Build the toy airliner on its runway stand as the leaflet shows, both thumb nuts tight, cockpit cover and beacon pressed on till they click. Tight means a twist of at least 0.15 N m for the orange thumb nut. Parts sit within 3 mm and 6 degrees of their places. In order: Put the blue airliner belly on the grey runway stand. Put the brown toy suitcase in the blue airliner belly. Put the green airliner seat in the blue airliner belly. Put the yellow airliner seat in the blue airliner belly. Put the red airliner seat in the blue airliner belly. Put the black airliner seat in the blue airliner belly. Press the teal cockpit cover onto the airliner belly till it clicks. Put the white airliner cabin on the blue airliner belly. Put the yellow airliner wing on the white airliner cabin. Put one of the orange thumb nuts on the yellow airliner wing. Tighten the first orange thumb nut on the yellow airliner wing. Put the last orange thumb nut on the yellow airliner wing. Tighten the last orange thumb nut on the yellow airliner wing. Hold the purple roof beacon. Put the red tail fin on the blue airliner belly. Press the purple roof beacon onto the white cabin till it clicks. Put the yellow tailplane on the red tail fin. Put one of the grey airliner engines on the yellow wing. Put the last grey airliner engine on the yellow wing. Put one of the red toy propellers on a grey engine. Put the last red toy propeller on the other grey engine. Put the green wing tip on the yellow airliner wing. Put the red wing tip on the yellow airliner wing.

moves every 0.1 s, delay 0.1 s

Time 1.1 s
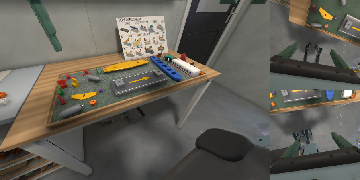C542 R546501306501600500586499550110e606477269 L448518291500600500587500550110e408495232 E470542

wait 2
R500501500e501498500 L500501500e499499500
Re503495500 Le498496499
Re504492500 Le497494498
Re504490501 L500501500e497493498
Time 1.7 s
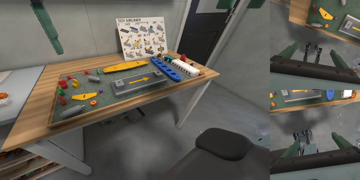C542 R546503307501600500586499550110e607478270 L448520291500600500587500550110e408496232 E470542

Re505488501 Le497492498
R499501501e505486501 Le496490498
Re505485501 Le496489498
R500501500e506485501 Le496489498
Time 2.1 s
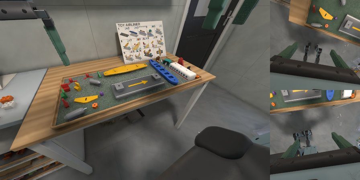C542 R544511309501600500586499550110e607480272 L447528293500600500587500550110e405500233 E470542

Re506484501 Le497488498
Re505483501 Le497488498
Re505483501 Le497488498
Re505484502 Le497488498
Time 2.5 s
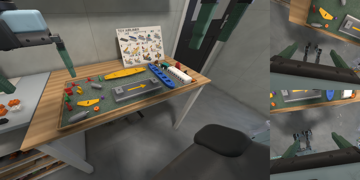C542 R543521312501600500586499550110e608483275 L445537296500600500587500550110e402504235 E470542

R500500500e504484502 Le497488498
Re503485501 Le498489499
Re503486501 Le498490499
Re503488502 L500499500e498491499
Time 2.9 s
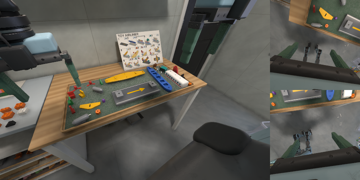C542 R542530314501600500586499550110e609485278 L444546298500600500587500550110e400508236 E470542

R500499500e502490502 Le499492499
Re501492501 Le499494499
Re501494500 Le500495500
L500499500
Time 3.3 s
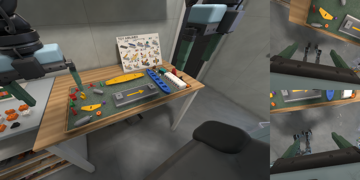C542 R541535315501600500586499550110e609486279 L443552299500600500587500550110e398510237 E470542

hold
hold
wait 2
R501499500
R503499501500501500500
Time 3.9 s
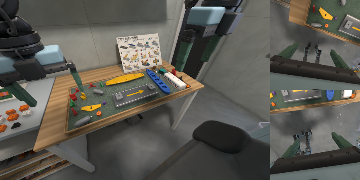C542 R541535315501600500586499550110e609485280 L443552299500600500587500550110e398510237 E470542

R506499502500503501500
R509499503501504501500
R512499504501504502500e510504495
R515499505501505502500e512506493 L500500500
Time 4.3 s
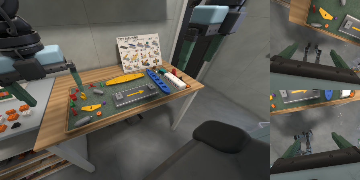C542 R543535316500600500588500547110e611487279 L443552299500600500587500550110e398510237 E470542

R517499505501507503500e515510493
R520501505500508503500e516513493
R522501506500508503500e517514493
R523503506500508504500e518517493
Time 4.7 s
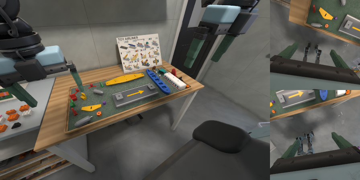C542 R551535318496600501592504538110e617491276 L443553300500600500587500550110e398510237 E470542

R523505505499509504500
R523507505499509504500
R522509505499509505500
R521511504498508505500
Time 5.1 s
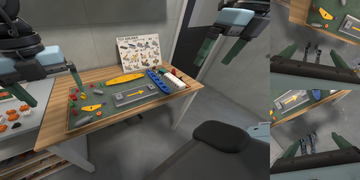C542 R561537321489599502596510526110e626500273 L443553300500600500587500550110e398510237 E470542

R520513504497507505500e516528499
R517516505497507505500e515531502
R513518505497507504500e512531505
R509519505496505504500e509531508
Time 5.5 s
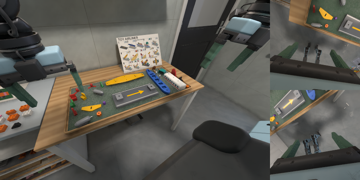C542 R569543323481598500597519514110e633513273 L443553300500600500587500550110e398510237 E470542

R506519504496504504500e506530510
R502519505496503503500e505531512
R498519505497502502500e501530516
R494518506497501501500e498527518
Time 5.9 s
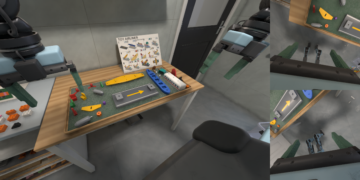C542 R572551325475597496596525507110e636526277 L443552300500600500587500550110e398510237 E470542

R491517506497500501500e495524520
R489515506497499500500e493523522
R486513506498498499500e491517522
R485511505499497497500e489513524
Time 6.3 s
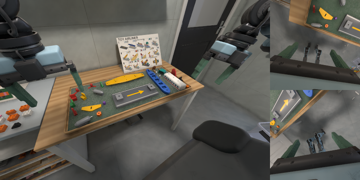C542 R568558328473596491596527505110e635537285 L443552300500600500587500550110e398510237 E470542

R484509505499497496500e488511522
R484506506500498496500
R484505506501498496500
R485503505502497495500e486501519 Le500500499
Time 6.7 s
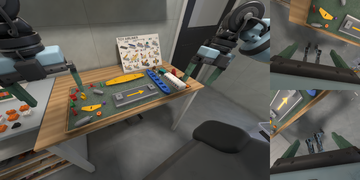C542 R562562330478597489597523508110e630542295 L443552300500600500587500550110e398510237 E470542

R486501504502497495500e486498517
R486499505503497494500e486494517 Le500500500
R487499505503498494500e486494515
R489498504503499494500e488493511
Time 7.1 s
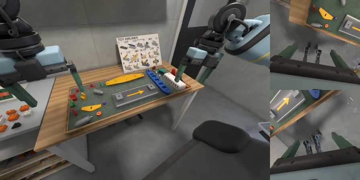C542 R556563332486599491598515513110e624542302 L443553300500600500587500550110e398510237 E470542

R491498504503499495500e489494511
R493497503503499495500e490494509
R494497503503499496500e492494507
R495497503503499496500e493491505
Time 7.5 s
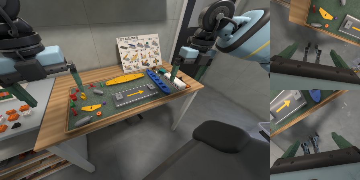C542 R552562334494600495599506515110e619539307 L443553300500600500587500550110e398510237 E470542

R496497502503500497500
R497497501502500498500
R498499501501500498500
hold
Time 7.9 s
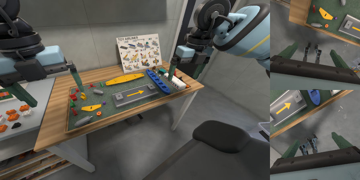C542 R550561335499600499599501516110e616536309 L443553300500600500587500550110e398510237 E470542

hold
hold
L498489499500497500500
L495481498500493500460
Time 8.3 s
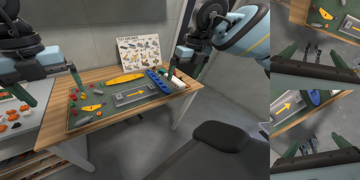C542 R549561335500600500599500516110e616536310 L443553300500600500587500550110e398510237 E470542

L490484496500483500460
L484493494500473500460
L479500493500467500460
L478506493500465500467e489496484
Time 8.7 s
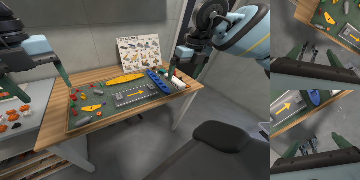C542 R549561335500600500599500516110e615536310 L439547298500600500572500569077e397507234 E470542

L478508492500464500500
L478507492500463500500
L478507492500463500500
L478508493500464500500
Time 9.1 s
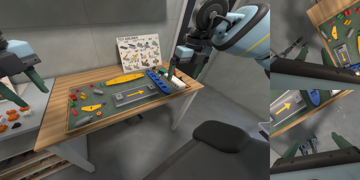C542 R549561335500600500599500516110e616536310 L429549295500600500526500597044e392506227 E470542

L478508492500464500500e492497484
L478508492500464500500
L478507492500464500500e490504487
R500499500 L478507492500464500500e488510489
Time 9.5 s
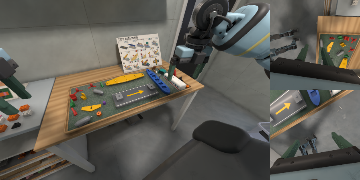C542 R550561335500600500599500516110e616536310 L420553291500600500472500596044e388505221 E470542

L478508492500464500500
L478508492500464500500
L478508492500463500500
L478508492500463500500e491508489
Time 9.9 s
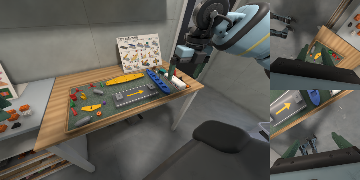C542 R550560335500600500599500516110e616536310 L410556288500600500426500568044e384509215 E470542

L478508493500464500500e491509490
L478508493499464500500
L478507492499463501500
L478507492500464501500
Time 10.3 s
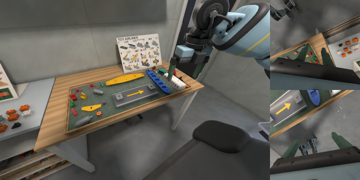C542 R550561335500600500599500516110e616536310 L400560285500600500402500519044e380512210 E470542

L478508492500464500500
L477508492500464500500e492511489
L478508492500464500500e493510490
L478508492500463500500
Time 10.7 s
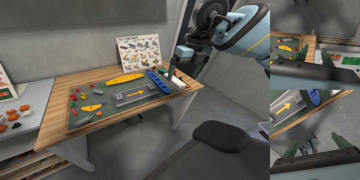C542 R550561335500600500599500516110e616536310 L391563281500600500406500465044e377514205 E470542

L478508492500463501500
L478507493500464501500
L478508493500464500500
L478508492500464500500
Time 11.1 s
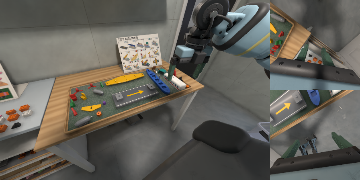C542 R550561335500600500599500516110e616536310 L381566278500600500438500422044e375517201 E470542

L478508492500464500500e495510492
L478507492500464500500e496508492
L478508492500464500500
L479507493500465500500
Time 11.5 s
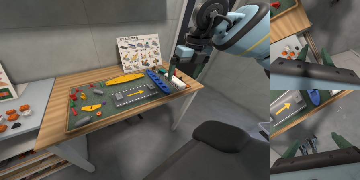C542 R550561335500600500599500516110e616536310 L372569274500600500487500401044e373520197 E470542

L482506494500470500500
L484506494500475501500
L488505495499480501500
L492503497500486500500
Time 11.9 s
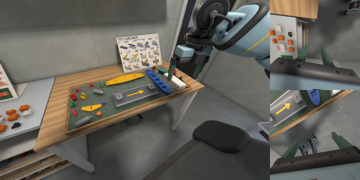C542 R550560335500600500599500516110e616536310 L363572272500600500533500406044e373521194 E470542

L496501499500493500500
hold
hold
hold
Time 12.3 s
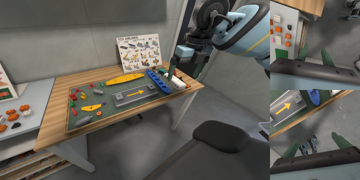C542 R550560335500600500599500516110e616536310 L361573271500600500545500411044e372522194 E470542

B501498501
B503495502
B505491503
B507488504
B509484505
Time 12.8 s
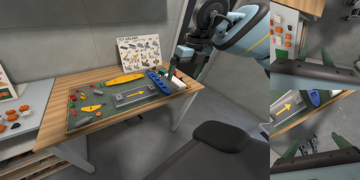C542 R550560335500600500599500516110e616536310 L361573271500600500545500411044e372522194 E470542

B510481506
B512478507
B514475508
B516472509
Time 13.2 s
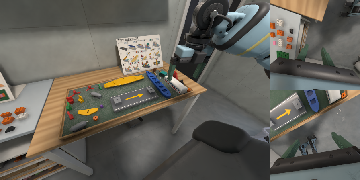C542 R550560335500600500599500516110e616536310 L361573271500600500545500411044e372522194 E470542

B517470510
B518468510
B519466511
B520464512
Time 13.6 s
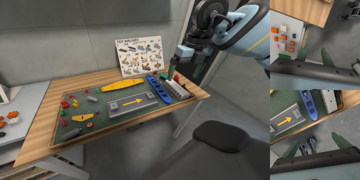C542 R550560335500600500599500516110e616536310 L361573271500600500545500411044e372522194 E470542

B521463512
B522462512
B522461512
B522461513
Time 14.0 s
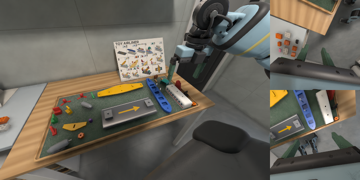C542 R550560335500600500599500516110e615536310 L361573271500600500545500411044e372522194 E470542

B522461513
B522462513
B522462512
B521463512
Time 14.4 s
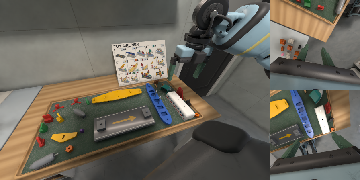C542 R550560335500600500599500516110e615536310 L361573271500600500545500411044e372522194 E470542

B520465511
B519467511
B517469510
B516470510
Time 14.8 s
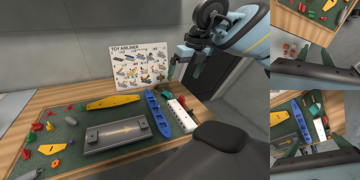C542 R550561335500600500599500516110e615536310 L361573271500600500545500411044e372522194 E470542

B515473509
B514476508
B512479507
B510482506
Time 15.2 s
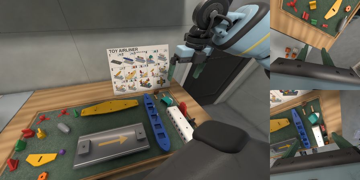C542 R549561335500600500599500516110e615536310 L361573271500600500545500411044e372522194 E470542

B508485505
B506489503
B504492502
B502496501
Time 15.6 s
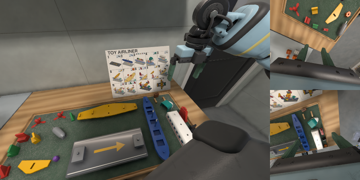C542 R550561335500600500599500516110e615536310 L361573271500600500545500411044e372522194 E470542

hold
hold
E502502
E519516
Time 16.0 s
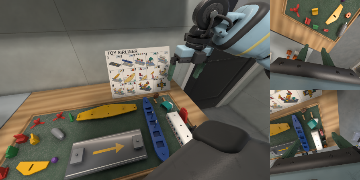C542 R550560335500600500599500516110e615536310 L361573271500600500545500411044e372522194 E470542

E546539
E574562
E586573
E575564
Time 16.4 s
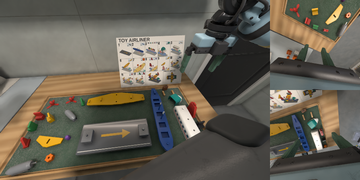C549 R565558327500600500600500500110e626533292 L369570292500600500531500405044e368519215 E479549

E547540
hold
hold
hold
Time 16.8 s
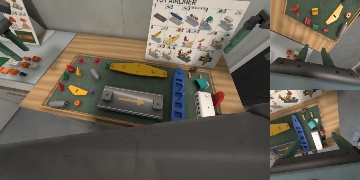C562 R587554310500600500597500475110e638529261 L389567326500600500506500400044e369515251 E493562

hold
hold
hold
R492508497500500500466
R482517495
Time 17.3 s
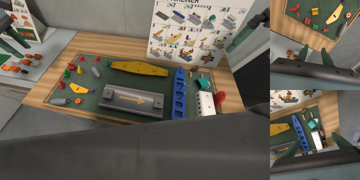C562 R587554309500600500597500474110e638529260 L389566327500600500505500400044e369515252 E494562

R473527492
R466533490
R461538488
R458541488
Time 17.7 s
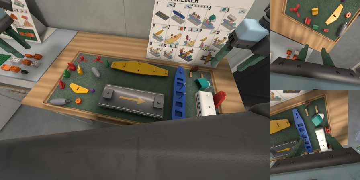C562 R575567306500600500597500474076e637531263 L389566327500600500505500400044e369515252 E494562

R458542488e486505525
R460541488
R466538490
R474535492
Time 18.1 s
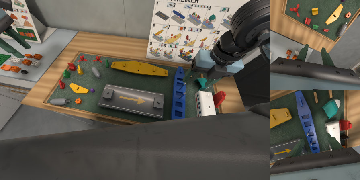C562 R557584300500600500597499474076e630534274 L389566327500600500505500400044e369515252 E494562

R485530495
R494523498
R499513500
hold
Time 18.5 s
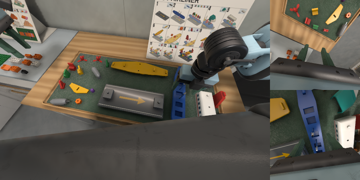C562 R552596299500600500597500474076e626539280 L389566327500600500505500400044e369515252 E494562

hold
hold
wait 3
R500509501
R500518503
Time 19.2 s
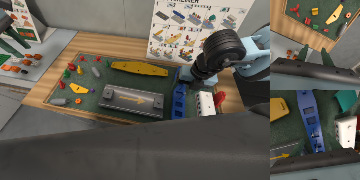C562 R552597299500600500597500474076e626540279 L389566327500600500505500400044e369515252 E494562

R501521503501499500500e498505501
R501518501
R500513500500500500500
R500509500
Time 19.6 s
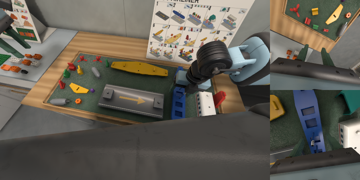C562 R552605300500600500597500475076e626542280 L389566327500600500505500400044e369515252 E494562

R500505501
hold
hold
R500499500500500500460
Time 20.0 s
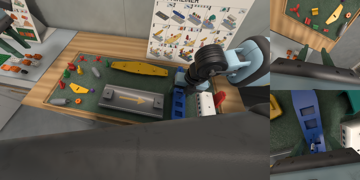C562 R552607300500600500597500475076e626543280 L389566327500600500505500400044e369515252 E494562

R500499500500500500460
R500500500500500500460
R500500500500500500460
R500500500500500500490
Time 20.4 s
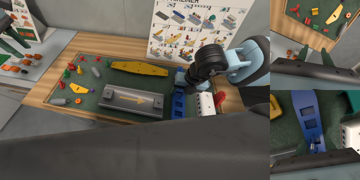C562 R552607300500600500597500475056e626543280 L389566327500600500505500400044e369515252 E494562

R500500500500500500490
R500500500500500500490
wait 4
R500489499
R498477499500498500500
R488472499500490500500
R476472498500482500500
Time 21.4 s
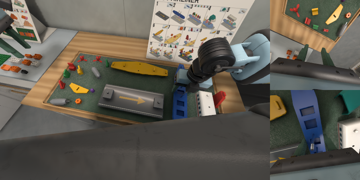C562 R551600299500600500597500478056e626541280 L389566327500600500505500400044e369515252 E494562

R466476496500474499500
R461480495500469499500e465487531
R458484495500467500500e461489530
R458487495500466501500e461492526
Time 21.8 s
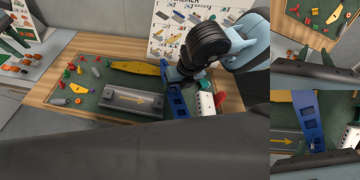C562 R536590298501600500598499518056e615536290 L389566327500600500505500400044e369515252 E494562

R457491495500466501500e459493524
R456493494500466500500
R457494494500466500500
R457494495500466500500
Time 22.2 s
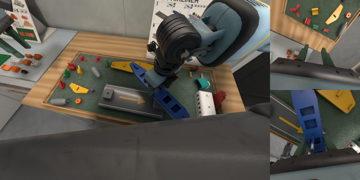C562 R517587295501600500576499565056e596533301 L389567327500600500505500400044e369515252 E494562

R458496495500467500500
R459498495500468500500
R465503496500472501500e464500506
R472508497500477501500
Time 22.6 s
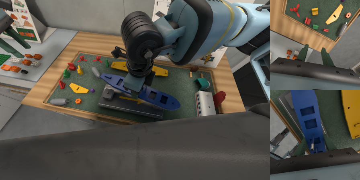C562 R500586293501600500537500593056e577533307 L389566327500600500505500400044e369515252 E494562

R484514498500486500500
R493517499500494500500
R498511500
hold
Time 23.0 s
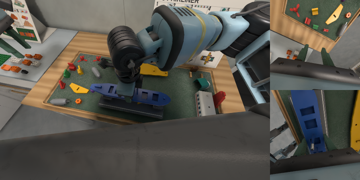C562 R493592292500600500519500598056e568536308 L389567327500600500505500400044e369515252 E494562

hold
hold
R500500500
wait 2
R500502499
R501504499
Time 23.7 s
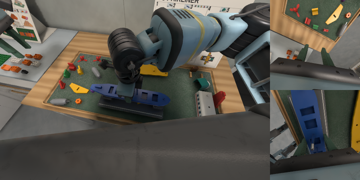C562 R493592292500600500520500598056e568537308 L389567327500600500505500400044e369515252 E494562

R501504500
R500503500
R499503500
R500504500
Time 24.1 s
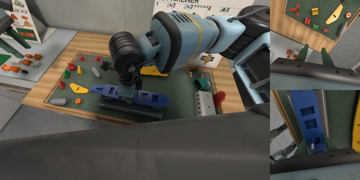C562 R493594292500600500520500598056e569538308 L389567327500600500505500400044e369515252 E494562

R500505500
R500505500
R500504500
R500504500
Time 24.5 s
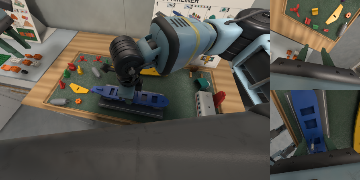C562 R493596292500600500520500598056e568539308 L389567327500600500505500400044e369515252 E494562

hold
hold
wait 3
R500502500500500500511
hold
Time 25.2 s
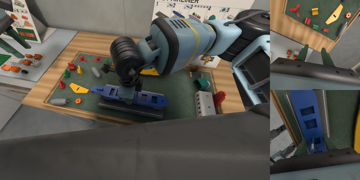C562 R493597292500600500520500598056e569540309 L389567327500600500505500400044e369515252 E494562

hold
hold
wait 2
R500487500
R501473500500501500468
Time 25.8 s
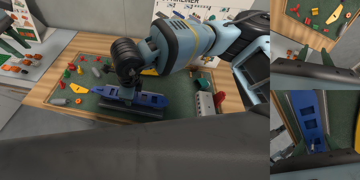C562 R493597292500600500520500598067e569540309 L389567327500600500505500400044e369515252 E494562

R506462503500506500500
R512457506500512500500
R520457510500519500500e521473495
R527463514500525500500
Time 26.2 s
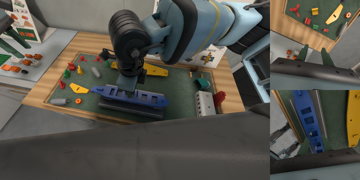C562 R496582294500600500528500596035e572532308 L389567327500600500505500400044e369515252 E494562

R533479517500530500500
R537495519500534500500
R539504520500536499500
R539507520500536499500e538503487
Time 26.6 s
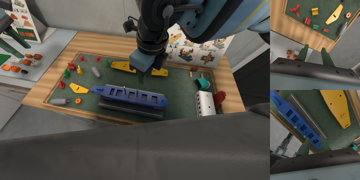C562 R510572300500600500566500575035e586526304 L389566327500600500505500400044e369515252 E494562

R538509520500536500500e537504485
R538509520500536500500e534504484
R539509520500536500500e533505483
R539509520500536500500e532505481
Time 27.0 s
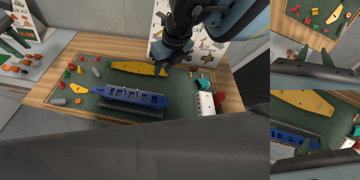C562 R526576309500600500595500530035e602528298 L389567327500600500505500400044e369515252 E494562

R538509520500536500500
R538509520500536500500
R538509520500535500500
R539509520500535499500
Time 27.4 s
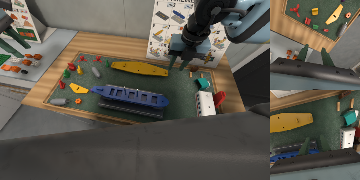C562 R543580318500600500597500476035e614531290 L389566327500600500505500400044e369515252 E494562

R539509520500536499500
R538510520501536500500e518502483
R538509519501536500500
R538508519500535500500
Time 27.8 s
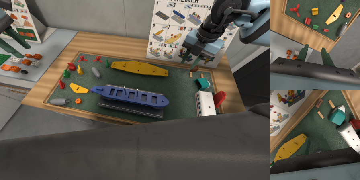C562 R559584326500600500571500429035e623533283 L389566327500600500505500400044e369515252 E494562

R538510520500535500500
R536512519500534500500
R530515516500528499500
R524517512501522499500
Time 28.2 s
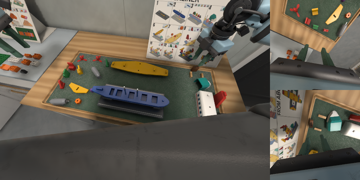C562 R575588335499600500525500403035e627535278 L389566326500600500505500400044e369515252 E494562

R515520507501514500500
R507519503500506500500
R502512501e499500501
hold
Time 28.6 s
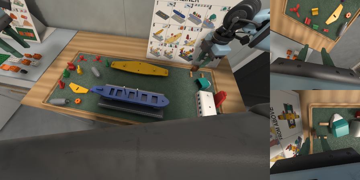C562 R583595338500600500503500400035e628538277 L389566326500600500505500400044e369515252 E494562

hold
hold
hold
hold
R500500500
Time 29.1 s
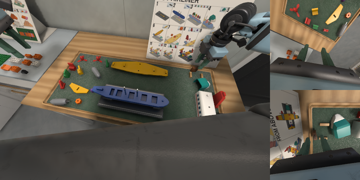C562 R583597338500600500503500400035e628538277 L389567327500600500505500400044e369515252 E494562

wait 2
R499507501500501500500
R499514501500502500500
R499517500500502500500
R500515500
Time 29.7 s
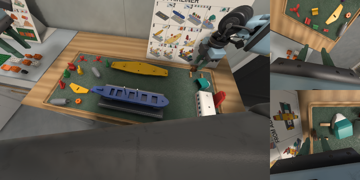C562 R582600339500600500502500400035e628539277 L389566327500600500505500400044e369515252 E494562

R500511501
R500507501
R499504500
hold
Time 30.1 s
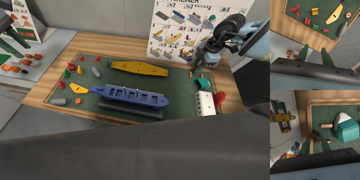C562 R582605339500600500501500400035e628540278 L389566327500600500505500400044e369515252 E494562

R500500500
R500499500500500500466
hold
R500500500
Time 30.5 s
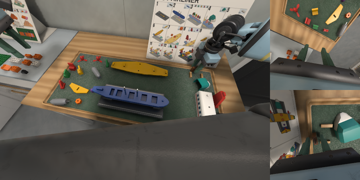C562 R582605339500600500501500400026e628541278 L389566327500600500505500400044e369515252 E494562

hold
hold
hold
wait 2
R500488500
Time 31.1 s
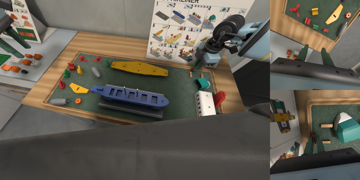C562 R582605339500600500501500400013e628541278 L389566327500600500505500400044e369515252 E494562

R497476499500499500500
R482471493500494500500
R466472487500488500500
R453476483500483500500e488490514
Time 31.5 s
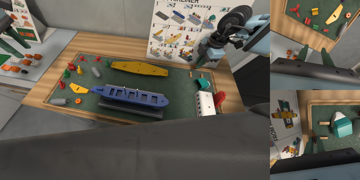C562 R579597338500600500504500400013e627538278 L389566327500600500505500400044e369515252 E494562

R447481480500481500500e482489519
R444484478500480500500e478491522
R444485478499480500500e474491524
R444486478499480500500e470491525
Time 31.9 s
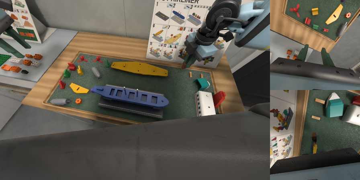C562 R557588329500600501531501405013e621534285 L389566327500600500505500400044e369515252 E494562

R443485479500480501500e466489525
R444486478500480500500
R444486478500480500500
R444485479500480501500
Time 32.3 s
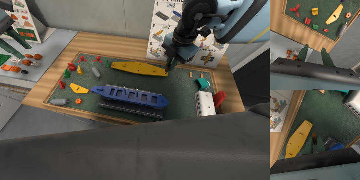C562 R533582320501600500558500419013e606530296 L389567327500600500505500400044e369515252 E494562

R444486478499480500500
R444485478500480500500e449488517 Le500500500
R443485478500480500500e446488513
R444486479500480501500e445490509
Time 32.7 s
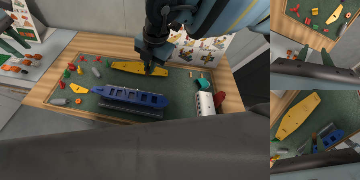C562 R509576310501600500580500440013e585526304 L389567327500600500505500400044e369515252 E494562

R444490479500480501500e444491505
R447502479500481500500
R452516481500483500500
R463526486500487501500
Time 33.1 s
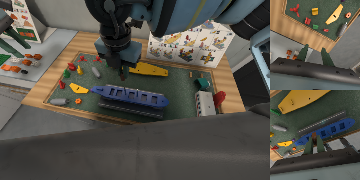C562 R485572301501600500594499466013e561522307 L389566327500600500505500400044e369515252 E494562

R475531490500491501500
R487529495500495501500
R495523499
R500513500
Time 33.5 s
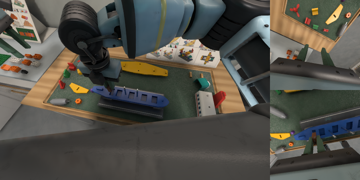C562 R473584296500600500598500480013e549529307 L389566327500600500505500400044e369515252 E494562

hold
R500500500
hold
hold
hold
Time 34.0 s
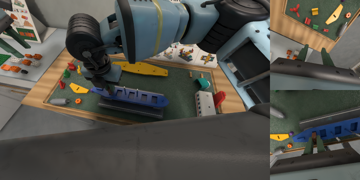C562 R473587296500600500598500480013e549531307 L389566327500600500505500400044e369515252 E494562

hold
R500502500
R500504500499500500500
R500505500
R500504500
R500503500
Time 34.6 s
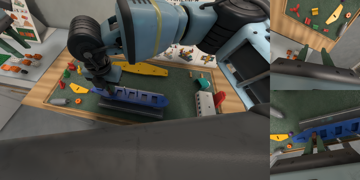C562 R473589296500600499598500480013e549532307 L389566327500600500505500400044e369515252 E494562

R500504500
R500506500
R500507500
R500506500
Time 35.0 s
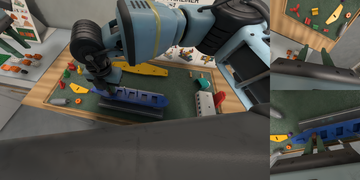C562 R473591296500600499598500480013e549533307 L389566327500600500505500400044e369515252 E494562

R500505500
hold
hold
hold
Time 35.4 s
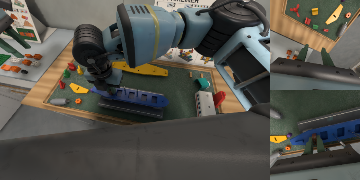C562 R473592296500600499598500480013e549534307 L389566327500600500505500400044e369515252 E494562

hold
hold
R500501500500500500511
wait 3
R500500500
hold
hold
R500488500 L505508501
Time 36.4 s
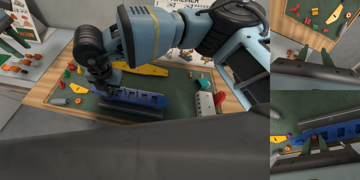C562 R473593296500600499598500480024e549534307 L389566327500600500505500400044e369515252 E494562

R501474500500500500503 L510517502
R506461501500502500500 L515525502
R515456502500505500500 L518530503
R533463504500510500500e534478500 L521535504
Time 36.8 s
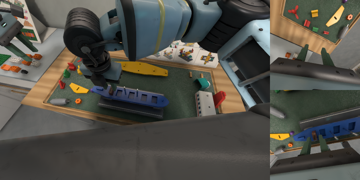C562 R474583296500600499598500479027e550529307 L393573327500600500505500400044e369517254 E494562

R550477506500515500500e551486500 L521537504
R560488507500518500500e559492497 L519534503
R562495506499518500500e562497493 L515529503
R562497506499519499500 L509523502
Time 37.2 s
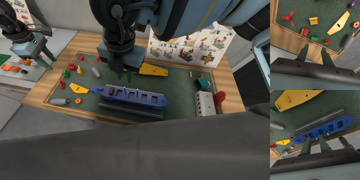C562 R493571298499600500592501460027e570522307 L402588329500600500505500400044e371522258 E494562

R563497507500519499500 L504518501
R563498507500519499500 L501511500
R563497507500519500500 L500503500
R563497507499519500500e557505467
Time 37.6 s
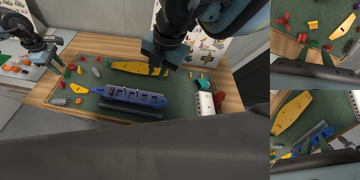C562 R520571302499600500577501436027e597524300 L404597329500600500505500400044e372525261 E494562

R563497507499519499500e553504463
R562497507500518499500e548505460
R562497508500518499500 L500499500
R563497508500519499500
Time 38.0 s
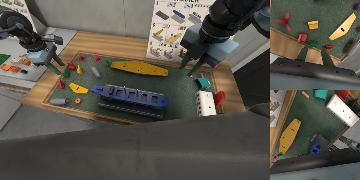C562 R547568304499600500556501417027e620526284 L404596329500600500505500400044e372525261 E494562

R563497507500519500500
R562497507500519500500
R562497507500518499500
R561497507500518499500
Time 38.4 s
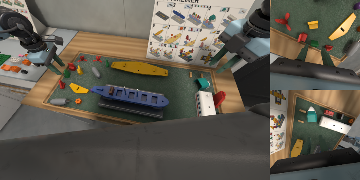C562 R574567308499600500531500405027e636531265 L404596329500600500505500400044e372525261 E494562

R559497507500518499500
R553498506500516499500
R544498506500513499500
R534498505500510499500
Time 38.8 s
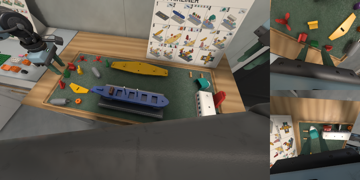C562 R599566310500600500505500400027e642535251 L404596329500600500505500400044e372525261 E494562

R524499503500508499500 L500500500
R513500501
hold
hold
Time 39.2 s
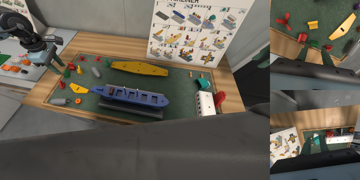C562 R610566312500600500493500400027e643535247 L404596329500600500505500400044e372525261 E494562

hold
hold
hold
hold
L500509501
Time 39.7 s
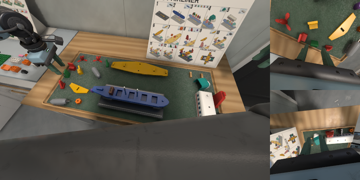C562 R610566312501600500493500400027e643535247 L404596329500600500505500400044e372525261 E494562

L499517502
L499520502
L499518502
L500514501
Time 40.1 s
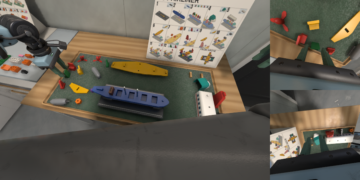C562 R610566312501600500493500400027e643535247 L404603330500600500505500400044e373527262 E494562

L500509500
L500504500
L500502500
Le501498500
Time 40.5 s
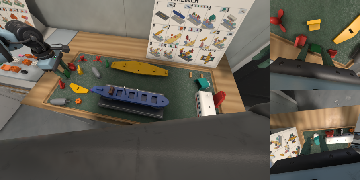C562 R610566312501600500493500400027e643535247 L404606330500600500505500400044e373529263 E494562

L500500500500500500460
L501499500500500500460
L500499500500500500460
L500500500
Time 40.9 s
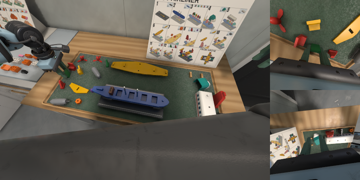C562 R610566312500600500493500400027e643535247 L404606330500600500505500400030e373529263 E494562

hold
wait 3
L501488499500502500500
L504476498500505500500
L511473495501514500500
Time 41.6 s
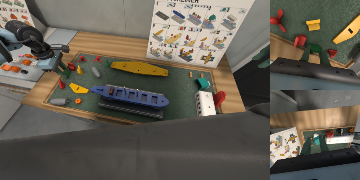C562 R610566312501600500493500400027e643535247 L404604330500600500504500400029e373528262 E494562

L519479491500524500500
L525484489500532500500e502491500
L528488488500535500500e504490502
L528491487499536500500
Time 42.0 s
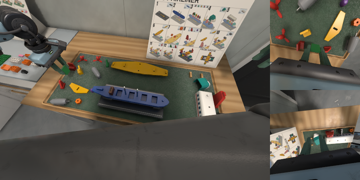C562 R610566312501600500493500400027e643535247 L412595327500600501472501404029e373524261 E494562

L529492487499537500500
L529492487500537500500
L529492487500536499500
L529491487500536499500
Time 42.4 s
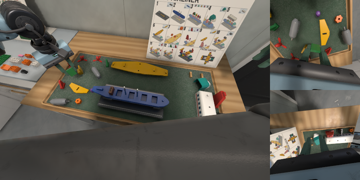C562 R610565312500600500493500400027e643535247 L424591321500600500426500433029e375521263 E494562

L529491487500537500500e508493507
L529491487500537500500e510491508
L529491487500536500500
L528492487500536500500
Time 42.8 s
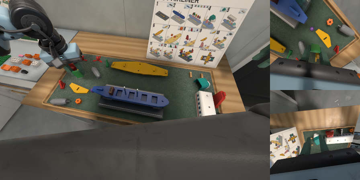C562 R610566312501600500493500400027e643535247 L437587316500600501402500482029e378519266 E494562

L528492487500536500500
L529492487500537500500
L529492487500537500500
L529491487499536500500e516495512
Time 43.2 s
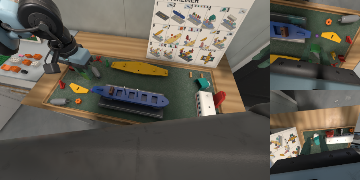C562 R610566312501600500493500400027e643535247 L449583310500600501407500536029e383518270 E494562

L528491488500536500500e516494511
L529491487500537500500e516495511
L529492487500536500500e518497512
L529494487500536500500e519497512
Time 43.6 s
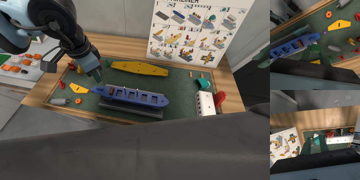C562 R610566312501600500493500400027e643535247 L461579304500600501439500580029e390516275 E494562

L529497487500537500500e519498512
L529499487499536500500e521501513
L527501488499534500500e520502512
L521510490500527500500
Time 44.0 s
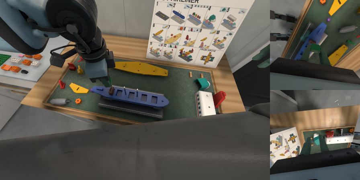C562 R610566312501600500493500400027e643535247 L474578298500600500490500599029e399515281 E494562

L514519493500519500500
L507523497500510500500
L502521500
L501513500
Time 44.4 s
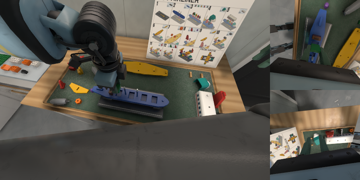C562 R610566312501600500493500400027e643535247 L481584295500600500520500598029e405519285 E494562

hold
hold
hold
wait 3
L500503499500500499500
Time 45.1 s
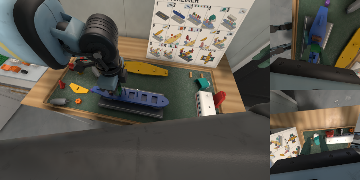C562 R610566312500600500493500400027e643535247 L481588295500600500520500598029e405521285 E494562

L500505499
L500505499
L500504500
L500504500
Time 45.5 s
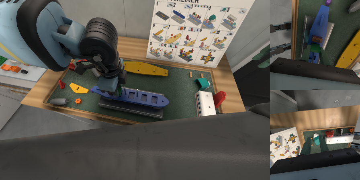C562 R610566312501600500493500400027e643535247 L481589295501600500520500598029e404522286 E494562

L500504500
L500505499
L500507499
L500507500
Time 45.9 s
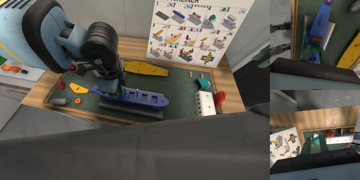C562 R610566312500600500493500400027e643535247 L481591295501600500520500598029e404523286 E494562

L500505500
hold
L500501500
hold
hold
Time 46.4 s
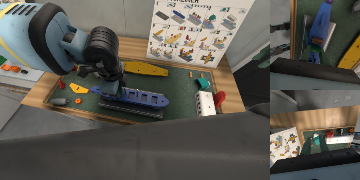C562 R610566312500600500493500400027e643535247 L481593295501600500520500598029e405524286 E494562

hold
L500501500500500500511
hold
L500500500
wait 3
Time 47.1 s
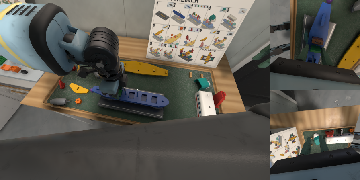C562 R610566312500600500493500400027e643535247 L481593295501600500520500598040e405524286 E494562

L500488500
L499475501500499500510
L497470502500495500500e497481494
L494473504500489500500
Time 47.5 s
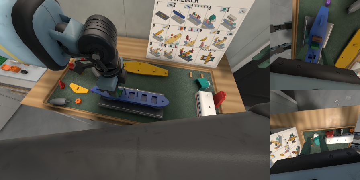C562 R610566312500600500493500400027e643535247 L481586295501600500518499598050e404522285 E494562

L488483508500479500500
L483495512499469500500
L480500514499465500500
L480501514500464500500e486495491
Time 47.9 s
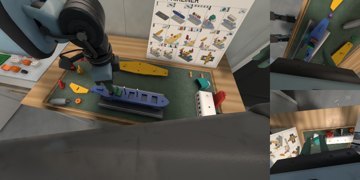C562 R610566312500600500493500400027e643535247 L475581299501600500483500598050e400517282 E494562

L480501514500464500500
L481502513500464500500
L480503513500464501500
L480503514500464501500
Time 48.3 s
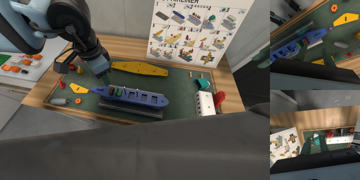C562 R610566312500600500493500400027e643535247 L466582305501600500434501575050e394516279 E494562

L480504514500464500500e490497492
L480504513500464500500e489499492
L480503513500464500500e491499493
L480503513500464500500
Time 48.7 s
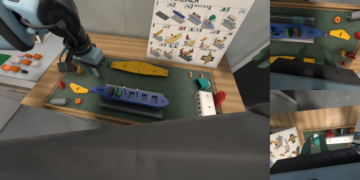C562 R610566312500600500493500400027e643535247 L458583311501600500405501530050e390516275 E494562

L481503514500465500500
L481503514500465501500
L480504513500464501500
L480503513500464500500
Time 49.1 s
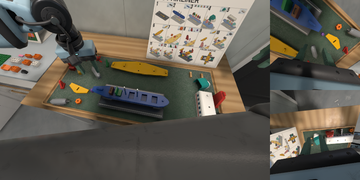C562 R610566312500600500493500400027e643535247 L449584317500600500403500477050e387516273 E494562

L480503514500464500500e495498495
L480504514500464500500
L481503513500464500500
L481503513500464500500
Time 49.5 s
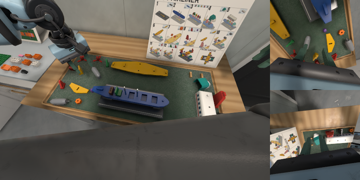C562 R610566312500600500493500400027e643535247 L440586323500600500429500430050e384516271 E494562

L480503513500464500500
L480504513500464500500e498499498
L480504514500464500500
L481503514500465501500
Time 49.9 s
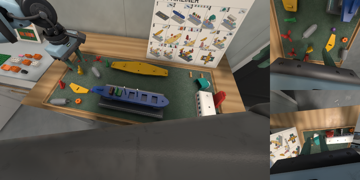C562 R610566312500600500493500400027e643535247 L432587328501600500475500403050e383517270 E494562

L481505513500465501500
L482506512500466500500
L484510511500471500500
L487514509500477500500
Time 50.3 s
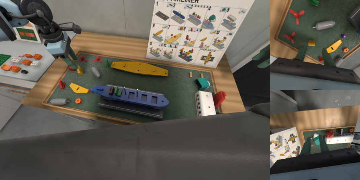C562 R610566312500600500493500400027e643535247 L424590334500600500526500403050e382518270 E494562

L493517505500487500500
L497518502500495500500e502504503
L499512501e502501502
L500504500e500501500
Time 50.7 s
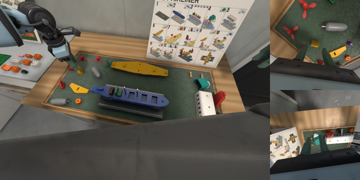C562 R610566312501600500493500400027e643535247 L421597336500600500542499409050e383521271 E494562

L500500499501500500500
hold
hold
hold
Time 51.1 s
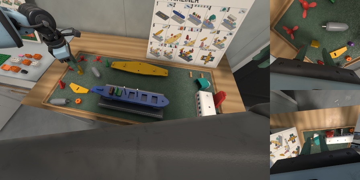C562 R610566312500600500493500400027e643535247 L421597336500600500542500409050e383521271 E494562

hold
L500508501
L500516501500501500500
L500518500
L500515500500501500500
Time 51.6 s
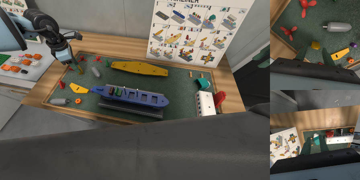C562 R610566312500600500493500400027e643535247 L421601336500600500541500409050e383523272 E494562

L500512500
L500509500
hold
hold
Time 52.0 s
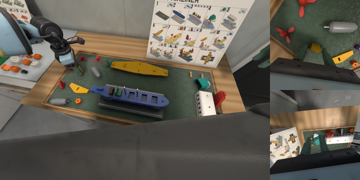C562 R610566312501600500493500400027e643535247 L421606336500600500541500409050e383525273 E494562

L500500500500500500460
L500500500500500500460
L500500500500500500460
L500500500500500500468
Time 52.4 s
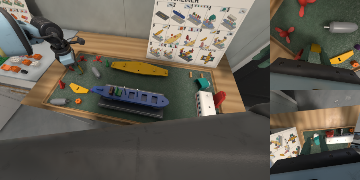C562 R610566312500600500493500400027e643535247 L421606336500600500541500409030e383525273 E494562

hold
hold
L501489499500501500500
L503478498500504500500
L509474495500513500500
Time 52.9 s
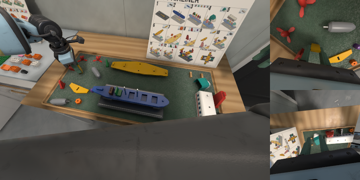C562 R610566312501600500493500400027e643535247 L421603336500600500540500408029e383525272 E494562

L515477491500523500500
L520481488500530500500
L523486487499533500500e504492501
L524488486499534500500e505492502
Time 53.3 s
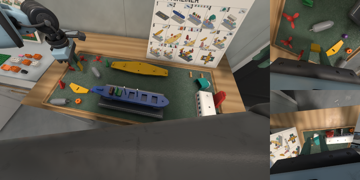C562 R610566312500600500493500400027e643535247 L428593332500600500505500400029e383520271 E494562

L524489486500535500500e504492501
L524490486500535500500
L524490486500535500500
L523489486500535500500
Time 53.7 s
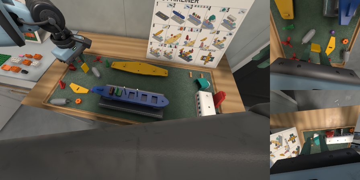C562 R610566312501600500493500400027e643535247 L439589326500600500454500411029e385517272 E494562

L523489486500534500500
L524489486500534500500
L524489486500535500500
L524489486499535500500e510493505
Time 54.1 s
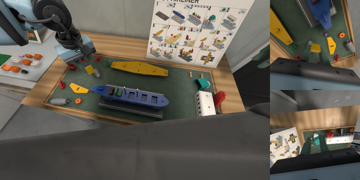C562 R610566312501600500493500400027e643535247 L449584320500600500416500446029e387516273 E494562

L523490486499534500500
L524489486500535499500
L523490486500535499500
L523490486500535500500
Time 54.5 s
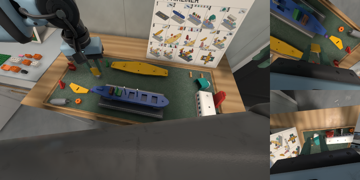C562 R610566312501600500493500400027e643535247 L459579313500600500400500496029e391514276 E494562

L524490486500535500500
L524489486500534500500e515494507
L523489486499534500500e516494507
L524489486500535500500e515496507
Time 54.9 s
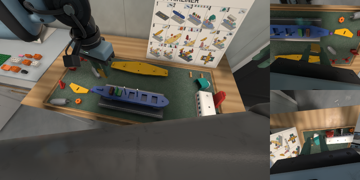C562 R610566312501600500493500400027e643535247 L469575307500600500411500546029e397513279 E494562

L524490486500535500500e516499508
L524489486500535500500e516497507
L523490486499535500500e516498507
L523492486500535500500e519500508
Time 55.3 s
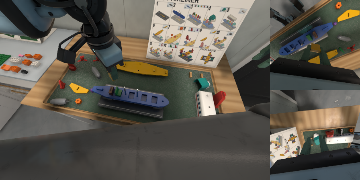C562 R610566312501600500493500400027e643535247 L480570301500600500447500584029e404511282 E494562

L524495486500535500500e519501508
L524497486500535500500e520502508
L523501487500534500500e521503508
L519512490500527500500
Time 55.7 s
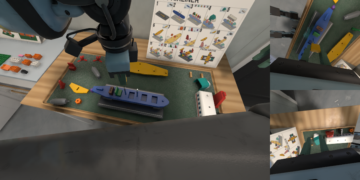C562 R610566312501600500493500400027e643535247 L490568295500600500496500600029e412511285 E494562

L513524493499518499500
L506534496499509499500
L501537499500503500500
L500532500
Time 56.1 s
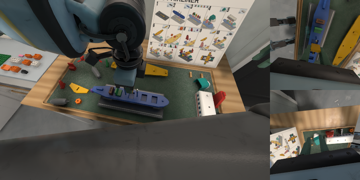C562 R610566312501600500493500400027e643535247 L494580292500600499520501598029e417517289 E494562

L500523500
L500512499
hold
L500500500
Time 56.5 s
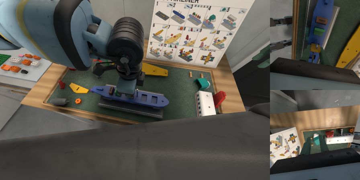C562 R610566312501600500493500400027e643535247 L494588292500600500520500598029e418523290 E494562

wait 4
L500502500
L500505500
L500505500
L500503500
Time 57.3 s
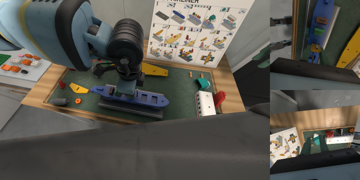C562 R610566312500600500493500400027e643535247 L494589292500600500520500598029e418523290 E494562

L500503500
L500505500
L500506500
L500507500
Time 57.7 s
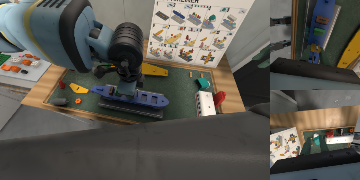C562 R610566312500600500493500400027e643535247 L495590292500600500520500598029e418524291 E494562

L500508500
L500505500
L500502500
hold
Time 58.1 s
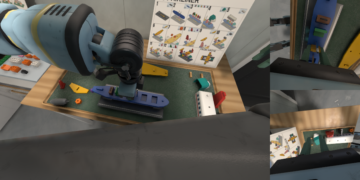C562 R610566312501600500493500400027e643535247 L495593292500600500520500598029e418526291 E494562

hold
hold
hold
L500501500500500500511
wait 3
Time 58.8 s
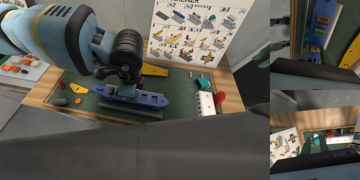C562 R610566312500600500493500400027e643535247 L495593292500600500520500598040e418526291 E494562

L500500500
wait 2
L500488500
L499475500500501500500e498482496
L496462503500502500500e495478494
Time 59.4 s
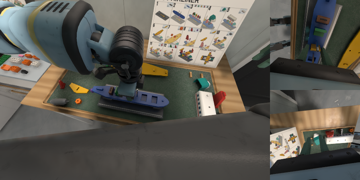C562 R610566312501600500493500400027e643535247 L495590292500600500520500598040e418525291 E494562

L489457506500505500510e487481492
L474465515500513500500e474488489
L459480523500520500500e464499487
L451495528499523500500e461508486
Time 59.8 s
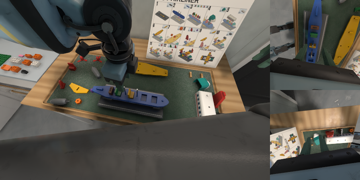C562 R610566312500600500493500400027e643535247 L486574297500600501533499594050e411517287 E494562

L449506530499525501500
L448511530500526501500
L448512530500526500500
L448511530500525500500
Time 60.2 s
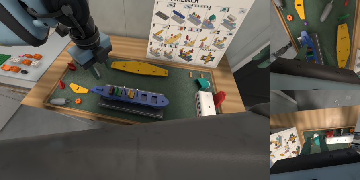C562 R610566312500600500493500400027e643535247 L464576310500600500565500576050e395522281 E494562

L448511530500526500500
L449511530501526501500e479509485
L449511530501526501500e484506487
L448511530500526500500
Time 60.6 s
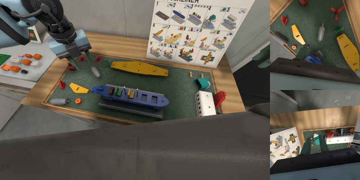C562 R610566312500600500493500400027e643535247 L442581323500600500589500546050e383528273 E494562

L448512530500526500500
L449513529500525500500
L452513528500524500500
L460516524501521501500
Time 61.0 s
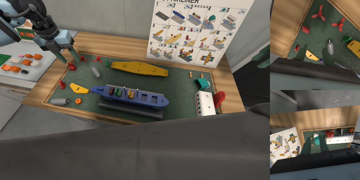C562 R610566312501600500493500400027e643535247 L420587336501600499599499510050e379533270 E494562

L469519519501516501500
L482520512501510500500
L493519505
L499512501500501501500
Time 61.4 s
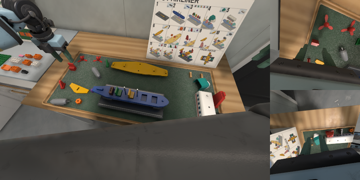C562 R610566312501600500493500400027e643535247 L408595342501600500599499490050e379537270 E494562

L500504500
hold
hold
hold
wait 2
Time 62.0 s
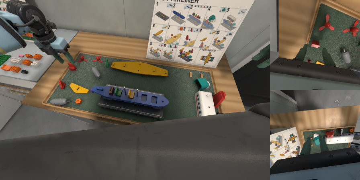C562 R610566312500600500493500400027e643535247 L408597342500600500599500490050e379538271 E494562

L500508500500502500500
L500516500500504500500
L501518500
L501515500
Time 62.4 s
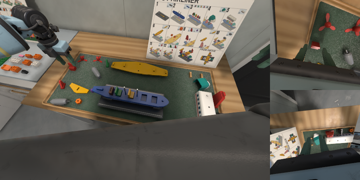C562 R610566312500600500493500400027e643535247 L408601343500600500599500486050e379540271 E494562

L500512500501501499500
L500509499
L500504499500500500500
L500501500e500496500
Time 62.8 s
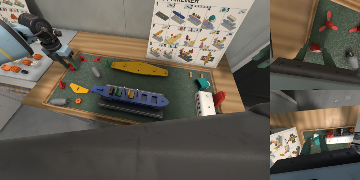C562 R610566312501600500493500400027e643535247 L408606342501600500599500485050e379542270 E494562

hold
L500500500500500500460
L500499500500500500460
L500500500500500500460
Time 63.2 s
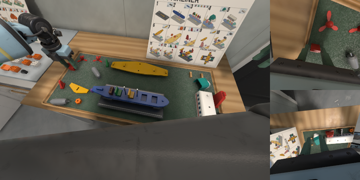C562 R610565312500600500493500400027e643535247 L408606342500600500599500485035e379541271 E494562

L500500500500500500471
hold
hold
L502488499500499500500
L506476497500497500500
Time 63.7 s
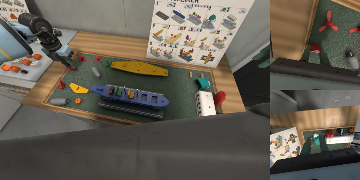C562 R610566312500600500493500400027e643535247 L408606342500600500599500485029e379541271 E494562

L520470490500491500500
L535473482500485500500
L545476476500481500500
L550478473499479500500
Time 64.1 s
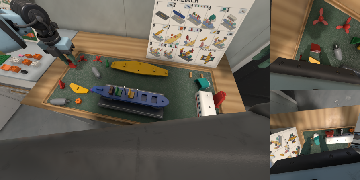C562 R610566312501600500493500400027e643535247 L419593337500600501600500502029e379536270 E494562

L553480472499477500500
L554481473500477499500e512487510
Re500499499 L553482472500477499500e515485513
L552481472500477500500e520484515
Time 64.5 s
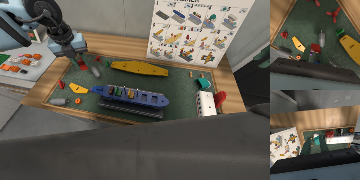C562 R610565312501600500493500400027e643535247 L441584325500600501594500535029e382530273 E494562

L553480472500476500500
L553483472499476499500
L553481473500477499500
L553481472500477499500
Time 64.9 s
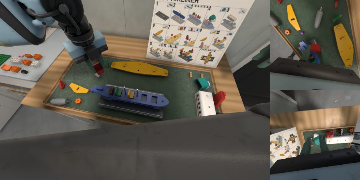C562 R610566312501600500493500400027e643535247 L464577313500600500576500565029e392525279 E494562

L554481472500477499500e538478514
L554483472500476500500
L554489471500476500500
L554497471500476499500
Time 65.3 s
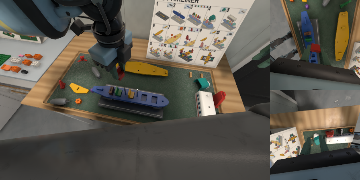C562 R610566312501600500493500400027e643535247 L488569300499600501549500587029e409516286 E494562

L548509475500479499500
L540520480500482499500
L524532488500489499500e524510506
L510538494500495500500e512513505
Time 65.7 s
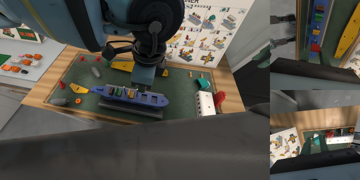C562 R610566312501600500493500400027e643535247 L507575290499600501522500597029e428514290 E494562

L502534499
L500525500
L500514500500500499500
hold
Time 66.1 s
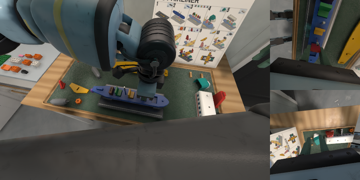C562 R610566312501600500493500400027e643535247 L508588289499600500520500598029e432520292 E494562

hold
hold
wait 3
L500502500499500500500
L500504501
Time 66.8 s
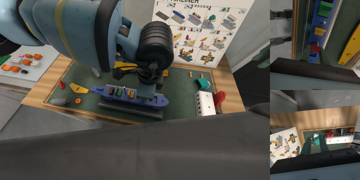C562 R610566312500600500493500400027e643535247 L508588289500600500520500598029e431521292 E494562

L500504501
L500503500
L500504499
L500505500
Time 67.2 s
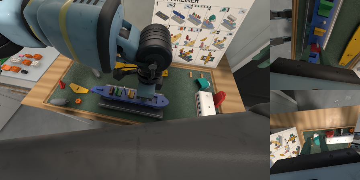C562 R610566312500600500493500400027e643535247 L508590290500600500520500598029e431522292 E494562

L500506500
L500506500
L500506500
L500505500
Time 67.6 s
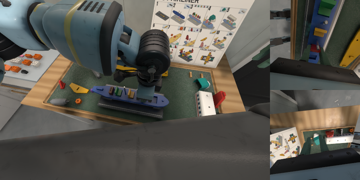C562 R610566312500600500493500400027e643535247 L508592290500600500520500598029e432523293 E494562

hold
hold
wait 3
L500501500500500500511
hold
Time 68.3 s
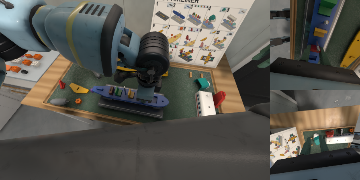C562 R610566312500600500493500400027e643535247 L508593290500600500520500598029e432524293 E494562

hold
hold
L500494500
L500483500
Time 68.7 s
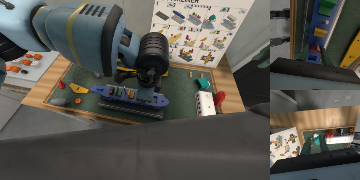C562 R610566312500600500493500400027e643535247 L508593289500600500520500598040e432524293 E494562

L496470501
L489461501
L475463502
L458472504e457485488
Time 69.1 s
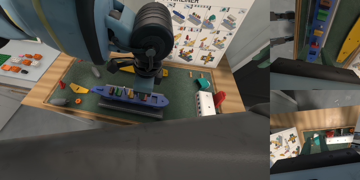C562 R610566312500600500493500400027e643535247 L505580290500600500520500598040e428518291 E494562

L446481506e446490484
L442488506
L441493505
L441496506
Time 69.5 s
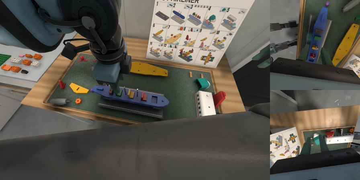C562 R610566312500600500493500400027e643535247 L485572292501600500520500598040e407514285 E494562

L441496506
L441497506e451506466
L441497506e455506463
L440496506e460508462
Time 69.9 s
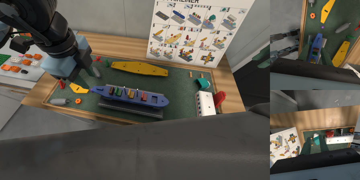C562 R610566312500600500493500400027e643535247 L456570295501600500520500598040e385517272 E494562

L441496506
L441496506
L441497506
L441497506
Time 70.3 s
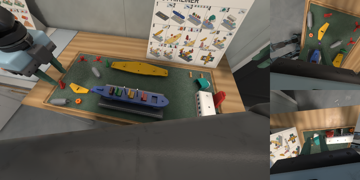C562 R610566312500600500493500400027e643535247 L430568298501600500520500598040e369522255 E494562

L442497506e482507466
L443496506
L447496506
L454497505
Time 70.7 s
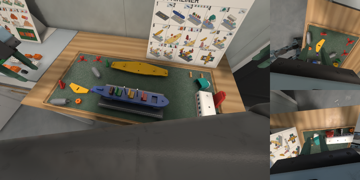C562 R610566312500600500493500400027e643535247 L405567300501600500520500598040e360526240 E494562

L464498504
L473498503
L483499502
hold
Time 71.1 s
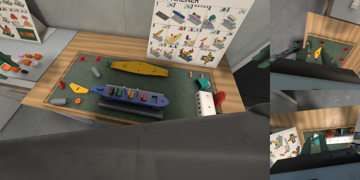C562 R610566312500600500493500400027e643535247 L391566302501600500520500598040e358529234 E494562

hold
L500500500
hold
B500501500
B498505500
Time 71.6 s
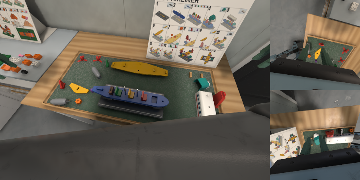C562 R610566312500600500493500400027e643535247 L390566302500600500520500598040e358529233 E494562

B496511500
B494517500
B492522500
B490527500
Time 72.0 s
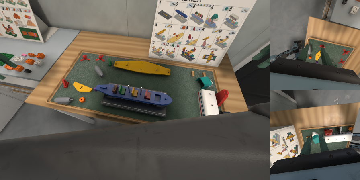C562 R610566312500600500494500400027e644535248 L390566302500600500520500598040e359529234 E494562

R500499500 B489530500
B488533500
B487535501
B487536501
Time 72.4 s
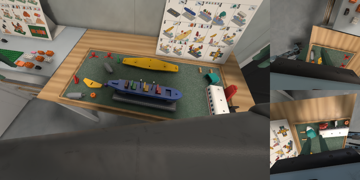C562 R610566312500600500494500400027e645535248 L390566302500600500520500598040e359529234 E494562

B487536500
B487535500
B488532500
B489529500
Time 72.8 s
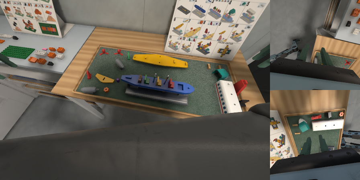C562 R610566312501600500493500400027e645535248 L390566302500600500520500598040e360529234 E494562

B491525500
B492521500
B494516500
B496510500
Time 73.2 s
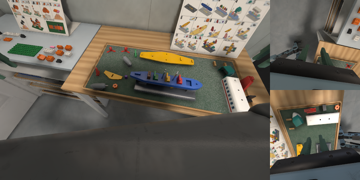C562 R610566312501600500493500400027e644535248 L390566302500600500520500598040e359529234 E494562

hold
hold
hold
hold
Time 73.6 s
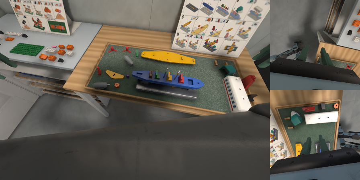C562 R610566312500600500493500400027e643535247 L390566302500600500520500598040e357529233 E494562

hold
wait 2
E499499
E484489
E458470
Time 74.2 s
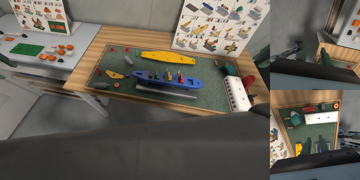C562 R610566312500600500494500400027e643535247 L390566302500600500520500598040e358529233 E494562

E432452
E424445
E439456
hold
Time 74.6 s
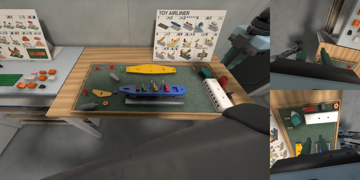C555 R594568329500600500512500401027e638537271 L379568279500600500502500600040e360531206 E483554

hold
hold
hold
hold
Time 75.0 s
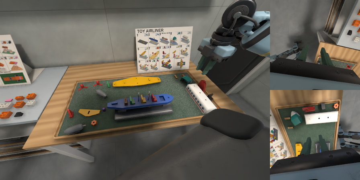C548 R577570342500600500528500404027e630540293 L373570257500600500485500599040e366533182 E474548

hold
R501501500
R509507498
R518515495
R528524492
R534531491
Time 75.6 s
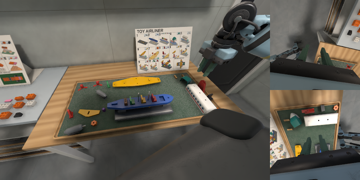C548 R580573341501600500528500404027e632541289 L373570257500600500485500599040e366533182 E474548

R539535490
R540536489
R536535490
R528532493e508504477
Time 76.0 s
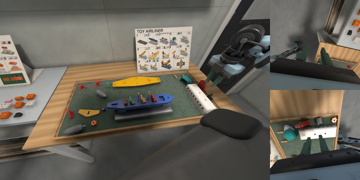C548 R596588337500600500528500404027e640543275 L373570257500600500485500599040e366533182 E474548

R517527496e505505487
R508521498
R502512500
hold
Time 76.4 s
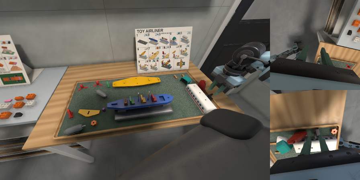C548 R604599335500600500528500404027e642545268 L373570257500600500485500599040e366533182 E474548

hold
hold
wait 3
R501507500500500501500
R501513500
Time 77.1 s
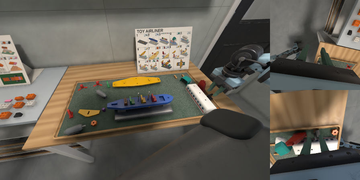C548 R605601335500600500528500404027e642545268 L373570257500600500485500599040e366533182 E474548

R501515500
R500513500
R500510499
R500507500
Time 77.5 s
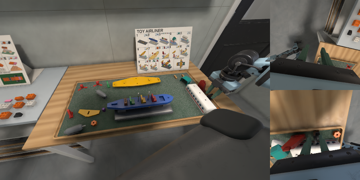C548 R605606335500600500528500404027e642544268 L373570257500600500485500599040e366533182 E474548

hold
hold
R500500500500499500473
hold
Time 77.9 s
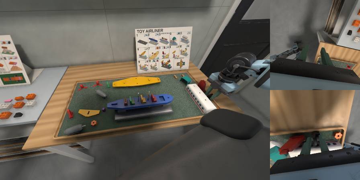C548 R605608335500600500528500404027e642544268 L373570257500600500485500599040e366533182 E474548

R500500500500500500500
hold
hold
hold
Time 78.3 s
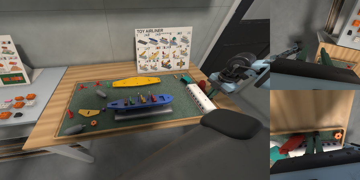C548 R605608335500600500528500404006e642544268 L373570257500600500485500599040e366533182 E474548

R500488500
R500475500
R497464500500498500500
R490459499500495500500e499502505
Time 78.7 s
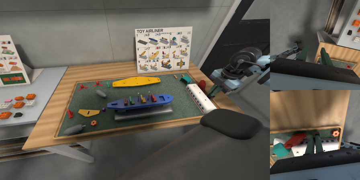C548 R605601335499600500529500404006e642544267 L373570257500600500485500599040e366533182 E474548

R470470495499484500500e496502514
R451485492499473500500e492499524
R441493491500467500500
R439493491500467500500
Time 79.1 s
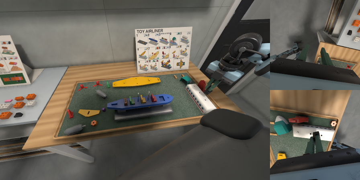C548 R590590333500600500555500416006e640544273 L373570257500600500485500599040e366533182 E474548

R440492490500467500500
R440492490499467501500
R440493490499467501500
R440493490500467500500
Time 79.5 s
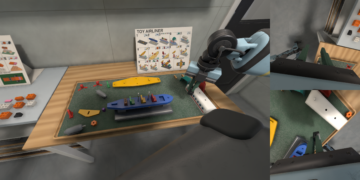C548 R564587328500600500588500453006e632542289 L373571257500600500485500599040e366533182 E474548

R441492491500467500500e463491542 Le501500500
R444492491500469501500
R452497492500474501500
R462505494500479501500
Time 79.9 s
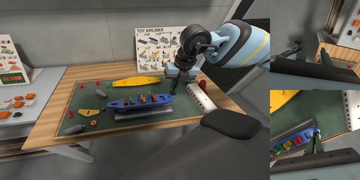C548 R539583324500600500600500499006e616538307 L373570257500600500485500599040e366532182 E474548

R477514497500487500500
R491518499500495500500
R499512499
hold
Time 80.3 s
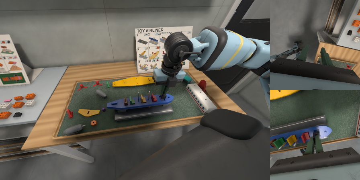C548 R531589323500600499599500515006e607539314 L373570257500600500485500599040e366532182 E474548

hold
hold
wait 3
R500504501500500499500
R500507502500500498500
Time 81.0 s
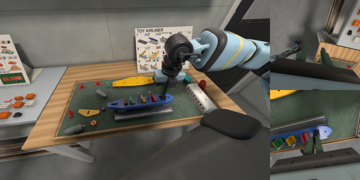C548 R531589323500600500599500515006e607539314 L373570257500600500485500599040e366532182 E474548

R500506501
R500503500
R500503500
R500504500
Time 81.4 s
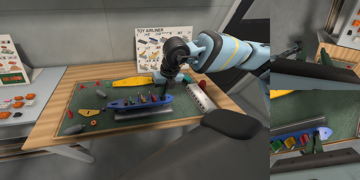C548 R531591323502600500599498515006e607540315 L373570257500600500485500599040e366532182 E474548

R500506500
R500507500
R500507500
R500505500
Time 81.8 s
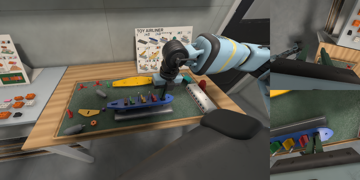C548 R531594323502600499599498515006e607541315 L373570257500600500485500599040e366532182 E474548

R500503500
hold
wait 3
R500501500500500500510
hold
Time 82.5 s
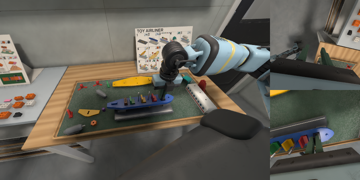C548 R531595323502600500599498515006e607541315 L373570257500600500485500599040e366532182 E474548

hold
hold
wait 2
R500489500
R501478501500501500540
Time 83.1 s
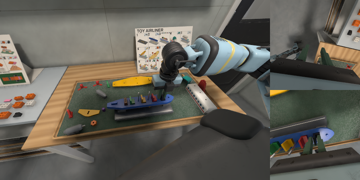C548 R531595323502600499599498515016e607541315 L373570257500600500485500599040e366532182 E474548

R506474505500504500540
R514477512500509500540
R527488524500517500538e520495486
R538499533500523500500
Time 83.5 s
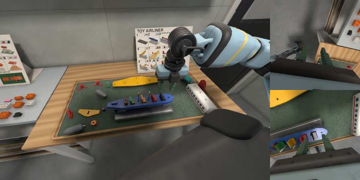C548 R535584327501600500600499505053e609539313 L373570257500600500485500599040e366533182 E474548

R544506537500526500500
R544508537500527500500
R543508538501527500500
R543508538501526500500
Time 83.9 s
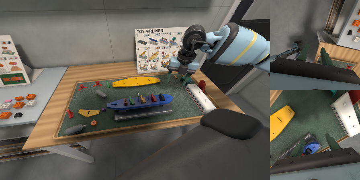C548 R553588343501600499594499466070e618541306 L373571257500600500485500599040e366533182 E474548

R543508537501526500500
R542509537501527500500
R541510536501526500500
R539512534501524500500e501499500
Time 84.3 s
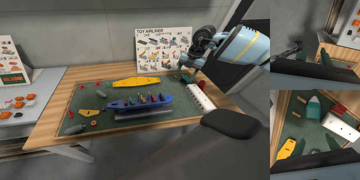C548 R572591359500600499574500432070e622542302 L373571257500600500485500599040e366533182 E474548

R533515529501520500500
R525517523501515499500
R514519513501509499500
R505518506
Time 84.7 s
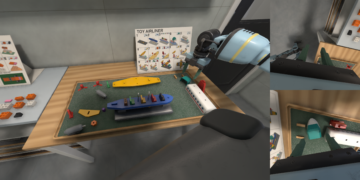C548 R585598370500600499552500415070e622543303 L373570257500600500485500599040e366533182 E474548

R501511501500501500500
hold
R499500500
hold
hold
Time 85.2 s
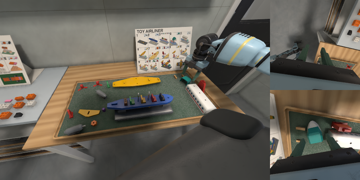C548 R585602371500600500551500414070e621544303 L373571257500600500485500599040e366533182 E474548

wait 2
R499509500
R499518500
R499520500
R500517500
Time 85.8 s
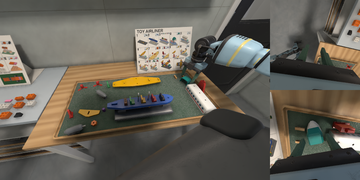C548 R585606371500600500551500414070e621545303 L373571257500600500485500599040e366533182 E474548

R500513500501500500500
R500509500
R500504500
hold
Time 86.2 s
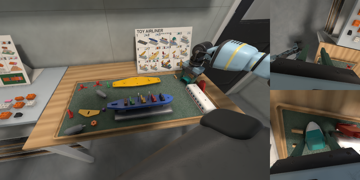C548 R585612371500600500551500414070e621546303 L373571257500600500485500599040e366533182 E474548

hold
R500500500500500500460
R500500500500500500460
R500500500500500500460
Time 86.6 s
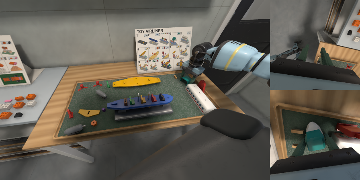C548 R585612371500600500551500414057e621546304 L373571257500600500485500599040e366533182 E474548

R500500500500500500490
R500500500500500500490
R500500500500500500490
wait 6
R500489500
R499476499
R494466494500501500500
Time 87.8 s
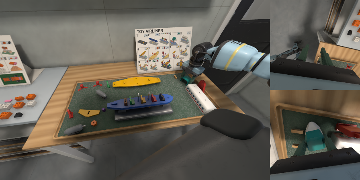C548 R585610371500600500551500414055e621546303 L373571257500600500485500599040e366533182 E474548

R486463487499503500500
R473469476499506500500
R463479467500508500500
R458485461500509500500
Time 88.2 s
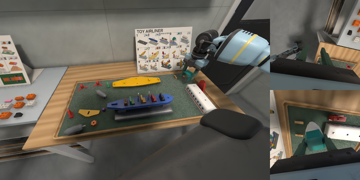C548 R579596365500600500547500412055e622543302 L373571257500600500485500599040e366533182 E474548

R457486460499510501500e499494502
R457487460499510501500e495493505 Le500502501
R457486461499509500500
R456487460499509500500
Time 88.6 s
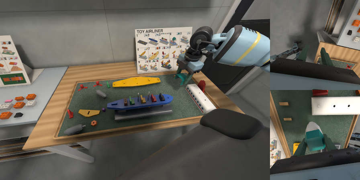C548 R561589348500600501534501406055e622541302 L373570257500600500485500599040e366533182 E474548

R456487460499509500500
R458489461499509500500
R460492464499509501500e479492518
R472504474500506501500
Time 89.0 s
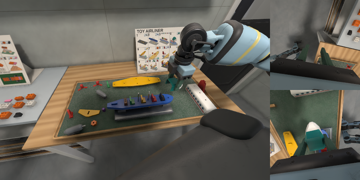C548 R543584331500600500521500402055e615539308 L373570257500600500485500599040e366533182 E474548

R484516485500503500500
R494522494
R499521499
R500513500
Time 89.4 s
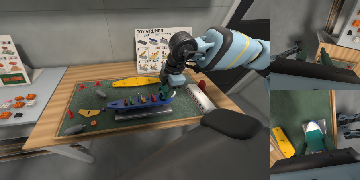C548 R534589324500600500515500401055e610539312 L373571257500600500485500599040e366533182 E474548

hold
hold
hold
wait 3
R500502501500501500500
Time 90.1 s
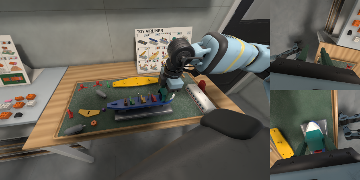C548 R534592324500600500515500401055e610541312 L373570257500600500485500599040e366533182 E474548

R500504501
R500505501
R500504500
R500503500
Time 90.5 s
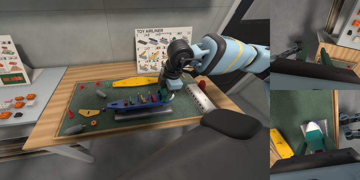C548 R534594324500600500514500401055e610541312 L373570257500600500485500599040e366533182 E474548

R500504500
R500505500
R500505500
hold
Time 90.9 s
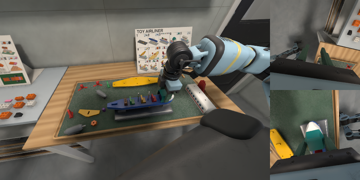C548 R534595324500600500514500401055e610542313 L373570257500600500485500599040e366533182 E474548

hold
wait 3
R500503500
R500506500
R500508500
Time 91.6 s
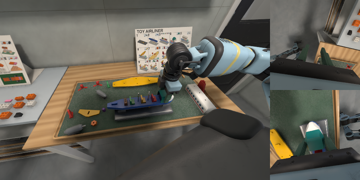C548 R534596324500600500514500401055e610542313 L373570257500600500485500599040e366533182 E474548

R500511500500500501500
R500513500
R500514501
R500515501
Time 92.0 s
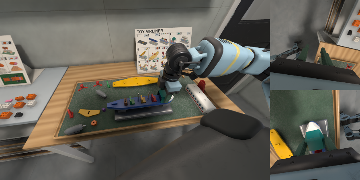C547 R534596324500600501514501401055e610542313 L373571257500600500485500599040e366533182 E474548

R500514501
R500511501
R500507501
R500503501
R500500501
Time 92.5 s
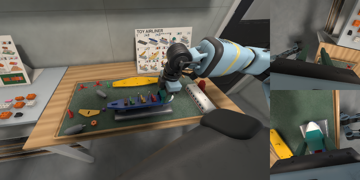C548 R534596324500600500514500401055e611542313 L373571257500600500485500599040e366533182 E474548

R500498501
R500497501
hold
hold
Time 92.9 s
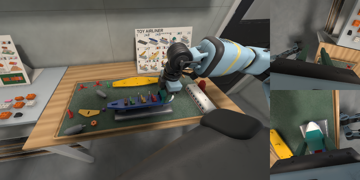C548 R534596324500600500514500401055e611542312 L373570257500600500485500599040e366533182 E474548

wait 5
R500500500
R500502500501500500511
hold
hold
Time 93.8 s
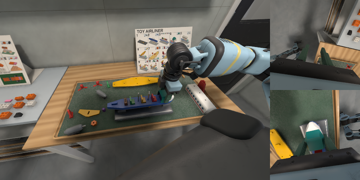C548 R534596324500600501514501401058e610542312 L373570257500600500485500599040e366533182 E474548

hold
hold
hold
R500488500e500493500
R501476501499501500504e502488499
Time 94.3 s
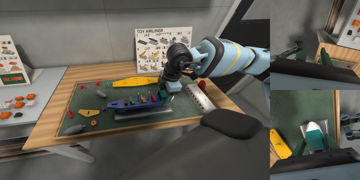C548 R534595324500600501514501401066e610542312 L373570257500600500485500599040e366533182 E474548

R504469502499504500500
R511470504500509500500
R525482509500520500500
R538495514500531500500
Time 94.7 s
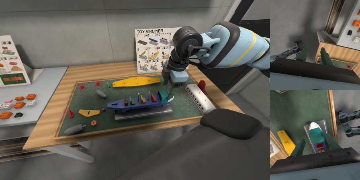C548 R538583325500600501504501400070e612538311 L373571257500600500485500599040e366533182 E474548

R544503516500536500500
R545507516500536500500
R544508515500536500500
R544508516500536500500
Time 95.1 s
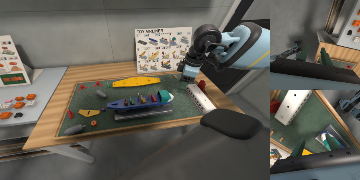C548 R556585332499600500453500412070e624540300 L373571257500600500485500599040e366533182 E474548

R544508516499535500500
R544509516499535499500
R543510516500535499500
R540512515500533500500
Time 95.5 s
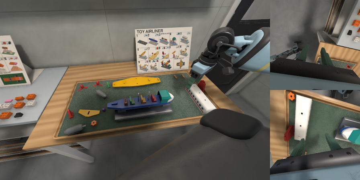C548 R575589339500600500414500449070e632542290 L373571257500600500485500599040e366533182 E474548

R534516512501528500500
R526520509500521499500
R515522505500512499500e503504495
R505522502e501504498
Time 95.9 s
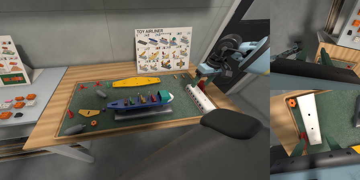C548 R589596344500600499401500484070e636543283 L373571257500600500485500599040e366533182 E474548

R500513500e500502499
Re500500499
hold
R500500500
hold
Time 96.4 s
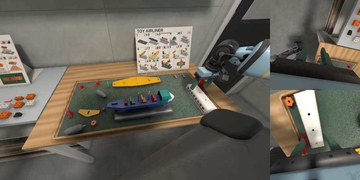C548 R589600344500600500401500485070e636543283 L373570257500600500485500599040e366533182 E474548

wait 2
R500509500
R501517499
R501519499
R501516500
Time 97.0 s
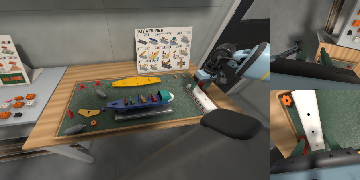C548 R589604344500600500401500485070e636543283 L373570257500600500485500599040e366533182 E474548

R500512500
R500509500
R499505500
hold
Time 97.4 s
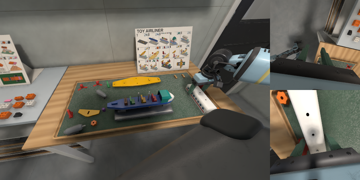C548 R590609344500600500401500485070e636544283 L373570257500600500485500599040e366533182 E474548

hold
R500499500500500500460
R500499500500500500460
R500500500500500500460
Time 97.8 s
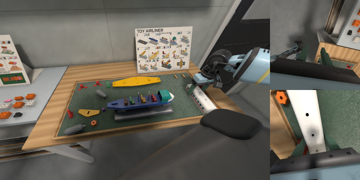C548 R589609344500600500401500485059e636544283 L373570257500600500485500599040e366533182 E474548

R500500500500500500490
R500500500500500500490
R500500500500500500490
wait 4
R500489500
R499476500
R495463499500497500500
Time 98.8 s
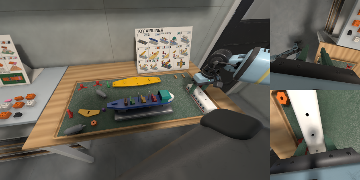C548 R589608344500600500401500485055e636544283 L373570257500600500485500599040e366533182 E474548

R488458497500494500500
R471462492500486500500
R455470488500479500500
R447476486499475500500
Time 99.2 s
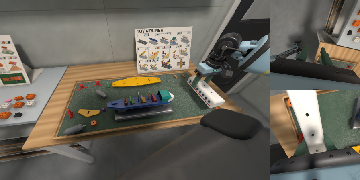C548 R583591342500600501403500475055e635542285 L373570257500600500485500599040e366533182 E474548

R445479485499474500500
R445481485499473500500
R444481485500473500500e471493535
R444482485500473501500e466489535
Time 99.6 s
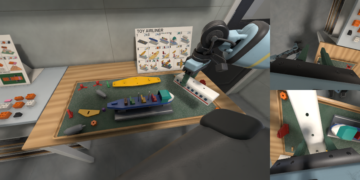C548 R560582336500600500420500440055e625542298 L373570257500600500485500599040e366533182 E474548

R444483485500474501500
R444484485500474500500
R444484485500473500500
R443490485499472500500
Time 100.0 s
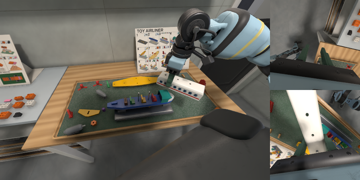C548 R536574329500600500450501413055e609538313 L373570257500600500485500599040e366533182 E474548

R442497484499472500500
R443501484500473500500e446495520
R446502485501475501500e448496515
R455508488500479501500e457500510 Le500499500
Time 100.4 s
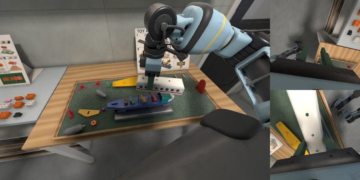C548 R511572322501600500490500401055e585535324 L373570257500600500485500599040e366533182 E474548

R467515491500484500500
R482518496500491501500
R494521498
R499512500
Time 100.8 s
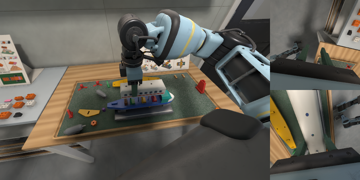C548 R496577318500600500514500401055e571537327 L373570257500600500485500599040e366533182 E474548

R500504500500500500500
hold
hold
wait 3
R501503500
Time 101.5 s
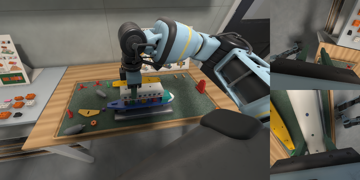C548 R496580318500600500514500401055e571539327 L373570257500600500485500599040e366533182 E474548

R501506500
R501506500
R500505500
R500506500
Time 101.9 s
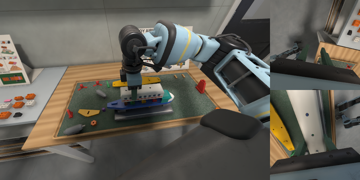C548 R496582318500600500514500401055e572540327 L373570257500600500485500599040e366533182 E474548

R500507500
R500508500
R500508500
R500506500
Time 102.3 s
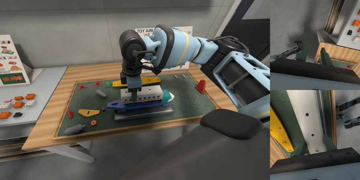C548 R496586318500600500514500401055e572541327 L373570257500600500485500599040e366533182 E474548

R500504500
R500504500
R500504500
R500506500
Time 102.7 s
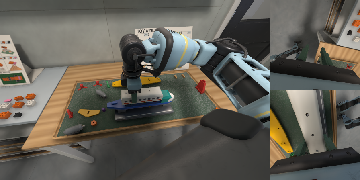C548 R496588318500600500514500401055e572543327 L373570257500600500485500599040e366533182 E474548

R500508500
R500510500
R500510500
R500508500
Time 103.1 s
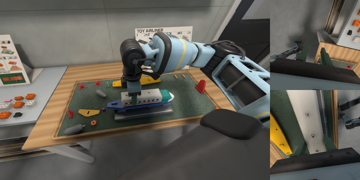C548 R496591318500600500514500401055e572544327 L373570257500600500485500599040e366533182 E474548

R500506500
hold
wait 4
R500502500500500500511
hold
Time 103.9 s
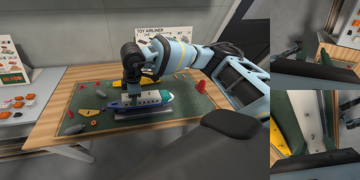C548 R496593318500600500514500401055e572546327 L373570257500600500485500599040e366533182 E474548

hold
hold
hold
hold
R500489500
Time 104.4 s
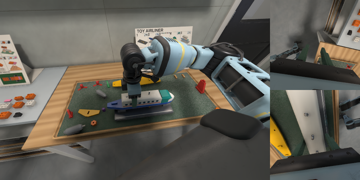C548 R496594318500600500514500401066e572546327 L373570257500600500485500599040e366533182 E474548

R501477501
R500466505e499480500
R501462511500500500538
R503470528
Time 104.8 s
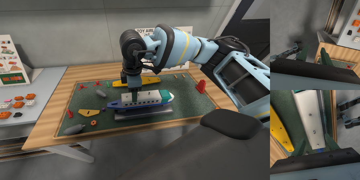C548 R496583320500600500514500401066e572541327 L373570257500600500485500599040e366533182 E474548

R505484546
R506500554
R505512553
R505522552
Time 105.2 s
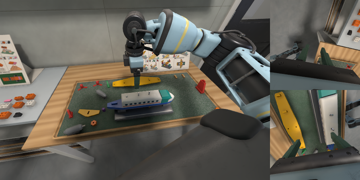C548 R498578339500600499514499401104e573538327 L373570257500600500485500599040e366533182 E474548

R505527550
R505530548
R504531544
R503530536
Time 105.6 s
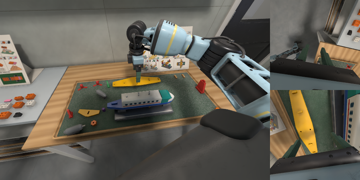C548 R500589360500600499514499401104e570543327 L373570257500600500485500599040e366533182 E474548

R502528527
R501526515
R500522506
R500513501
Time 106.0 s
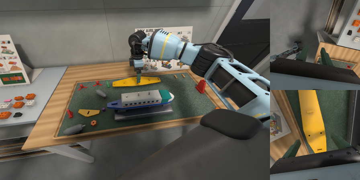C548 R501601369500600499514499401104e566548328 L373570257500600500485500599040e366533182 E474548

hold
hold
hold
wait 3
R499507499
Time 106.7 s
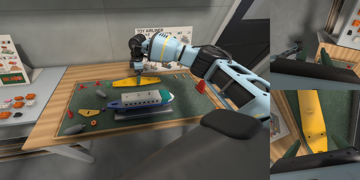C548 R501603369500600500514500401104e566549328 L373570257500600500485500599040e366533182 E474548

R499514499
R499516499
R500513500
R500510500
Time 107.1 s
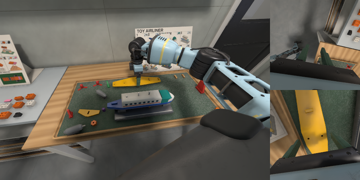C548 R501607369500600500514500401104e566551327 L373570257500600500485500599040e366533182 E474548

R500507500
R500504500e500498500
hold
R500500500
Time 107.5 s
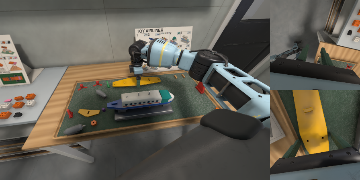C548 R501610369500600500514500401104e565552327 L373570257500600500485500599040e366533182 E474548

R500500500500500500460
R500500500500499500460
R500500500500499500460
R500500500500500500460
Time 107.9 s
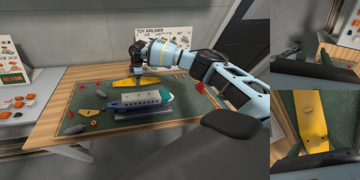C548 R501611369500600500515500401084e565552327 L373570257500600500485500599040e366533182 E474548

R500500500500501500490
R500500500500500500490
R500500500500500500490
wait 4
R500488499
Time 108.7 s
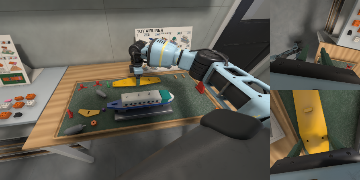C548 R501611369500600500515500401083e565552327 L373570257500600500485500599040e366533182 E474548

R500476497500502500500
R501466490500509500500
R503463482500517500500
R504461475500523500500
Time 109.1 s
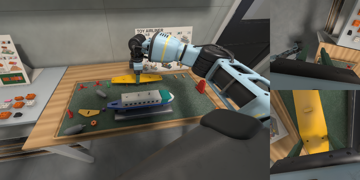C548 R501600366500600500505500400083e567548328 L373570257500600500485500599040e366533182 E474548

R504462470500527500500
R505464468499529500500
R505468467499530500500
R505473465499532500500
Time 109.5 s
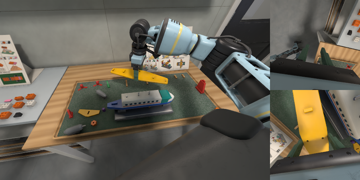C548 R503584353500600500465500406083e574542327 L373570257500600500485500599040e366533182 E474548

R505478464499533500500e513488497
R506484462499534500500
R506488461500535500500
R505491462500535500500
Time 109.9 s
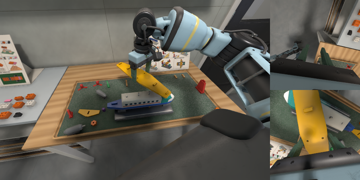C548 R506575338500600501425500434083e580537326 L373570257500600500485500599040e366533182 E474548

R505495463499534500500
R505501467499530500500
R504506474499524500500
R502513484499515500500
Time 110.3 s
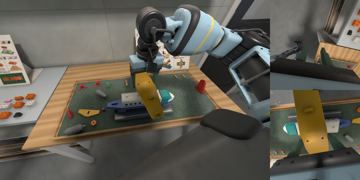C548 R508574324500600501404500472083e583536325 L373570257500600500485500599040e366533182 E474548

R501518493499506500500e503503499
R500513497e502501500 Le499502500
Re499500500
R500500500500500500500
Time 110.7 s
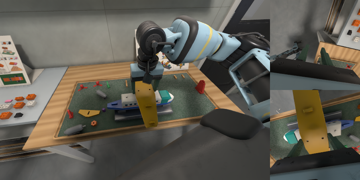C548 R508580320500600500401500485083e584538325 L373571257500600500485500599040e366533182 E474548

hold
hold
hold
hold
R500503500
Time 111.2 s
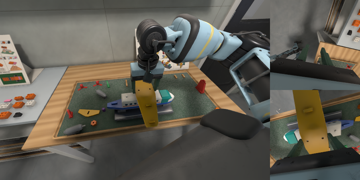C548 R509579320500600500401500485083e584537325 L373570257500600500485500599040e366533182 E474548

R501505500500500499500
R501505500
R500503500
R499503500
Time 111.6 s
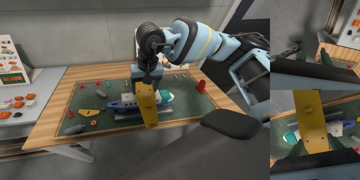C548 R509581320501600500401501485083e584538325 L373570257500600500485500599040e366533182 E474548

R500504500
R500507500
R500510500
R500510500
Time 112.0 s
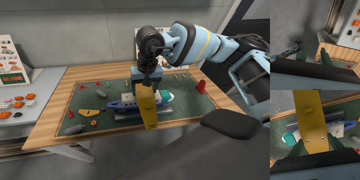C548 R509584320501600500401501485083e584539325 L373570257500600500485500599040e366533182 E474548

R500508500
R500504500
hold
hold
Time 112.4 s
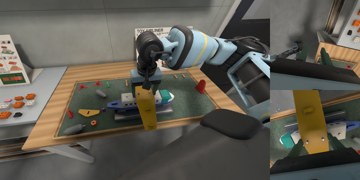C548 R509586320501600500401501485083e585541325 L373570257500600500485500599040e366533182 E474548

hold
hold
R500501500501500500511
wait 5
R500488500
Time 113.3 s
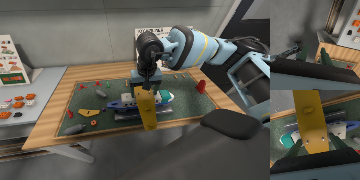C548 R509586320500600501401500485094e585541325 L373570257500600500485500599040e366533182 E474548

R498477500500499500460
R490475496500491500460
R481482492500481500461
R472490490500472499500
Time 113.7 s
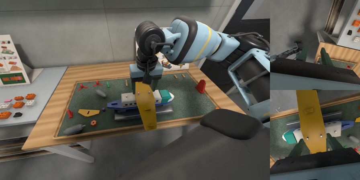C548 R507579319500600501402500480070e582538325 L373570257500600500485500599040e366533182 E474548

R467497488500467500500
R465501486499465500500
R466502486500465500500e463497502
R466505487500465500500
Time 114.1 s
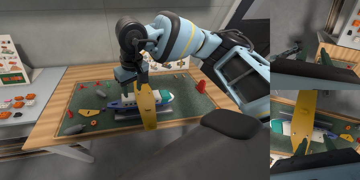C548 R494577314500600500422501438054e568537327 L373570257500600500485500599040e366533182 E474548

R465509487500465500500
R465513487500466500500
R466514487500466501500
R467516487500466501500
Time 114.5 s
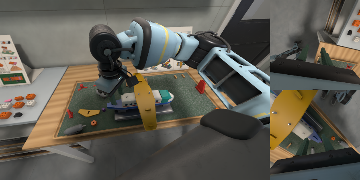C548 R479580308501600501463501407045e552538327 L373570257500600500485500599040e366534182 E474548

R467518487500466500500
R467519487500466500500
R467520487500467500500
R469521488500468500500
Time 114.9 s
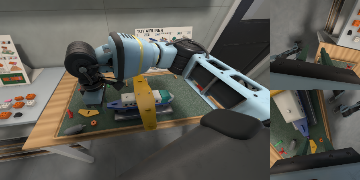C548 R464588303500600500514500401045e537543324 L373570257500600500485500599040e366534182 E474548

R471523489500470500500
R475523491500474501500
R481524492500480501500
R488523496500488501500
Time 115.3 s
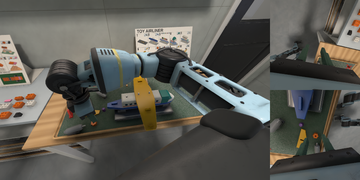C548 R452598298501600500555500416045e525547319 L373570257500600500485500599040e366533182 E474548

R495521498500495500500
R499512500
hold
hold
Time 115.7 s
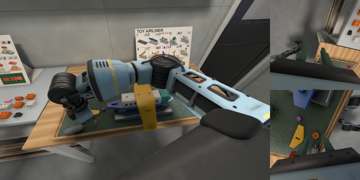C548 R449606297500600500564500423045e522551318 L373570257500600500485500599040e366533182 E474548

hold
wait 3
R501507500500501500500
R501513499
R501514499500501500500
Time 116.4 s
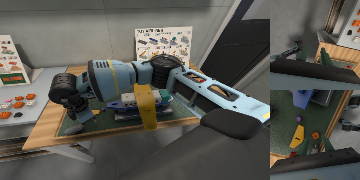C548 R449607297500600500563500422045e523552318 L373570257500600500485500599040e366534182 E474548

R500511500
R500509500
R500507500
R500504500
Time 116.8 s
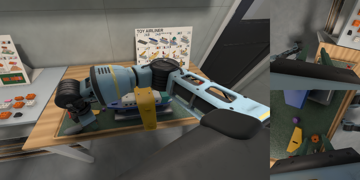C548 R449612297500600500562500422045e523555317 L373570257500600500485500599040e366534182 E474548

hold
hold
R500500500500500500460
R500500500500500500460
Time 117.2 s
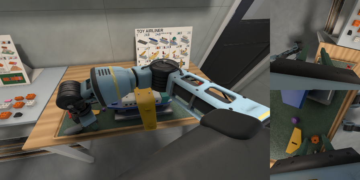C548 R449613297500600500562500422045e523555317 L373570257500600500485500599040e366534182 E474548

R500500500500500500460
R500500500500500500472
hold
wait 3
R501488500
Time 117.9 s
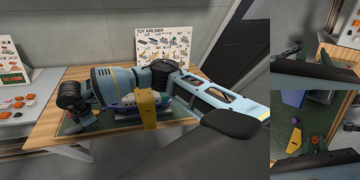C548 R449613297500600500562500422025e523555317 L373570257500600500485500599040e366534182 E474548

R504476501500498500500
R514467505500490500500
R526464510499482500500
R535463513499477500500
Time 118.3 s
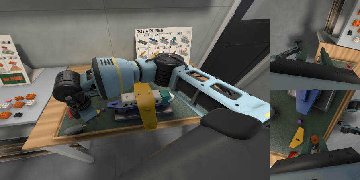C548 R453602298500600501570501429025e526551319 L373570257500600500485500599040e366534182 E474548

R540464515500473499500
R543465515500471499500
R544466516500470499500
R546471517500468499500e546486508
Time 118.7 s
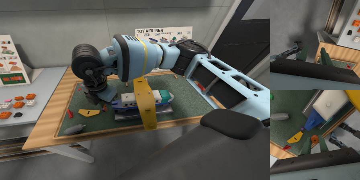C548 R471587304499600500592501462025e542543325 L373570257500600500485500599040e366534182 E474548

R548477518500467499500e548489505 Le500499500
R550482518499466499500e551494502
R551484518499465499500e552496499
R551488519500465499500e552489494 Le500500500
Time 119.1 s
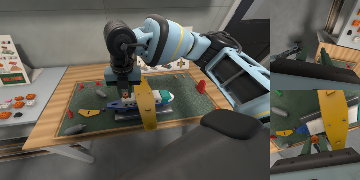C548 R491577312499600500599501511025e562538328 L373570257500600500485500599040e366533182 E474548

R549489518500466499500e552490491
R543495516500471500500e544499490
R535505513500476499500e535507491 Le500500500
R520511508500485499500
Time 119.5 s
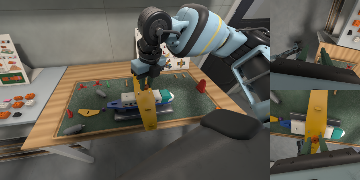C548 R511573319499600500584500554025e584535324 L373569257500600500485500599040e366533182 E474548

R508516503500494500500
R502514500
R500505500
hold
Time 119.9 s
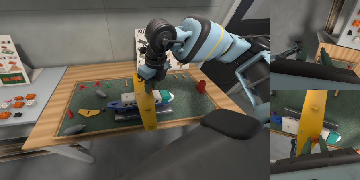C548 R515579320500600500578500562025e590539323 L373570257500600500485500599040e366533182 E474548

hold
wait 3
R500502501
R500504501
R500505501
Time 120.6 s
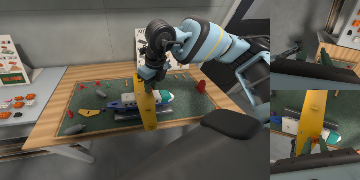C548 R515580321500600500579500562025e590539323 L373570257500600500485500599040e366533182 E474548

R500503500
R500503500
R500503500
R500504500
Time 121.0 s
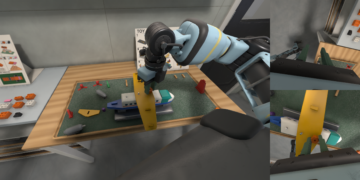C548 R515581321500600500579500562025e591540323 L373570257500600500485500599040e366533182 E474548

hold
R500502500
hold
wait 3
R500501500500523500500
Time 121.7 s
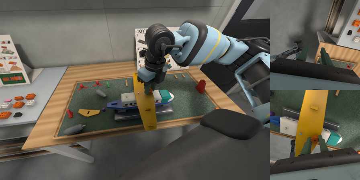C548 R515582321499600500579500562025e591541323 L373570257500600500485500599040e366533182 E474548

R500501500500546500500
R500501500500556500500e500497500
R500501500500556500500
R500501500500556500500
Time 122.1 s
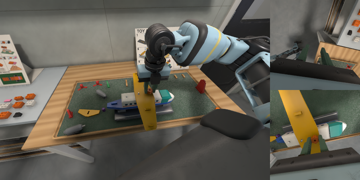C548 R515582321500600501600500502025e591540323 L373570257500600500485500599040e366533182 E474548

R500501500500556500500e500496500
R500501500500556500500 Le500499500
R500501500500556500500
R500501500500556500500
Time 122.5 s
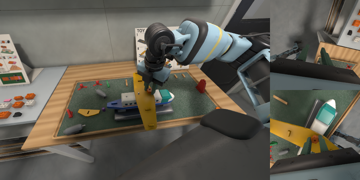C548 R515582321500600501569500427025e591538323 L373570257500600500485500599040e366534182 E474548

R500501500500556500500
R500501500500556500500
R500501501500556500500
R500501501500556500500e502495499
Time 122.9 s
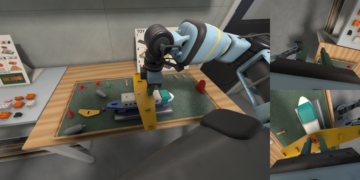C548 R515582321501600500492500400025e591538323 L373570257500600500485500599040e366533182 E474548

R500501501500556500500
R500501501501556500500
R500501501501556500500
R500501501501556500500e500497500
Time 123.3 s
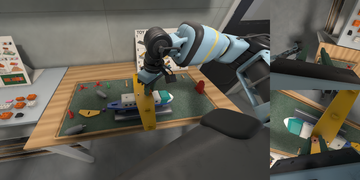C548 R515584321501600500421500439025e591538323 L373572257500600500485500599040e366534182 E474548

R500501501500556500500
R500501501500556500500e501494500
R500501501501557500500
R500501501501557500500
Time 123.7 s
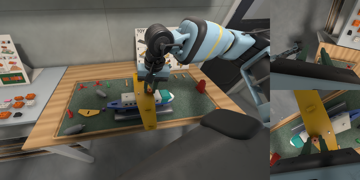C548 R515582321500600499402500517025e591535322 L373570257500600500485500599040e366533182 E474548

R500501501500556500500
R500501501500556500500
R500501501500552500500e500496499
R500501501500533500500
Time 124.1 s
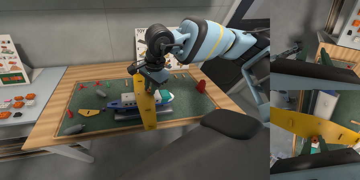C548 R515582321500600499447500585025e591534322 L373570257500600500485500599040e366533182 E474548

hold
hold
hold
R501501501500500500510
R501501501500500500509
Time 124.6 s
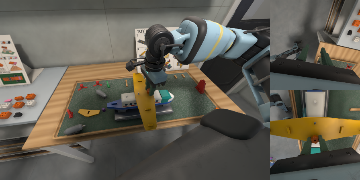C548 R515582321500600499464501593025e592534322 L373570257500600500485500599040e366533182 E474548

hold
hold
R500499499501496500500
R499499500501475500500
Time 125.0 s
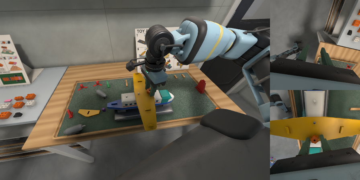C548 R515583321500600499464501593034e592534322 L373570257500600500485500599040e366533182 E474548

R499499500500453500500
R500499500500443500500e499501501
R500500500500441500500
R500500500500440500500
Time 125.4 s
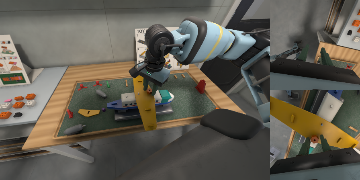C548 R515582321500600500419500559034e591535322 L373570257500600500485500599040e366533182 E474548

R500500500500440500500e498504501
R500500500500440500500
R500500499500440500500e501500500
R500500500500441500500
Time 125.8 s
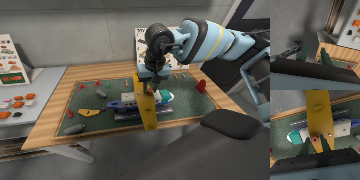C548 R515582321500600500403500474034e591536322 L373569257500600500485500599040e366533182 E474548

R500500500500441500500
R500501500500440500500
R500500500500440501500e499503500
R500500500500441500500
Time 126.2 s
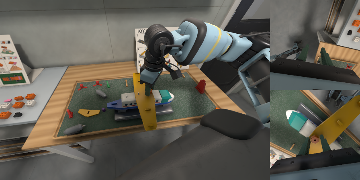C548 R515582321500600500449500414034e591537322 L373570257500600500485500599040e366533182 E474548

R500499500500441500500
R500500500500441500500e500501500
R500501500500441500500
R500500500500441500500
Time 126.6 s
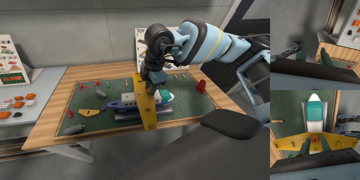C548 R515582321500600500544500410034e591538322 L373570257500600500485500599040e366533182 E474548

R500500500500440500500
R500500500500440500500e500501500
R500500500500441500500
R500500500500441500500
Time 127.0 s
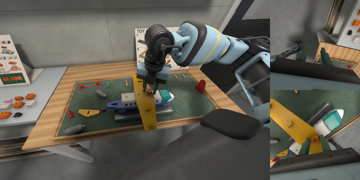C548 R515582321500600500598500478034e591540323 L373570257500600500485500599040e366533182 E474548

R500500500500441500500e500501500
R500500500500440500500
R500500500500440499500
R500500500500440499500
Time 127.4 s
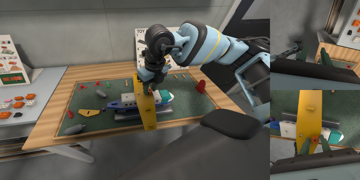C548 R515582321499600500585500552034e591541323 L373570257500600500485500599040e366533182 E474548

R500500500500445500488e500501500
R500500500500466500500
R500500500500488500500
R500500500500498500500
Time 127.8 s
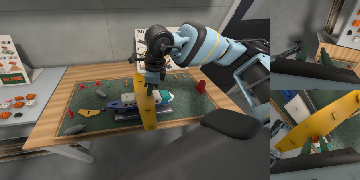C548 R515583321500600500517500599026e590542323 L373570257500600500485500599040e366533182 E474548

hold
R500500500500500500496
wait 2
R500500500500525500500
R500500501500550500500
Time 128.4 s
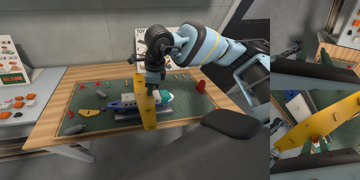C548 R515583321500600500519500598026e590542323 L373570257500600500485500599040e366533182 E474548

R500500501500559500500e500497500
R500500500500559500500
R500500500500559500500
R500500500500560500500e502495499
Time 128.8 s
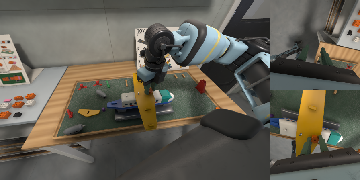C548 R515582321500600500587500549026e590541323 L373569257500600500485500599040e366533182 E474548

R500500500500560500500
R500500500500560500500
R500500500500560500500
R500500501500559500500e500497500
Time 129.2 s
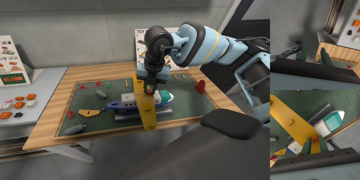C548 R515583321500600500593500462026e591540323 L373571257500600500485500599040e366533182 E474548

R500500500500559500500
R500500500501560500500e501494499
R500500501501560500500
R500500501500560500500
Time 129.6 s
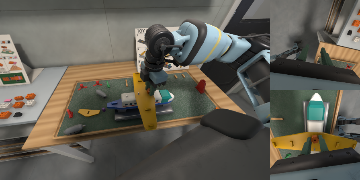C548 R515583321500600500530500405026e591539323 L373570257500600500485500599040e366534182 E474548

R500500500500560500500
R500500500500559500500e500497500
R500500500500559500500 Le500501500
R500500500500560500500
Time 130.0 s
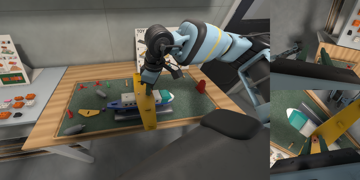C548 R515582321500600500445500417026e591537322 L373570257500600500485500599040e366533182 E474548

R500500500500560500500
R500501500500560500500
R500500500500559500500e500495500
R500500500500560500500
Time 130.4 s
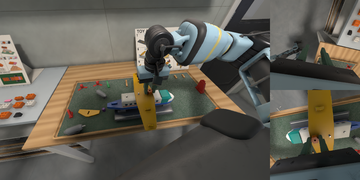C548 R515583321500600500400500491026e591536322 L373570257500600500485500599040e366533182 E474548

R500500500500560500500
R500500501500560500500
R500500501500560500500e500495499
R500500500500555500500
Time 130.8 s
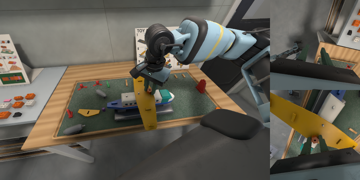C548 R515582321500600500430500572026e591534322 L373569257500600500485500599040e366533182 E474548

R500500500501534500500
R500500500500513500500
hold
hold
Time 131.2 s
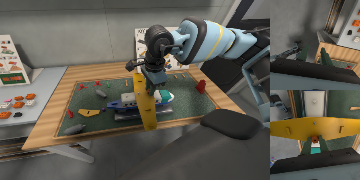C548 R515583321500600500466500594026e591534322 L373570257500600500485500599040e366533182 E474548

R500500500500500500510
R500500500500500500508
hold
hold
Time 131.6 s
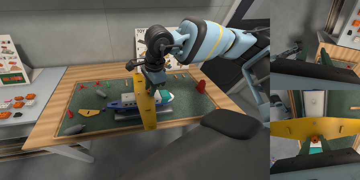C548 R515583321500600500466500594034e591534322 L373570257500600500485500599040e366533182 E474548

R500500500500496500500
R500500500500475500500
R500500500500453500500
R500500500500443500500e500500501
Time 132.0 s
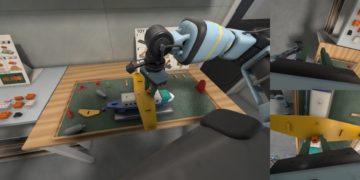C548 R515583321500600500444500583034e591534322 L373570257500600500485500599040e366533182 E474548

R500500500500441500500
R500500500500440500500
R500501500500441500500
R500500500500441500500e501501500
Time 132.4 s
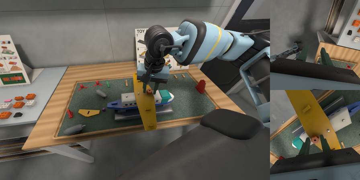C548 R515583321500600500400500509034e591535322 L373570257500600500485500599040e366533182 E474548

R500500500500440500500
R500500500500440500500
R500501500500441500500
R499500500500441500500e500503501
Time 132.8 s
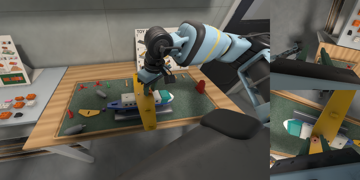C548 R515583321500600500430500429034e591537322 L373571257500600500485500599040e366533182 E474548

R500500500500441500500 Le500501500
R500499500499441500500
R500498501500440500500
R500502500500440500500
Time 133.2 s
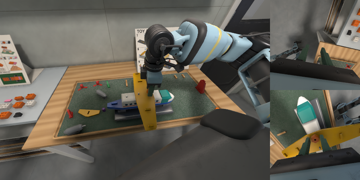C548 R515583321500600500511500401034e591537322 L373570257500600500485500599040e366533182 E474548

R500500500500441500500
R500500500500441500500e500502500
R500500500500441500500
R500500500500440500500
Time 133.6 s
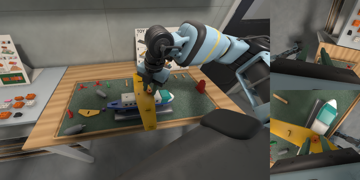C548 R515583321500600500584500446034e591540323 L373570257500600500485500599040e366533182 E474548

R500500500500441500500e500501500
R500500500500441500500
R500500500500441499500
R500500500500440499500
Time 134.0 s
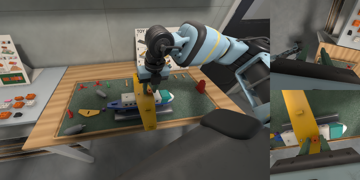C548 R515583321500600500595500530034e591540323 L373570257500600500485500599040e366533182 E474548

R500500500500440500500e500501500
R500500500500441500500
R500500500500445500488
R500500500500465500500
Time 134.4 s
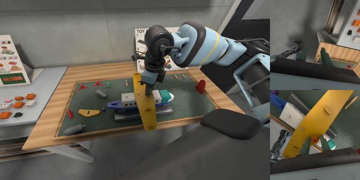C548 R515583321500600500537500593031e590542323 L373570257500600500485500599040e366533182 E474548

R500500500500487500500
hold
hold
hold
R500500500500525500500e500497500
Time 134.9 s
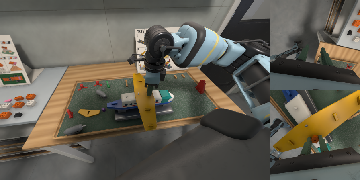C548 R515583321500600500517500599025e590543323 L373570257500600500485500599040e366533182 E474548

R500501500500549500500
R500501500500558500500
R500500500500559500500e501497500
R500501500500560500500
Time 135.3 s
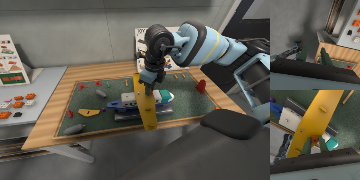C548 R515582321500600500568500574025e590541323 L373570257500600500485500599040e366533182 E474548

R500501500500560500500e502495499
R500501500500560500500
R500501500500559500500
R500500500500559500500
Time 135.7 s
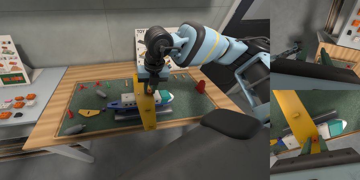C548 R515584321500600500600500494025e590540323 L373570257500600500485500599040e366533182 E474548

R500500500500559500500e500497500
R500500500500560500500
R500500500500560500500
R500500500500559500500e502494499
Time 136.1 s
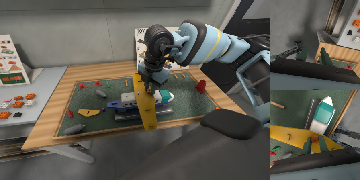C548 R515582321500600500558500419025e591539323 L373570257500600500485500599040e366533182 E474548

R500500500501559500500
R500501500501560500500
R499501501500560500500
R500500501500560500500e499498500
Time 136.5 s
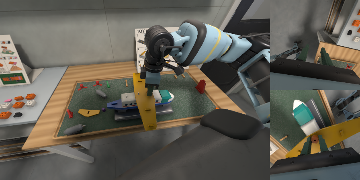C548 R515583321500600500485500401025e591538322 L373570257500600500485500599040e366533182 E474548

R500500501501559500500
R500501500501559500500e502494499
R500501501500559500500
R500501501500560500500
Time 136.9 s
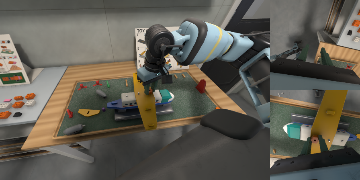C548 R515583321500600500409500459025e591536322 L373570257500600500485500599040e366533182 E474548

R500501501500560500500
R500501500500559500500e500495500
R500501500500559500500
R500501501500559500500
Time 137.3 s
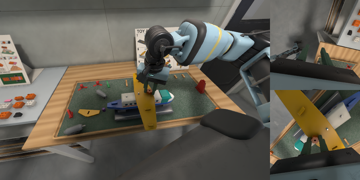C548 R515583321500600500411500545025e591535322 L373570257500600500485500599040e366533182 E474548

R500500501500556500500
R500500501500535500500
R500500500500513500500
hold
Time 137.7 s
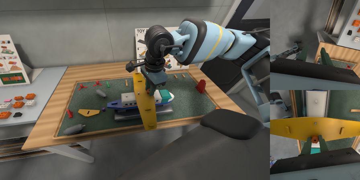C548 R515583321500600500464500593025e591534322 L373570257500600500485500599040e366533182 E474548

hold
R500500500500499500510
R500500500500500500509
R500500500500500500500
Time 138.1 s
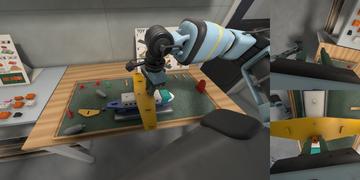C548 R515583321500600500465500594025e591534322 L373570257500600500485500599040e366533182 E474548

hold
R500500500500496500500
R500500500500475500500e500498500
R500500500500453500500
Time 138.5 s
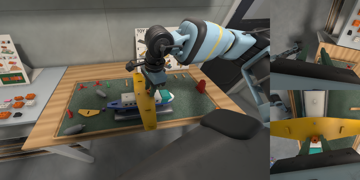C548 R515583321500600500463500593034e591534322 L373570257500600500485500599040e366533182 E474548

R500500500500443500500
R500501500500441500500
R500500501500441500500e501500500
R500500500500440500500
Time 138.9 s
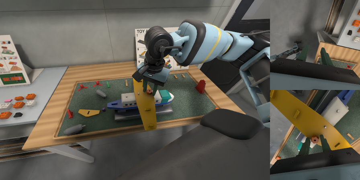C548 R515583321500600500409500541034e591536322 L373570257500600500485500599040e366533182 E474548

R500500500500440500500
R500501500500441500500
R500500500500441500500
R500500500500440500500e501500500
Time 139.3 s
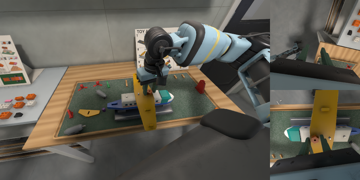C548 R515584321500600500411500455034e591538322 L373571257500600500485500599040e366533182 E474548

R500500500500440500500
R500500500500441500500
R500500500500441500500
R500500500500441500500e501501500
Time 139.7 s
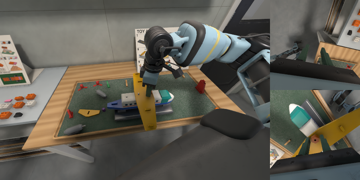C548 R515584321500600500478500402034e591538323 L373570257500600500485500599040e366533182 E474548

R500500500500441500500
R500500500500440500500
R500500500500440500500
R500500500499441500500e501501500
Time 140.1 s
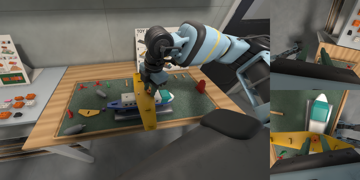C548 R515583321500600500562500421034e591539323 L373570257500600500485500599040e366533182 E474548

R500500500500441500500
R500500500500441500500
R500500500500441500500
R500500500500441500500e500500500
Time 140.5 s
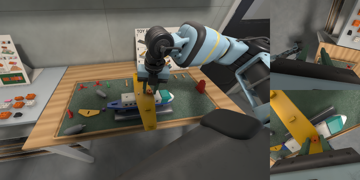C548 R515583321500600500600500498034e591541323 L373570257500600500485500599040e366533182 E474548

R500500500500440500500
R500500500500441500500
R500500500500441500500
R500500500500445500488e500500500
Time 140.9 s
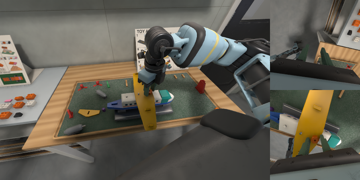C548 R515584321500600500565500576034e591542323 L373570257500600500485500599040e366533182 E474548

R500500500500465500500
R500500500501487500500
hold
R500500500500500500500
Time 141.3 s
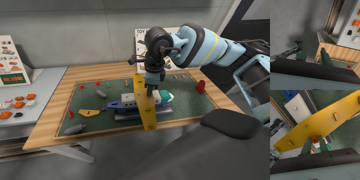C548 R515584321500600500517500599025e591542323 L373571257500600500485500599040e366533182 E474548

R500500500500500500497
R500500500500500500497
R500500500500500500497
R500500500500500500497
R500500500500500500497
R500500500500500500497
R500500500500500500497
R500500500500500500497
R500500500500500500497
R500500500500504500497
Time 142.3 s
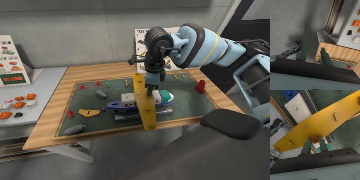C548 R515584321500600500517500599025e591542323 L373571257500600500485500599040e366533182 E474548

R500500500500525500497
R500500500500547500500
R500500500500557500497
R500501500500559500497e500496500
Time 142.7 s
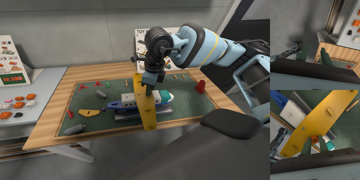C548 R515584321500600500550500587025e590542323 L373571257500600500485500599040e366533182 E474548

R500500500500559500497
R500500500500560500500
R500500501500560500497e500498500
R500500501500559500500
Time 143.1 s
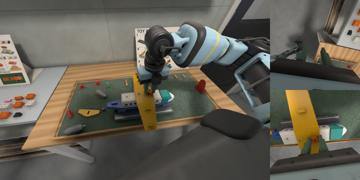C548 R515583321500600500599500516025e591541323 L373570257500600500485500599040e366533182 E474548

R500500500500559500497e502495499
R500501500500559500500
R500501500500560500500
R500500500500560500500e501498500
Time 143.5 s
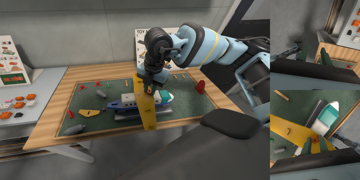C548 R515585321500600500575500434025e591540323 L373571257500600500485500599040e366533182 E474548

R500500500500559500500
R500500500500560500500
R500500500500559500500e502495499
R500500500500559500500
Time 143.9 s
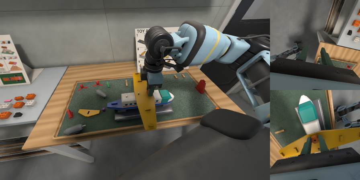C548 R515584321500600500496500400025e591539323 L373570257500600500485500599040e366533182 E474548

R500500501501559500500
R500500501501560500500
R500500501500560500500e499497500
R500500501500560500500
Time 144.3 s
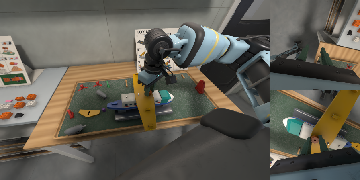C548 R515585321500600500420500439025e591539323 L373571257500600500485500599040e366533182 E474548

R500500500501559500500e499496500
R500501500501559500500
R500500500500560500500e501494499
R500500501500560500500
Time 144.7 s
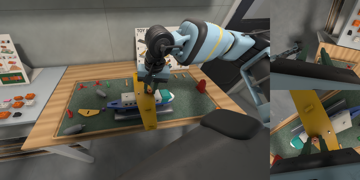C548 R515583320500600500403500523025e591535322 L373569257500600500485500599040e366533182 E474548

R500501501500559500500
R500501500500555500500
R500500500500535500500
R500500500500513500500
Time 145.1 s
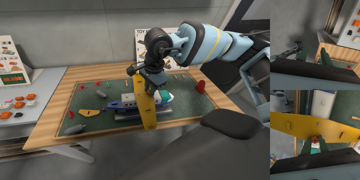C548 R515584321500600500455500589025e591536322 L373571257500600500485500599040e366533182 E474548

hold
hold
R500500500500500500510
R500500500500500500509
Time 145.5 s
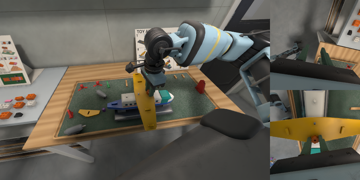C548 R515584321500600500465500594025e591536322 L373571257500600500485500599040e366533182 E474548

hold
hold
R500500500500496500500
R500500500500476500500e501498500
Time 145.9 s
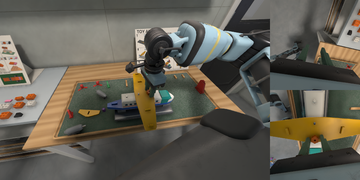C548 R515584321500600500465500594034e591536322 L373571257500600500485500599040e366533182 E474548

R500500500500456500500
R500500500500446500500
R500500500500444500500
R500500500500444500500e500500500
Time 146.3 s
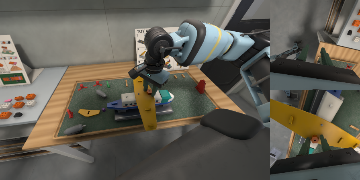C548 R515584321500600500422500562034e591536322 L373570257500600500485500599040e366533182 E474548

R500500500500444500500
R500500500500444500500
R500500500500444500500
R500501500500444500500e500501500
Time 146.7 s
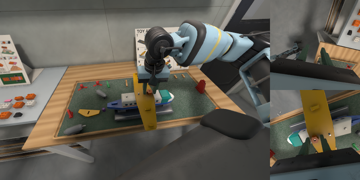C548 R515584321500600500401500483034e591537322 L373570257500600500485500599040e366533182 E474548

R500500500500444500500
R500500500500444500500
R500500500500444500500
R500500500500444500500
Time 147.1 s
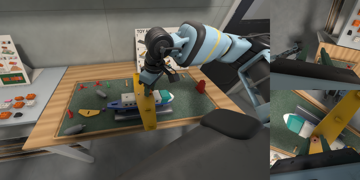C548 R515584321500600500446500416034e591538322 L373570257500600500485500599040e366533182 E474548

R500500500500444500500e500499500
R500500500500444500500
R500500500500444500500
R500500500500443500500
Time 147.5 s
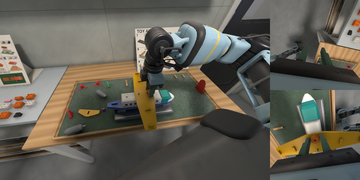C548 R515584321500600500517500401034e591539322 L373570257500600500485500599040e366533182 E474548

R500500500500444500500
R500500500500444500500e500499500
R500500500500448500481
R500500500500467500500
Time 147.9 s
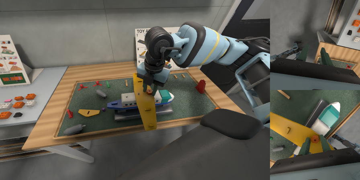C548 R515584321500600500590500456034e591540323 L373570257500600500485500599040e366533182 E474548

hold
hold
hold
hold
R500500501500524500500
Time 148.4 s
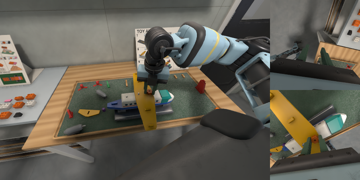C548 R515584321500600500599500484025e591540323 L373570257500600500485500599040e366533182 E474548

R500500501500548500500
R500501501500557500500e499498500
R500501500501557500500
R500501500501558500500
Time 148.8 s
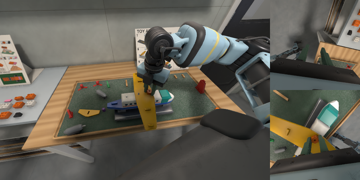C548 R515583321500600500575500434025e591540323 L373570257500600500485500599040e366533182 E474548

R500500501500558500500e501494499
R500501501500558500500
R500501500500558500500
R500501500500558500500
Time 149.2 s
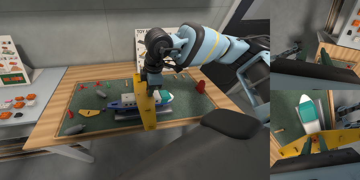C548 R515585321500600500499500400025e591539323 L373571257500600500485500599040e366533182 E474548

R500501500500558500500e499497500
R500500500500558500500
R500500500500558500500
R500500500500558500500e500496500
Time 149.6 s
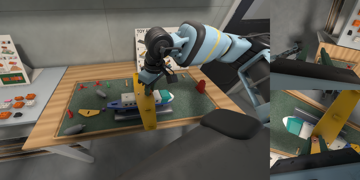C548 R515584321500600500423500436025e591537322 L373570257500600500485500599040e366533182 E474548

R500500500500557500500 Le500500500
R500500500500557500500
R500500501500558500500
R500500501500558500500
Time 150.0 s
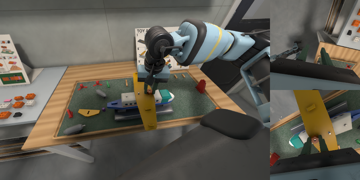C548 R515584321500600500401500516025e591535322 L373569257500600500485500599040e366533182 E474548

R500500501500554500500
R500500500500536500500
hold
R499500500500503500500
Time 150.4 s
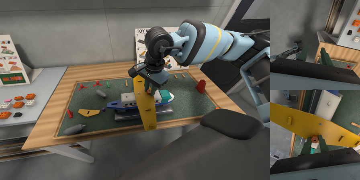C548 R515584321500600500436500577025e591535322 L373570257500600500485500599040e366533182 E474548

hold
hold
hold
hold
R500500500500511500500
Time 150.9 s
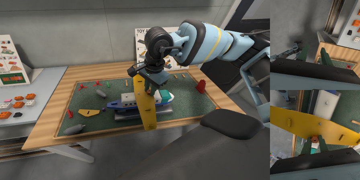C548 R515584321500600500438500579025e591535322 L373570257500600500485500599040e366533182 E474548

R500500500500520500500
R500500501500515500500e501495500
R500500501500507500500
hold
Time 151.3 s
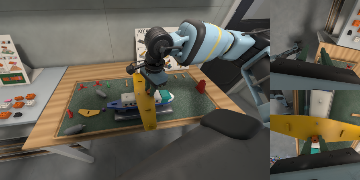C548 R515584321500600499453501588025e591535322 L373570257500600500485500599040e366533182 E474548

hold
hold
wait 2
R500500500501501500511
hold
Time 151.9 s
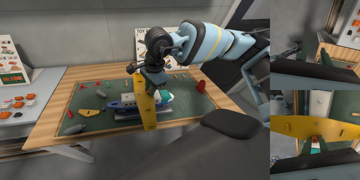C548 R515584321500600500453500588027e591534322 L373570257500600500485500599040e366533182 E474548

hold
hold
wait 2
R500488500
R502477500500499500497
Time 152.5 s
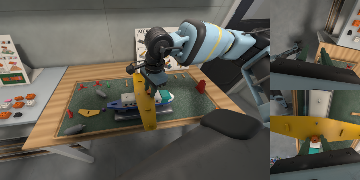C548 R515584321500600500454500589036e591534322 L373570257500600500485500599040e366533182 E474548

R514478499499495500500
R529486497498489499500
R545498496497483498500
R555509495497479498500
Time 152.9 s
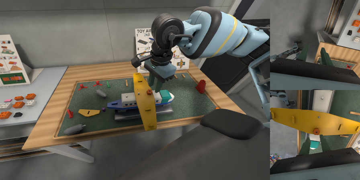C548 R521576320501600499447501585033e597532319 L373570257500600500485500599040e367533182 E474548

R560515495497477497500
R560516495497477497500
R559516495497477497500
R560516495498477496500
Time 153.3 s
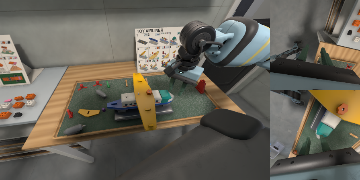C548 R546581318505600496423506563033e617538306 L373570257500600500485500599040e366533182 E474548

R560516495498476496500
R560516495498476496500
R560516496499477496500
R560516496500477496500e525508446
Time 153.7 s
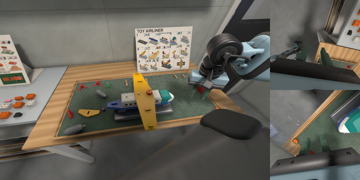C548 R572588316512599496406512532033e634542286 L373570257500600500485500599040e366533182 E474548

R558517496500477496500e520508446
R555518496500478496500e515506448
R548519497500481496500e509501457
R537521498500485497500e505501468
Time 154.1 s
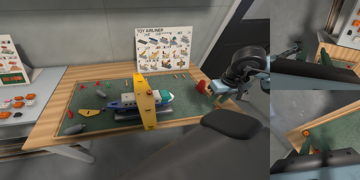C548 R597595315518598500402518500033e643545262 L373570257500600500485500599040e366533182 E474548

R522522499500491498500e503500481
R509520500e501501493
R502512500e501499498
R500504500e500500500
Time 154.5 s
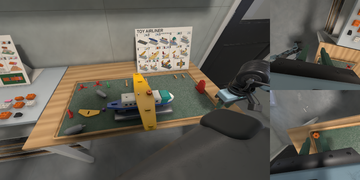C548 R607604314520598503403521486033e645545253 L373570257500600500485500599040e366533182 E474548

hold
hold
hold
hold
hold
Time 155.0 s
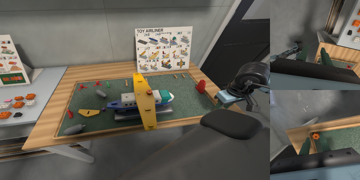C548 R607605314521598503403521486033e645545253 L373570257500600500485500599040e366533182 E474548

R500505501
R500510503
R500512502
R500511501
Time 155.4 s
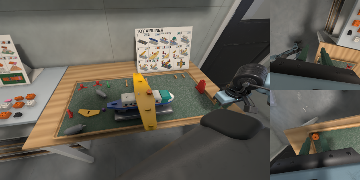C548 R607608315521598503403521486033e645545254 L373570257500600500485500599040e366533182 E474548

R500508500
R500506500
hold
hold
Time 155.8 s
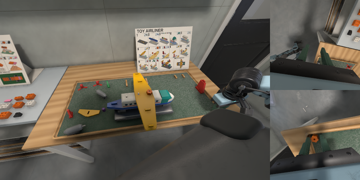C548 R607611315520598503403521486033e645545255 L373570257500600500485500599040e366533182 E474548

R499500500
R497500500
R496500500
R495500500
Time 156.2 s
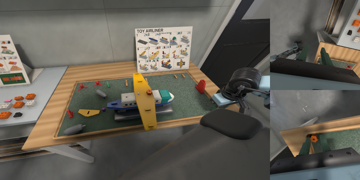C548 R607611315520598503403521486033e644545255 L373570257500600500485500599040e366533182 E474548

R494500500
R494500500
R497500500500500504500
R500500501499499508500
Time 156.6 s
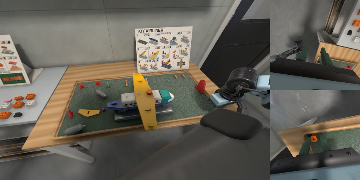C548 R604611315520598503403520486033e644545257 L373570257500600500485500599040e366533182 E474548

R502500501499500510500
R502501501499500510500e501505488
R501501501499500509500
R500501501499500508500
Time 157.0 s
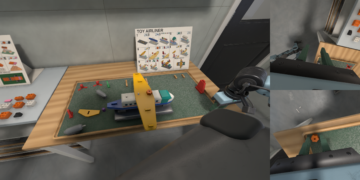C548 R605612315506600501401506485033e645546253 L373570257500600500485500599040e366533182 E474548

hold
R500500500500500502500
hold
hold
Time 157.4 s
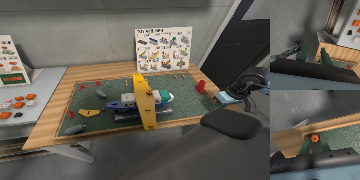C548 R605612315500600500401500485033e645547250 L373570257500600500485500599040e366533182 E474548

hold
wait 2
R500502498500492500500
R500504496500486500467
R500503497500489500500
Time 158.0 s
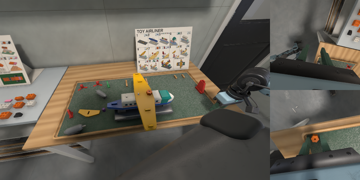C548 R605613315500600500402500478033e645547250 L373570257500600500485500599040e366533182 E474548

hold
hold
hold
hold
R499488500e499503500
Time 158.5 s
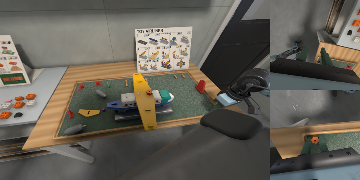C548 R605613314500600500404500472025e645546250 L373570257500600500485500599040e366533182 E474548

R496476500500497500500e499504500
R484471501500488500500e499502508
R470472502500479500500
R458475503500472499500
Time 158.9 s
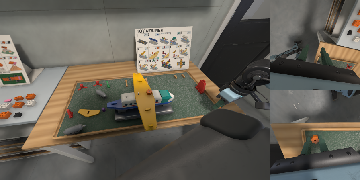C548 R600603315500600501408500460025e645546250 L373570257500600500485500599040e366533182 E474548

R452478503499468500500
R450481502499466500500
R450483502500465500500
R450483502500465501500
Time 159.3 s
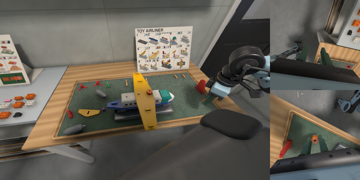C548 R580594315501600500437501422025e642544267 L373570257500600500485500599040e366533182 E474548

R450482503500466501500
R450482503500466500500
R449483502500465500500e467491552
R449483502499465500500e463487547 Le501498499
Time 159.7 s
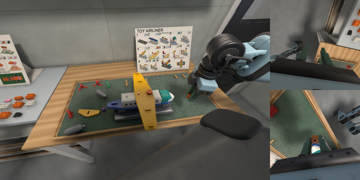C548 R561587316500600501478501402025e632542289 L373570257500600500485500599040e366533182 E474548

R450483502500466501500
R451483502500466501500
R450483502500465501500
R449485503500465500500
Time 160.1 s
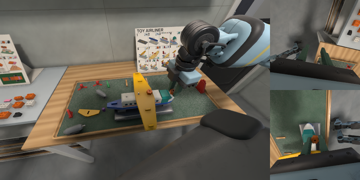C548 R537578317500600500536500407025e615536308 L373569257500600500485500599040e366532182 E474548

R449487503500465500500
R450489502500466500500e450489523
R452492502500467501500e452491518
R458499502500471501500e459497513 Le499504501
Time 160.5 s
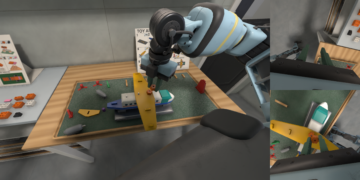C548 R515574318500600500578499437025e593532321 L373570257500600500485500599040e366532182 E474548

R466508502500476500500e467503510
R480515501500485500500e481505505
R492517500e494506503
R499512500500499501500e500506500
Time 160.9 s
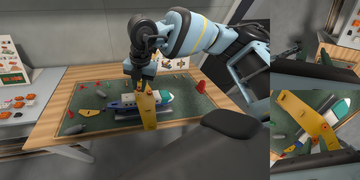C548 R503577319501600499593499463025e579532325 L373570257500600500485500599040e366533182 E474548

Re501502500
hold
hold
hold
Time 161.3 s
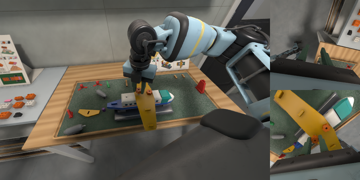C548 R502579319500600499593500463025e579534326 L373570257500600500485500599040e366533182 E474548

R500500500
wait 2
R500502500
R500504499
R500505499
R500504500
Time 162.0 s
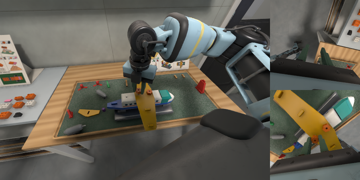C548 R502580319500600499593500463025e579534326 L373570257500600500485500599040e366533182 E474548

R500503500
R500503500
R500503500
R500503500
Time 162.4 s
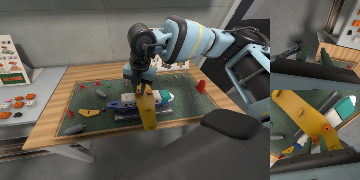C548 R502582319500600499593500463025e579535326 L373570257500600500485500599040e366533182 E474548

hold
hold
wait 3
R500501500500524500500
R500501500500548500500
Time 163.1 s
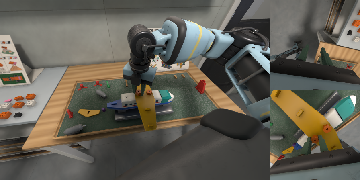C548 R502582319500600499591500460025e579535326 L373570257500600500485500599040e366533182 E474548

R500501500501557500500
R500501500501558500500e501493500
R500501500500559500500
R500501501500559500500
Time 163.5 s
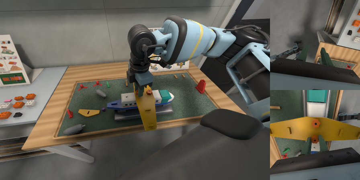C548 R502582319500600500541500409025e579534326 L373570257500600500485500599040e366533182 E474548

R500501501501558500500
R500501501501558500500e501494499
R500501501501559500500
R500501501501558500500
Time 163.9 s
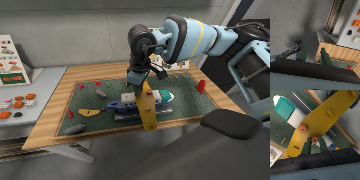C548 R502582319500600500447500415025e579532325 L373570257500600500485500599040e366533182 E474548

R500501500501558500500e499494499
R500501500501558500500 Le500499499
R500501500500558500500
R500501501500558500500
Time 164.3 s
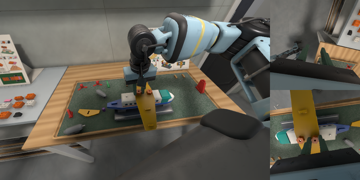C548 R502583319500600501401500486025e579529325 L373570257500600500485500599040e366534182 E474548

R501501500500559500500
R501501500500559500500
R501501500500558500500e499495499
R500501500500554500500
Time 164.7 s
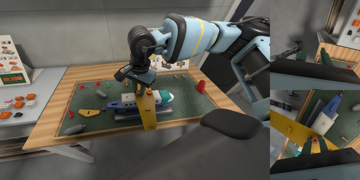C548 R502583319500600500425500567025e579528325 L373570257500600500485500599040e366534182 E474548

R500501500500534500500
R500501500500513500500
hold
hold
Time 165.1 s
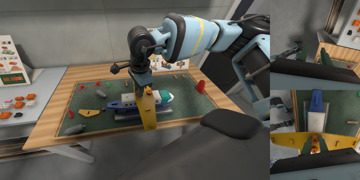C548 R502583319500600500459500591025e579527325 L373571257500600500485500599040e366534182 E474548

R500500500500499500510
R500500500500499500509
hold
R500500500500500500500
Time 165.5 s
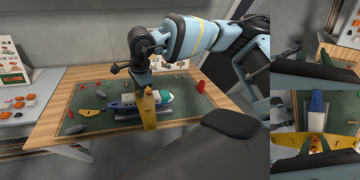C548 R502583319500600500458500591034e579527325 L373571257500600500485500599040e366534182 E474548

R500500500500496500500
R500500500500475500500
R500499500500453500500e501501500
R500500500500443500500
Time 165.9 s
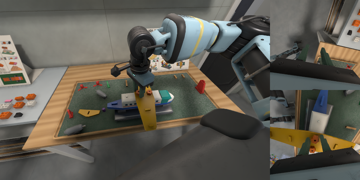C548 R502583319500600500437500578034e579528325 L373570257500600500485500599040e366534182 E474548

R500500500500441500500
R500500500500441500500
R500500500500441500500e500505501
R500500500500440500500
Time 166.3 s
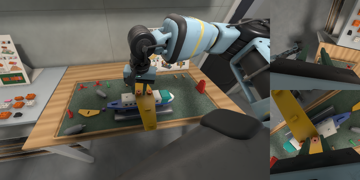C548 R502583319500600500400500502034e579530325 L373570257500600500485500599040e366534182 E474548

R500500500500441500500
R500501500500441499500e499504501 Le500502500
R500500501500440500500
R500500500500440500500
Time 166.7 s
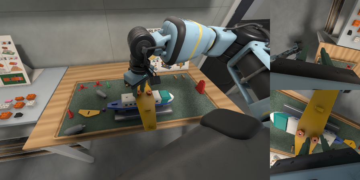C548 R502583319500600500436501424034e579532325 L373571257500600500485500599040e366533182 E474548

R500500500500441500500e500504501
R500500500500441500500
R500500500500441500500
R500500500500440499500e499501501
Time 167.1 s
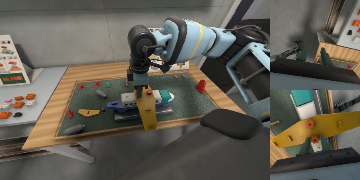C548 R502582319500600500519500402034e579534326 L373570257500600500485500599040e366533182 E474548

R500500500500441499500 Le500499500
R499499500500441500500
R500500500499440500500
R501502500499440500500
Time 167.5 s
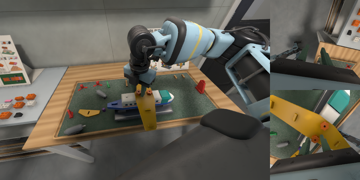C548 R502583319500600500588500452034e579534326 L373570257500600500485500599040e366533182 E474548

R500500500500441500500
R500499500500441500500
R500500499500441500500e498501500
R500500500500441500500
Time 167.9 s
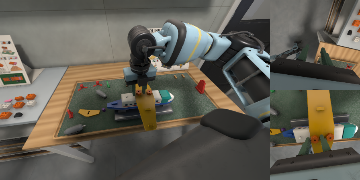C548 R502583319500600500593500538034e578538326 L373570257500600500485500599040e366534182 E474548

R500500500500441500500
R500500500500440500500
R500500500500444500488e499501500
R499500500500465500500
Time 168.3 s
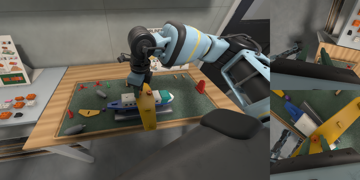C548 R502583319500600500529500596034e578540326 L373571257500600500485500599040e366534182 E474548

hold
hold
hold
hold
R500500500501524500500
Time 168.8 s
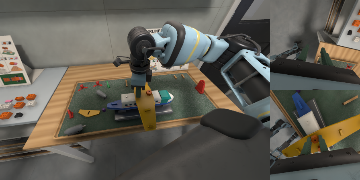C548 R502583319500600500510500600025e578540326 L373571257500600500485500599040e366534182 E474548

R500500500501549500500
R500501500500559500500e502497500
R500501501500559500500
R500500500500559500500
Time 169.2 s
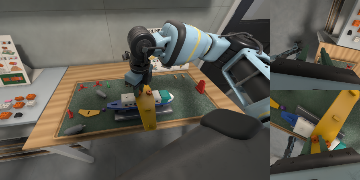C548 R502582319500600500570500571025e578538326 L373570257500600500485500599040e366533182 E474548

R500500500500560500500e500495499
R500500500500560500500
R500500500500560500500
R500501500500560500500e500498500
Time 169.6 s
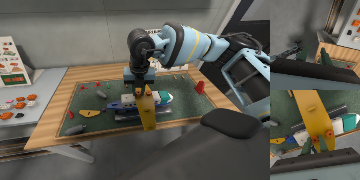C548 R502585319500600500599500490025e578538326 L373572258500600500485500599040e366534182 E474548

R500500500500559500500
R500500500500559500500
R500500500500560500500e500493499
R500500500500560500500 Le500500499
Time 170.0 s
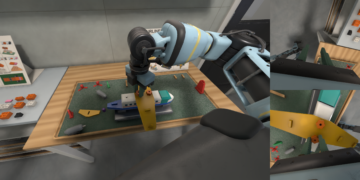C548 R502584319500600500555500417025e578537326 L373571257500600500485500599040e366534182 E474548

R500500500500559500500
R500500500500559500500e500495500
R500500500500559500500
R501500500500560500500
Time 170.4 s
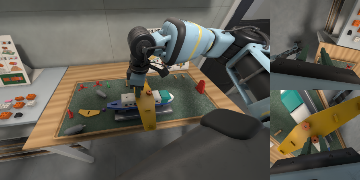C548 R502583319500600500470500404025e579534326 L373570257500600500485500599040e366533182 E474548

R500500500500560500500
R500500500500560500500e500493499
R500500500500559500500
R500500500500559500500
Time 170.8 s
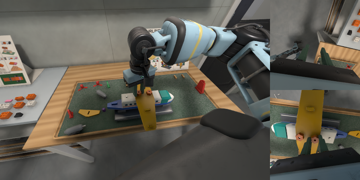C548 R502583319500600500412500453025e579532325 L373571257500600500485500599040e366534182 E474548

R500500500500560500500
R500500500500560500500e501494499
R500500500500560500500
R500500500500559500500
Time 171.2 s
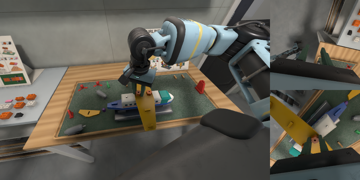C548 R502584319500600500413500549025e579531325 L373571257500600500485500599040e366534182 E474548

R500500500500555500500
R500500500500535500500
R500500500500513500500
hold
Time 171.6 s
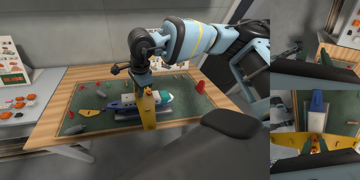C548 R502584319500600500458500591025e579530325 L373571257500600500485500599040e366534182 E474548

hold
R500500500500500500510
R500500500500500500509
hold
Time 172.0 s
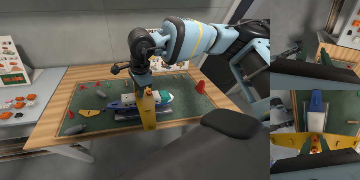C548 R502584319500600500460500592035e579530325 L373571257500600500485500599040e366534182 E474548

hold
R500500500500495500500e500496499
R500500500500475500500
R500500500500454500500
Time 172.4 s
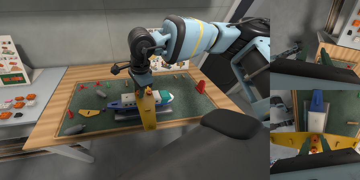C548 R502583319500600500453500588034e579528325 L373570257500600500485500599040e366533182 E474548

R500500500500443500500
R500500500500441500500e500504501
R500500500500440500500
R500500500500440500500
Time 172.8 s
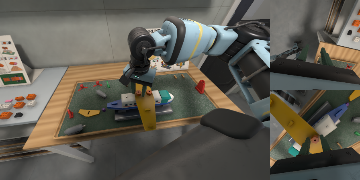C548 R502584319500600500403500524034e579532325 L373571258500600500485500599040e366534182 E474548

R500502500500441499500e499505502
R500499500500441500500
R500499500500441500500e500501501
R500500500500441500500
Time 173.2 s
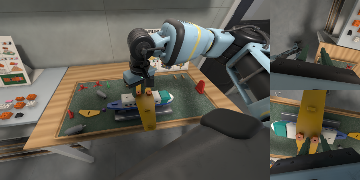C548 R502584319500600500420500440034e579534326 L373572257500600500485500599040e366534182 E474548

R500500500500440500500
R500500500500440500500
R500500500500441500500e499501500
R500501500500441500500
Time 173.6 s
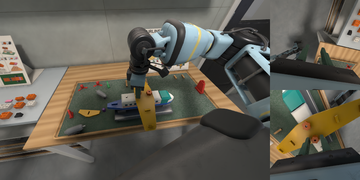C548 R502584319500600500496500400034e579535326 L373571257500600500485500599040e366534182 E474548

R500500500500441500500
R500501500499440500500
R500500500500440500500e498501500
R500500500500441500500
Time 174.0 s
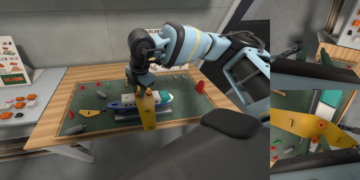C548 R502585319500600500575500434034e579537326 L373572257500600500485500599040e366534182 E474548

R500499500500441500500
R500500500500441500500
R500500500500441500500e499501500
R500500500500441499500
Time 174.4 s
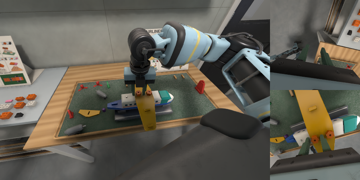C548 R502584319500600500599500516034e578539326 L373571257500600500485500599040e366534182 E474548

R500500500500441500500
R500501500500440500500
R500500500500440500500
R500500500500445500488e499499500
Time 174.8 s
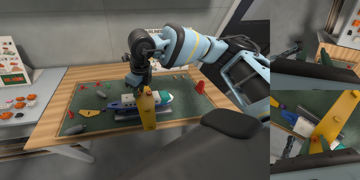C548 R502585319500600500550500587034e578540326 L373572257500600500485500599040e366534182 E474548

R500500500500466500500
R500500500500487500500
hold
hold
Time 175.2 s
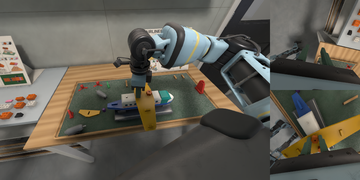C548 R502584319500600500510500599025e578540326 L373571257500600500485500599040e366534182 E474548

hold
R500500500500525500500
R500500500500549500500
R500500500500559500500
R500500500500559500500e501496500
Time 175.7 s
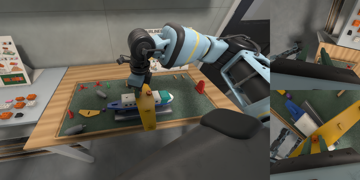C548 R502584319500600500544500590025e578540326 L373571257500600500485500599040e366534182 E474548

R500500500500559500500
R500500500500560500500
R500500500500560500500e500494499
R500500500500559500500 Le500499500
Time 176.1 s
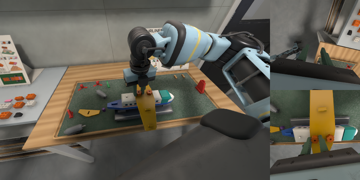C548 R502583319500600500597500523025e578538326 L373570257500600500485500599040e366533182 E474548

R500500500500559500500
R500500500500560500500e499498500
R500499500500560500500
R500500500500560500500e499493499
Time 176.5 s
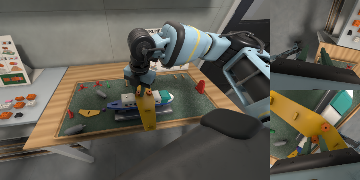C548 R502584319500600500579500439025e579537326 L373571257500600500485500599040e366534182 E474548

R500500500500559500500 Le500500499
R500500500500559500500e500496500
R500499500500559500500 Le500502500
R500499500500560500500
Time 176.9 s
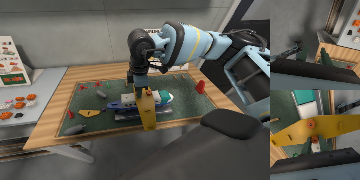C548 R502584319500600500503500400025e579535326 L373571257500600500485500599040e366534182 E474548

R500499500501560500500
R500500500500560500500
R500499500500559500500
R500499500500559500500e500493498
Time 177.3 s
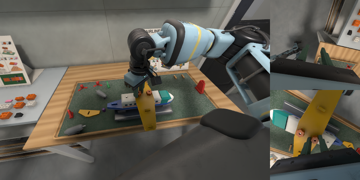C548 R502584319500600500424500435025e579534326 L373571257500600500485500599040e366534182 E474548

R500499500500559500500
R500499500500559500500
R500499500500560500500
R500500500500560500500e500493499
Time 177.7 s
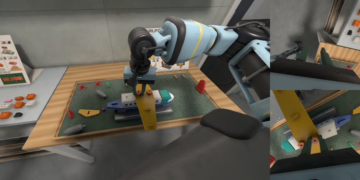C548 R502584319500600500401500517025e579531325 L373570257500600500485500599040e366533182 E474548

R500499500500559500500
R500499500500555500500
R500500500500535499500
R500499500500513500500
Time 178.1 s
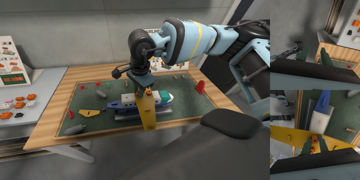C548 R502585319500600500449500586025e579530325 L373571257500600500485500599040e366534182 E474548

R500499500500502500500
hold
R500499500500500500510
R500499500500500500509
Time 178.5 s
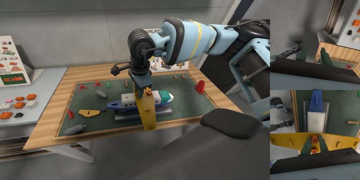C548 R502585319500600500459500591025e579530325 L373571257500600500485500599040e366534182 E474548

hold
hold
R500500500500496500500
R500500500500475500500
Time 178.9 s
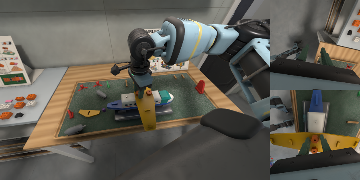C548 R502584319500600500459500591034e579530325 L373571257500600500485500599040e366534182 E474548

R500501500500453500500e500501500
R500501500500443500500
R500500500500441500500
R500500500500441500500
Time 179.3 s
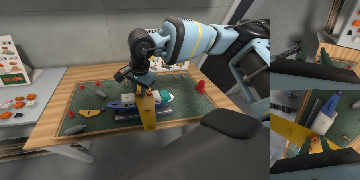C548 R502584319500600500416500554034e579530325 L373571257500600500485500599040e366534182 E474548

R500500500500441500500
R500500500500440500500e500503501
R500500500500441500500
R500500500500441500500
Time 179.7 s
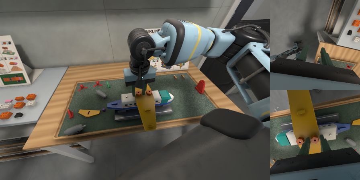C548 R502584319500600500405500469034e579533326 L373571257500600500485500599040e366534182 E474548

R500500500500441500500e500501501
R500500500500440500500
R500500500500440500500
R500500500500441500500
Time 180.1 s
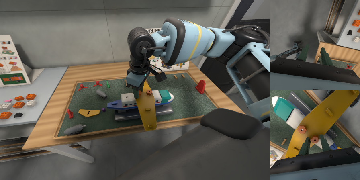C548 R502584319500600500464500407034e579534326 L373570257500600500485500599040e366533182 E474548

R500500500500441500500e500501500
R500500500500440500500
R500500500500440500500
R500501500500441500500
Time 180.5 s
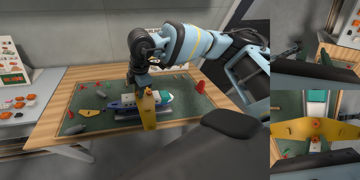C548 R502584319500600500550500413034e578536326 L373571257500600500485500599040e366534182 E474548

R500500500500441500500e499501500
R500500500500441500500
R500499500500441500500
R500500500500440499500
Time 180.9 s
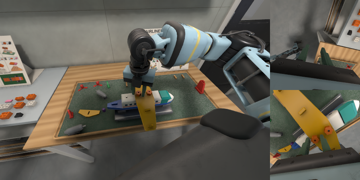C548 R502584319500600500599500483034e579537326 L373571257500600500485500599040e366534182 E474548

R500500500500440499500e499503501
R500500500500441500500
R500500500500441500500e501502500
R500499500500441500500
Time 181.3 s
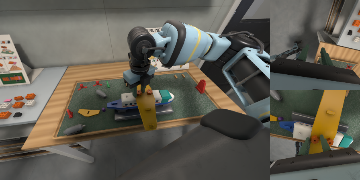C548 R503583319500600500575500566034e578538326 L373570257500600500485500599040e366533182 E474548

R500501500500444499488
R500501500500465499500
R500500500500487500500
hold
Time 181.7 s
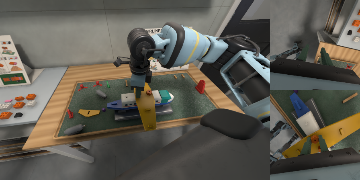C548 R502584319500600500512500599026e578540326 L373571257500600500485500599040e366533182 E474548

hold
R500500500500501500496
hold
hold
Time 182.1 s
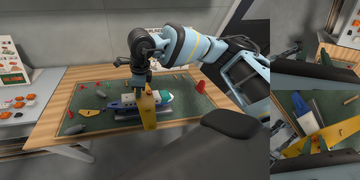C548 R502584319500600500510500599026e578540326 L373571257500600500485500599040e366533182 E474548

R500500500500524500500e502496500
R500500500500549500500
R500500500500559500500
R500500500500559500500e500495499
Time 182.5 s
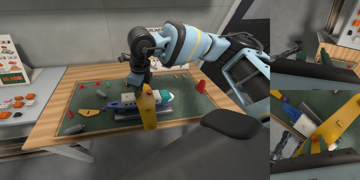C548 R502583319500600500553500585025e578538326 L373570257500600500485500599040e366533182 E474548

R500500500500560500500
R500500500500560501500
R500500500500560500500
R500500500500559500500e501496500
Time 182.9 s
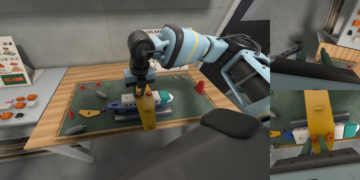C548 R502585319500600500599500512026e578539326 L373572258500600500485500599040e366534182 E474548

R500500500501560500500
R500500500501560500500
R500500501500559500500e500494499
R500500501500559500500 Le500499500
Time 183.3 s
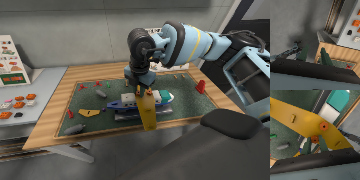C548 R502584319500600500572500430025e578537326 L373571257500600500485500599040e366534182 E474548

R500500500501559500500
R500500500501560500500e502497500
R500500500500560500500
R500500500500559500500
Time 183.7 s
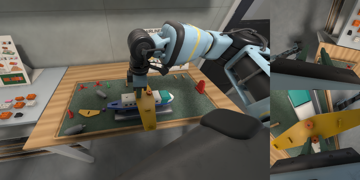C548 R502584319500600500491500400025e579535326 L373571257500600500485500599040e366534182 E474548

R500500500500559500500e501493500
R500500500500560500500
R500500500501560500500
R500500500501559500500
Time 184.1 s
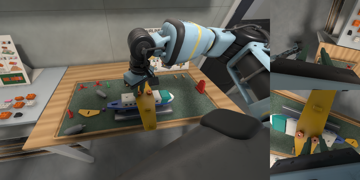C548 R502584319500600500417500444025e579533326 L373570257500600500485500599040e366534182 E474548

R500500500500559500500
R500500500500559500500e500493499
R500500500500560500500
R500500500500560500500
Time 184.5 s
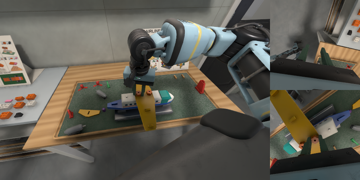C548 R502585319500600500404500528025e579533326 L373571257500600500485500599040e366534182 E474548

R500500500500559500500
R500500500500555500500e500494499
R500499500500535500500
R500499500500513500500
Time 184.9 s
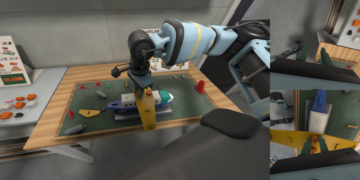C548 R502585319500600500455500589025e579531325 L373571257500600500485500599040e366534182 E474548

hold
hold
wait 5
R500498500500500500510
R500498500500500500509
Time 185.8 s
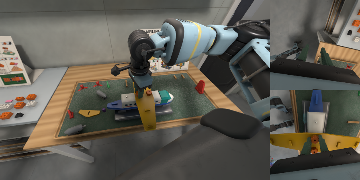C548 R502585319500600500459500591025e579530325 L373571257500600500485500599040e366534182 E474548

R500499500
hold
R500501500500487500500
R500501500500464500500
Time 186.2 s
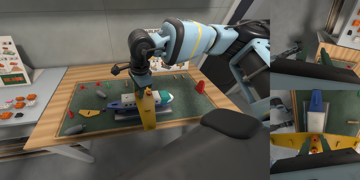C548 R502585319500600500457500591034e579530325 L373571257500600500485500599040e366534182 E474548

R500500500500447500500
R500500500500442500500e500502500
R500500500500442500500
R500500500500442500500
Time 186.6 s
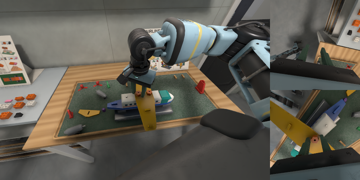C548 R502584319500600500407500536034e579530325 L373570257500600500485500599040e366533182 E474548

R500499500500441500500
R500500500500441500500e500502501
R500500500500442500500
R500500500500442500500
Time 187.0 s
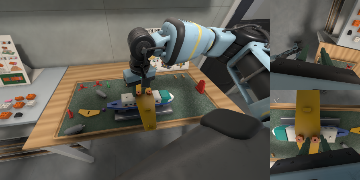C548 R502584319500600500413500451034e579533326 L373571257500600500485500599040e366534182 E474548

R500501500500442500500
R500500500500441500500e499501500
R500500500500441500500
R500500500500441500500
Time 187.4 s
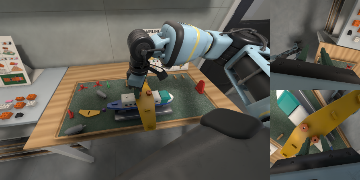C548 R502585319500600500481500402034e578536326 L373572258500600500485500599040e366534182 E474548

R500501500500442500500
R500500500500442500500
R500500500500442500500e499500500
R500500500500441500500
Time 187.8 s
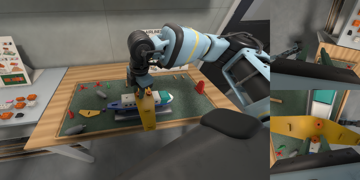C548 R502586319500600500563500422034e578538326 L373572258500600500485500599040e366534182 E474548

R500500500500441500500
R500500500500442500500
R500500500500442500500e498501500
R500500499500441499500
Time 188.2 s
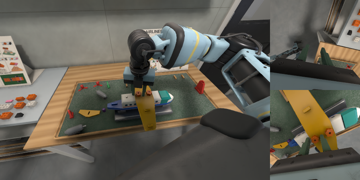C548 R502585319500600500600500498034e578539326 L373572257500600500485500599040e366534182 E474548

R500500500500441499500
R500500500499442500500
R500500500499455500481
R500500500500477500500
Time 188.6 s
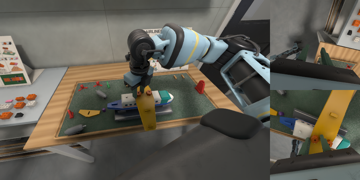C548 R502585319500600500568500574034e578540326 L373571257500600500485500599040e366534182 E474548

hold
R500500500
hold
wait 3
R500501500
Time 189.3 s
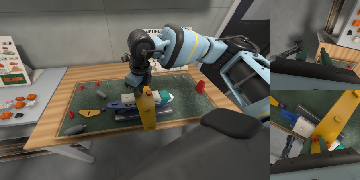C548 R502585319500600500559500581025e578541326 L373572257500600500485500599040e366534182 E474548

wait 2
R500501500500523500500e501496500
R500501500500546500500
R500501500500555500500
R500501500500556500500e500495499
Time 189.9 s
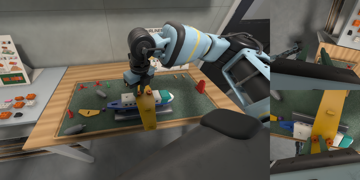C548 R502584319500600500587500549025e578539326 L373570257500600500485500599040e366534182 E474548

R500501500500556500500
R500501500500556500500
R500501500500556500500
R500501500500556500500e499497500
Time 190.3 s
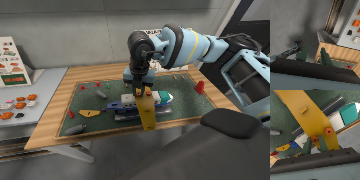C548 R502586319500600500595500468025e578539326 L373572258500600500485500599040e366534182 E474548

R500501500500556500500
R500501500500556500500
R500501500500555500500e500494499
R500501500500555500500 Le500500500
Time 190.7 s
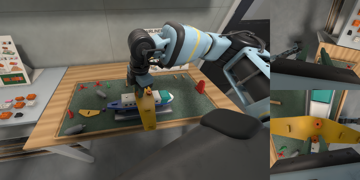C548 R502585319500600500540500408025e579537326 L373571257500600500485500599040e366534182 E474548

R500501500500556500500e501497500
R501501500500556499500
R501501500500555500500
R501501500500556500500e501494499
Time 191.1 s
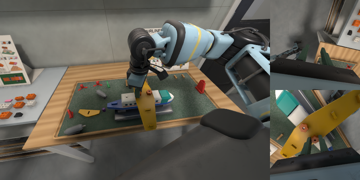C548 R502584319500600500460500408025e579535326 L373571257500600500485500599040e366534182 E474548

R500501500500556500500
R500501500500556500500
R500501500500556500500
R500501500500555500500e500496500
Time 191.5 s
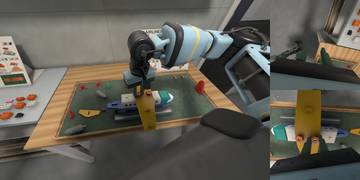C548 R502586319500600500405500468025e579535326 L373572258500600500485500599040e366534182 E474548

R500501500500556500500
R500501500500556500500
R500501500500556500500e501495499
R500501500500552500500
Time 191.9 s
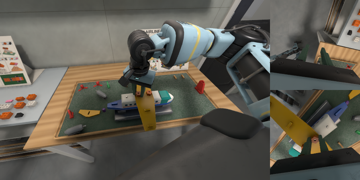C548 R502585319500600500412500548026e579533326 L373572257500600500485500599040e366534182 E474548

R500501500500533500500
R500500500500513500500
hold
hold
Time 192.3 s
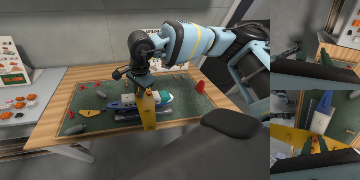C548 R502585319500600500437500578025e579532325 L373571257500600500485500599040e366534182 E474548

hold
hold
hold
R500500500500501500511
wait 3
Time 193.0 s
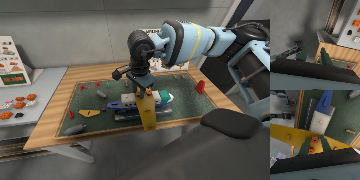C548 R502585319500600500437500578036e579532325 L373571257500600500485500599040e366534182 E474548

hold
hold
R500488500 L510503507500501500497
R504476501500499500496 L520507514500503500500
R519474506500492500500 L531510522500505500500
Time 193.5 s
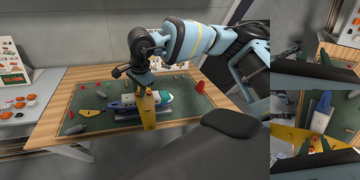C548 R502582319500600500437500578036e579531325 L376572259500600500487500599037e366534183 E474548

R537478512500484500500 L538512527500505500500
R550485516500479500500e548501484 L545514531500506500500e503497538
R557492518499476500500e552506479 L548515533500507500500e506494544
R559496518499474500500e552509475 L548515534500507500500
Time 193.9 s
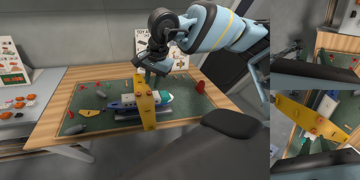C548 R519574324500600500420500560032e592529321 L393578271500600500495500600037e366533196 E474548

R560497518500474500500 L549516535501507500500
R560498519501474500500 L549517535501507500500
R559498519500474499500 L549516534500507500500
R558498518500475499500 L548516534500506500500
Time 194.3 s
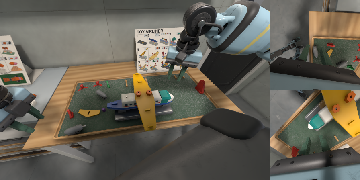C548 R545572332499600500403499526032e614534309 L414584286499600500505500600037e372532218 E474548

R556498517500475500500 L548516534500506499500e527502547
R551498516500478500500 L548516534501507499500
R543498513500481499500 L548516534501507500500
R533499510501485499500 L547517534501507500500
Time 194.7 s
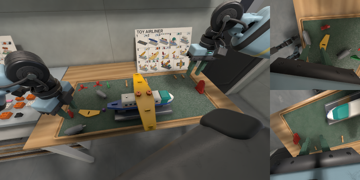C548 R568571340499600499400499492032e626538297 L435592301500600500515500599037e383534239 E474548

R524499508501489499500 L545518532500507500500
R512499504500494500500 L538519527500505500500
R503500501 L530521521501504500500
R500500500 L517522513
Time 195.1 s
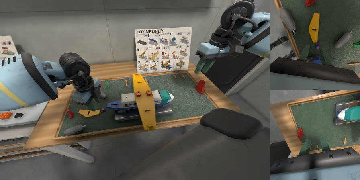C548 R576571342500600500402500478032e630540292 L453600314500600499524501597037e400539256 E474548

L506521505
L501513501
hold
hold
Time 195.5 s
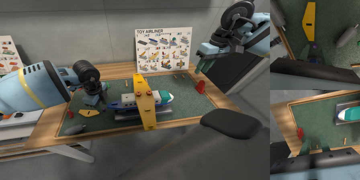C548 R577571342500600500402500478032e630540292 L457607316500600500525500597037e405543259 E474548

hold
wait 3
L500507500500501500500
L501513500
L501515499
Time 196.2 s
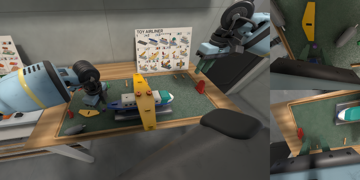C548 R577571342500600500402500478032e630540292 L457608316500600500526500597037e404544259 E474548

L501513499
L500510500
L500507500
L500504500
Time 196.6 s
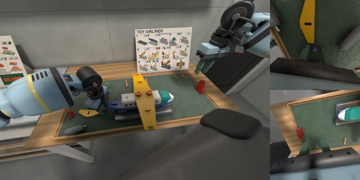C548 R577571342500600500402500478032e630540292 L457613316500600500526500597037e405547259 E474548

hold
hold
L500500500500500500463
hold
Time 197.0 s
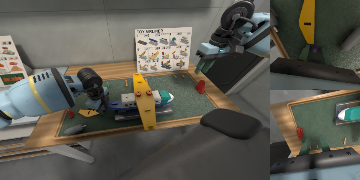C548 R577571342500600500402500478032e630540292 L457614316500600500526500597037e405547259 E474548

hold
hold
hold
hold
R508505504 L499488499e498490499
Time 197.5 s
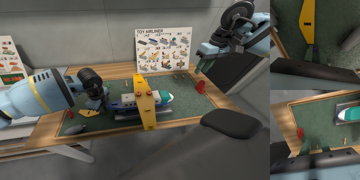C548 R577571342500600500402500478032e630540292 L457614316500600500526500597017e405547259 E474548

R516511508 L495475497
R525517512 L483469489
R531520514 L470471478
R535523516 L458474471
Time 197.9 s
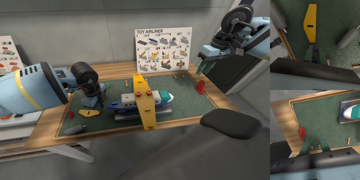C548 R583575345500600500402500478032e632541290 L454606313500600500526500597017e401542257 E474548

R537525517 L452477467
R532525515 L451480466
R525524512 L450480465e465490455
R514522507 L450481465e468488451
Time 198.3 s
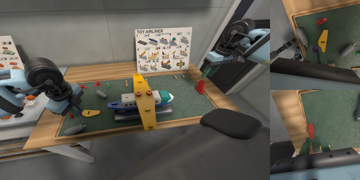C548 R598586352499600499402499478032e634543286 L434596300500600501526499597017e384537241 E474548

R506518503 L450481465
R502510501 L450480465
L450481465
L450481465499500500500
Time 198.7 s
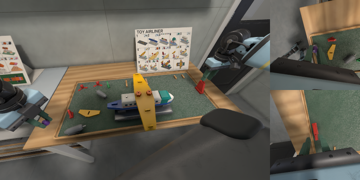C548 R601593354500600500402500478032e635543285 L413587285500600501526499597017e372533219 E474548

L450481465
L451481466e492499452
L453481468e496497458
L458484471
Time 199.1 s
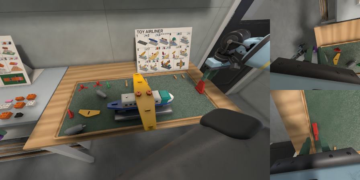C548 R602593354500600500402500478032e635543285 L391579270500600500526500597017e366533197 E474548

L464487475
L472489481
L480492486
L490496493
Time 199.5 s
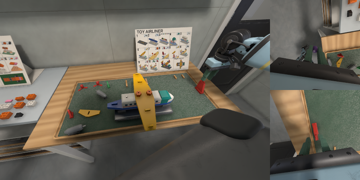C548 R602593354500600500402500478032e635543285 L376572259500600500526500597017e366534184 E474548

L497499498
hold
hold
L500500500
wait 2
R499511499500501500500
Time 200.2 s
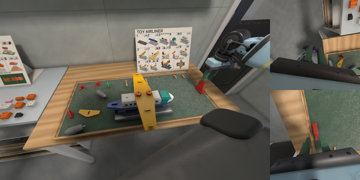C548 R602593354500600500402500478032e635543285 L373571257500600500526500597017e366534182 E474548

R498522498
R498525498
R499522499
R500517500
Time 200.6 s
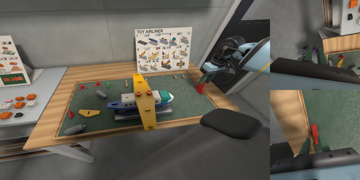C548 R601600354500600500402500479032e635544285 L373571257500600500526500597017e366534182 E474548

R500512500
hold
R500501500
R500500500
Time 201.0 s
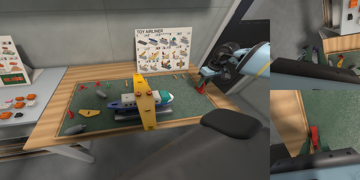C548 R601606354500600500402500479032e635544285 L373571257500600500526500597017e366534182 E474548

R500500500500501499468
hold
R500500500500500500500
hold
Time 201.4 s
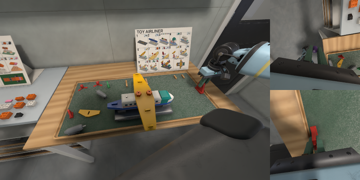C548 R601606354501600500402500480012e635544285 L373571257500600500526500597017e366534182 E474548

hold
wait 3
R500488500
R497476499501499500500
R483470495500494500500
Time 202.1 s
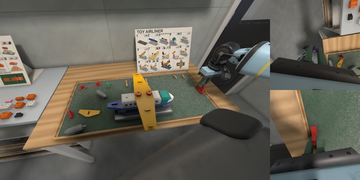C548 R601604354500600500402500480011e635544285 L373571257500600500526500597017e366534182 E474548

R468470491500489500500
R455473487500485500500
R448477485499483500500
R445480484499482500500
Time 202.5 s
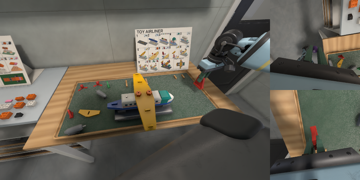C548 R589591350500600501406500466011e633543287 L373571257500600500526500597017e366534182 E474548

R444482484499482500500
R444482483500481500500
R444482483500481500500e476492528 Le501500500
R444482483499482501500e472489529
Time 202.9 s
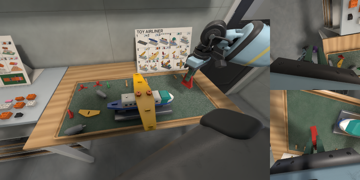C548 R565583343501600501419501442011e626542298 L373571257500600500526500597017e366534182 E474548

R445482484499482501500
R445482483500481500500
R445482483500481500500
R445481483500482500500
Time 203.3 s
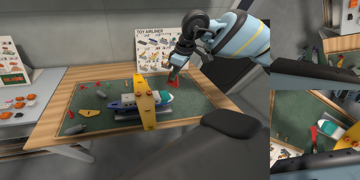C548 R541575336501600500438501421011e612537311 L373571257500600500526500597017e366534182 E474548

R444482484500482500500e453485524
R443487484500481500500e451486521
R443493483499481500500e446489518
R443498482499481500500
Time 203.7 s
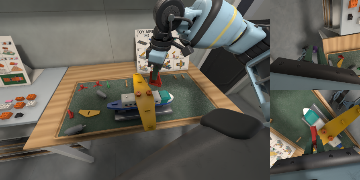C548 R517568328501600501463501407011e591532322 L373571257500600500526500597017e366534182 E474548

R442500483500481501500
R442503483500481501500
R443506483500481501500
R445510484501481500500e448501499
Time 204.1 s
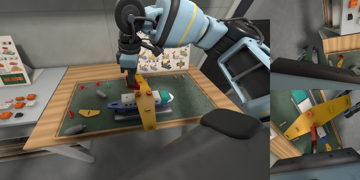C548 R492568321501600500490500400011e566530327 L373571257500600500526500597017e366534182 E474548

R451515485501483500500e452501496
R468525490500489501500
R488533497
R499532501
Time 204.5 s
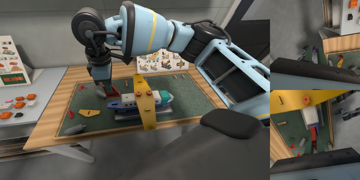C548 R472575315501600500514500401011e547532326 L373571257500600500526500597017e366534182 E474548

R501524501
R500513500
hold
hold
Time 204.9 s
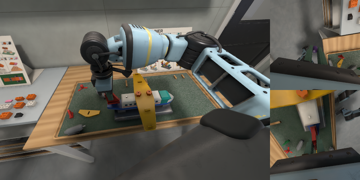C548 R471585315500600500514500401011e547538327 L373571257500600500526500597017e366534182 E474548

hold
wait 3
R501502500
R501504500
R500504499
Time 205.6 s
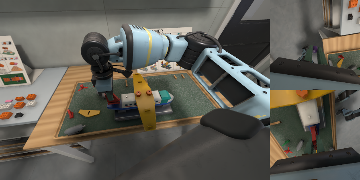C548 R472586315500600500514500401011e547538327 L373571257500600500526500597017e366534182 E474548

R500503499
R500503500
R500504500
R500505500
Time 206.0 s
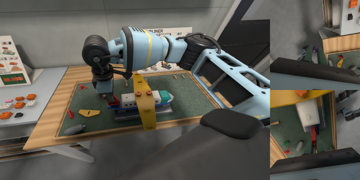C548 R472587315500600500514500401011e547539327 L373571257500600500526500597017e366534182 E474548

R500506500
R500506500
R500505500
hold
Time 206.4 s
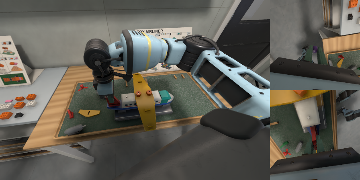C548 R472590314500600500514500401011e547540327 L373571257500600500526500597017e366534182 E474548

hold
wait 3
R500501500501500500511
hold
hold
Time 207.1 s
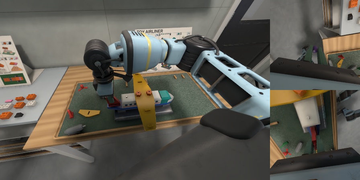C548 R472590314500600501514501401018e547540327 L373571257500600500526500597017e366534182 E474548

hold
R500493500
R500481500
R503469502
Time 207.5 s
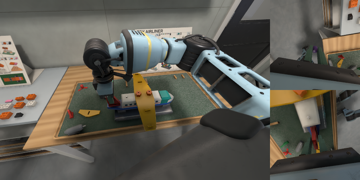C548 R472589314500600501514501401022e547540327 L373571257500600500526500597017e366534182 E474548

R510460504
R524463510
R542477517499500500500
R555490522
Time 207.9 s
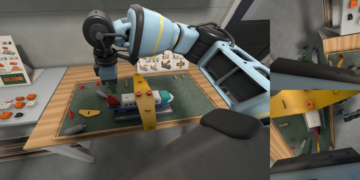C548 R479573318500600501514501401022e552533327 L373571257500600500526500597017e366534182 E474548

R560497524e560501499
R560499523
R559499523
R559499524
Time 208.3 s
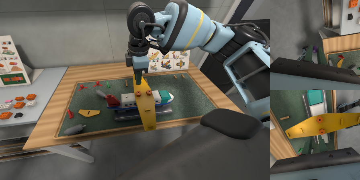C548 R504571327500600500514500401022e577533326 L373571257500600500526500597017e366534182 E474548

R559499524
R559500524
R558500523e544503479
R553499521e537501478
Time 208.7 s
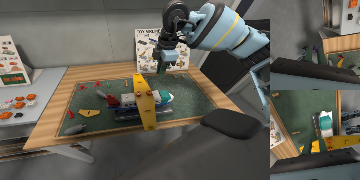C548 R530571338500600500514500401022e599536319 L373571257500600500526500597017e366534182 E474548

R547499518
R538500515
R528500512
R518500508
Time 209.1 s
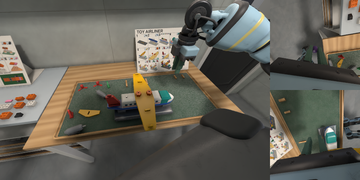C548 R549571345500600500514500401022e613538310 L373571257500600500526500597017e366534182 E474548

hold
hold
hold
hold
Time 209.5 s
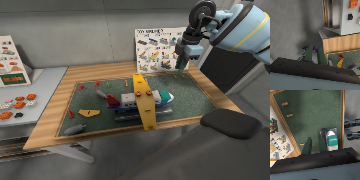C548 R552571347500600500514500401022e615538309 L373571257500600500526500597017e366534182 E474548

hold
B499498493
B498494482
B496490468
B495486456
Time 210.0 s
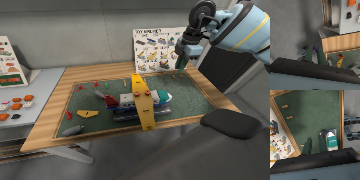C548 R552571347501600500514500401022e615538309 L373572258500600500526500597017e367534182 E474548

R502500500 B493482445
B492480437
R501500500 B491478431
B490477426
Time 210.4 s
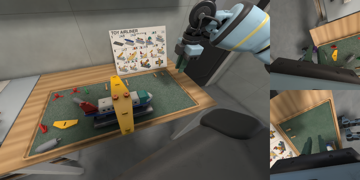C548 R552571347500600500514500401022e615538308 L373571257500600500526500597017e366534182 E474548

B489477424
B490477425
B490478428
B491479433
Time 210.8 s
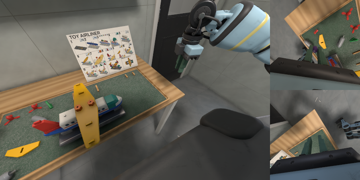C548 R552571347500600500514500401022e615538309 L373571257500600500526500597017e366534182 E474548

B492481440
B494484449
B495488461
B497492473
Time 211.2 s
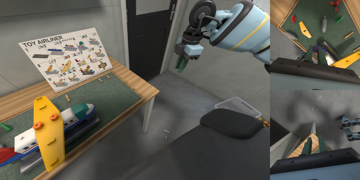C548 R552571347500600500514500401022e615538309 L373571257500600500526500597017e366534182 E474548

B499496486
hold
hold
hold
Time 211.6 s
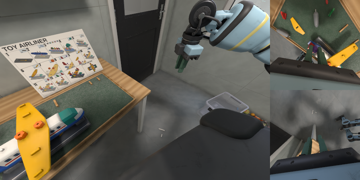C548 R552571347500600500514500401022e615538309 L373571257500600500526500597017e366534182 E474548

hold
hold
hold
hold
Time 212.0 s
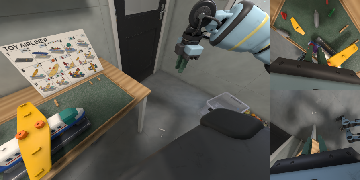C548 R552571347500600500514500401022e615538309 L373571257500600500526500597017e366534182 E474548

E503500
E519499
E549498
E583496
E613494
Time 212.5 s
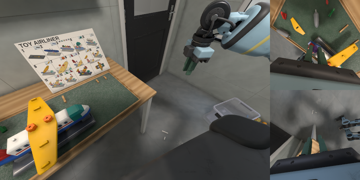C547 R565571340500600500503500400022e623538295 L377571271500600500537500593017e362534197 E480547

E631493
E634492
E622493
E596495
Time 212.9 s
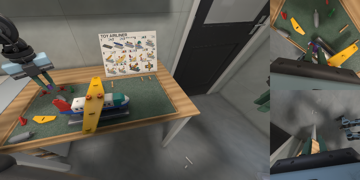C546 R607571297500600500457500410022e639539231 L409572322500600500575500566017e362535263 E507546

E560497
hold
hold
hold
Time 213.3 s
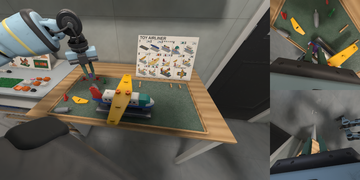C545 R623572257500600500429500429022e631539184 L444572346500600500593500537017e380535306 E527545

hold
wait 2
L501491499
L505485497
L516493490
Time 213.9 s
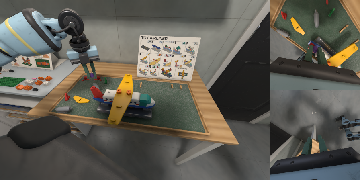C545 R624572256500600500429500430022e631539183 L445571346500600500593500537017e381535307 E527545

L526507483
L532518478
L533522478
L528523481
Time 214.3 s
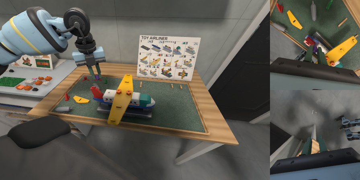C545 R624572256501600500429500430022e631539183 L455572340499600500593500537017e385534311 E527545

L522521485e512502508
L513520491e506501504
L506517496
L501511499
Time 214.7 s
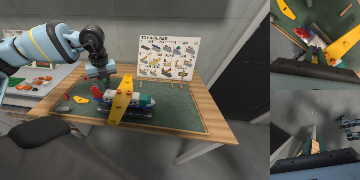C545 R624572256500600500429500430022e631539183 L465582333499600500593500537017e390535314 E527545

hold
hold
hold
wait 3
L500502501
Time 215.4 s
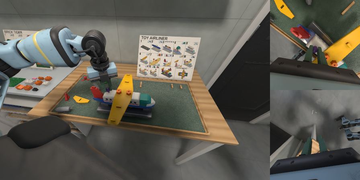C545 R624572256500600500429500430022e631539183 L465584333500600500593500537017e390536314 E527545

L500504502
L500504501
L501503500
L500504500
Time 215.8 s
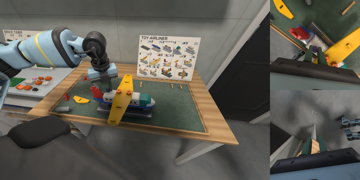C545 R624572256500600500429500430022e631539183 L465586334500600500593500537017e390536314 E527545

L500505500
L500505500
L500504500
L500503500501500500500
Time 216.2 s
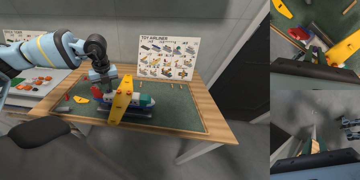C545 R624572256500600500429500430022e631539183 L465588334500600500593500537017e390537314 E527545

hold
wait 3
L500503500
L500505500
L500507500
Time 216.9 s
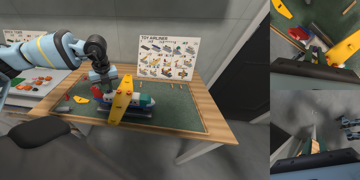C545 R624572256500600500429500430022e631539183 L465588334500600501593500537017e390537315 E527545

L500509500
L500510500
L500511500
hold
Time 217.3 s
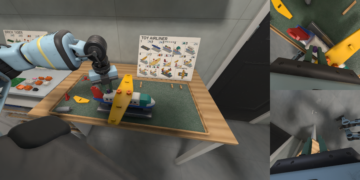C545 R624572256500600500429500430022e631539183 L465588334500600501593499537017e390537315 E527545

hold
L500508500
L500506500
L500503500
L500500500
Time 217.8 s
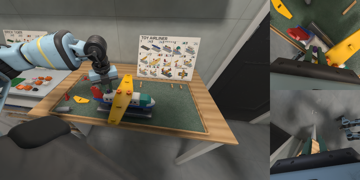C545 R624572256500600500429500430022e631539183 L465588334500600501593500537017e390538315 E527545

L500498500
L500497500
hold
hold
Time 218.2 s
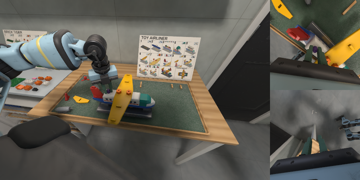C545 R624572256500600500429500430022e631539183 L465588334500600501593500537017e390537314 E527545

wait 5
L500500500
L500502500500500500512
hold
hold
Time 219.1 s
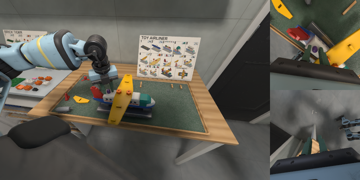C545 R624572256500600500429500430022e631539183 L465588334500600501593500537029e390537314 E527545

hold
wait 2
L500490500
L499479500500499500531
L492471501500496500500
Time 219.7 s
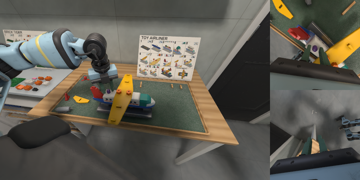C545 R624572256500600500429500430022e631539183 L465585334500600501593500537029e390537314 E527545

L481472503500491500500
L465484506500483500500e476497482
L452500507500478500500
L448515507500476500500
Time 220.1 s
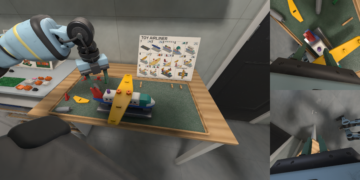C545 R624572256500600500429500430022e630539183 L454577336500600501585500553060e384535310 E527545

L451526507499477500500
L453531507499477500500
L454532507500478500500
L456532507500479500500
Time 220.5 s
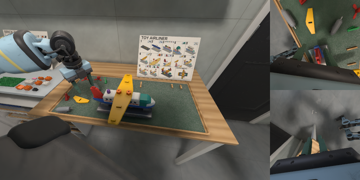C545 R624572256500600500429500430022e631539183 L433588339500600500561500579060e370541297 E527545

L459532506500481500500
L467530505500484500500
L476528504501488500500
L487525502500494501500
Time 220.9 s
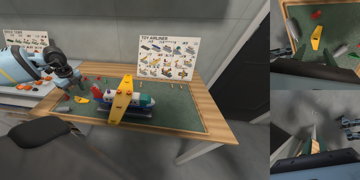C545 R624572256500600500429500430022e631539183 L417601341501600500538500593060e363545286 E527545

L494520501500498501500
L499511501
L500504500
hold
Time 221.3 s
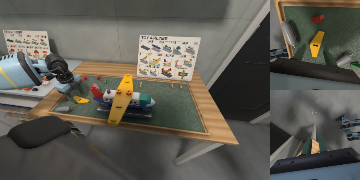C545 R624572256500600500429500430022e631539183 L414608342500600500535500594060e362545285 E527545

hold
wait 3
L499507500
L499513501500499500500
L500515501
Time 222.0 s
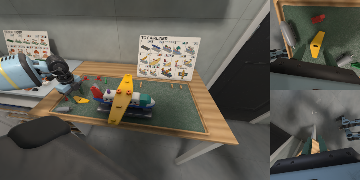C545 R624572256500600500429500430022e631539183 L414610342500600500535500594060e362545285 E527545

L500513501
L500510500
L500506500
L500503500
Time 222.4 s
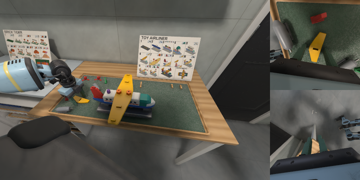C545 R624572256500600500429500430022e631539183 L414615342500600500534500594060e362546286 E527545

hold
hold
L500500500500500500460
L500500500500500500460
L500500500500500500460
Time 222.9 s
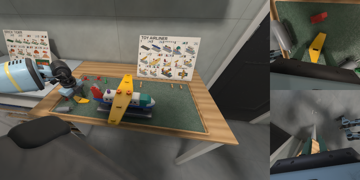C545 R624572256500600500429500430022e631539183 L414616342500600500534500594053e363546286 E527545

L500500500500500500460
L500500500500500500490
L500500500500500500490
L500500500500500500490
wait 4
L501489500
L502477500500497500500
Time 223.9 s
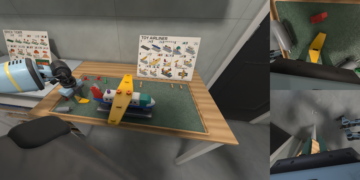C545 R624572256500600500429500430022e631539183 L414616342500600500534500594039e363546286 E527545

L506469499500490500500
L511467498500483500500
L516466497500476500500
L519467497500472500500
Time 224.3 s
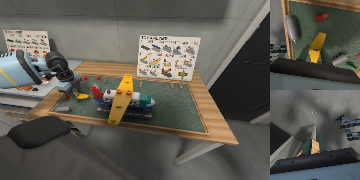C545 R624572256501600500429500430022e631539183 L417604341500600500520500598039e363545286 E527545

L520469497500470500500
L519470497500470500500
L519470497500470500500
L520470496500470500500
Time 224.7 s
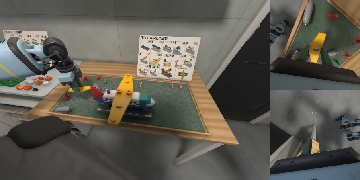C545 R624572256501600500429500430022e631539183 L425590340500600500477500597039e365543291 E527545

L520471496500469500500
L520473497500468500500
L521480497500467500500
L522486496500466500500
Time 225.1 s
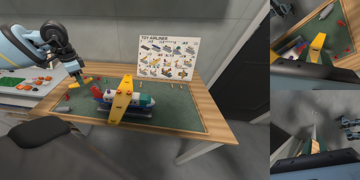C545 R624572256501600500429500430022e631539183 L433577339500600500436500577039e370541297 E527545

L522491496500466500500
L521494496500468499500
L518500497500471499500
L515506498500476500500
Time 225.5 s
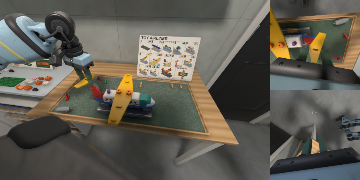C545 R624572256501600500429500430022e631539183 L443573337500600500407500537039e376539303 E527545

L510513499500486500500
L504517499500494500500
L500512499
hold
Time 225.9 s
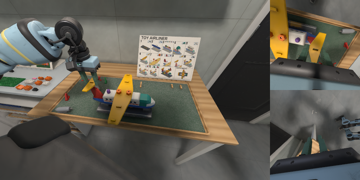C545 R624572256500600500429500430022e631539183 L447577336500600500401500514039e378540306 E527545

hold
hold
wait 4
L501503500500501499500
L501505500
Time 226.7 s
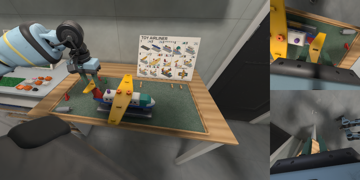C545 R624572256500600500429500430022e631539183 L447579336500600500401500514039e378541305 E527545

L500505500
L500503500
L500503500
L500504500
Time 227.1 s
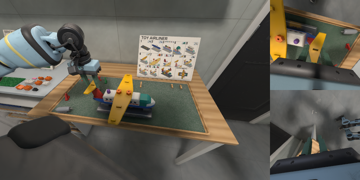C545 R624572256500600500429500430022e631539183 L447580336501600500401501515039e378541305 E527545

L500505500
L500506500
L500505500
L500504500
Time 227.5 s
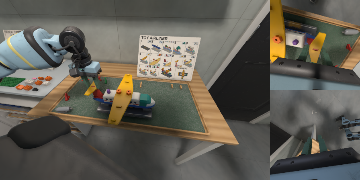C545 R624572256500600500429500430022e631539183 L447583336501600500401501515039e377542305 E527545

hold
hold
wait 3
L500501500500500500511
hold
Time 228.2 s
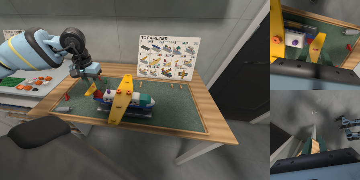C545 R624572256500600500429500430022e631539183 L447583336501600500401501515039e377542305 E527545

hold
hold
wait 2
L500488500
L498477499500502500497
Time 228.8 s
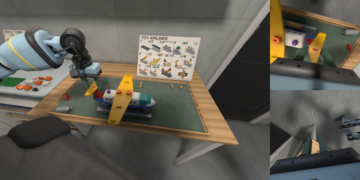C545 R624572256500600500429500430022e631539183 L447583336501600500401501515050e377542305 E527545

L489479497500511500500
L478489493500520500500
L468496490500529500500
L462501488499534500500
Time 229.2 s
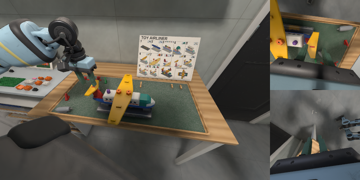C545 R624572256500600500429500430022e630539183 L443576335501600500405501530047e374541302 E527545

L461509488499535501500
L462518489500535501500
L463524489500534500500
L464528489500533500500
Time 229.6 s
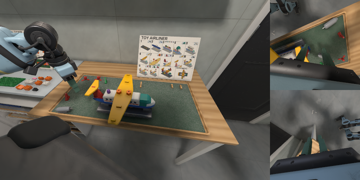C545 R624572256500600500429500430022e631539183 L426580330500600500432500573047e364542288 E527545

L466530490500532500500e482504463
L468530490500530500500e486504465
L473530492500526500500e489501470
L479529493500520500500e493501478
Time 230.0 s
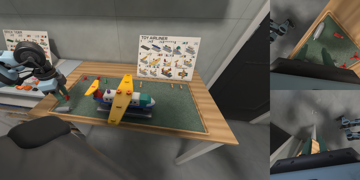C545 R624572256500600500429500430022e631539183 L411592325500600500473500596047e356544271 E527545

L487526496500512500500
L494522499500505500500
L498513500
L500504500
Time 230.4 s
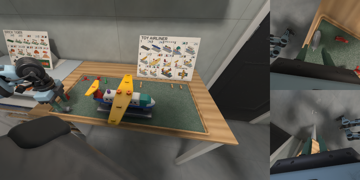C545 R624572256500600500429500430022e631539183 L405604323500600500493500600047e354544265 E527545

hold
hold
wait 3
L500507500
L500513500
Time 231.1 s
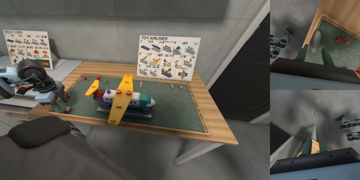C545 R624572256500600500429500430022e631539183 L405605323500600500492500600047e354544265 E527545

L500515500
L500513500
L500510500
L501507500501500500500
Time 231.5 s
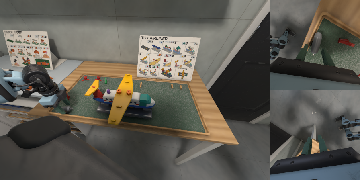C545 R624572256500600500429500430022e631539183 L405611323500600499492501600047e354543266 E527545

hold
hold
hold
L500500500500500500460
L500500500500500500460
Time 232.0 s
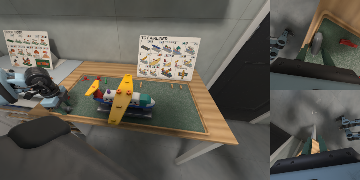C545 R624572256500600500429500430022e631539183 L405612323500600500492500600047e354543266 E527545

L500500500500500500460
L500500500500500500467
hold
hold
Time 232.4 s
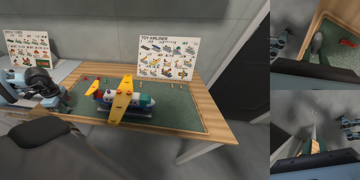C545 R624572256500600500429500430022e631539183 L405612323500600500492500600025e354543266 E527545

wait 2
L500489500
L501477501
L509467503500501500500
L520462506
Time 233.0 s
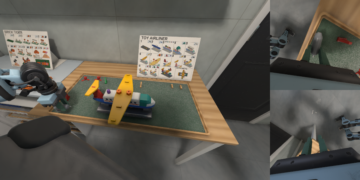C545 R624572256500600500429500430022e631539183 L406606324500600500493500600025e354543266 E527545

L530459510500502500500
L537459512499503500500
L541460513499503500500
L543463513500503500500
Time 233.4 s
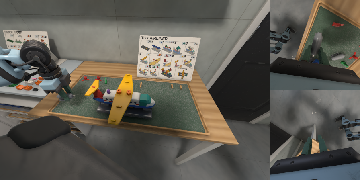C545 R624572256501600500429500430022e631539183 L419588328501600500496500600025e358543277 E527545

L545465514500503500500
L546469515500503500500
L550478516500504500500
L553488517500504500500
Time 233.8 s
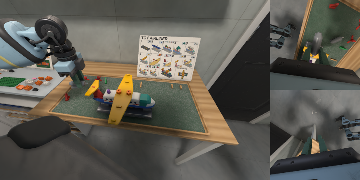C545 R624572256501600500429500430022e631539183 L439574334500600500501500600025e371542298 E527545

Re501500500 L555495517501504500500e544489537
L556499517501504500500e545487533
L556499518501504500500
L556500518500504499500
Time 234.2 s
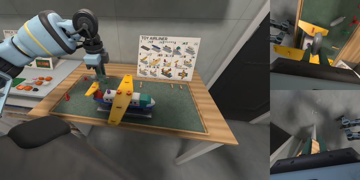C545 R624572256501600500429500430022e631539183 L463572341499600500507500600025e390538315 E527545

L555501517500504499500
L552503516501504500500
L544507514501503500500
L535512512501502499500
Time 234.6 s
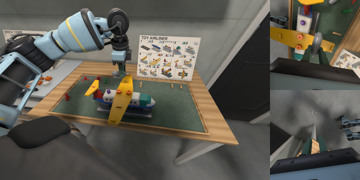C545 R624572256501600500429500430022e631539183 L486572348499600500513500599025e412536324 E527545

L520517508
L507518504
L501512501
hold
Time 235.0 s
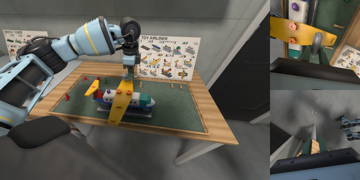C545 R624572256501600500429500430022e631539183 L494579351500600500514500599025e422539327 E527545

hold
hold
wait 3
L499502500499500500500
L499505500
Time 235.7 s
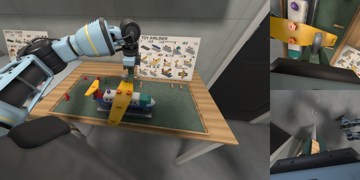C545 R624572256500600500429500430022e631539183 L494579351500600500514500599025e421539327 E527545

L500505500
L500503500
L500503500
L500504500
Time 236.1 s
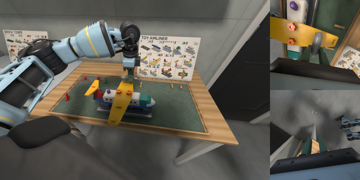C545 R624572256500600500429500430022e631539183 L494581351500600500514500599025e421540327 E527545

L500506500
L500506500
L500504500
hold
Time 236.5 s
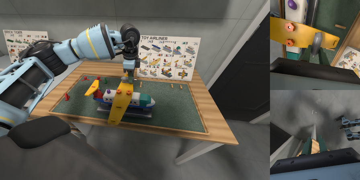C545 R624572256500600500429500430022e631539183 L494583351500600500514500599025e421541327 E527545

hold
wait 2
L500501500500500500512
hold
hold
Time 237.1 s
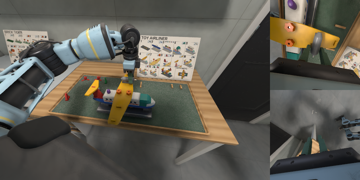C545 R624572256500600500429500430022e631539183 L494584351500600500514500599037e421541327 E527545

hold
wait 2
L500487500e502490500
L499476500500498500510
L494473501500493500500
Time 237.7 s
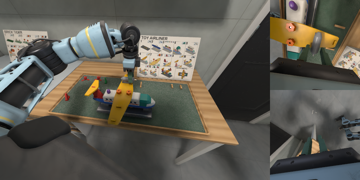C545 R624572256501600500429500430022e631539183 L494580351500600500513500599037e421540326 E527545

L487479503500486500500
L478488506500476500500
L471497508500468500500
L468500509500464500500
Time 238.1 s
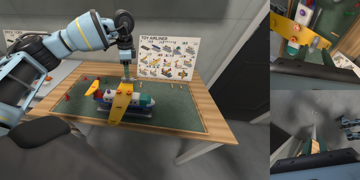C545 R624572256500600500429500430022e631539183 L487573353500600500486500599047e417536326 E527545

L468501509500463500500
L468502509500464500500
L468505509500464500500
L468511509500464500500e476502491
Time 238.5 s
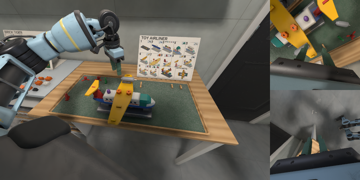C545 R624572256500600500429500430022e631539183 L473574357501600500437500577047e407537323 E527545

L469516508500465500500
L469518508500466501500
L470519508500466501500
L470519508500466500500
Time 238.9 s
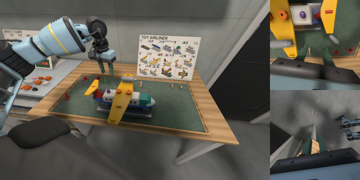C545 R624571256500600500429500430022e631539183 L459580360500600500406500535047e396539318 E527545

L469519509500465500500
L469519509500465500500
L470519508500466500500
L470519508500467500500e485504489
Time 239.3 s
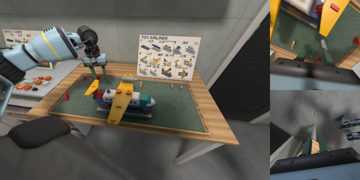C545 R624571256500600500429500430022e631539183 L446588364500600500401500483047e389542314 E527545

L471520508500468500500e487503490
L476522507500473500500e490502493
L482525505500479501500
L489522503500487500500
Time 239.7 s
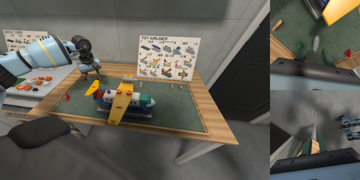C545 R624572256501600500429500430022e631540183 L435597367500600500416500446047e383544310 E527545

L495519501500495500500
L498513500
hold
hold
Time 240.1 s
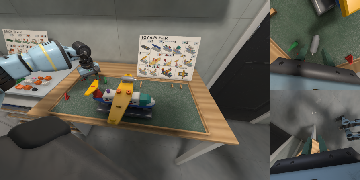C545 R624571256501600500429500430022e631539183 L432604368500600500423500436047e382546309 E527545

hold
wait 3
L501507500
L501514500
L501516500
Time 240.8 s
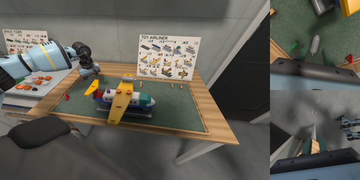C545 R623571256500600500429500430022e631539183 L432605368500600500423500437047e382546309 E527545

L501514500
L500511500
L500508500
hold
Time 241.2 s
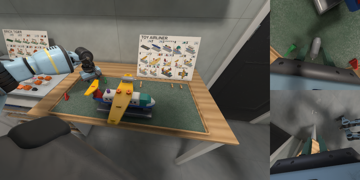C545 R623571256500600500429500430022e631539183 L433611368500600500423500437047e382548309 E527545

hold
L500500501500500500460
L500500501500500500460
L500500500500500500460
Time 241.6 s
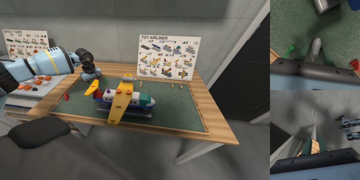C545 R623571256500600500429500430022e631539183 L433612368500600500423500437045e383548309 E527545

L500500500500500500470
L500500500
hold
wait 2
L500488499
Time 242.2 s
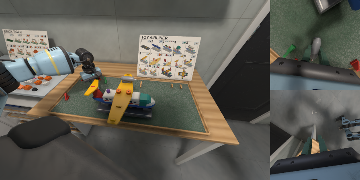C545 R624571256500600500429500430022e631539183 L433612368500600500423500437025e383548309 E527545

L501474499501501500500
L503461496500504500500
L506454493500508500500
L508448491500511500500
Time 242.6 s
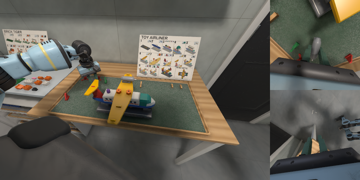C545 R624571256501600500429500430022e631539183 L434600367500600500420500440025e382546309 E527545

L510445489499514500500
L512447486499517500500e504483503
L515454483500519500500
L520471478500526500500
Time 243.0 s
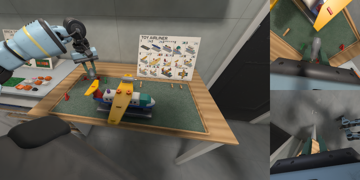C545 R624572256501600500429500430022e631540183 L438577361500600500409501459025e383541309 E527545

L524489472499533500500
L526498470499535500500
L527500470500535500500
L527500470500536500500
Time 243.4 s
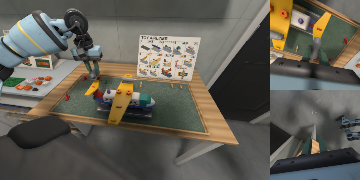C545 R624572256500600500429500430022e631539183 L449572349500600500400500506025e384539311 E527545

L527500469499536500500
Re501500500 L527500469499536500500e511496507
L527499470500536500500e512495508
L526499470500536500500e515496509
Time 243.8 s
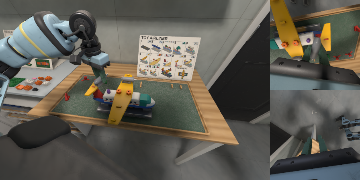C545 R624572256501600500429500430022e631539183 L460572336500600500418500557025e388538313 E527545

L526500469499535500500
L527500469499535500500
L527500470500535500500
L526501471500535500500
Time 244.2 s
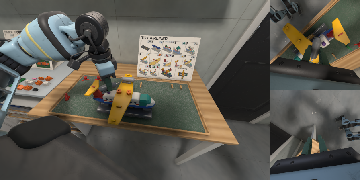C545 R624572256501600500429500430022e631539183 L472572323500600500459499591025e396537318 E527545

L525502472499534500500e524496511
L522506475499529500500
L517511480500523500500
L510516488500514500500
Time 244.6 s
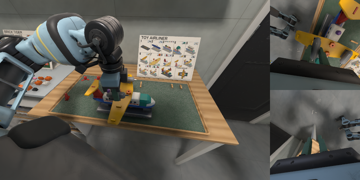C545 R624572256500600500429500430022e631539183 L482574311499600500505500600025e406536322 E527545

L505518495500506499500
L501512499499502499500
hold
L500500500
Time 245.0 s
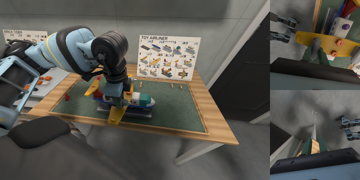C545 R624572256501600500429500430022e631539183 L484580309500600500515500599025e409539324 E527545

hold
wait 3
L500502500
L501504500499499500500
L501504500
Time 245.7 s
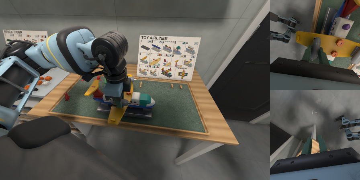C545 R624572256500600500429500430022e631539183 L484580309500600500514500599025e409539324 E527545

L500503500
L500503500
L500504500
L500506500
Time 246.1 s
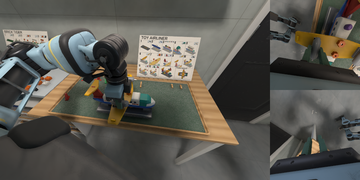C545 R624572256500600500429500430022e631539183 L484582309500600499514501599025e409540324 E527545

L500506500
L500504500
hold
hold
hold
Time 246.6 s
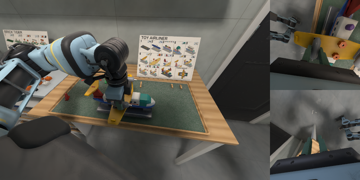C545 R624572256500600500429500430022e631539183 L484584309500600499514501599025e409541324 E527545

hold
L500501500500500500512
hold
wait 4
L500488500
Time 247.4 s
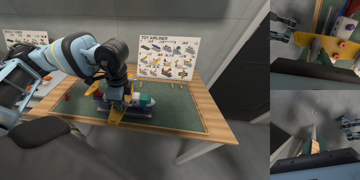C545 R624572256500600500429500430022e631539183 L484584309500600499514501599037e409542324 E527545

L499476501500499500500
L494472509500495498500
L488476519499490495500
L480488534500482491500
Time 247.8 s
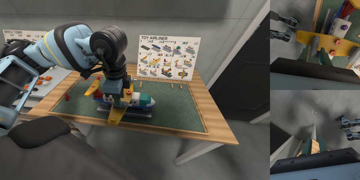C545 R624572256500600500429500430022e630539183 L483576311501600499511501599037e408538323 E527545

L473501545501475488500e451507477
L469509551502473487500e449508472
L468511552504473487500
L469512552505473487500
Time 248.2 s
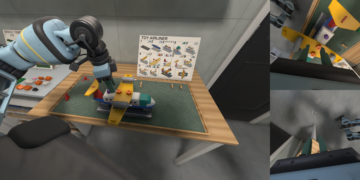C545 R624572256500600500429500430022e631539183 L473575328517598503478501598037e389540314 E527545

L469512552506473488500
L468512553508473489500
L467512554509473489500
L467513554510473490500
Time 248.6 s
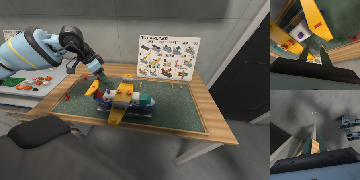C545 R624572256500600500429500430022e631539183 L459580351530593521441501581037e376544303 E527545

L467513553511473491500
L467515553512473493500
L466517552512473494500
L467520550512474495500
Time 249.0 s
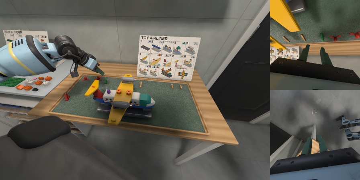C545 R624572256500600500429500430022e631539183 L444586374528584546414500551037e371546298 E527545

L469523546512476496500
L476527537510481498500
L483528527508486499500e507505508
L492526515505492499500
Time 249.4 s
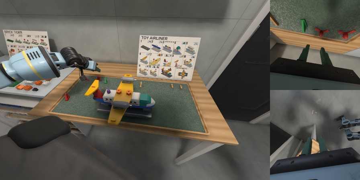C545 R624572256501600500429500430022e631539183 L430596394513574566402500519037e372549299 E527545

L498521506
L500514501
hold
hold
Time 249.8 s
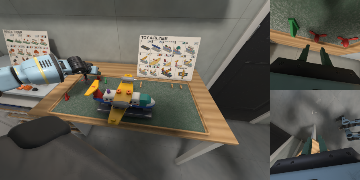C545 R624572256501600500429500430022e631539183 L428604398509571570401500512037e374550301 E527545

hold
hold
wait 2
L501508500
L501516500
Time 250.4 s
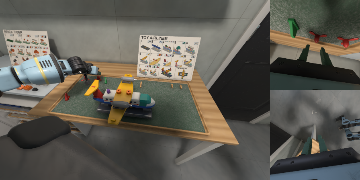C545 R624572256500600500429500430022e631539183 L428604398509571570401500512037e374550301 E527545

L500518500
L500515500
L501511500
L501508500
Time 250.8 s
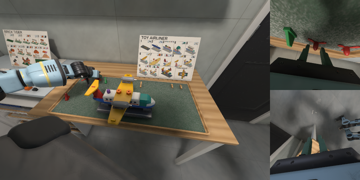C545 R624572256501600500429500430022e631539183 L428612398509571570401500512037e375552302 E527545

hold
hold
hold
L499500500500500500463
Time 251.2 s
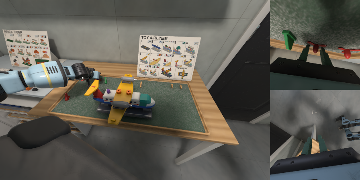C545 R624572256500600500429500430022e631539183 L428613398509571570401500512037e375553302 E527545

hold
hold
hold
hold
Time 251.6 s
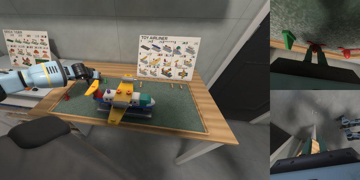C545 R624572256500600500429500430022e631539183 L428613398509571570401500512017e375553302 E527545

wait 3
L501488500
L503476498499501500500
L511468488495506501500
L520467476489511502500
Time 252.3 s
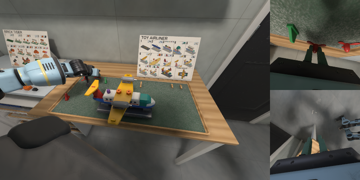C545 R624572256500600500429500430022e631539183 L429607397510572569401500514017e374552301 E527545

L529469466484516504500
L535473459481520506500
L538476455480521508500
L538476453480522509500e518491518
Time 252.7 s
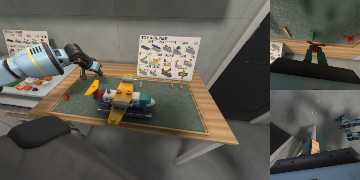C545 R624572256501600500429500430022e631539183 L442593382519586547407499538017e374548302 E527545

L538478452480522511500e524490522
L537478452481522513500e530490525
L537478452482522514500e538490528
L536478453483522516500e541488527
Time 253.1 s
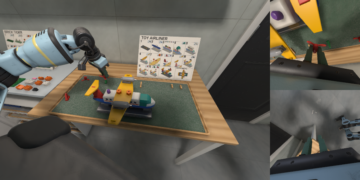C545 R624572256501600500429500430022e631539183 L458584361513598516424499565017e384544310 E527545

L535478454484523517500e548487527
Re501500500 L534477455486523518500e551476523
Re500501500 L534480455488522520500e554462517
L534482455490523521500e558454511
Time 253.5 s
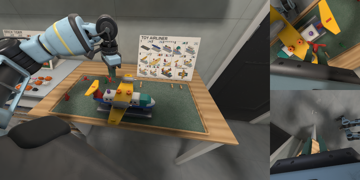C545 R624572256501600500429500430022e631540183 L472574342489599494450500587017e403538321 E527545

L535487455491523522500e565452504
L535490456493523523500e572453496
Re500496499 L535491457495523523500e578452485
L534492458497523523500e580460477
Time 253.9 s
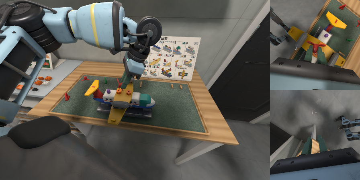C545 R624572256501600500429500430022e631540183 L487569322454589493484499599017e431517323 E527545

L532500462499521521500e577473472
L528511468500518518500e568492475
L518524481501511511500
L506534493
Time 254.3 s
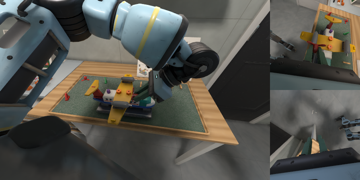C545 R624572256500600500429500430022e630539183 L500571307430571509513500599017e463505313 E527545

L500533500
L499525501
L500513500
hold
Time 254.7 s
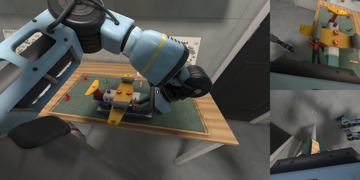C545 R624572256501600500429500430022e631539183 L500583307430570510514500599016e469513314 E527545

hold
hold
hold
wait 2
L498500501
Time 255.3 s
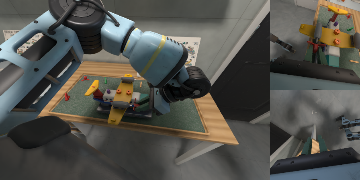C545 R624572256500600500429500430022e631539183 L500583307430571510514500599017e469513314 E527545

L495500501500499501500
L495500501
L496500501
L497500501
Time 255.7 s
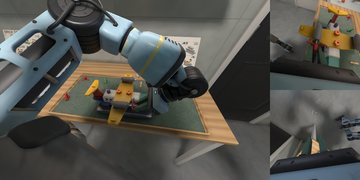C545 R624572256500600500429500430022e631539183 L499583307429570510513500599017e468513314 E527545

L496500500
L494500501
L493500501
L493500501
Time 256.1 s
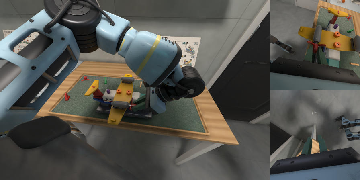C545 R624572256500600500429500430022e631539183 L496583307429570510513500599017e466513315 E527545

L495500501
L497500500
hold
hold
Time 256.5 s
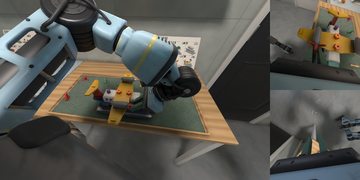C545 R624572256500600500429500430022e631539183 L495583307429570510513500599016e464512316 E527545

hold
hold
L500500500500500500512
hold
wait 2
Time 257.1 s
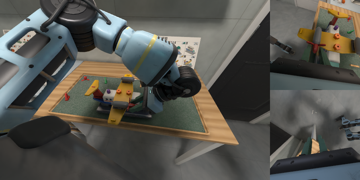C545 R624572256500600500429500430022e631539183 L495583307429570510513500599028e464512316 E527545

hold
hold
L504498500
L508496499
L512494498e509496494
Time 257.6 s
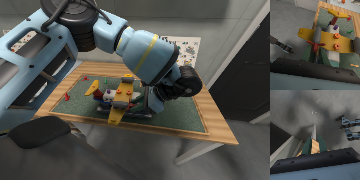C545 R624572256501600500429500430022e631539183 L496583307429570509513500599029e465512315 E527545

L514491498
L509483499
L501476501499499499510
L488475509499491494500
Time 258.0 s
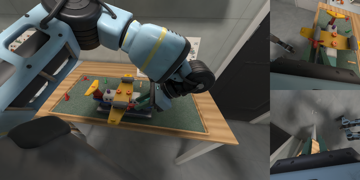C545 R624572256500600500429500430022e630539183 L500577307429570509513500599030e468510313 E527545

L477480518500483489500
L468489527501476484500e437490513
L464497531502472482500e429496511
L463503533504471482500e426503507
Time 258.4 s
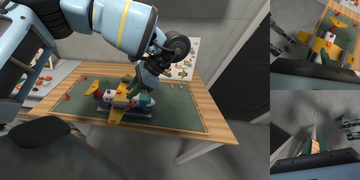C545 R624572256500600500429500430022e631539183 L490570316443582492485499599039e450505317 E527545

L463507534506470482500e427510503
L463508535508470483500e427520500
L464507536510471484500e431529497
L463507537512471485500e436532492
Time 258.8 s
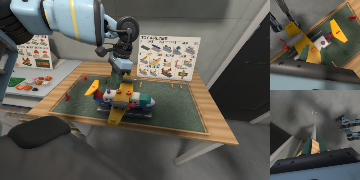C545 R624572256500600500429500430022e631539183 L474573331474595482443500582039e418510318 E527545

L463507539514471487500e442532487
L462507539516471489500e449529483
L461507540517471490500e456528481
L461510540517471492500
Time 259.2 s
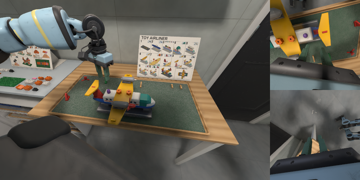C545 R624572256500600500429500430022e631539183 L457576347498600497414500550039e393523313 E527545

L460514540517471494500
L460517540518472496500
L460518539519472498500
L459519539519472500500
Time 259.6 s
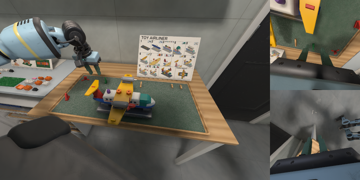C545 R624572256500600500429500430022e631539183 L440582365502597523400500509039e379533305 E527545

L458519539519473502500
L457519539518473504500e498505498
L457518538518472506500
L458517536517473508500
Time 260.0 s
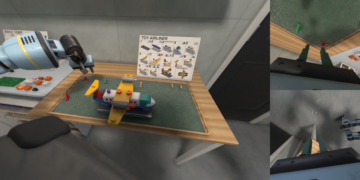C545 R624572256501600500429500430022e631539183 L421590382485587546405500468039e374538301 E527545

L459520533515474509500
L466521528513479508500
L474522521510484507500
L486522511505490505500e513502511
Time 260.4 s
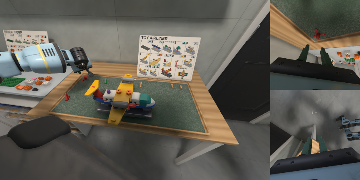C545 R624572256501600500429500430022e631539183 L405598394458574553422501437039e379540306 E527545

L495520505502496503500
L499511502
L500504500
L501500500500500500500
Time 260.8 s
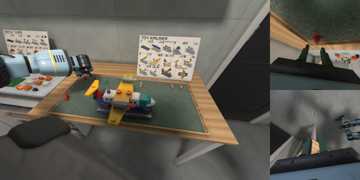C545 R624572256501600500429500430022e631539183 L402605397452571552426500432039e383541310 E527545

hold
hold
hold
hold
L499507500
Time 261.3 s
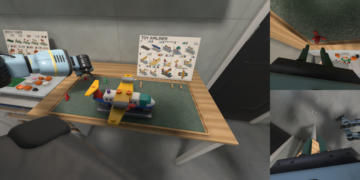C545 R624572256500600500429500430022e631539183 L402605397452571552426500432039e383541310 E527545

L499514500500501500500
L499517500
L500514500
L500511500
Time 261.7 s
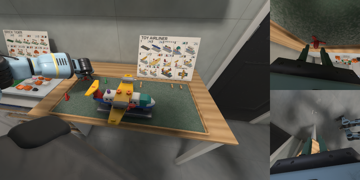C545 R624572256500600500429500430022e631539183 L402610397452571552426500433039e384543310 E527545

L500507500
L500504500
hold
hold
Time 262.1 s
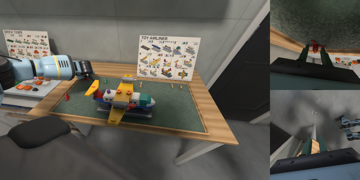C545 R624572256500600500429500430022e631539183 L402613397453571553426500433039e385544311 E527545

L500500500500500500462
hold
hold
hold
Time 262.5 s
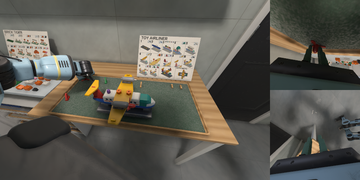C545 R624572256500600500429500430022e631539183 L402613397453571553426500433017e385544311 E527545

hold
hold
L501488499499501500500
L505477498498502499500
L517472493494508497500
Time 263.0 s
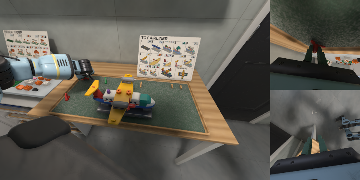C545 R624572256500600500429500430022e631539183 L402611396453571552425499433016e384543310 E527545

L529474488490514496500e492488494
Re500500500 L538477484486519496500e496487496
L543479481483522496500e501489499
L544481480482523498500e506490504
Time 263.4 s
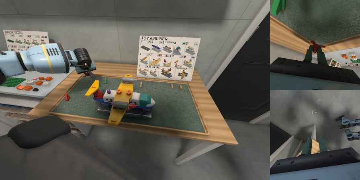C545 R624572256500600500429500430022e631539183 L413601392466580550414495449016e381539308 E527545

L545481479481523499500e512489508
L544481479481523501500e517486511
L543481479482523503500e521486513
L543481479483523505500e527483515
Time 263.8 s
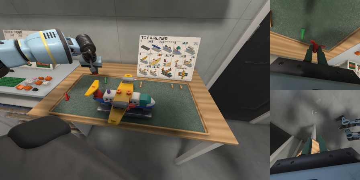C545 R624572256501600500429500430022e631540183 L434591382483593533402486489016e385534311 E527545

L542481479483523507500
L541480479484523509500
L540479479485522511500
L539480480486522512500
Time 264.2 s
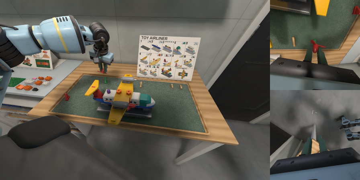C545 R624572256501600500429500430022e631539183 L452582372480597516407476527016e398527317 E527545

L539479481487523513500
L539479481489523514500
L539479481491523516500e551483505
L538479482493523517500e552482501
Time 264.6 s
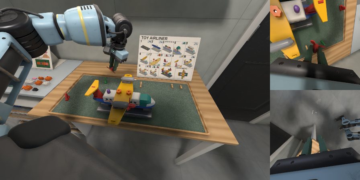C545 R624572256501600500429500430022e631539183 L469573364464593508428467561016e418521322 E527545

L539480483494523517500e554478495
L540485484496523518500e555482492
L541491484498524519500e554489490
L541497485500524519500e555489485
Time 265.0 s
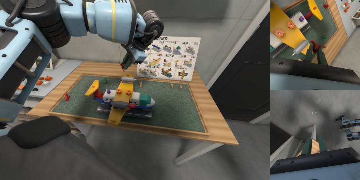C545 R624572256501600500429500430022e631539183 L486566357445582517464458583016e441512321 E527545

L541501486502524518500e553491482
L538509487504522516500e546499484
L532518489504518513500
L518529494502510507500
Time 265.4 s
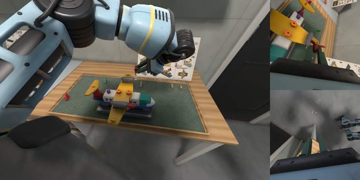C545 R624572256501600500429500430022e631539183 L503568351435565540505451587016e464510315 E527545

L506536498501503502500
L500533501
L500524500
L500512500
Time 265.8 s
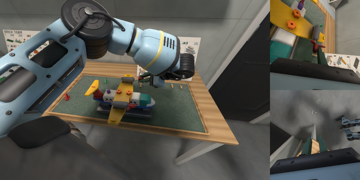C545 R624572256501600500429500430022e631539183 L506581350435561545512450586016e471517314 E527545

hold
hold
hold
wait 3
L498500500499500501500
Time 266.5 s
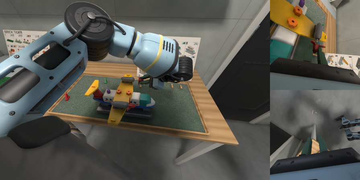C545 R624572256500600500429500430022e631539183 L506583350435561545512450586016e471519315 E527545

L496500501498500501500
L495500501
L496500501
L497500501
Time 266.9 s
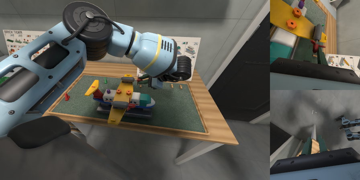C545 R624572256500600500429500430022e631539183 L505583350435562544512451587016e470519316 E527545

L496500501
L494500501
L493500501
L493500501
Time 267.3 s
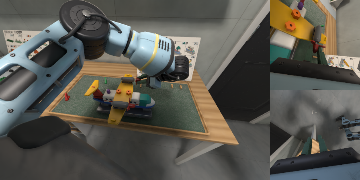C545 R624572256500600500429500430022e631539183 L503583350435562544512451587016e468518316 E527545

L495500501
L497500500
hold
hold
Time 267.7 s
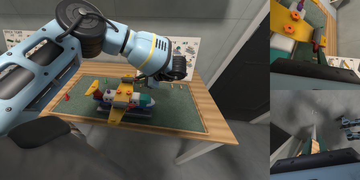C545 R624572256500600500429500430022e631539183 L501583351435562544512451587016e467518317 E527545

hold
hold
L500500500500500500512
hold
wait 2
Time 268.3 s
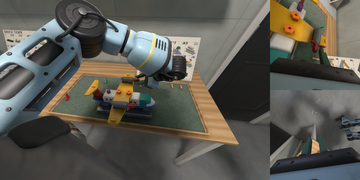C545 R624572256500600500429500430022e631539183 L501583351434562544512451587028e466518317 E527545

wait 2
L504498500
L508496499
L513494498
L514491498
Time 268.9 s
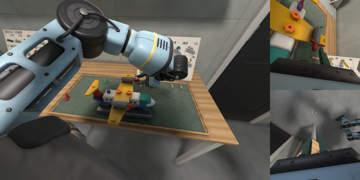C545 R624572256501600500429500430022e631539183 L502582350434562544512451587028e468518316 E527545

L509484498
L502477500499501500500
L493474506498506498500
L483475513495511495500
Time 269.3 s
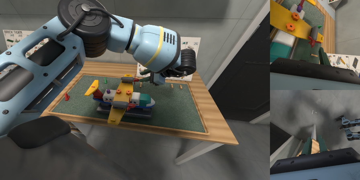C545 R624572256500600500429500430022e631539183 L506576350435562544513452587028e470515314 E527545

L471484521491520491500
L463495527487527489500
L459506528485530489500
L460514527484530491500e415520509
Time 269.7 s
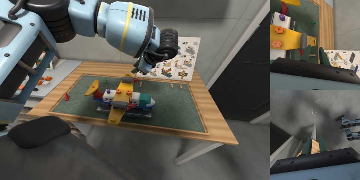C545 R624572256500600500429500430022e631539183 L495569358456574551532460586028e445507318 E527545

L461521525484529493500e422538507
L460525525483528494500
L459526524483528496500
L459526523483529498500
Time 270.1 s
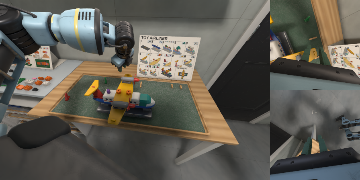C545 R624572256500600500429500430022e631539183 L478577369487589543564475573028e412519321 E527545

L459526522483529499500
L458526522483528501500
L459526521484528502500
L461526519485526503500
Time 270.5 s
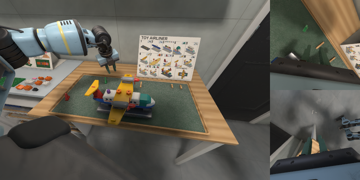C545 R624572256500600500429500430022e631539183 L460588379502598521589489545028e399529318 E527545

L468526516488521504500
L476525512491516504500
L486523507495510503500
L495519503
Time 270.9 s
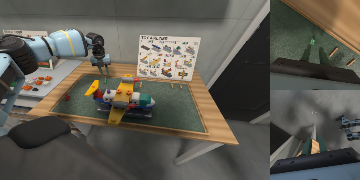C545 R624572256501600500429500430022e631539183 L446599386501600501599499516028e403536321 E527545

L499511500500501500500e502502502
Le500498500
L500500500
hold
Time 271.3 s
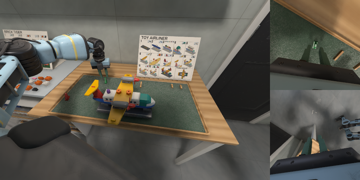C545 R624572256500600500429500430022e631539183 L444604387500600500599500512028e404537322 E527545

hold
hold
hold
L500507500
L500514501
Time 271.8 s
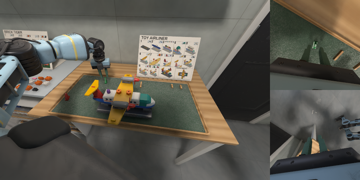C545 R624572256500600500429500430022e631539183 L444605387500600500599500512028e404537322 E527545

L500517501
L500514500
L500511500
L500507500
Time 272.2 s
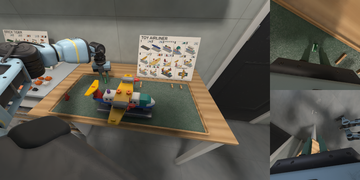C545 R624572256500600500429500430022e631539183 L444611387500600500599500512028e405540322 E527545

L500504500
hold
hold
L500500500500500500472
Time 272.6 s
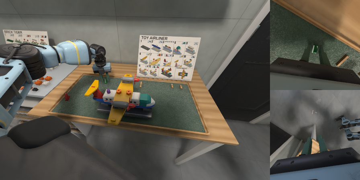C545 R624572256500600500429500430022e631539183 L444613387500600500599500512028e405541322 E527545

hold
hold
hold
hold
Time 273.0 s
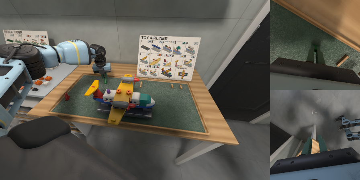C545 R624572256500600500429500430022e631539183 L444613387500600500599500512007e405541322 E527545

hold
L500488499500499500500
L502476496500498500500
L505467485500494500500
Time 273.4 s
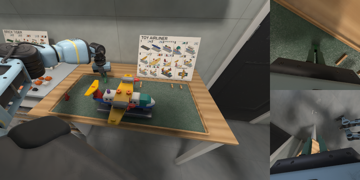C545 R624572256500600500429500430022e631539183 L444609387500600500599500513007e405540322 E527545

L509464473500489500500
L513462463500485500500e478481487
L515462457499483500500e480482487
L515463453499482500500e482483487
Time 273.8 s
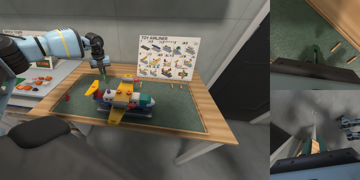C545 R624572256500600500429500430022e631540183 L449594374500600501595500530007e397534318 E527545

L515465453499481500500
L516466452499481500500
L517469450499480500500
L518477447499479500500
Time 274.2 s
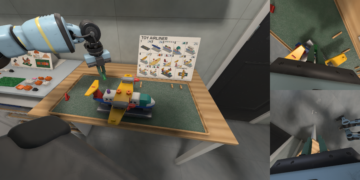C545 R624572256500600500429500430022e631539183 L454581357500600501585499552007e390527313 E527545

L519486444499478500500e497497497
L520490443499477500500
L520491443499477500500e504497502
L520491442499477500500e508495504
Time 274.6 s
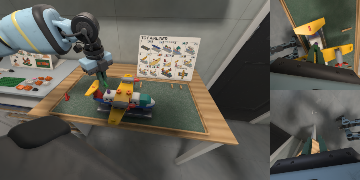C545 R624572256500600500429500430022e631539183 L463573330500600501561499579007e388525311 E527545

L519492442499477500500e512490505
L519496443499477500500e516493509
L519503446499478499500
L516512455499482499500
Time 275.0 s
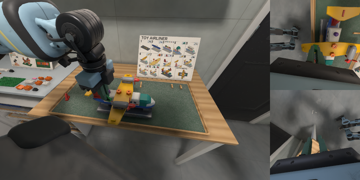C545 R624572256501600500429500430022e631539183 L471570306500600501531499595007e393522313 E527545

L512518466499486500500
L507521480499492500500
L503520492
L500513498
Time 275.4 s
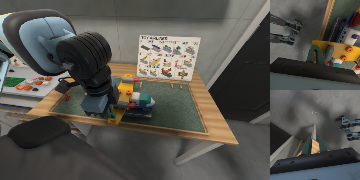C545 R624572256500600500429500430022e631539183 L476578294500600501515499599007e402520317 E527545

hold
hold
hold
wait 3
L502503500499499499500
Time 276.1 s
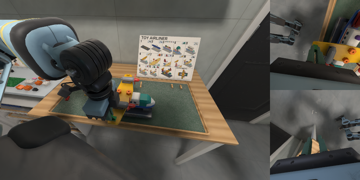C545 R624572256500600500429500430022e631539183 L476580294500600500515500599007e402522318 E527545

L503506500
L501506500
L500504501
L500503501
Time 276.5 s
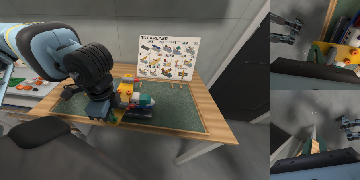C545 R624572256500600500429500430022e631539183 L476582294501600499514501599007e402523318 E527545

L500503500
hold
L500502500
hold
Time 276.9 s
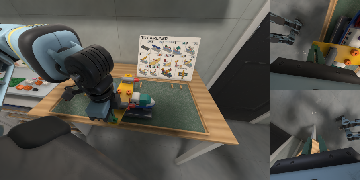C545 R624572256500600500429500430022e631539183 L476583294501600499514500599007e402523318 E527545

L500502500
L500503500
L500504501
hold
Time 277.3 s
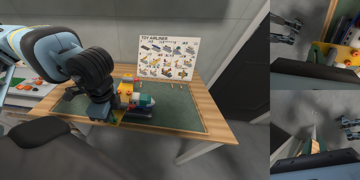C545 R624572256500600500429500430022e631539183 L476584294501600499514501599007e402524318 E527545

L500502502
hold
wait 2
L500497503
L500494503
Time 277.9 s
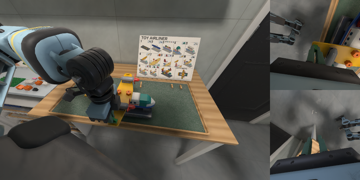C545 R624572256500600500429500430022e631539183 L476584293501600498514501599007e402524319 E527545

L500493501e498493498
L500494500
L500495500
L500498500
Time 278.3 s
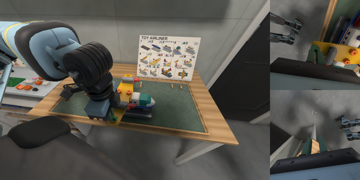C545 R624572256500600500429500430022e631539183 L476581294501600499514500599007e402522318 E527545

hold
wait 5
L500501500
L500503499499500499500
L500503499
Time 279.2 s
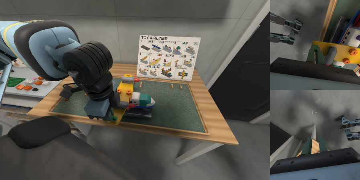C545 R624572256500600500429500430022e631539183 L476581294501600499514501599007e402522318 E527545

L500503500500500500500
L500503500
L500502500
L500502500
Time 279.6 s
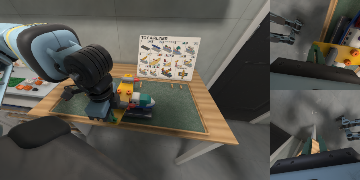C545 R624572256500600500429500430022e631539183 L476582294501600499514501599007e401523318 E527545

hold
L500502500
L500503500
L500503500
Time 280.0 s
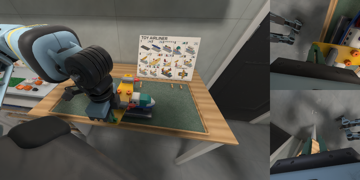C545 R624572256500600500429500430022e631539183 L476583294502600499514501599007e402523318 E527545

L500502501
hold
hold
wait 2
L500500500500500500511
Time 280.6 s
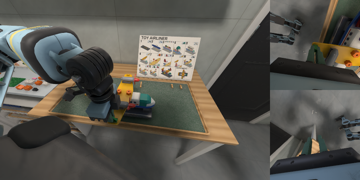C545 R624572256500600500429500430022e631539183 L476584294501600499514501599007e401524318 E527545

hold
hold
hold
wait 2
L500489500
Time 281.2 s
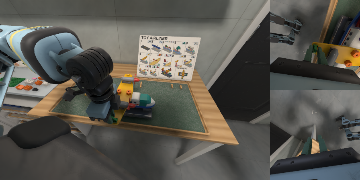C545 R624572256500600500429500430022e631539183 L476584294501600499514501599018e401524318 E527545

L499477500500499500510
L493472504500496500500
L484476510500490500500
L469487520500480500500e462515483
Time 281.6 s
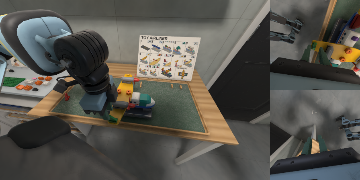C545 R624572256500600500429500430022e630539183 L474575295502600499509501600028e399521316 E527545

L456499529500472500500e452526475
L449505533500468501500e449527468
L449506532500467501500
L449508532500467501500
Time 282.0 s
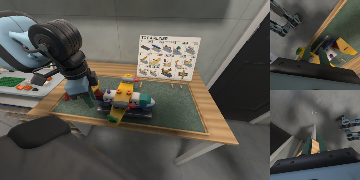C545 R624572256500600500429500430022e631539183 L455574307502600499468501595028e380530306 E527545

L449510532500468501500
L450514532500468501500
L451516532501468501500
L451519531501469502500
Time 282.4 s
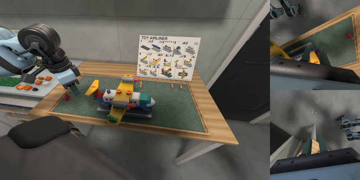C545 R624572256500600500429500430022e631539183 L434579321502600500428502569028e366541291 E527545

L451521531500469502500
L452522532500469501500
L452522532500469501500e494509485
L453523530500470501500e496508489
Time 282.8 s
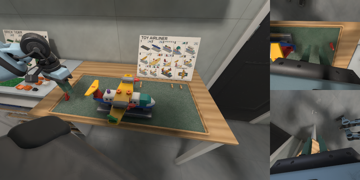C545 R624572256500600500429500430022e631539183 L413587334501600500405501530028e360546281 E527545

L456524529501472501500e498505494
L463525524501477501500
L472525519501482501500
L484524512501489501500
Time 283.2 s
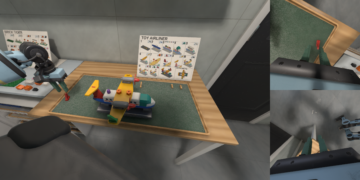C545 R624572256501600500429500430022e631539183 L395598345501600499400500492028e358548277 E527545

L493521505
L498512502500499500500
hold
hold
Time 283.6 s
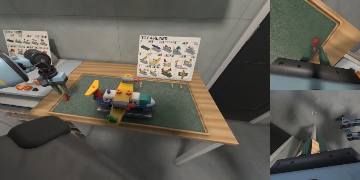C545 R624572256500600500429500430022e631539183 L392605348500600499401500485028e358548278 E527545

hold
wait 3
L500507500
L500513500
L500515500
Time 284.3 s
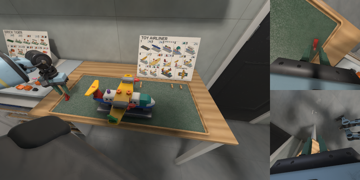C545 R624572256500600500429500430022e631539183 L392607348500600500401500485028e359548278 E527545

L500513500
L500510500
L500507500
hold
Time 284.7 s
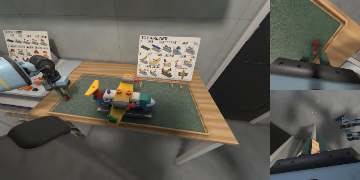C545 R624572256500600500429500430022e631539183 L392612348500600500401500485028e359548278 E527545

L500501500
L500500500501500500472
hold
hold
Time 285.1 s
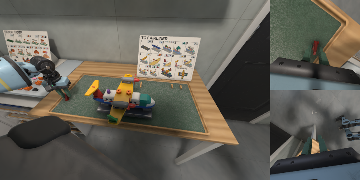C545 R624572256500600500429500430022e631539183 L392612348500600500401500485017e359548278 E527545

hold
hold
hold
L501489500
L504477501500498500500
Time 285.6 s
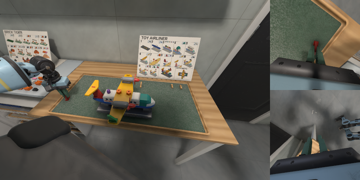C545 R624572256500600500429500430022e631539183 L392612347500600500401500485007e359548278 E527545

L515469503500494500500
L528467506499489500500
L538466509499485501500
L544466510500483500500
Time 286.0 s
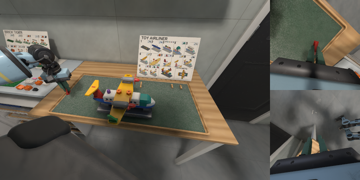C545 R624572256501600500429500430022e631539183 L401599349500600500404500473007e360547281 E527545

L548467511500482500500
L548468510500482500500
L548469510500481500500e527481531
L548469511500481500500e529476530
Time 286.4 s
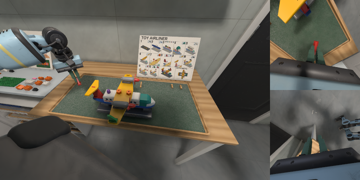C545 R624572256501600500429500430022e631539183 L421584354500600500414500449007e369541295 E527545

L549471512500481500500e532478530
L551475511500480500500e536479529
L553486511500479500500
L555494513500478500500
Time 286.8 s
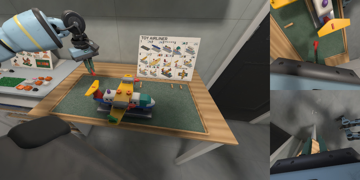C545 R624572256501600500429500430022e631539183 L443573359499600500433500426007e382531308 E527545

L557499513501478499500
L558501513501478499500
L556501512500478500500
L553503512500479500500
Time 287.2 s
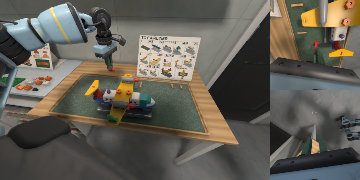C545 R624572256501600500429500430022e631539183 L468572364500600500461500408007e402526319 E527545

L546507510501482500500
L536512508501486500500
L521516505501492499500e518503504
L508518502500497499500e507502502
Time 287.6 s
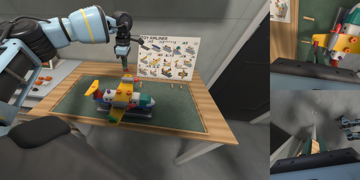C545 R624572256501600500429500430022e630539183 L486576368499600500484500401007e421526324 E527545

L502511501e502502501
Le500501500
hold
hold
L499500500
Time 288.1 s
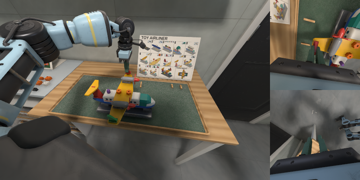C545 R624572256500600500429500430022e631539183 L487580368500600500485500401007e423526325 E527545

hold
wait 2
L500501500500499499500
L500503501500499498500
L500504501
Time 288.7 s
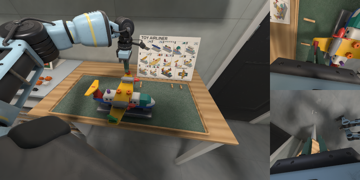C545 R624572256500600500429500430022e631539183 L487580368500600500486500401007e422526325 E527545

L500504501
L500503500
L500503500
L500503500
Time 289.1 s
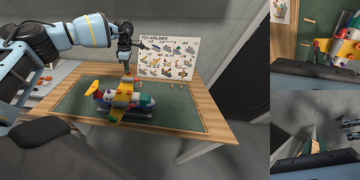C545 R624572256500600500429500430022e631539183 L487581369502600500486500401007e422527325 E527545

hold
L500502500
L500502500
L499503499
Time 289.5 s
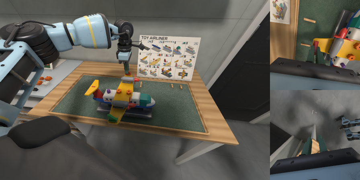C545 R624572256500600500429500430022e631539183 L487582369502600500486500401007e422527325 E527545

L500504499
hold
hold
hold
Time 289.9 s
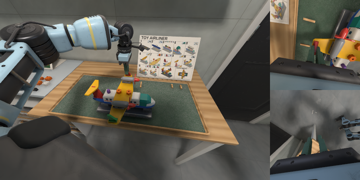C545 R624572256500600500429500430022e631539183 L487583368502600500486500401007e421528325 E527545

hold
hold
L500500500500500500511
hold
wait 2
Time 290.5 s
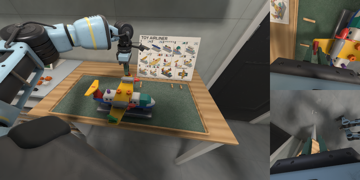C545 R624572256500600500429500430022e631539183 L487583368502600500486500401018e421528325 E527545

L500494500
L500484500
L495473498500500500540
L486467493500500500540
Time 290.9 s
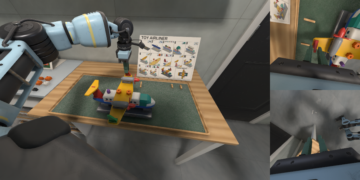C545 R624572256500600500429500430022e631539183 L486579368502600500486500401018e421527325 E527545

L473468486500500500540
L460476478500500500535
L453483474
L451487474
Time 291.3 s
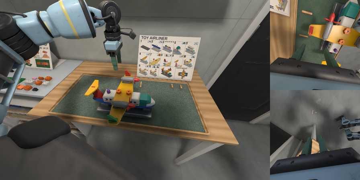C545 R624572256500600500429500430022e631539183 L476568363502600500486501401064e410523321 E527545

L455489476
L460491478
L468493482
L475495487
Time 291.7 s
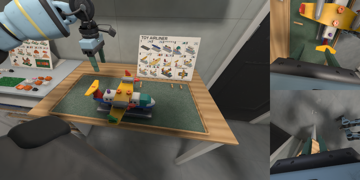C545 R624572256500600500429500430022e631539183 L455562351502600501486501401070e391525313 E527545

L484497492
hold
L499500499
hold
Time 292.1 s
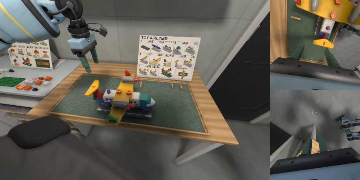C545 R624572256500600500429500430022e631539183 L449561348502600500486500401070e385527309 E527545

hold
hold
hold
hold
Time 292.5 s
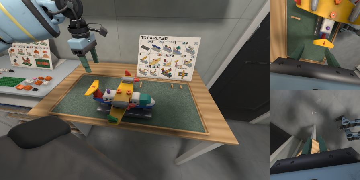C545 R624572256500600500429500430022e631539183 L449561348502600500486500401070e385527309 E527545

hold
hold
hold
hold
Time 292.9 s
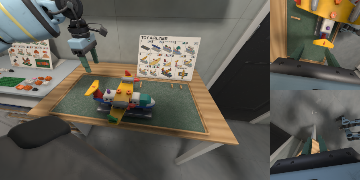C545 R624572256500600500429500430022e631539183 L449561348502600500486500401070e385527309 E527545

done
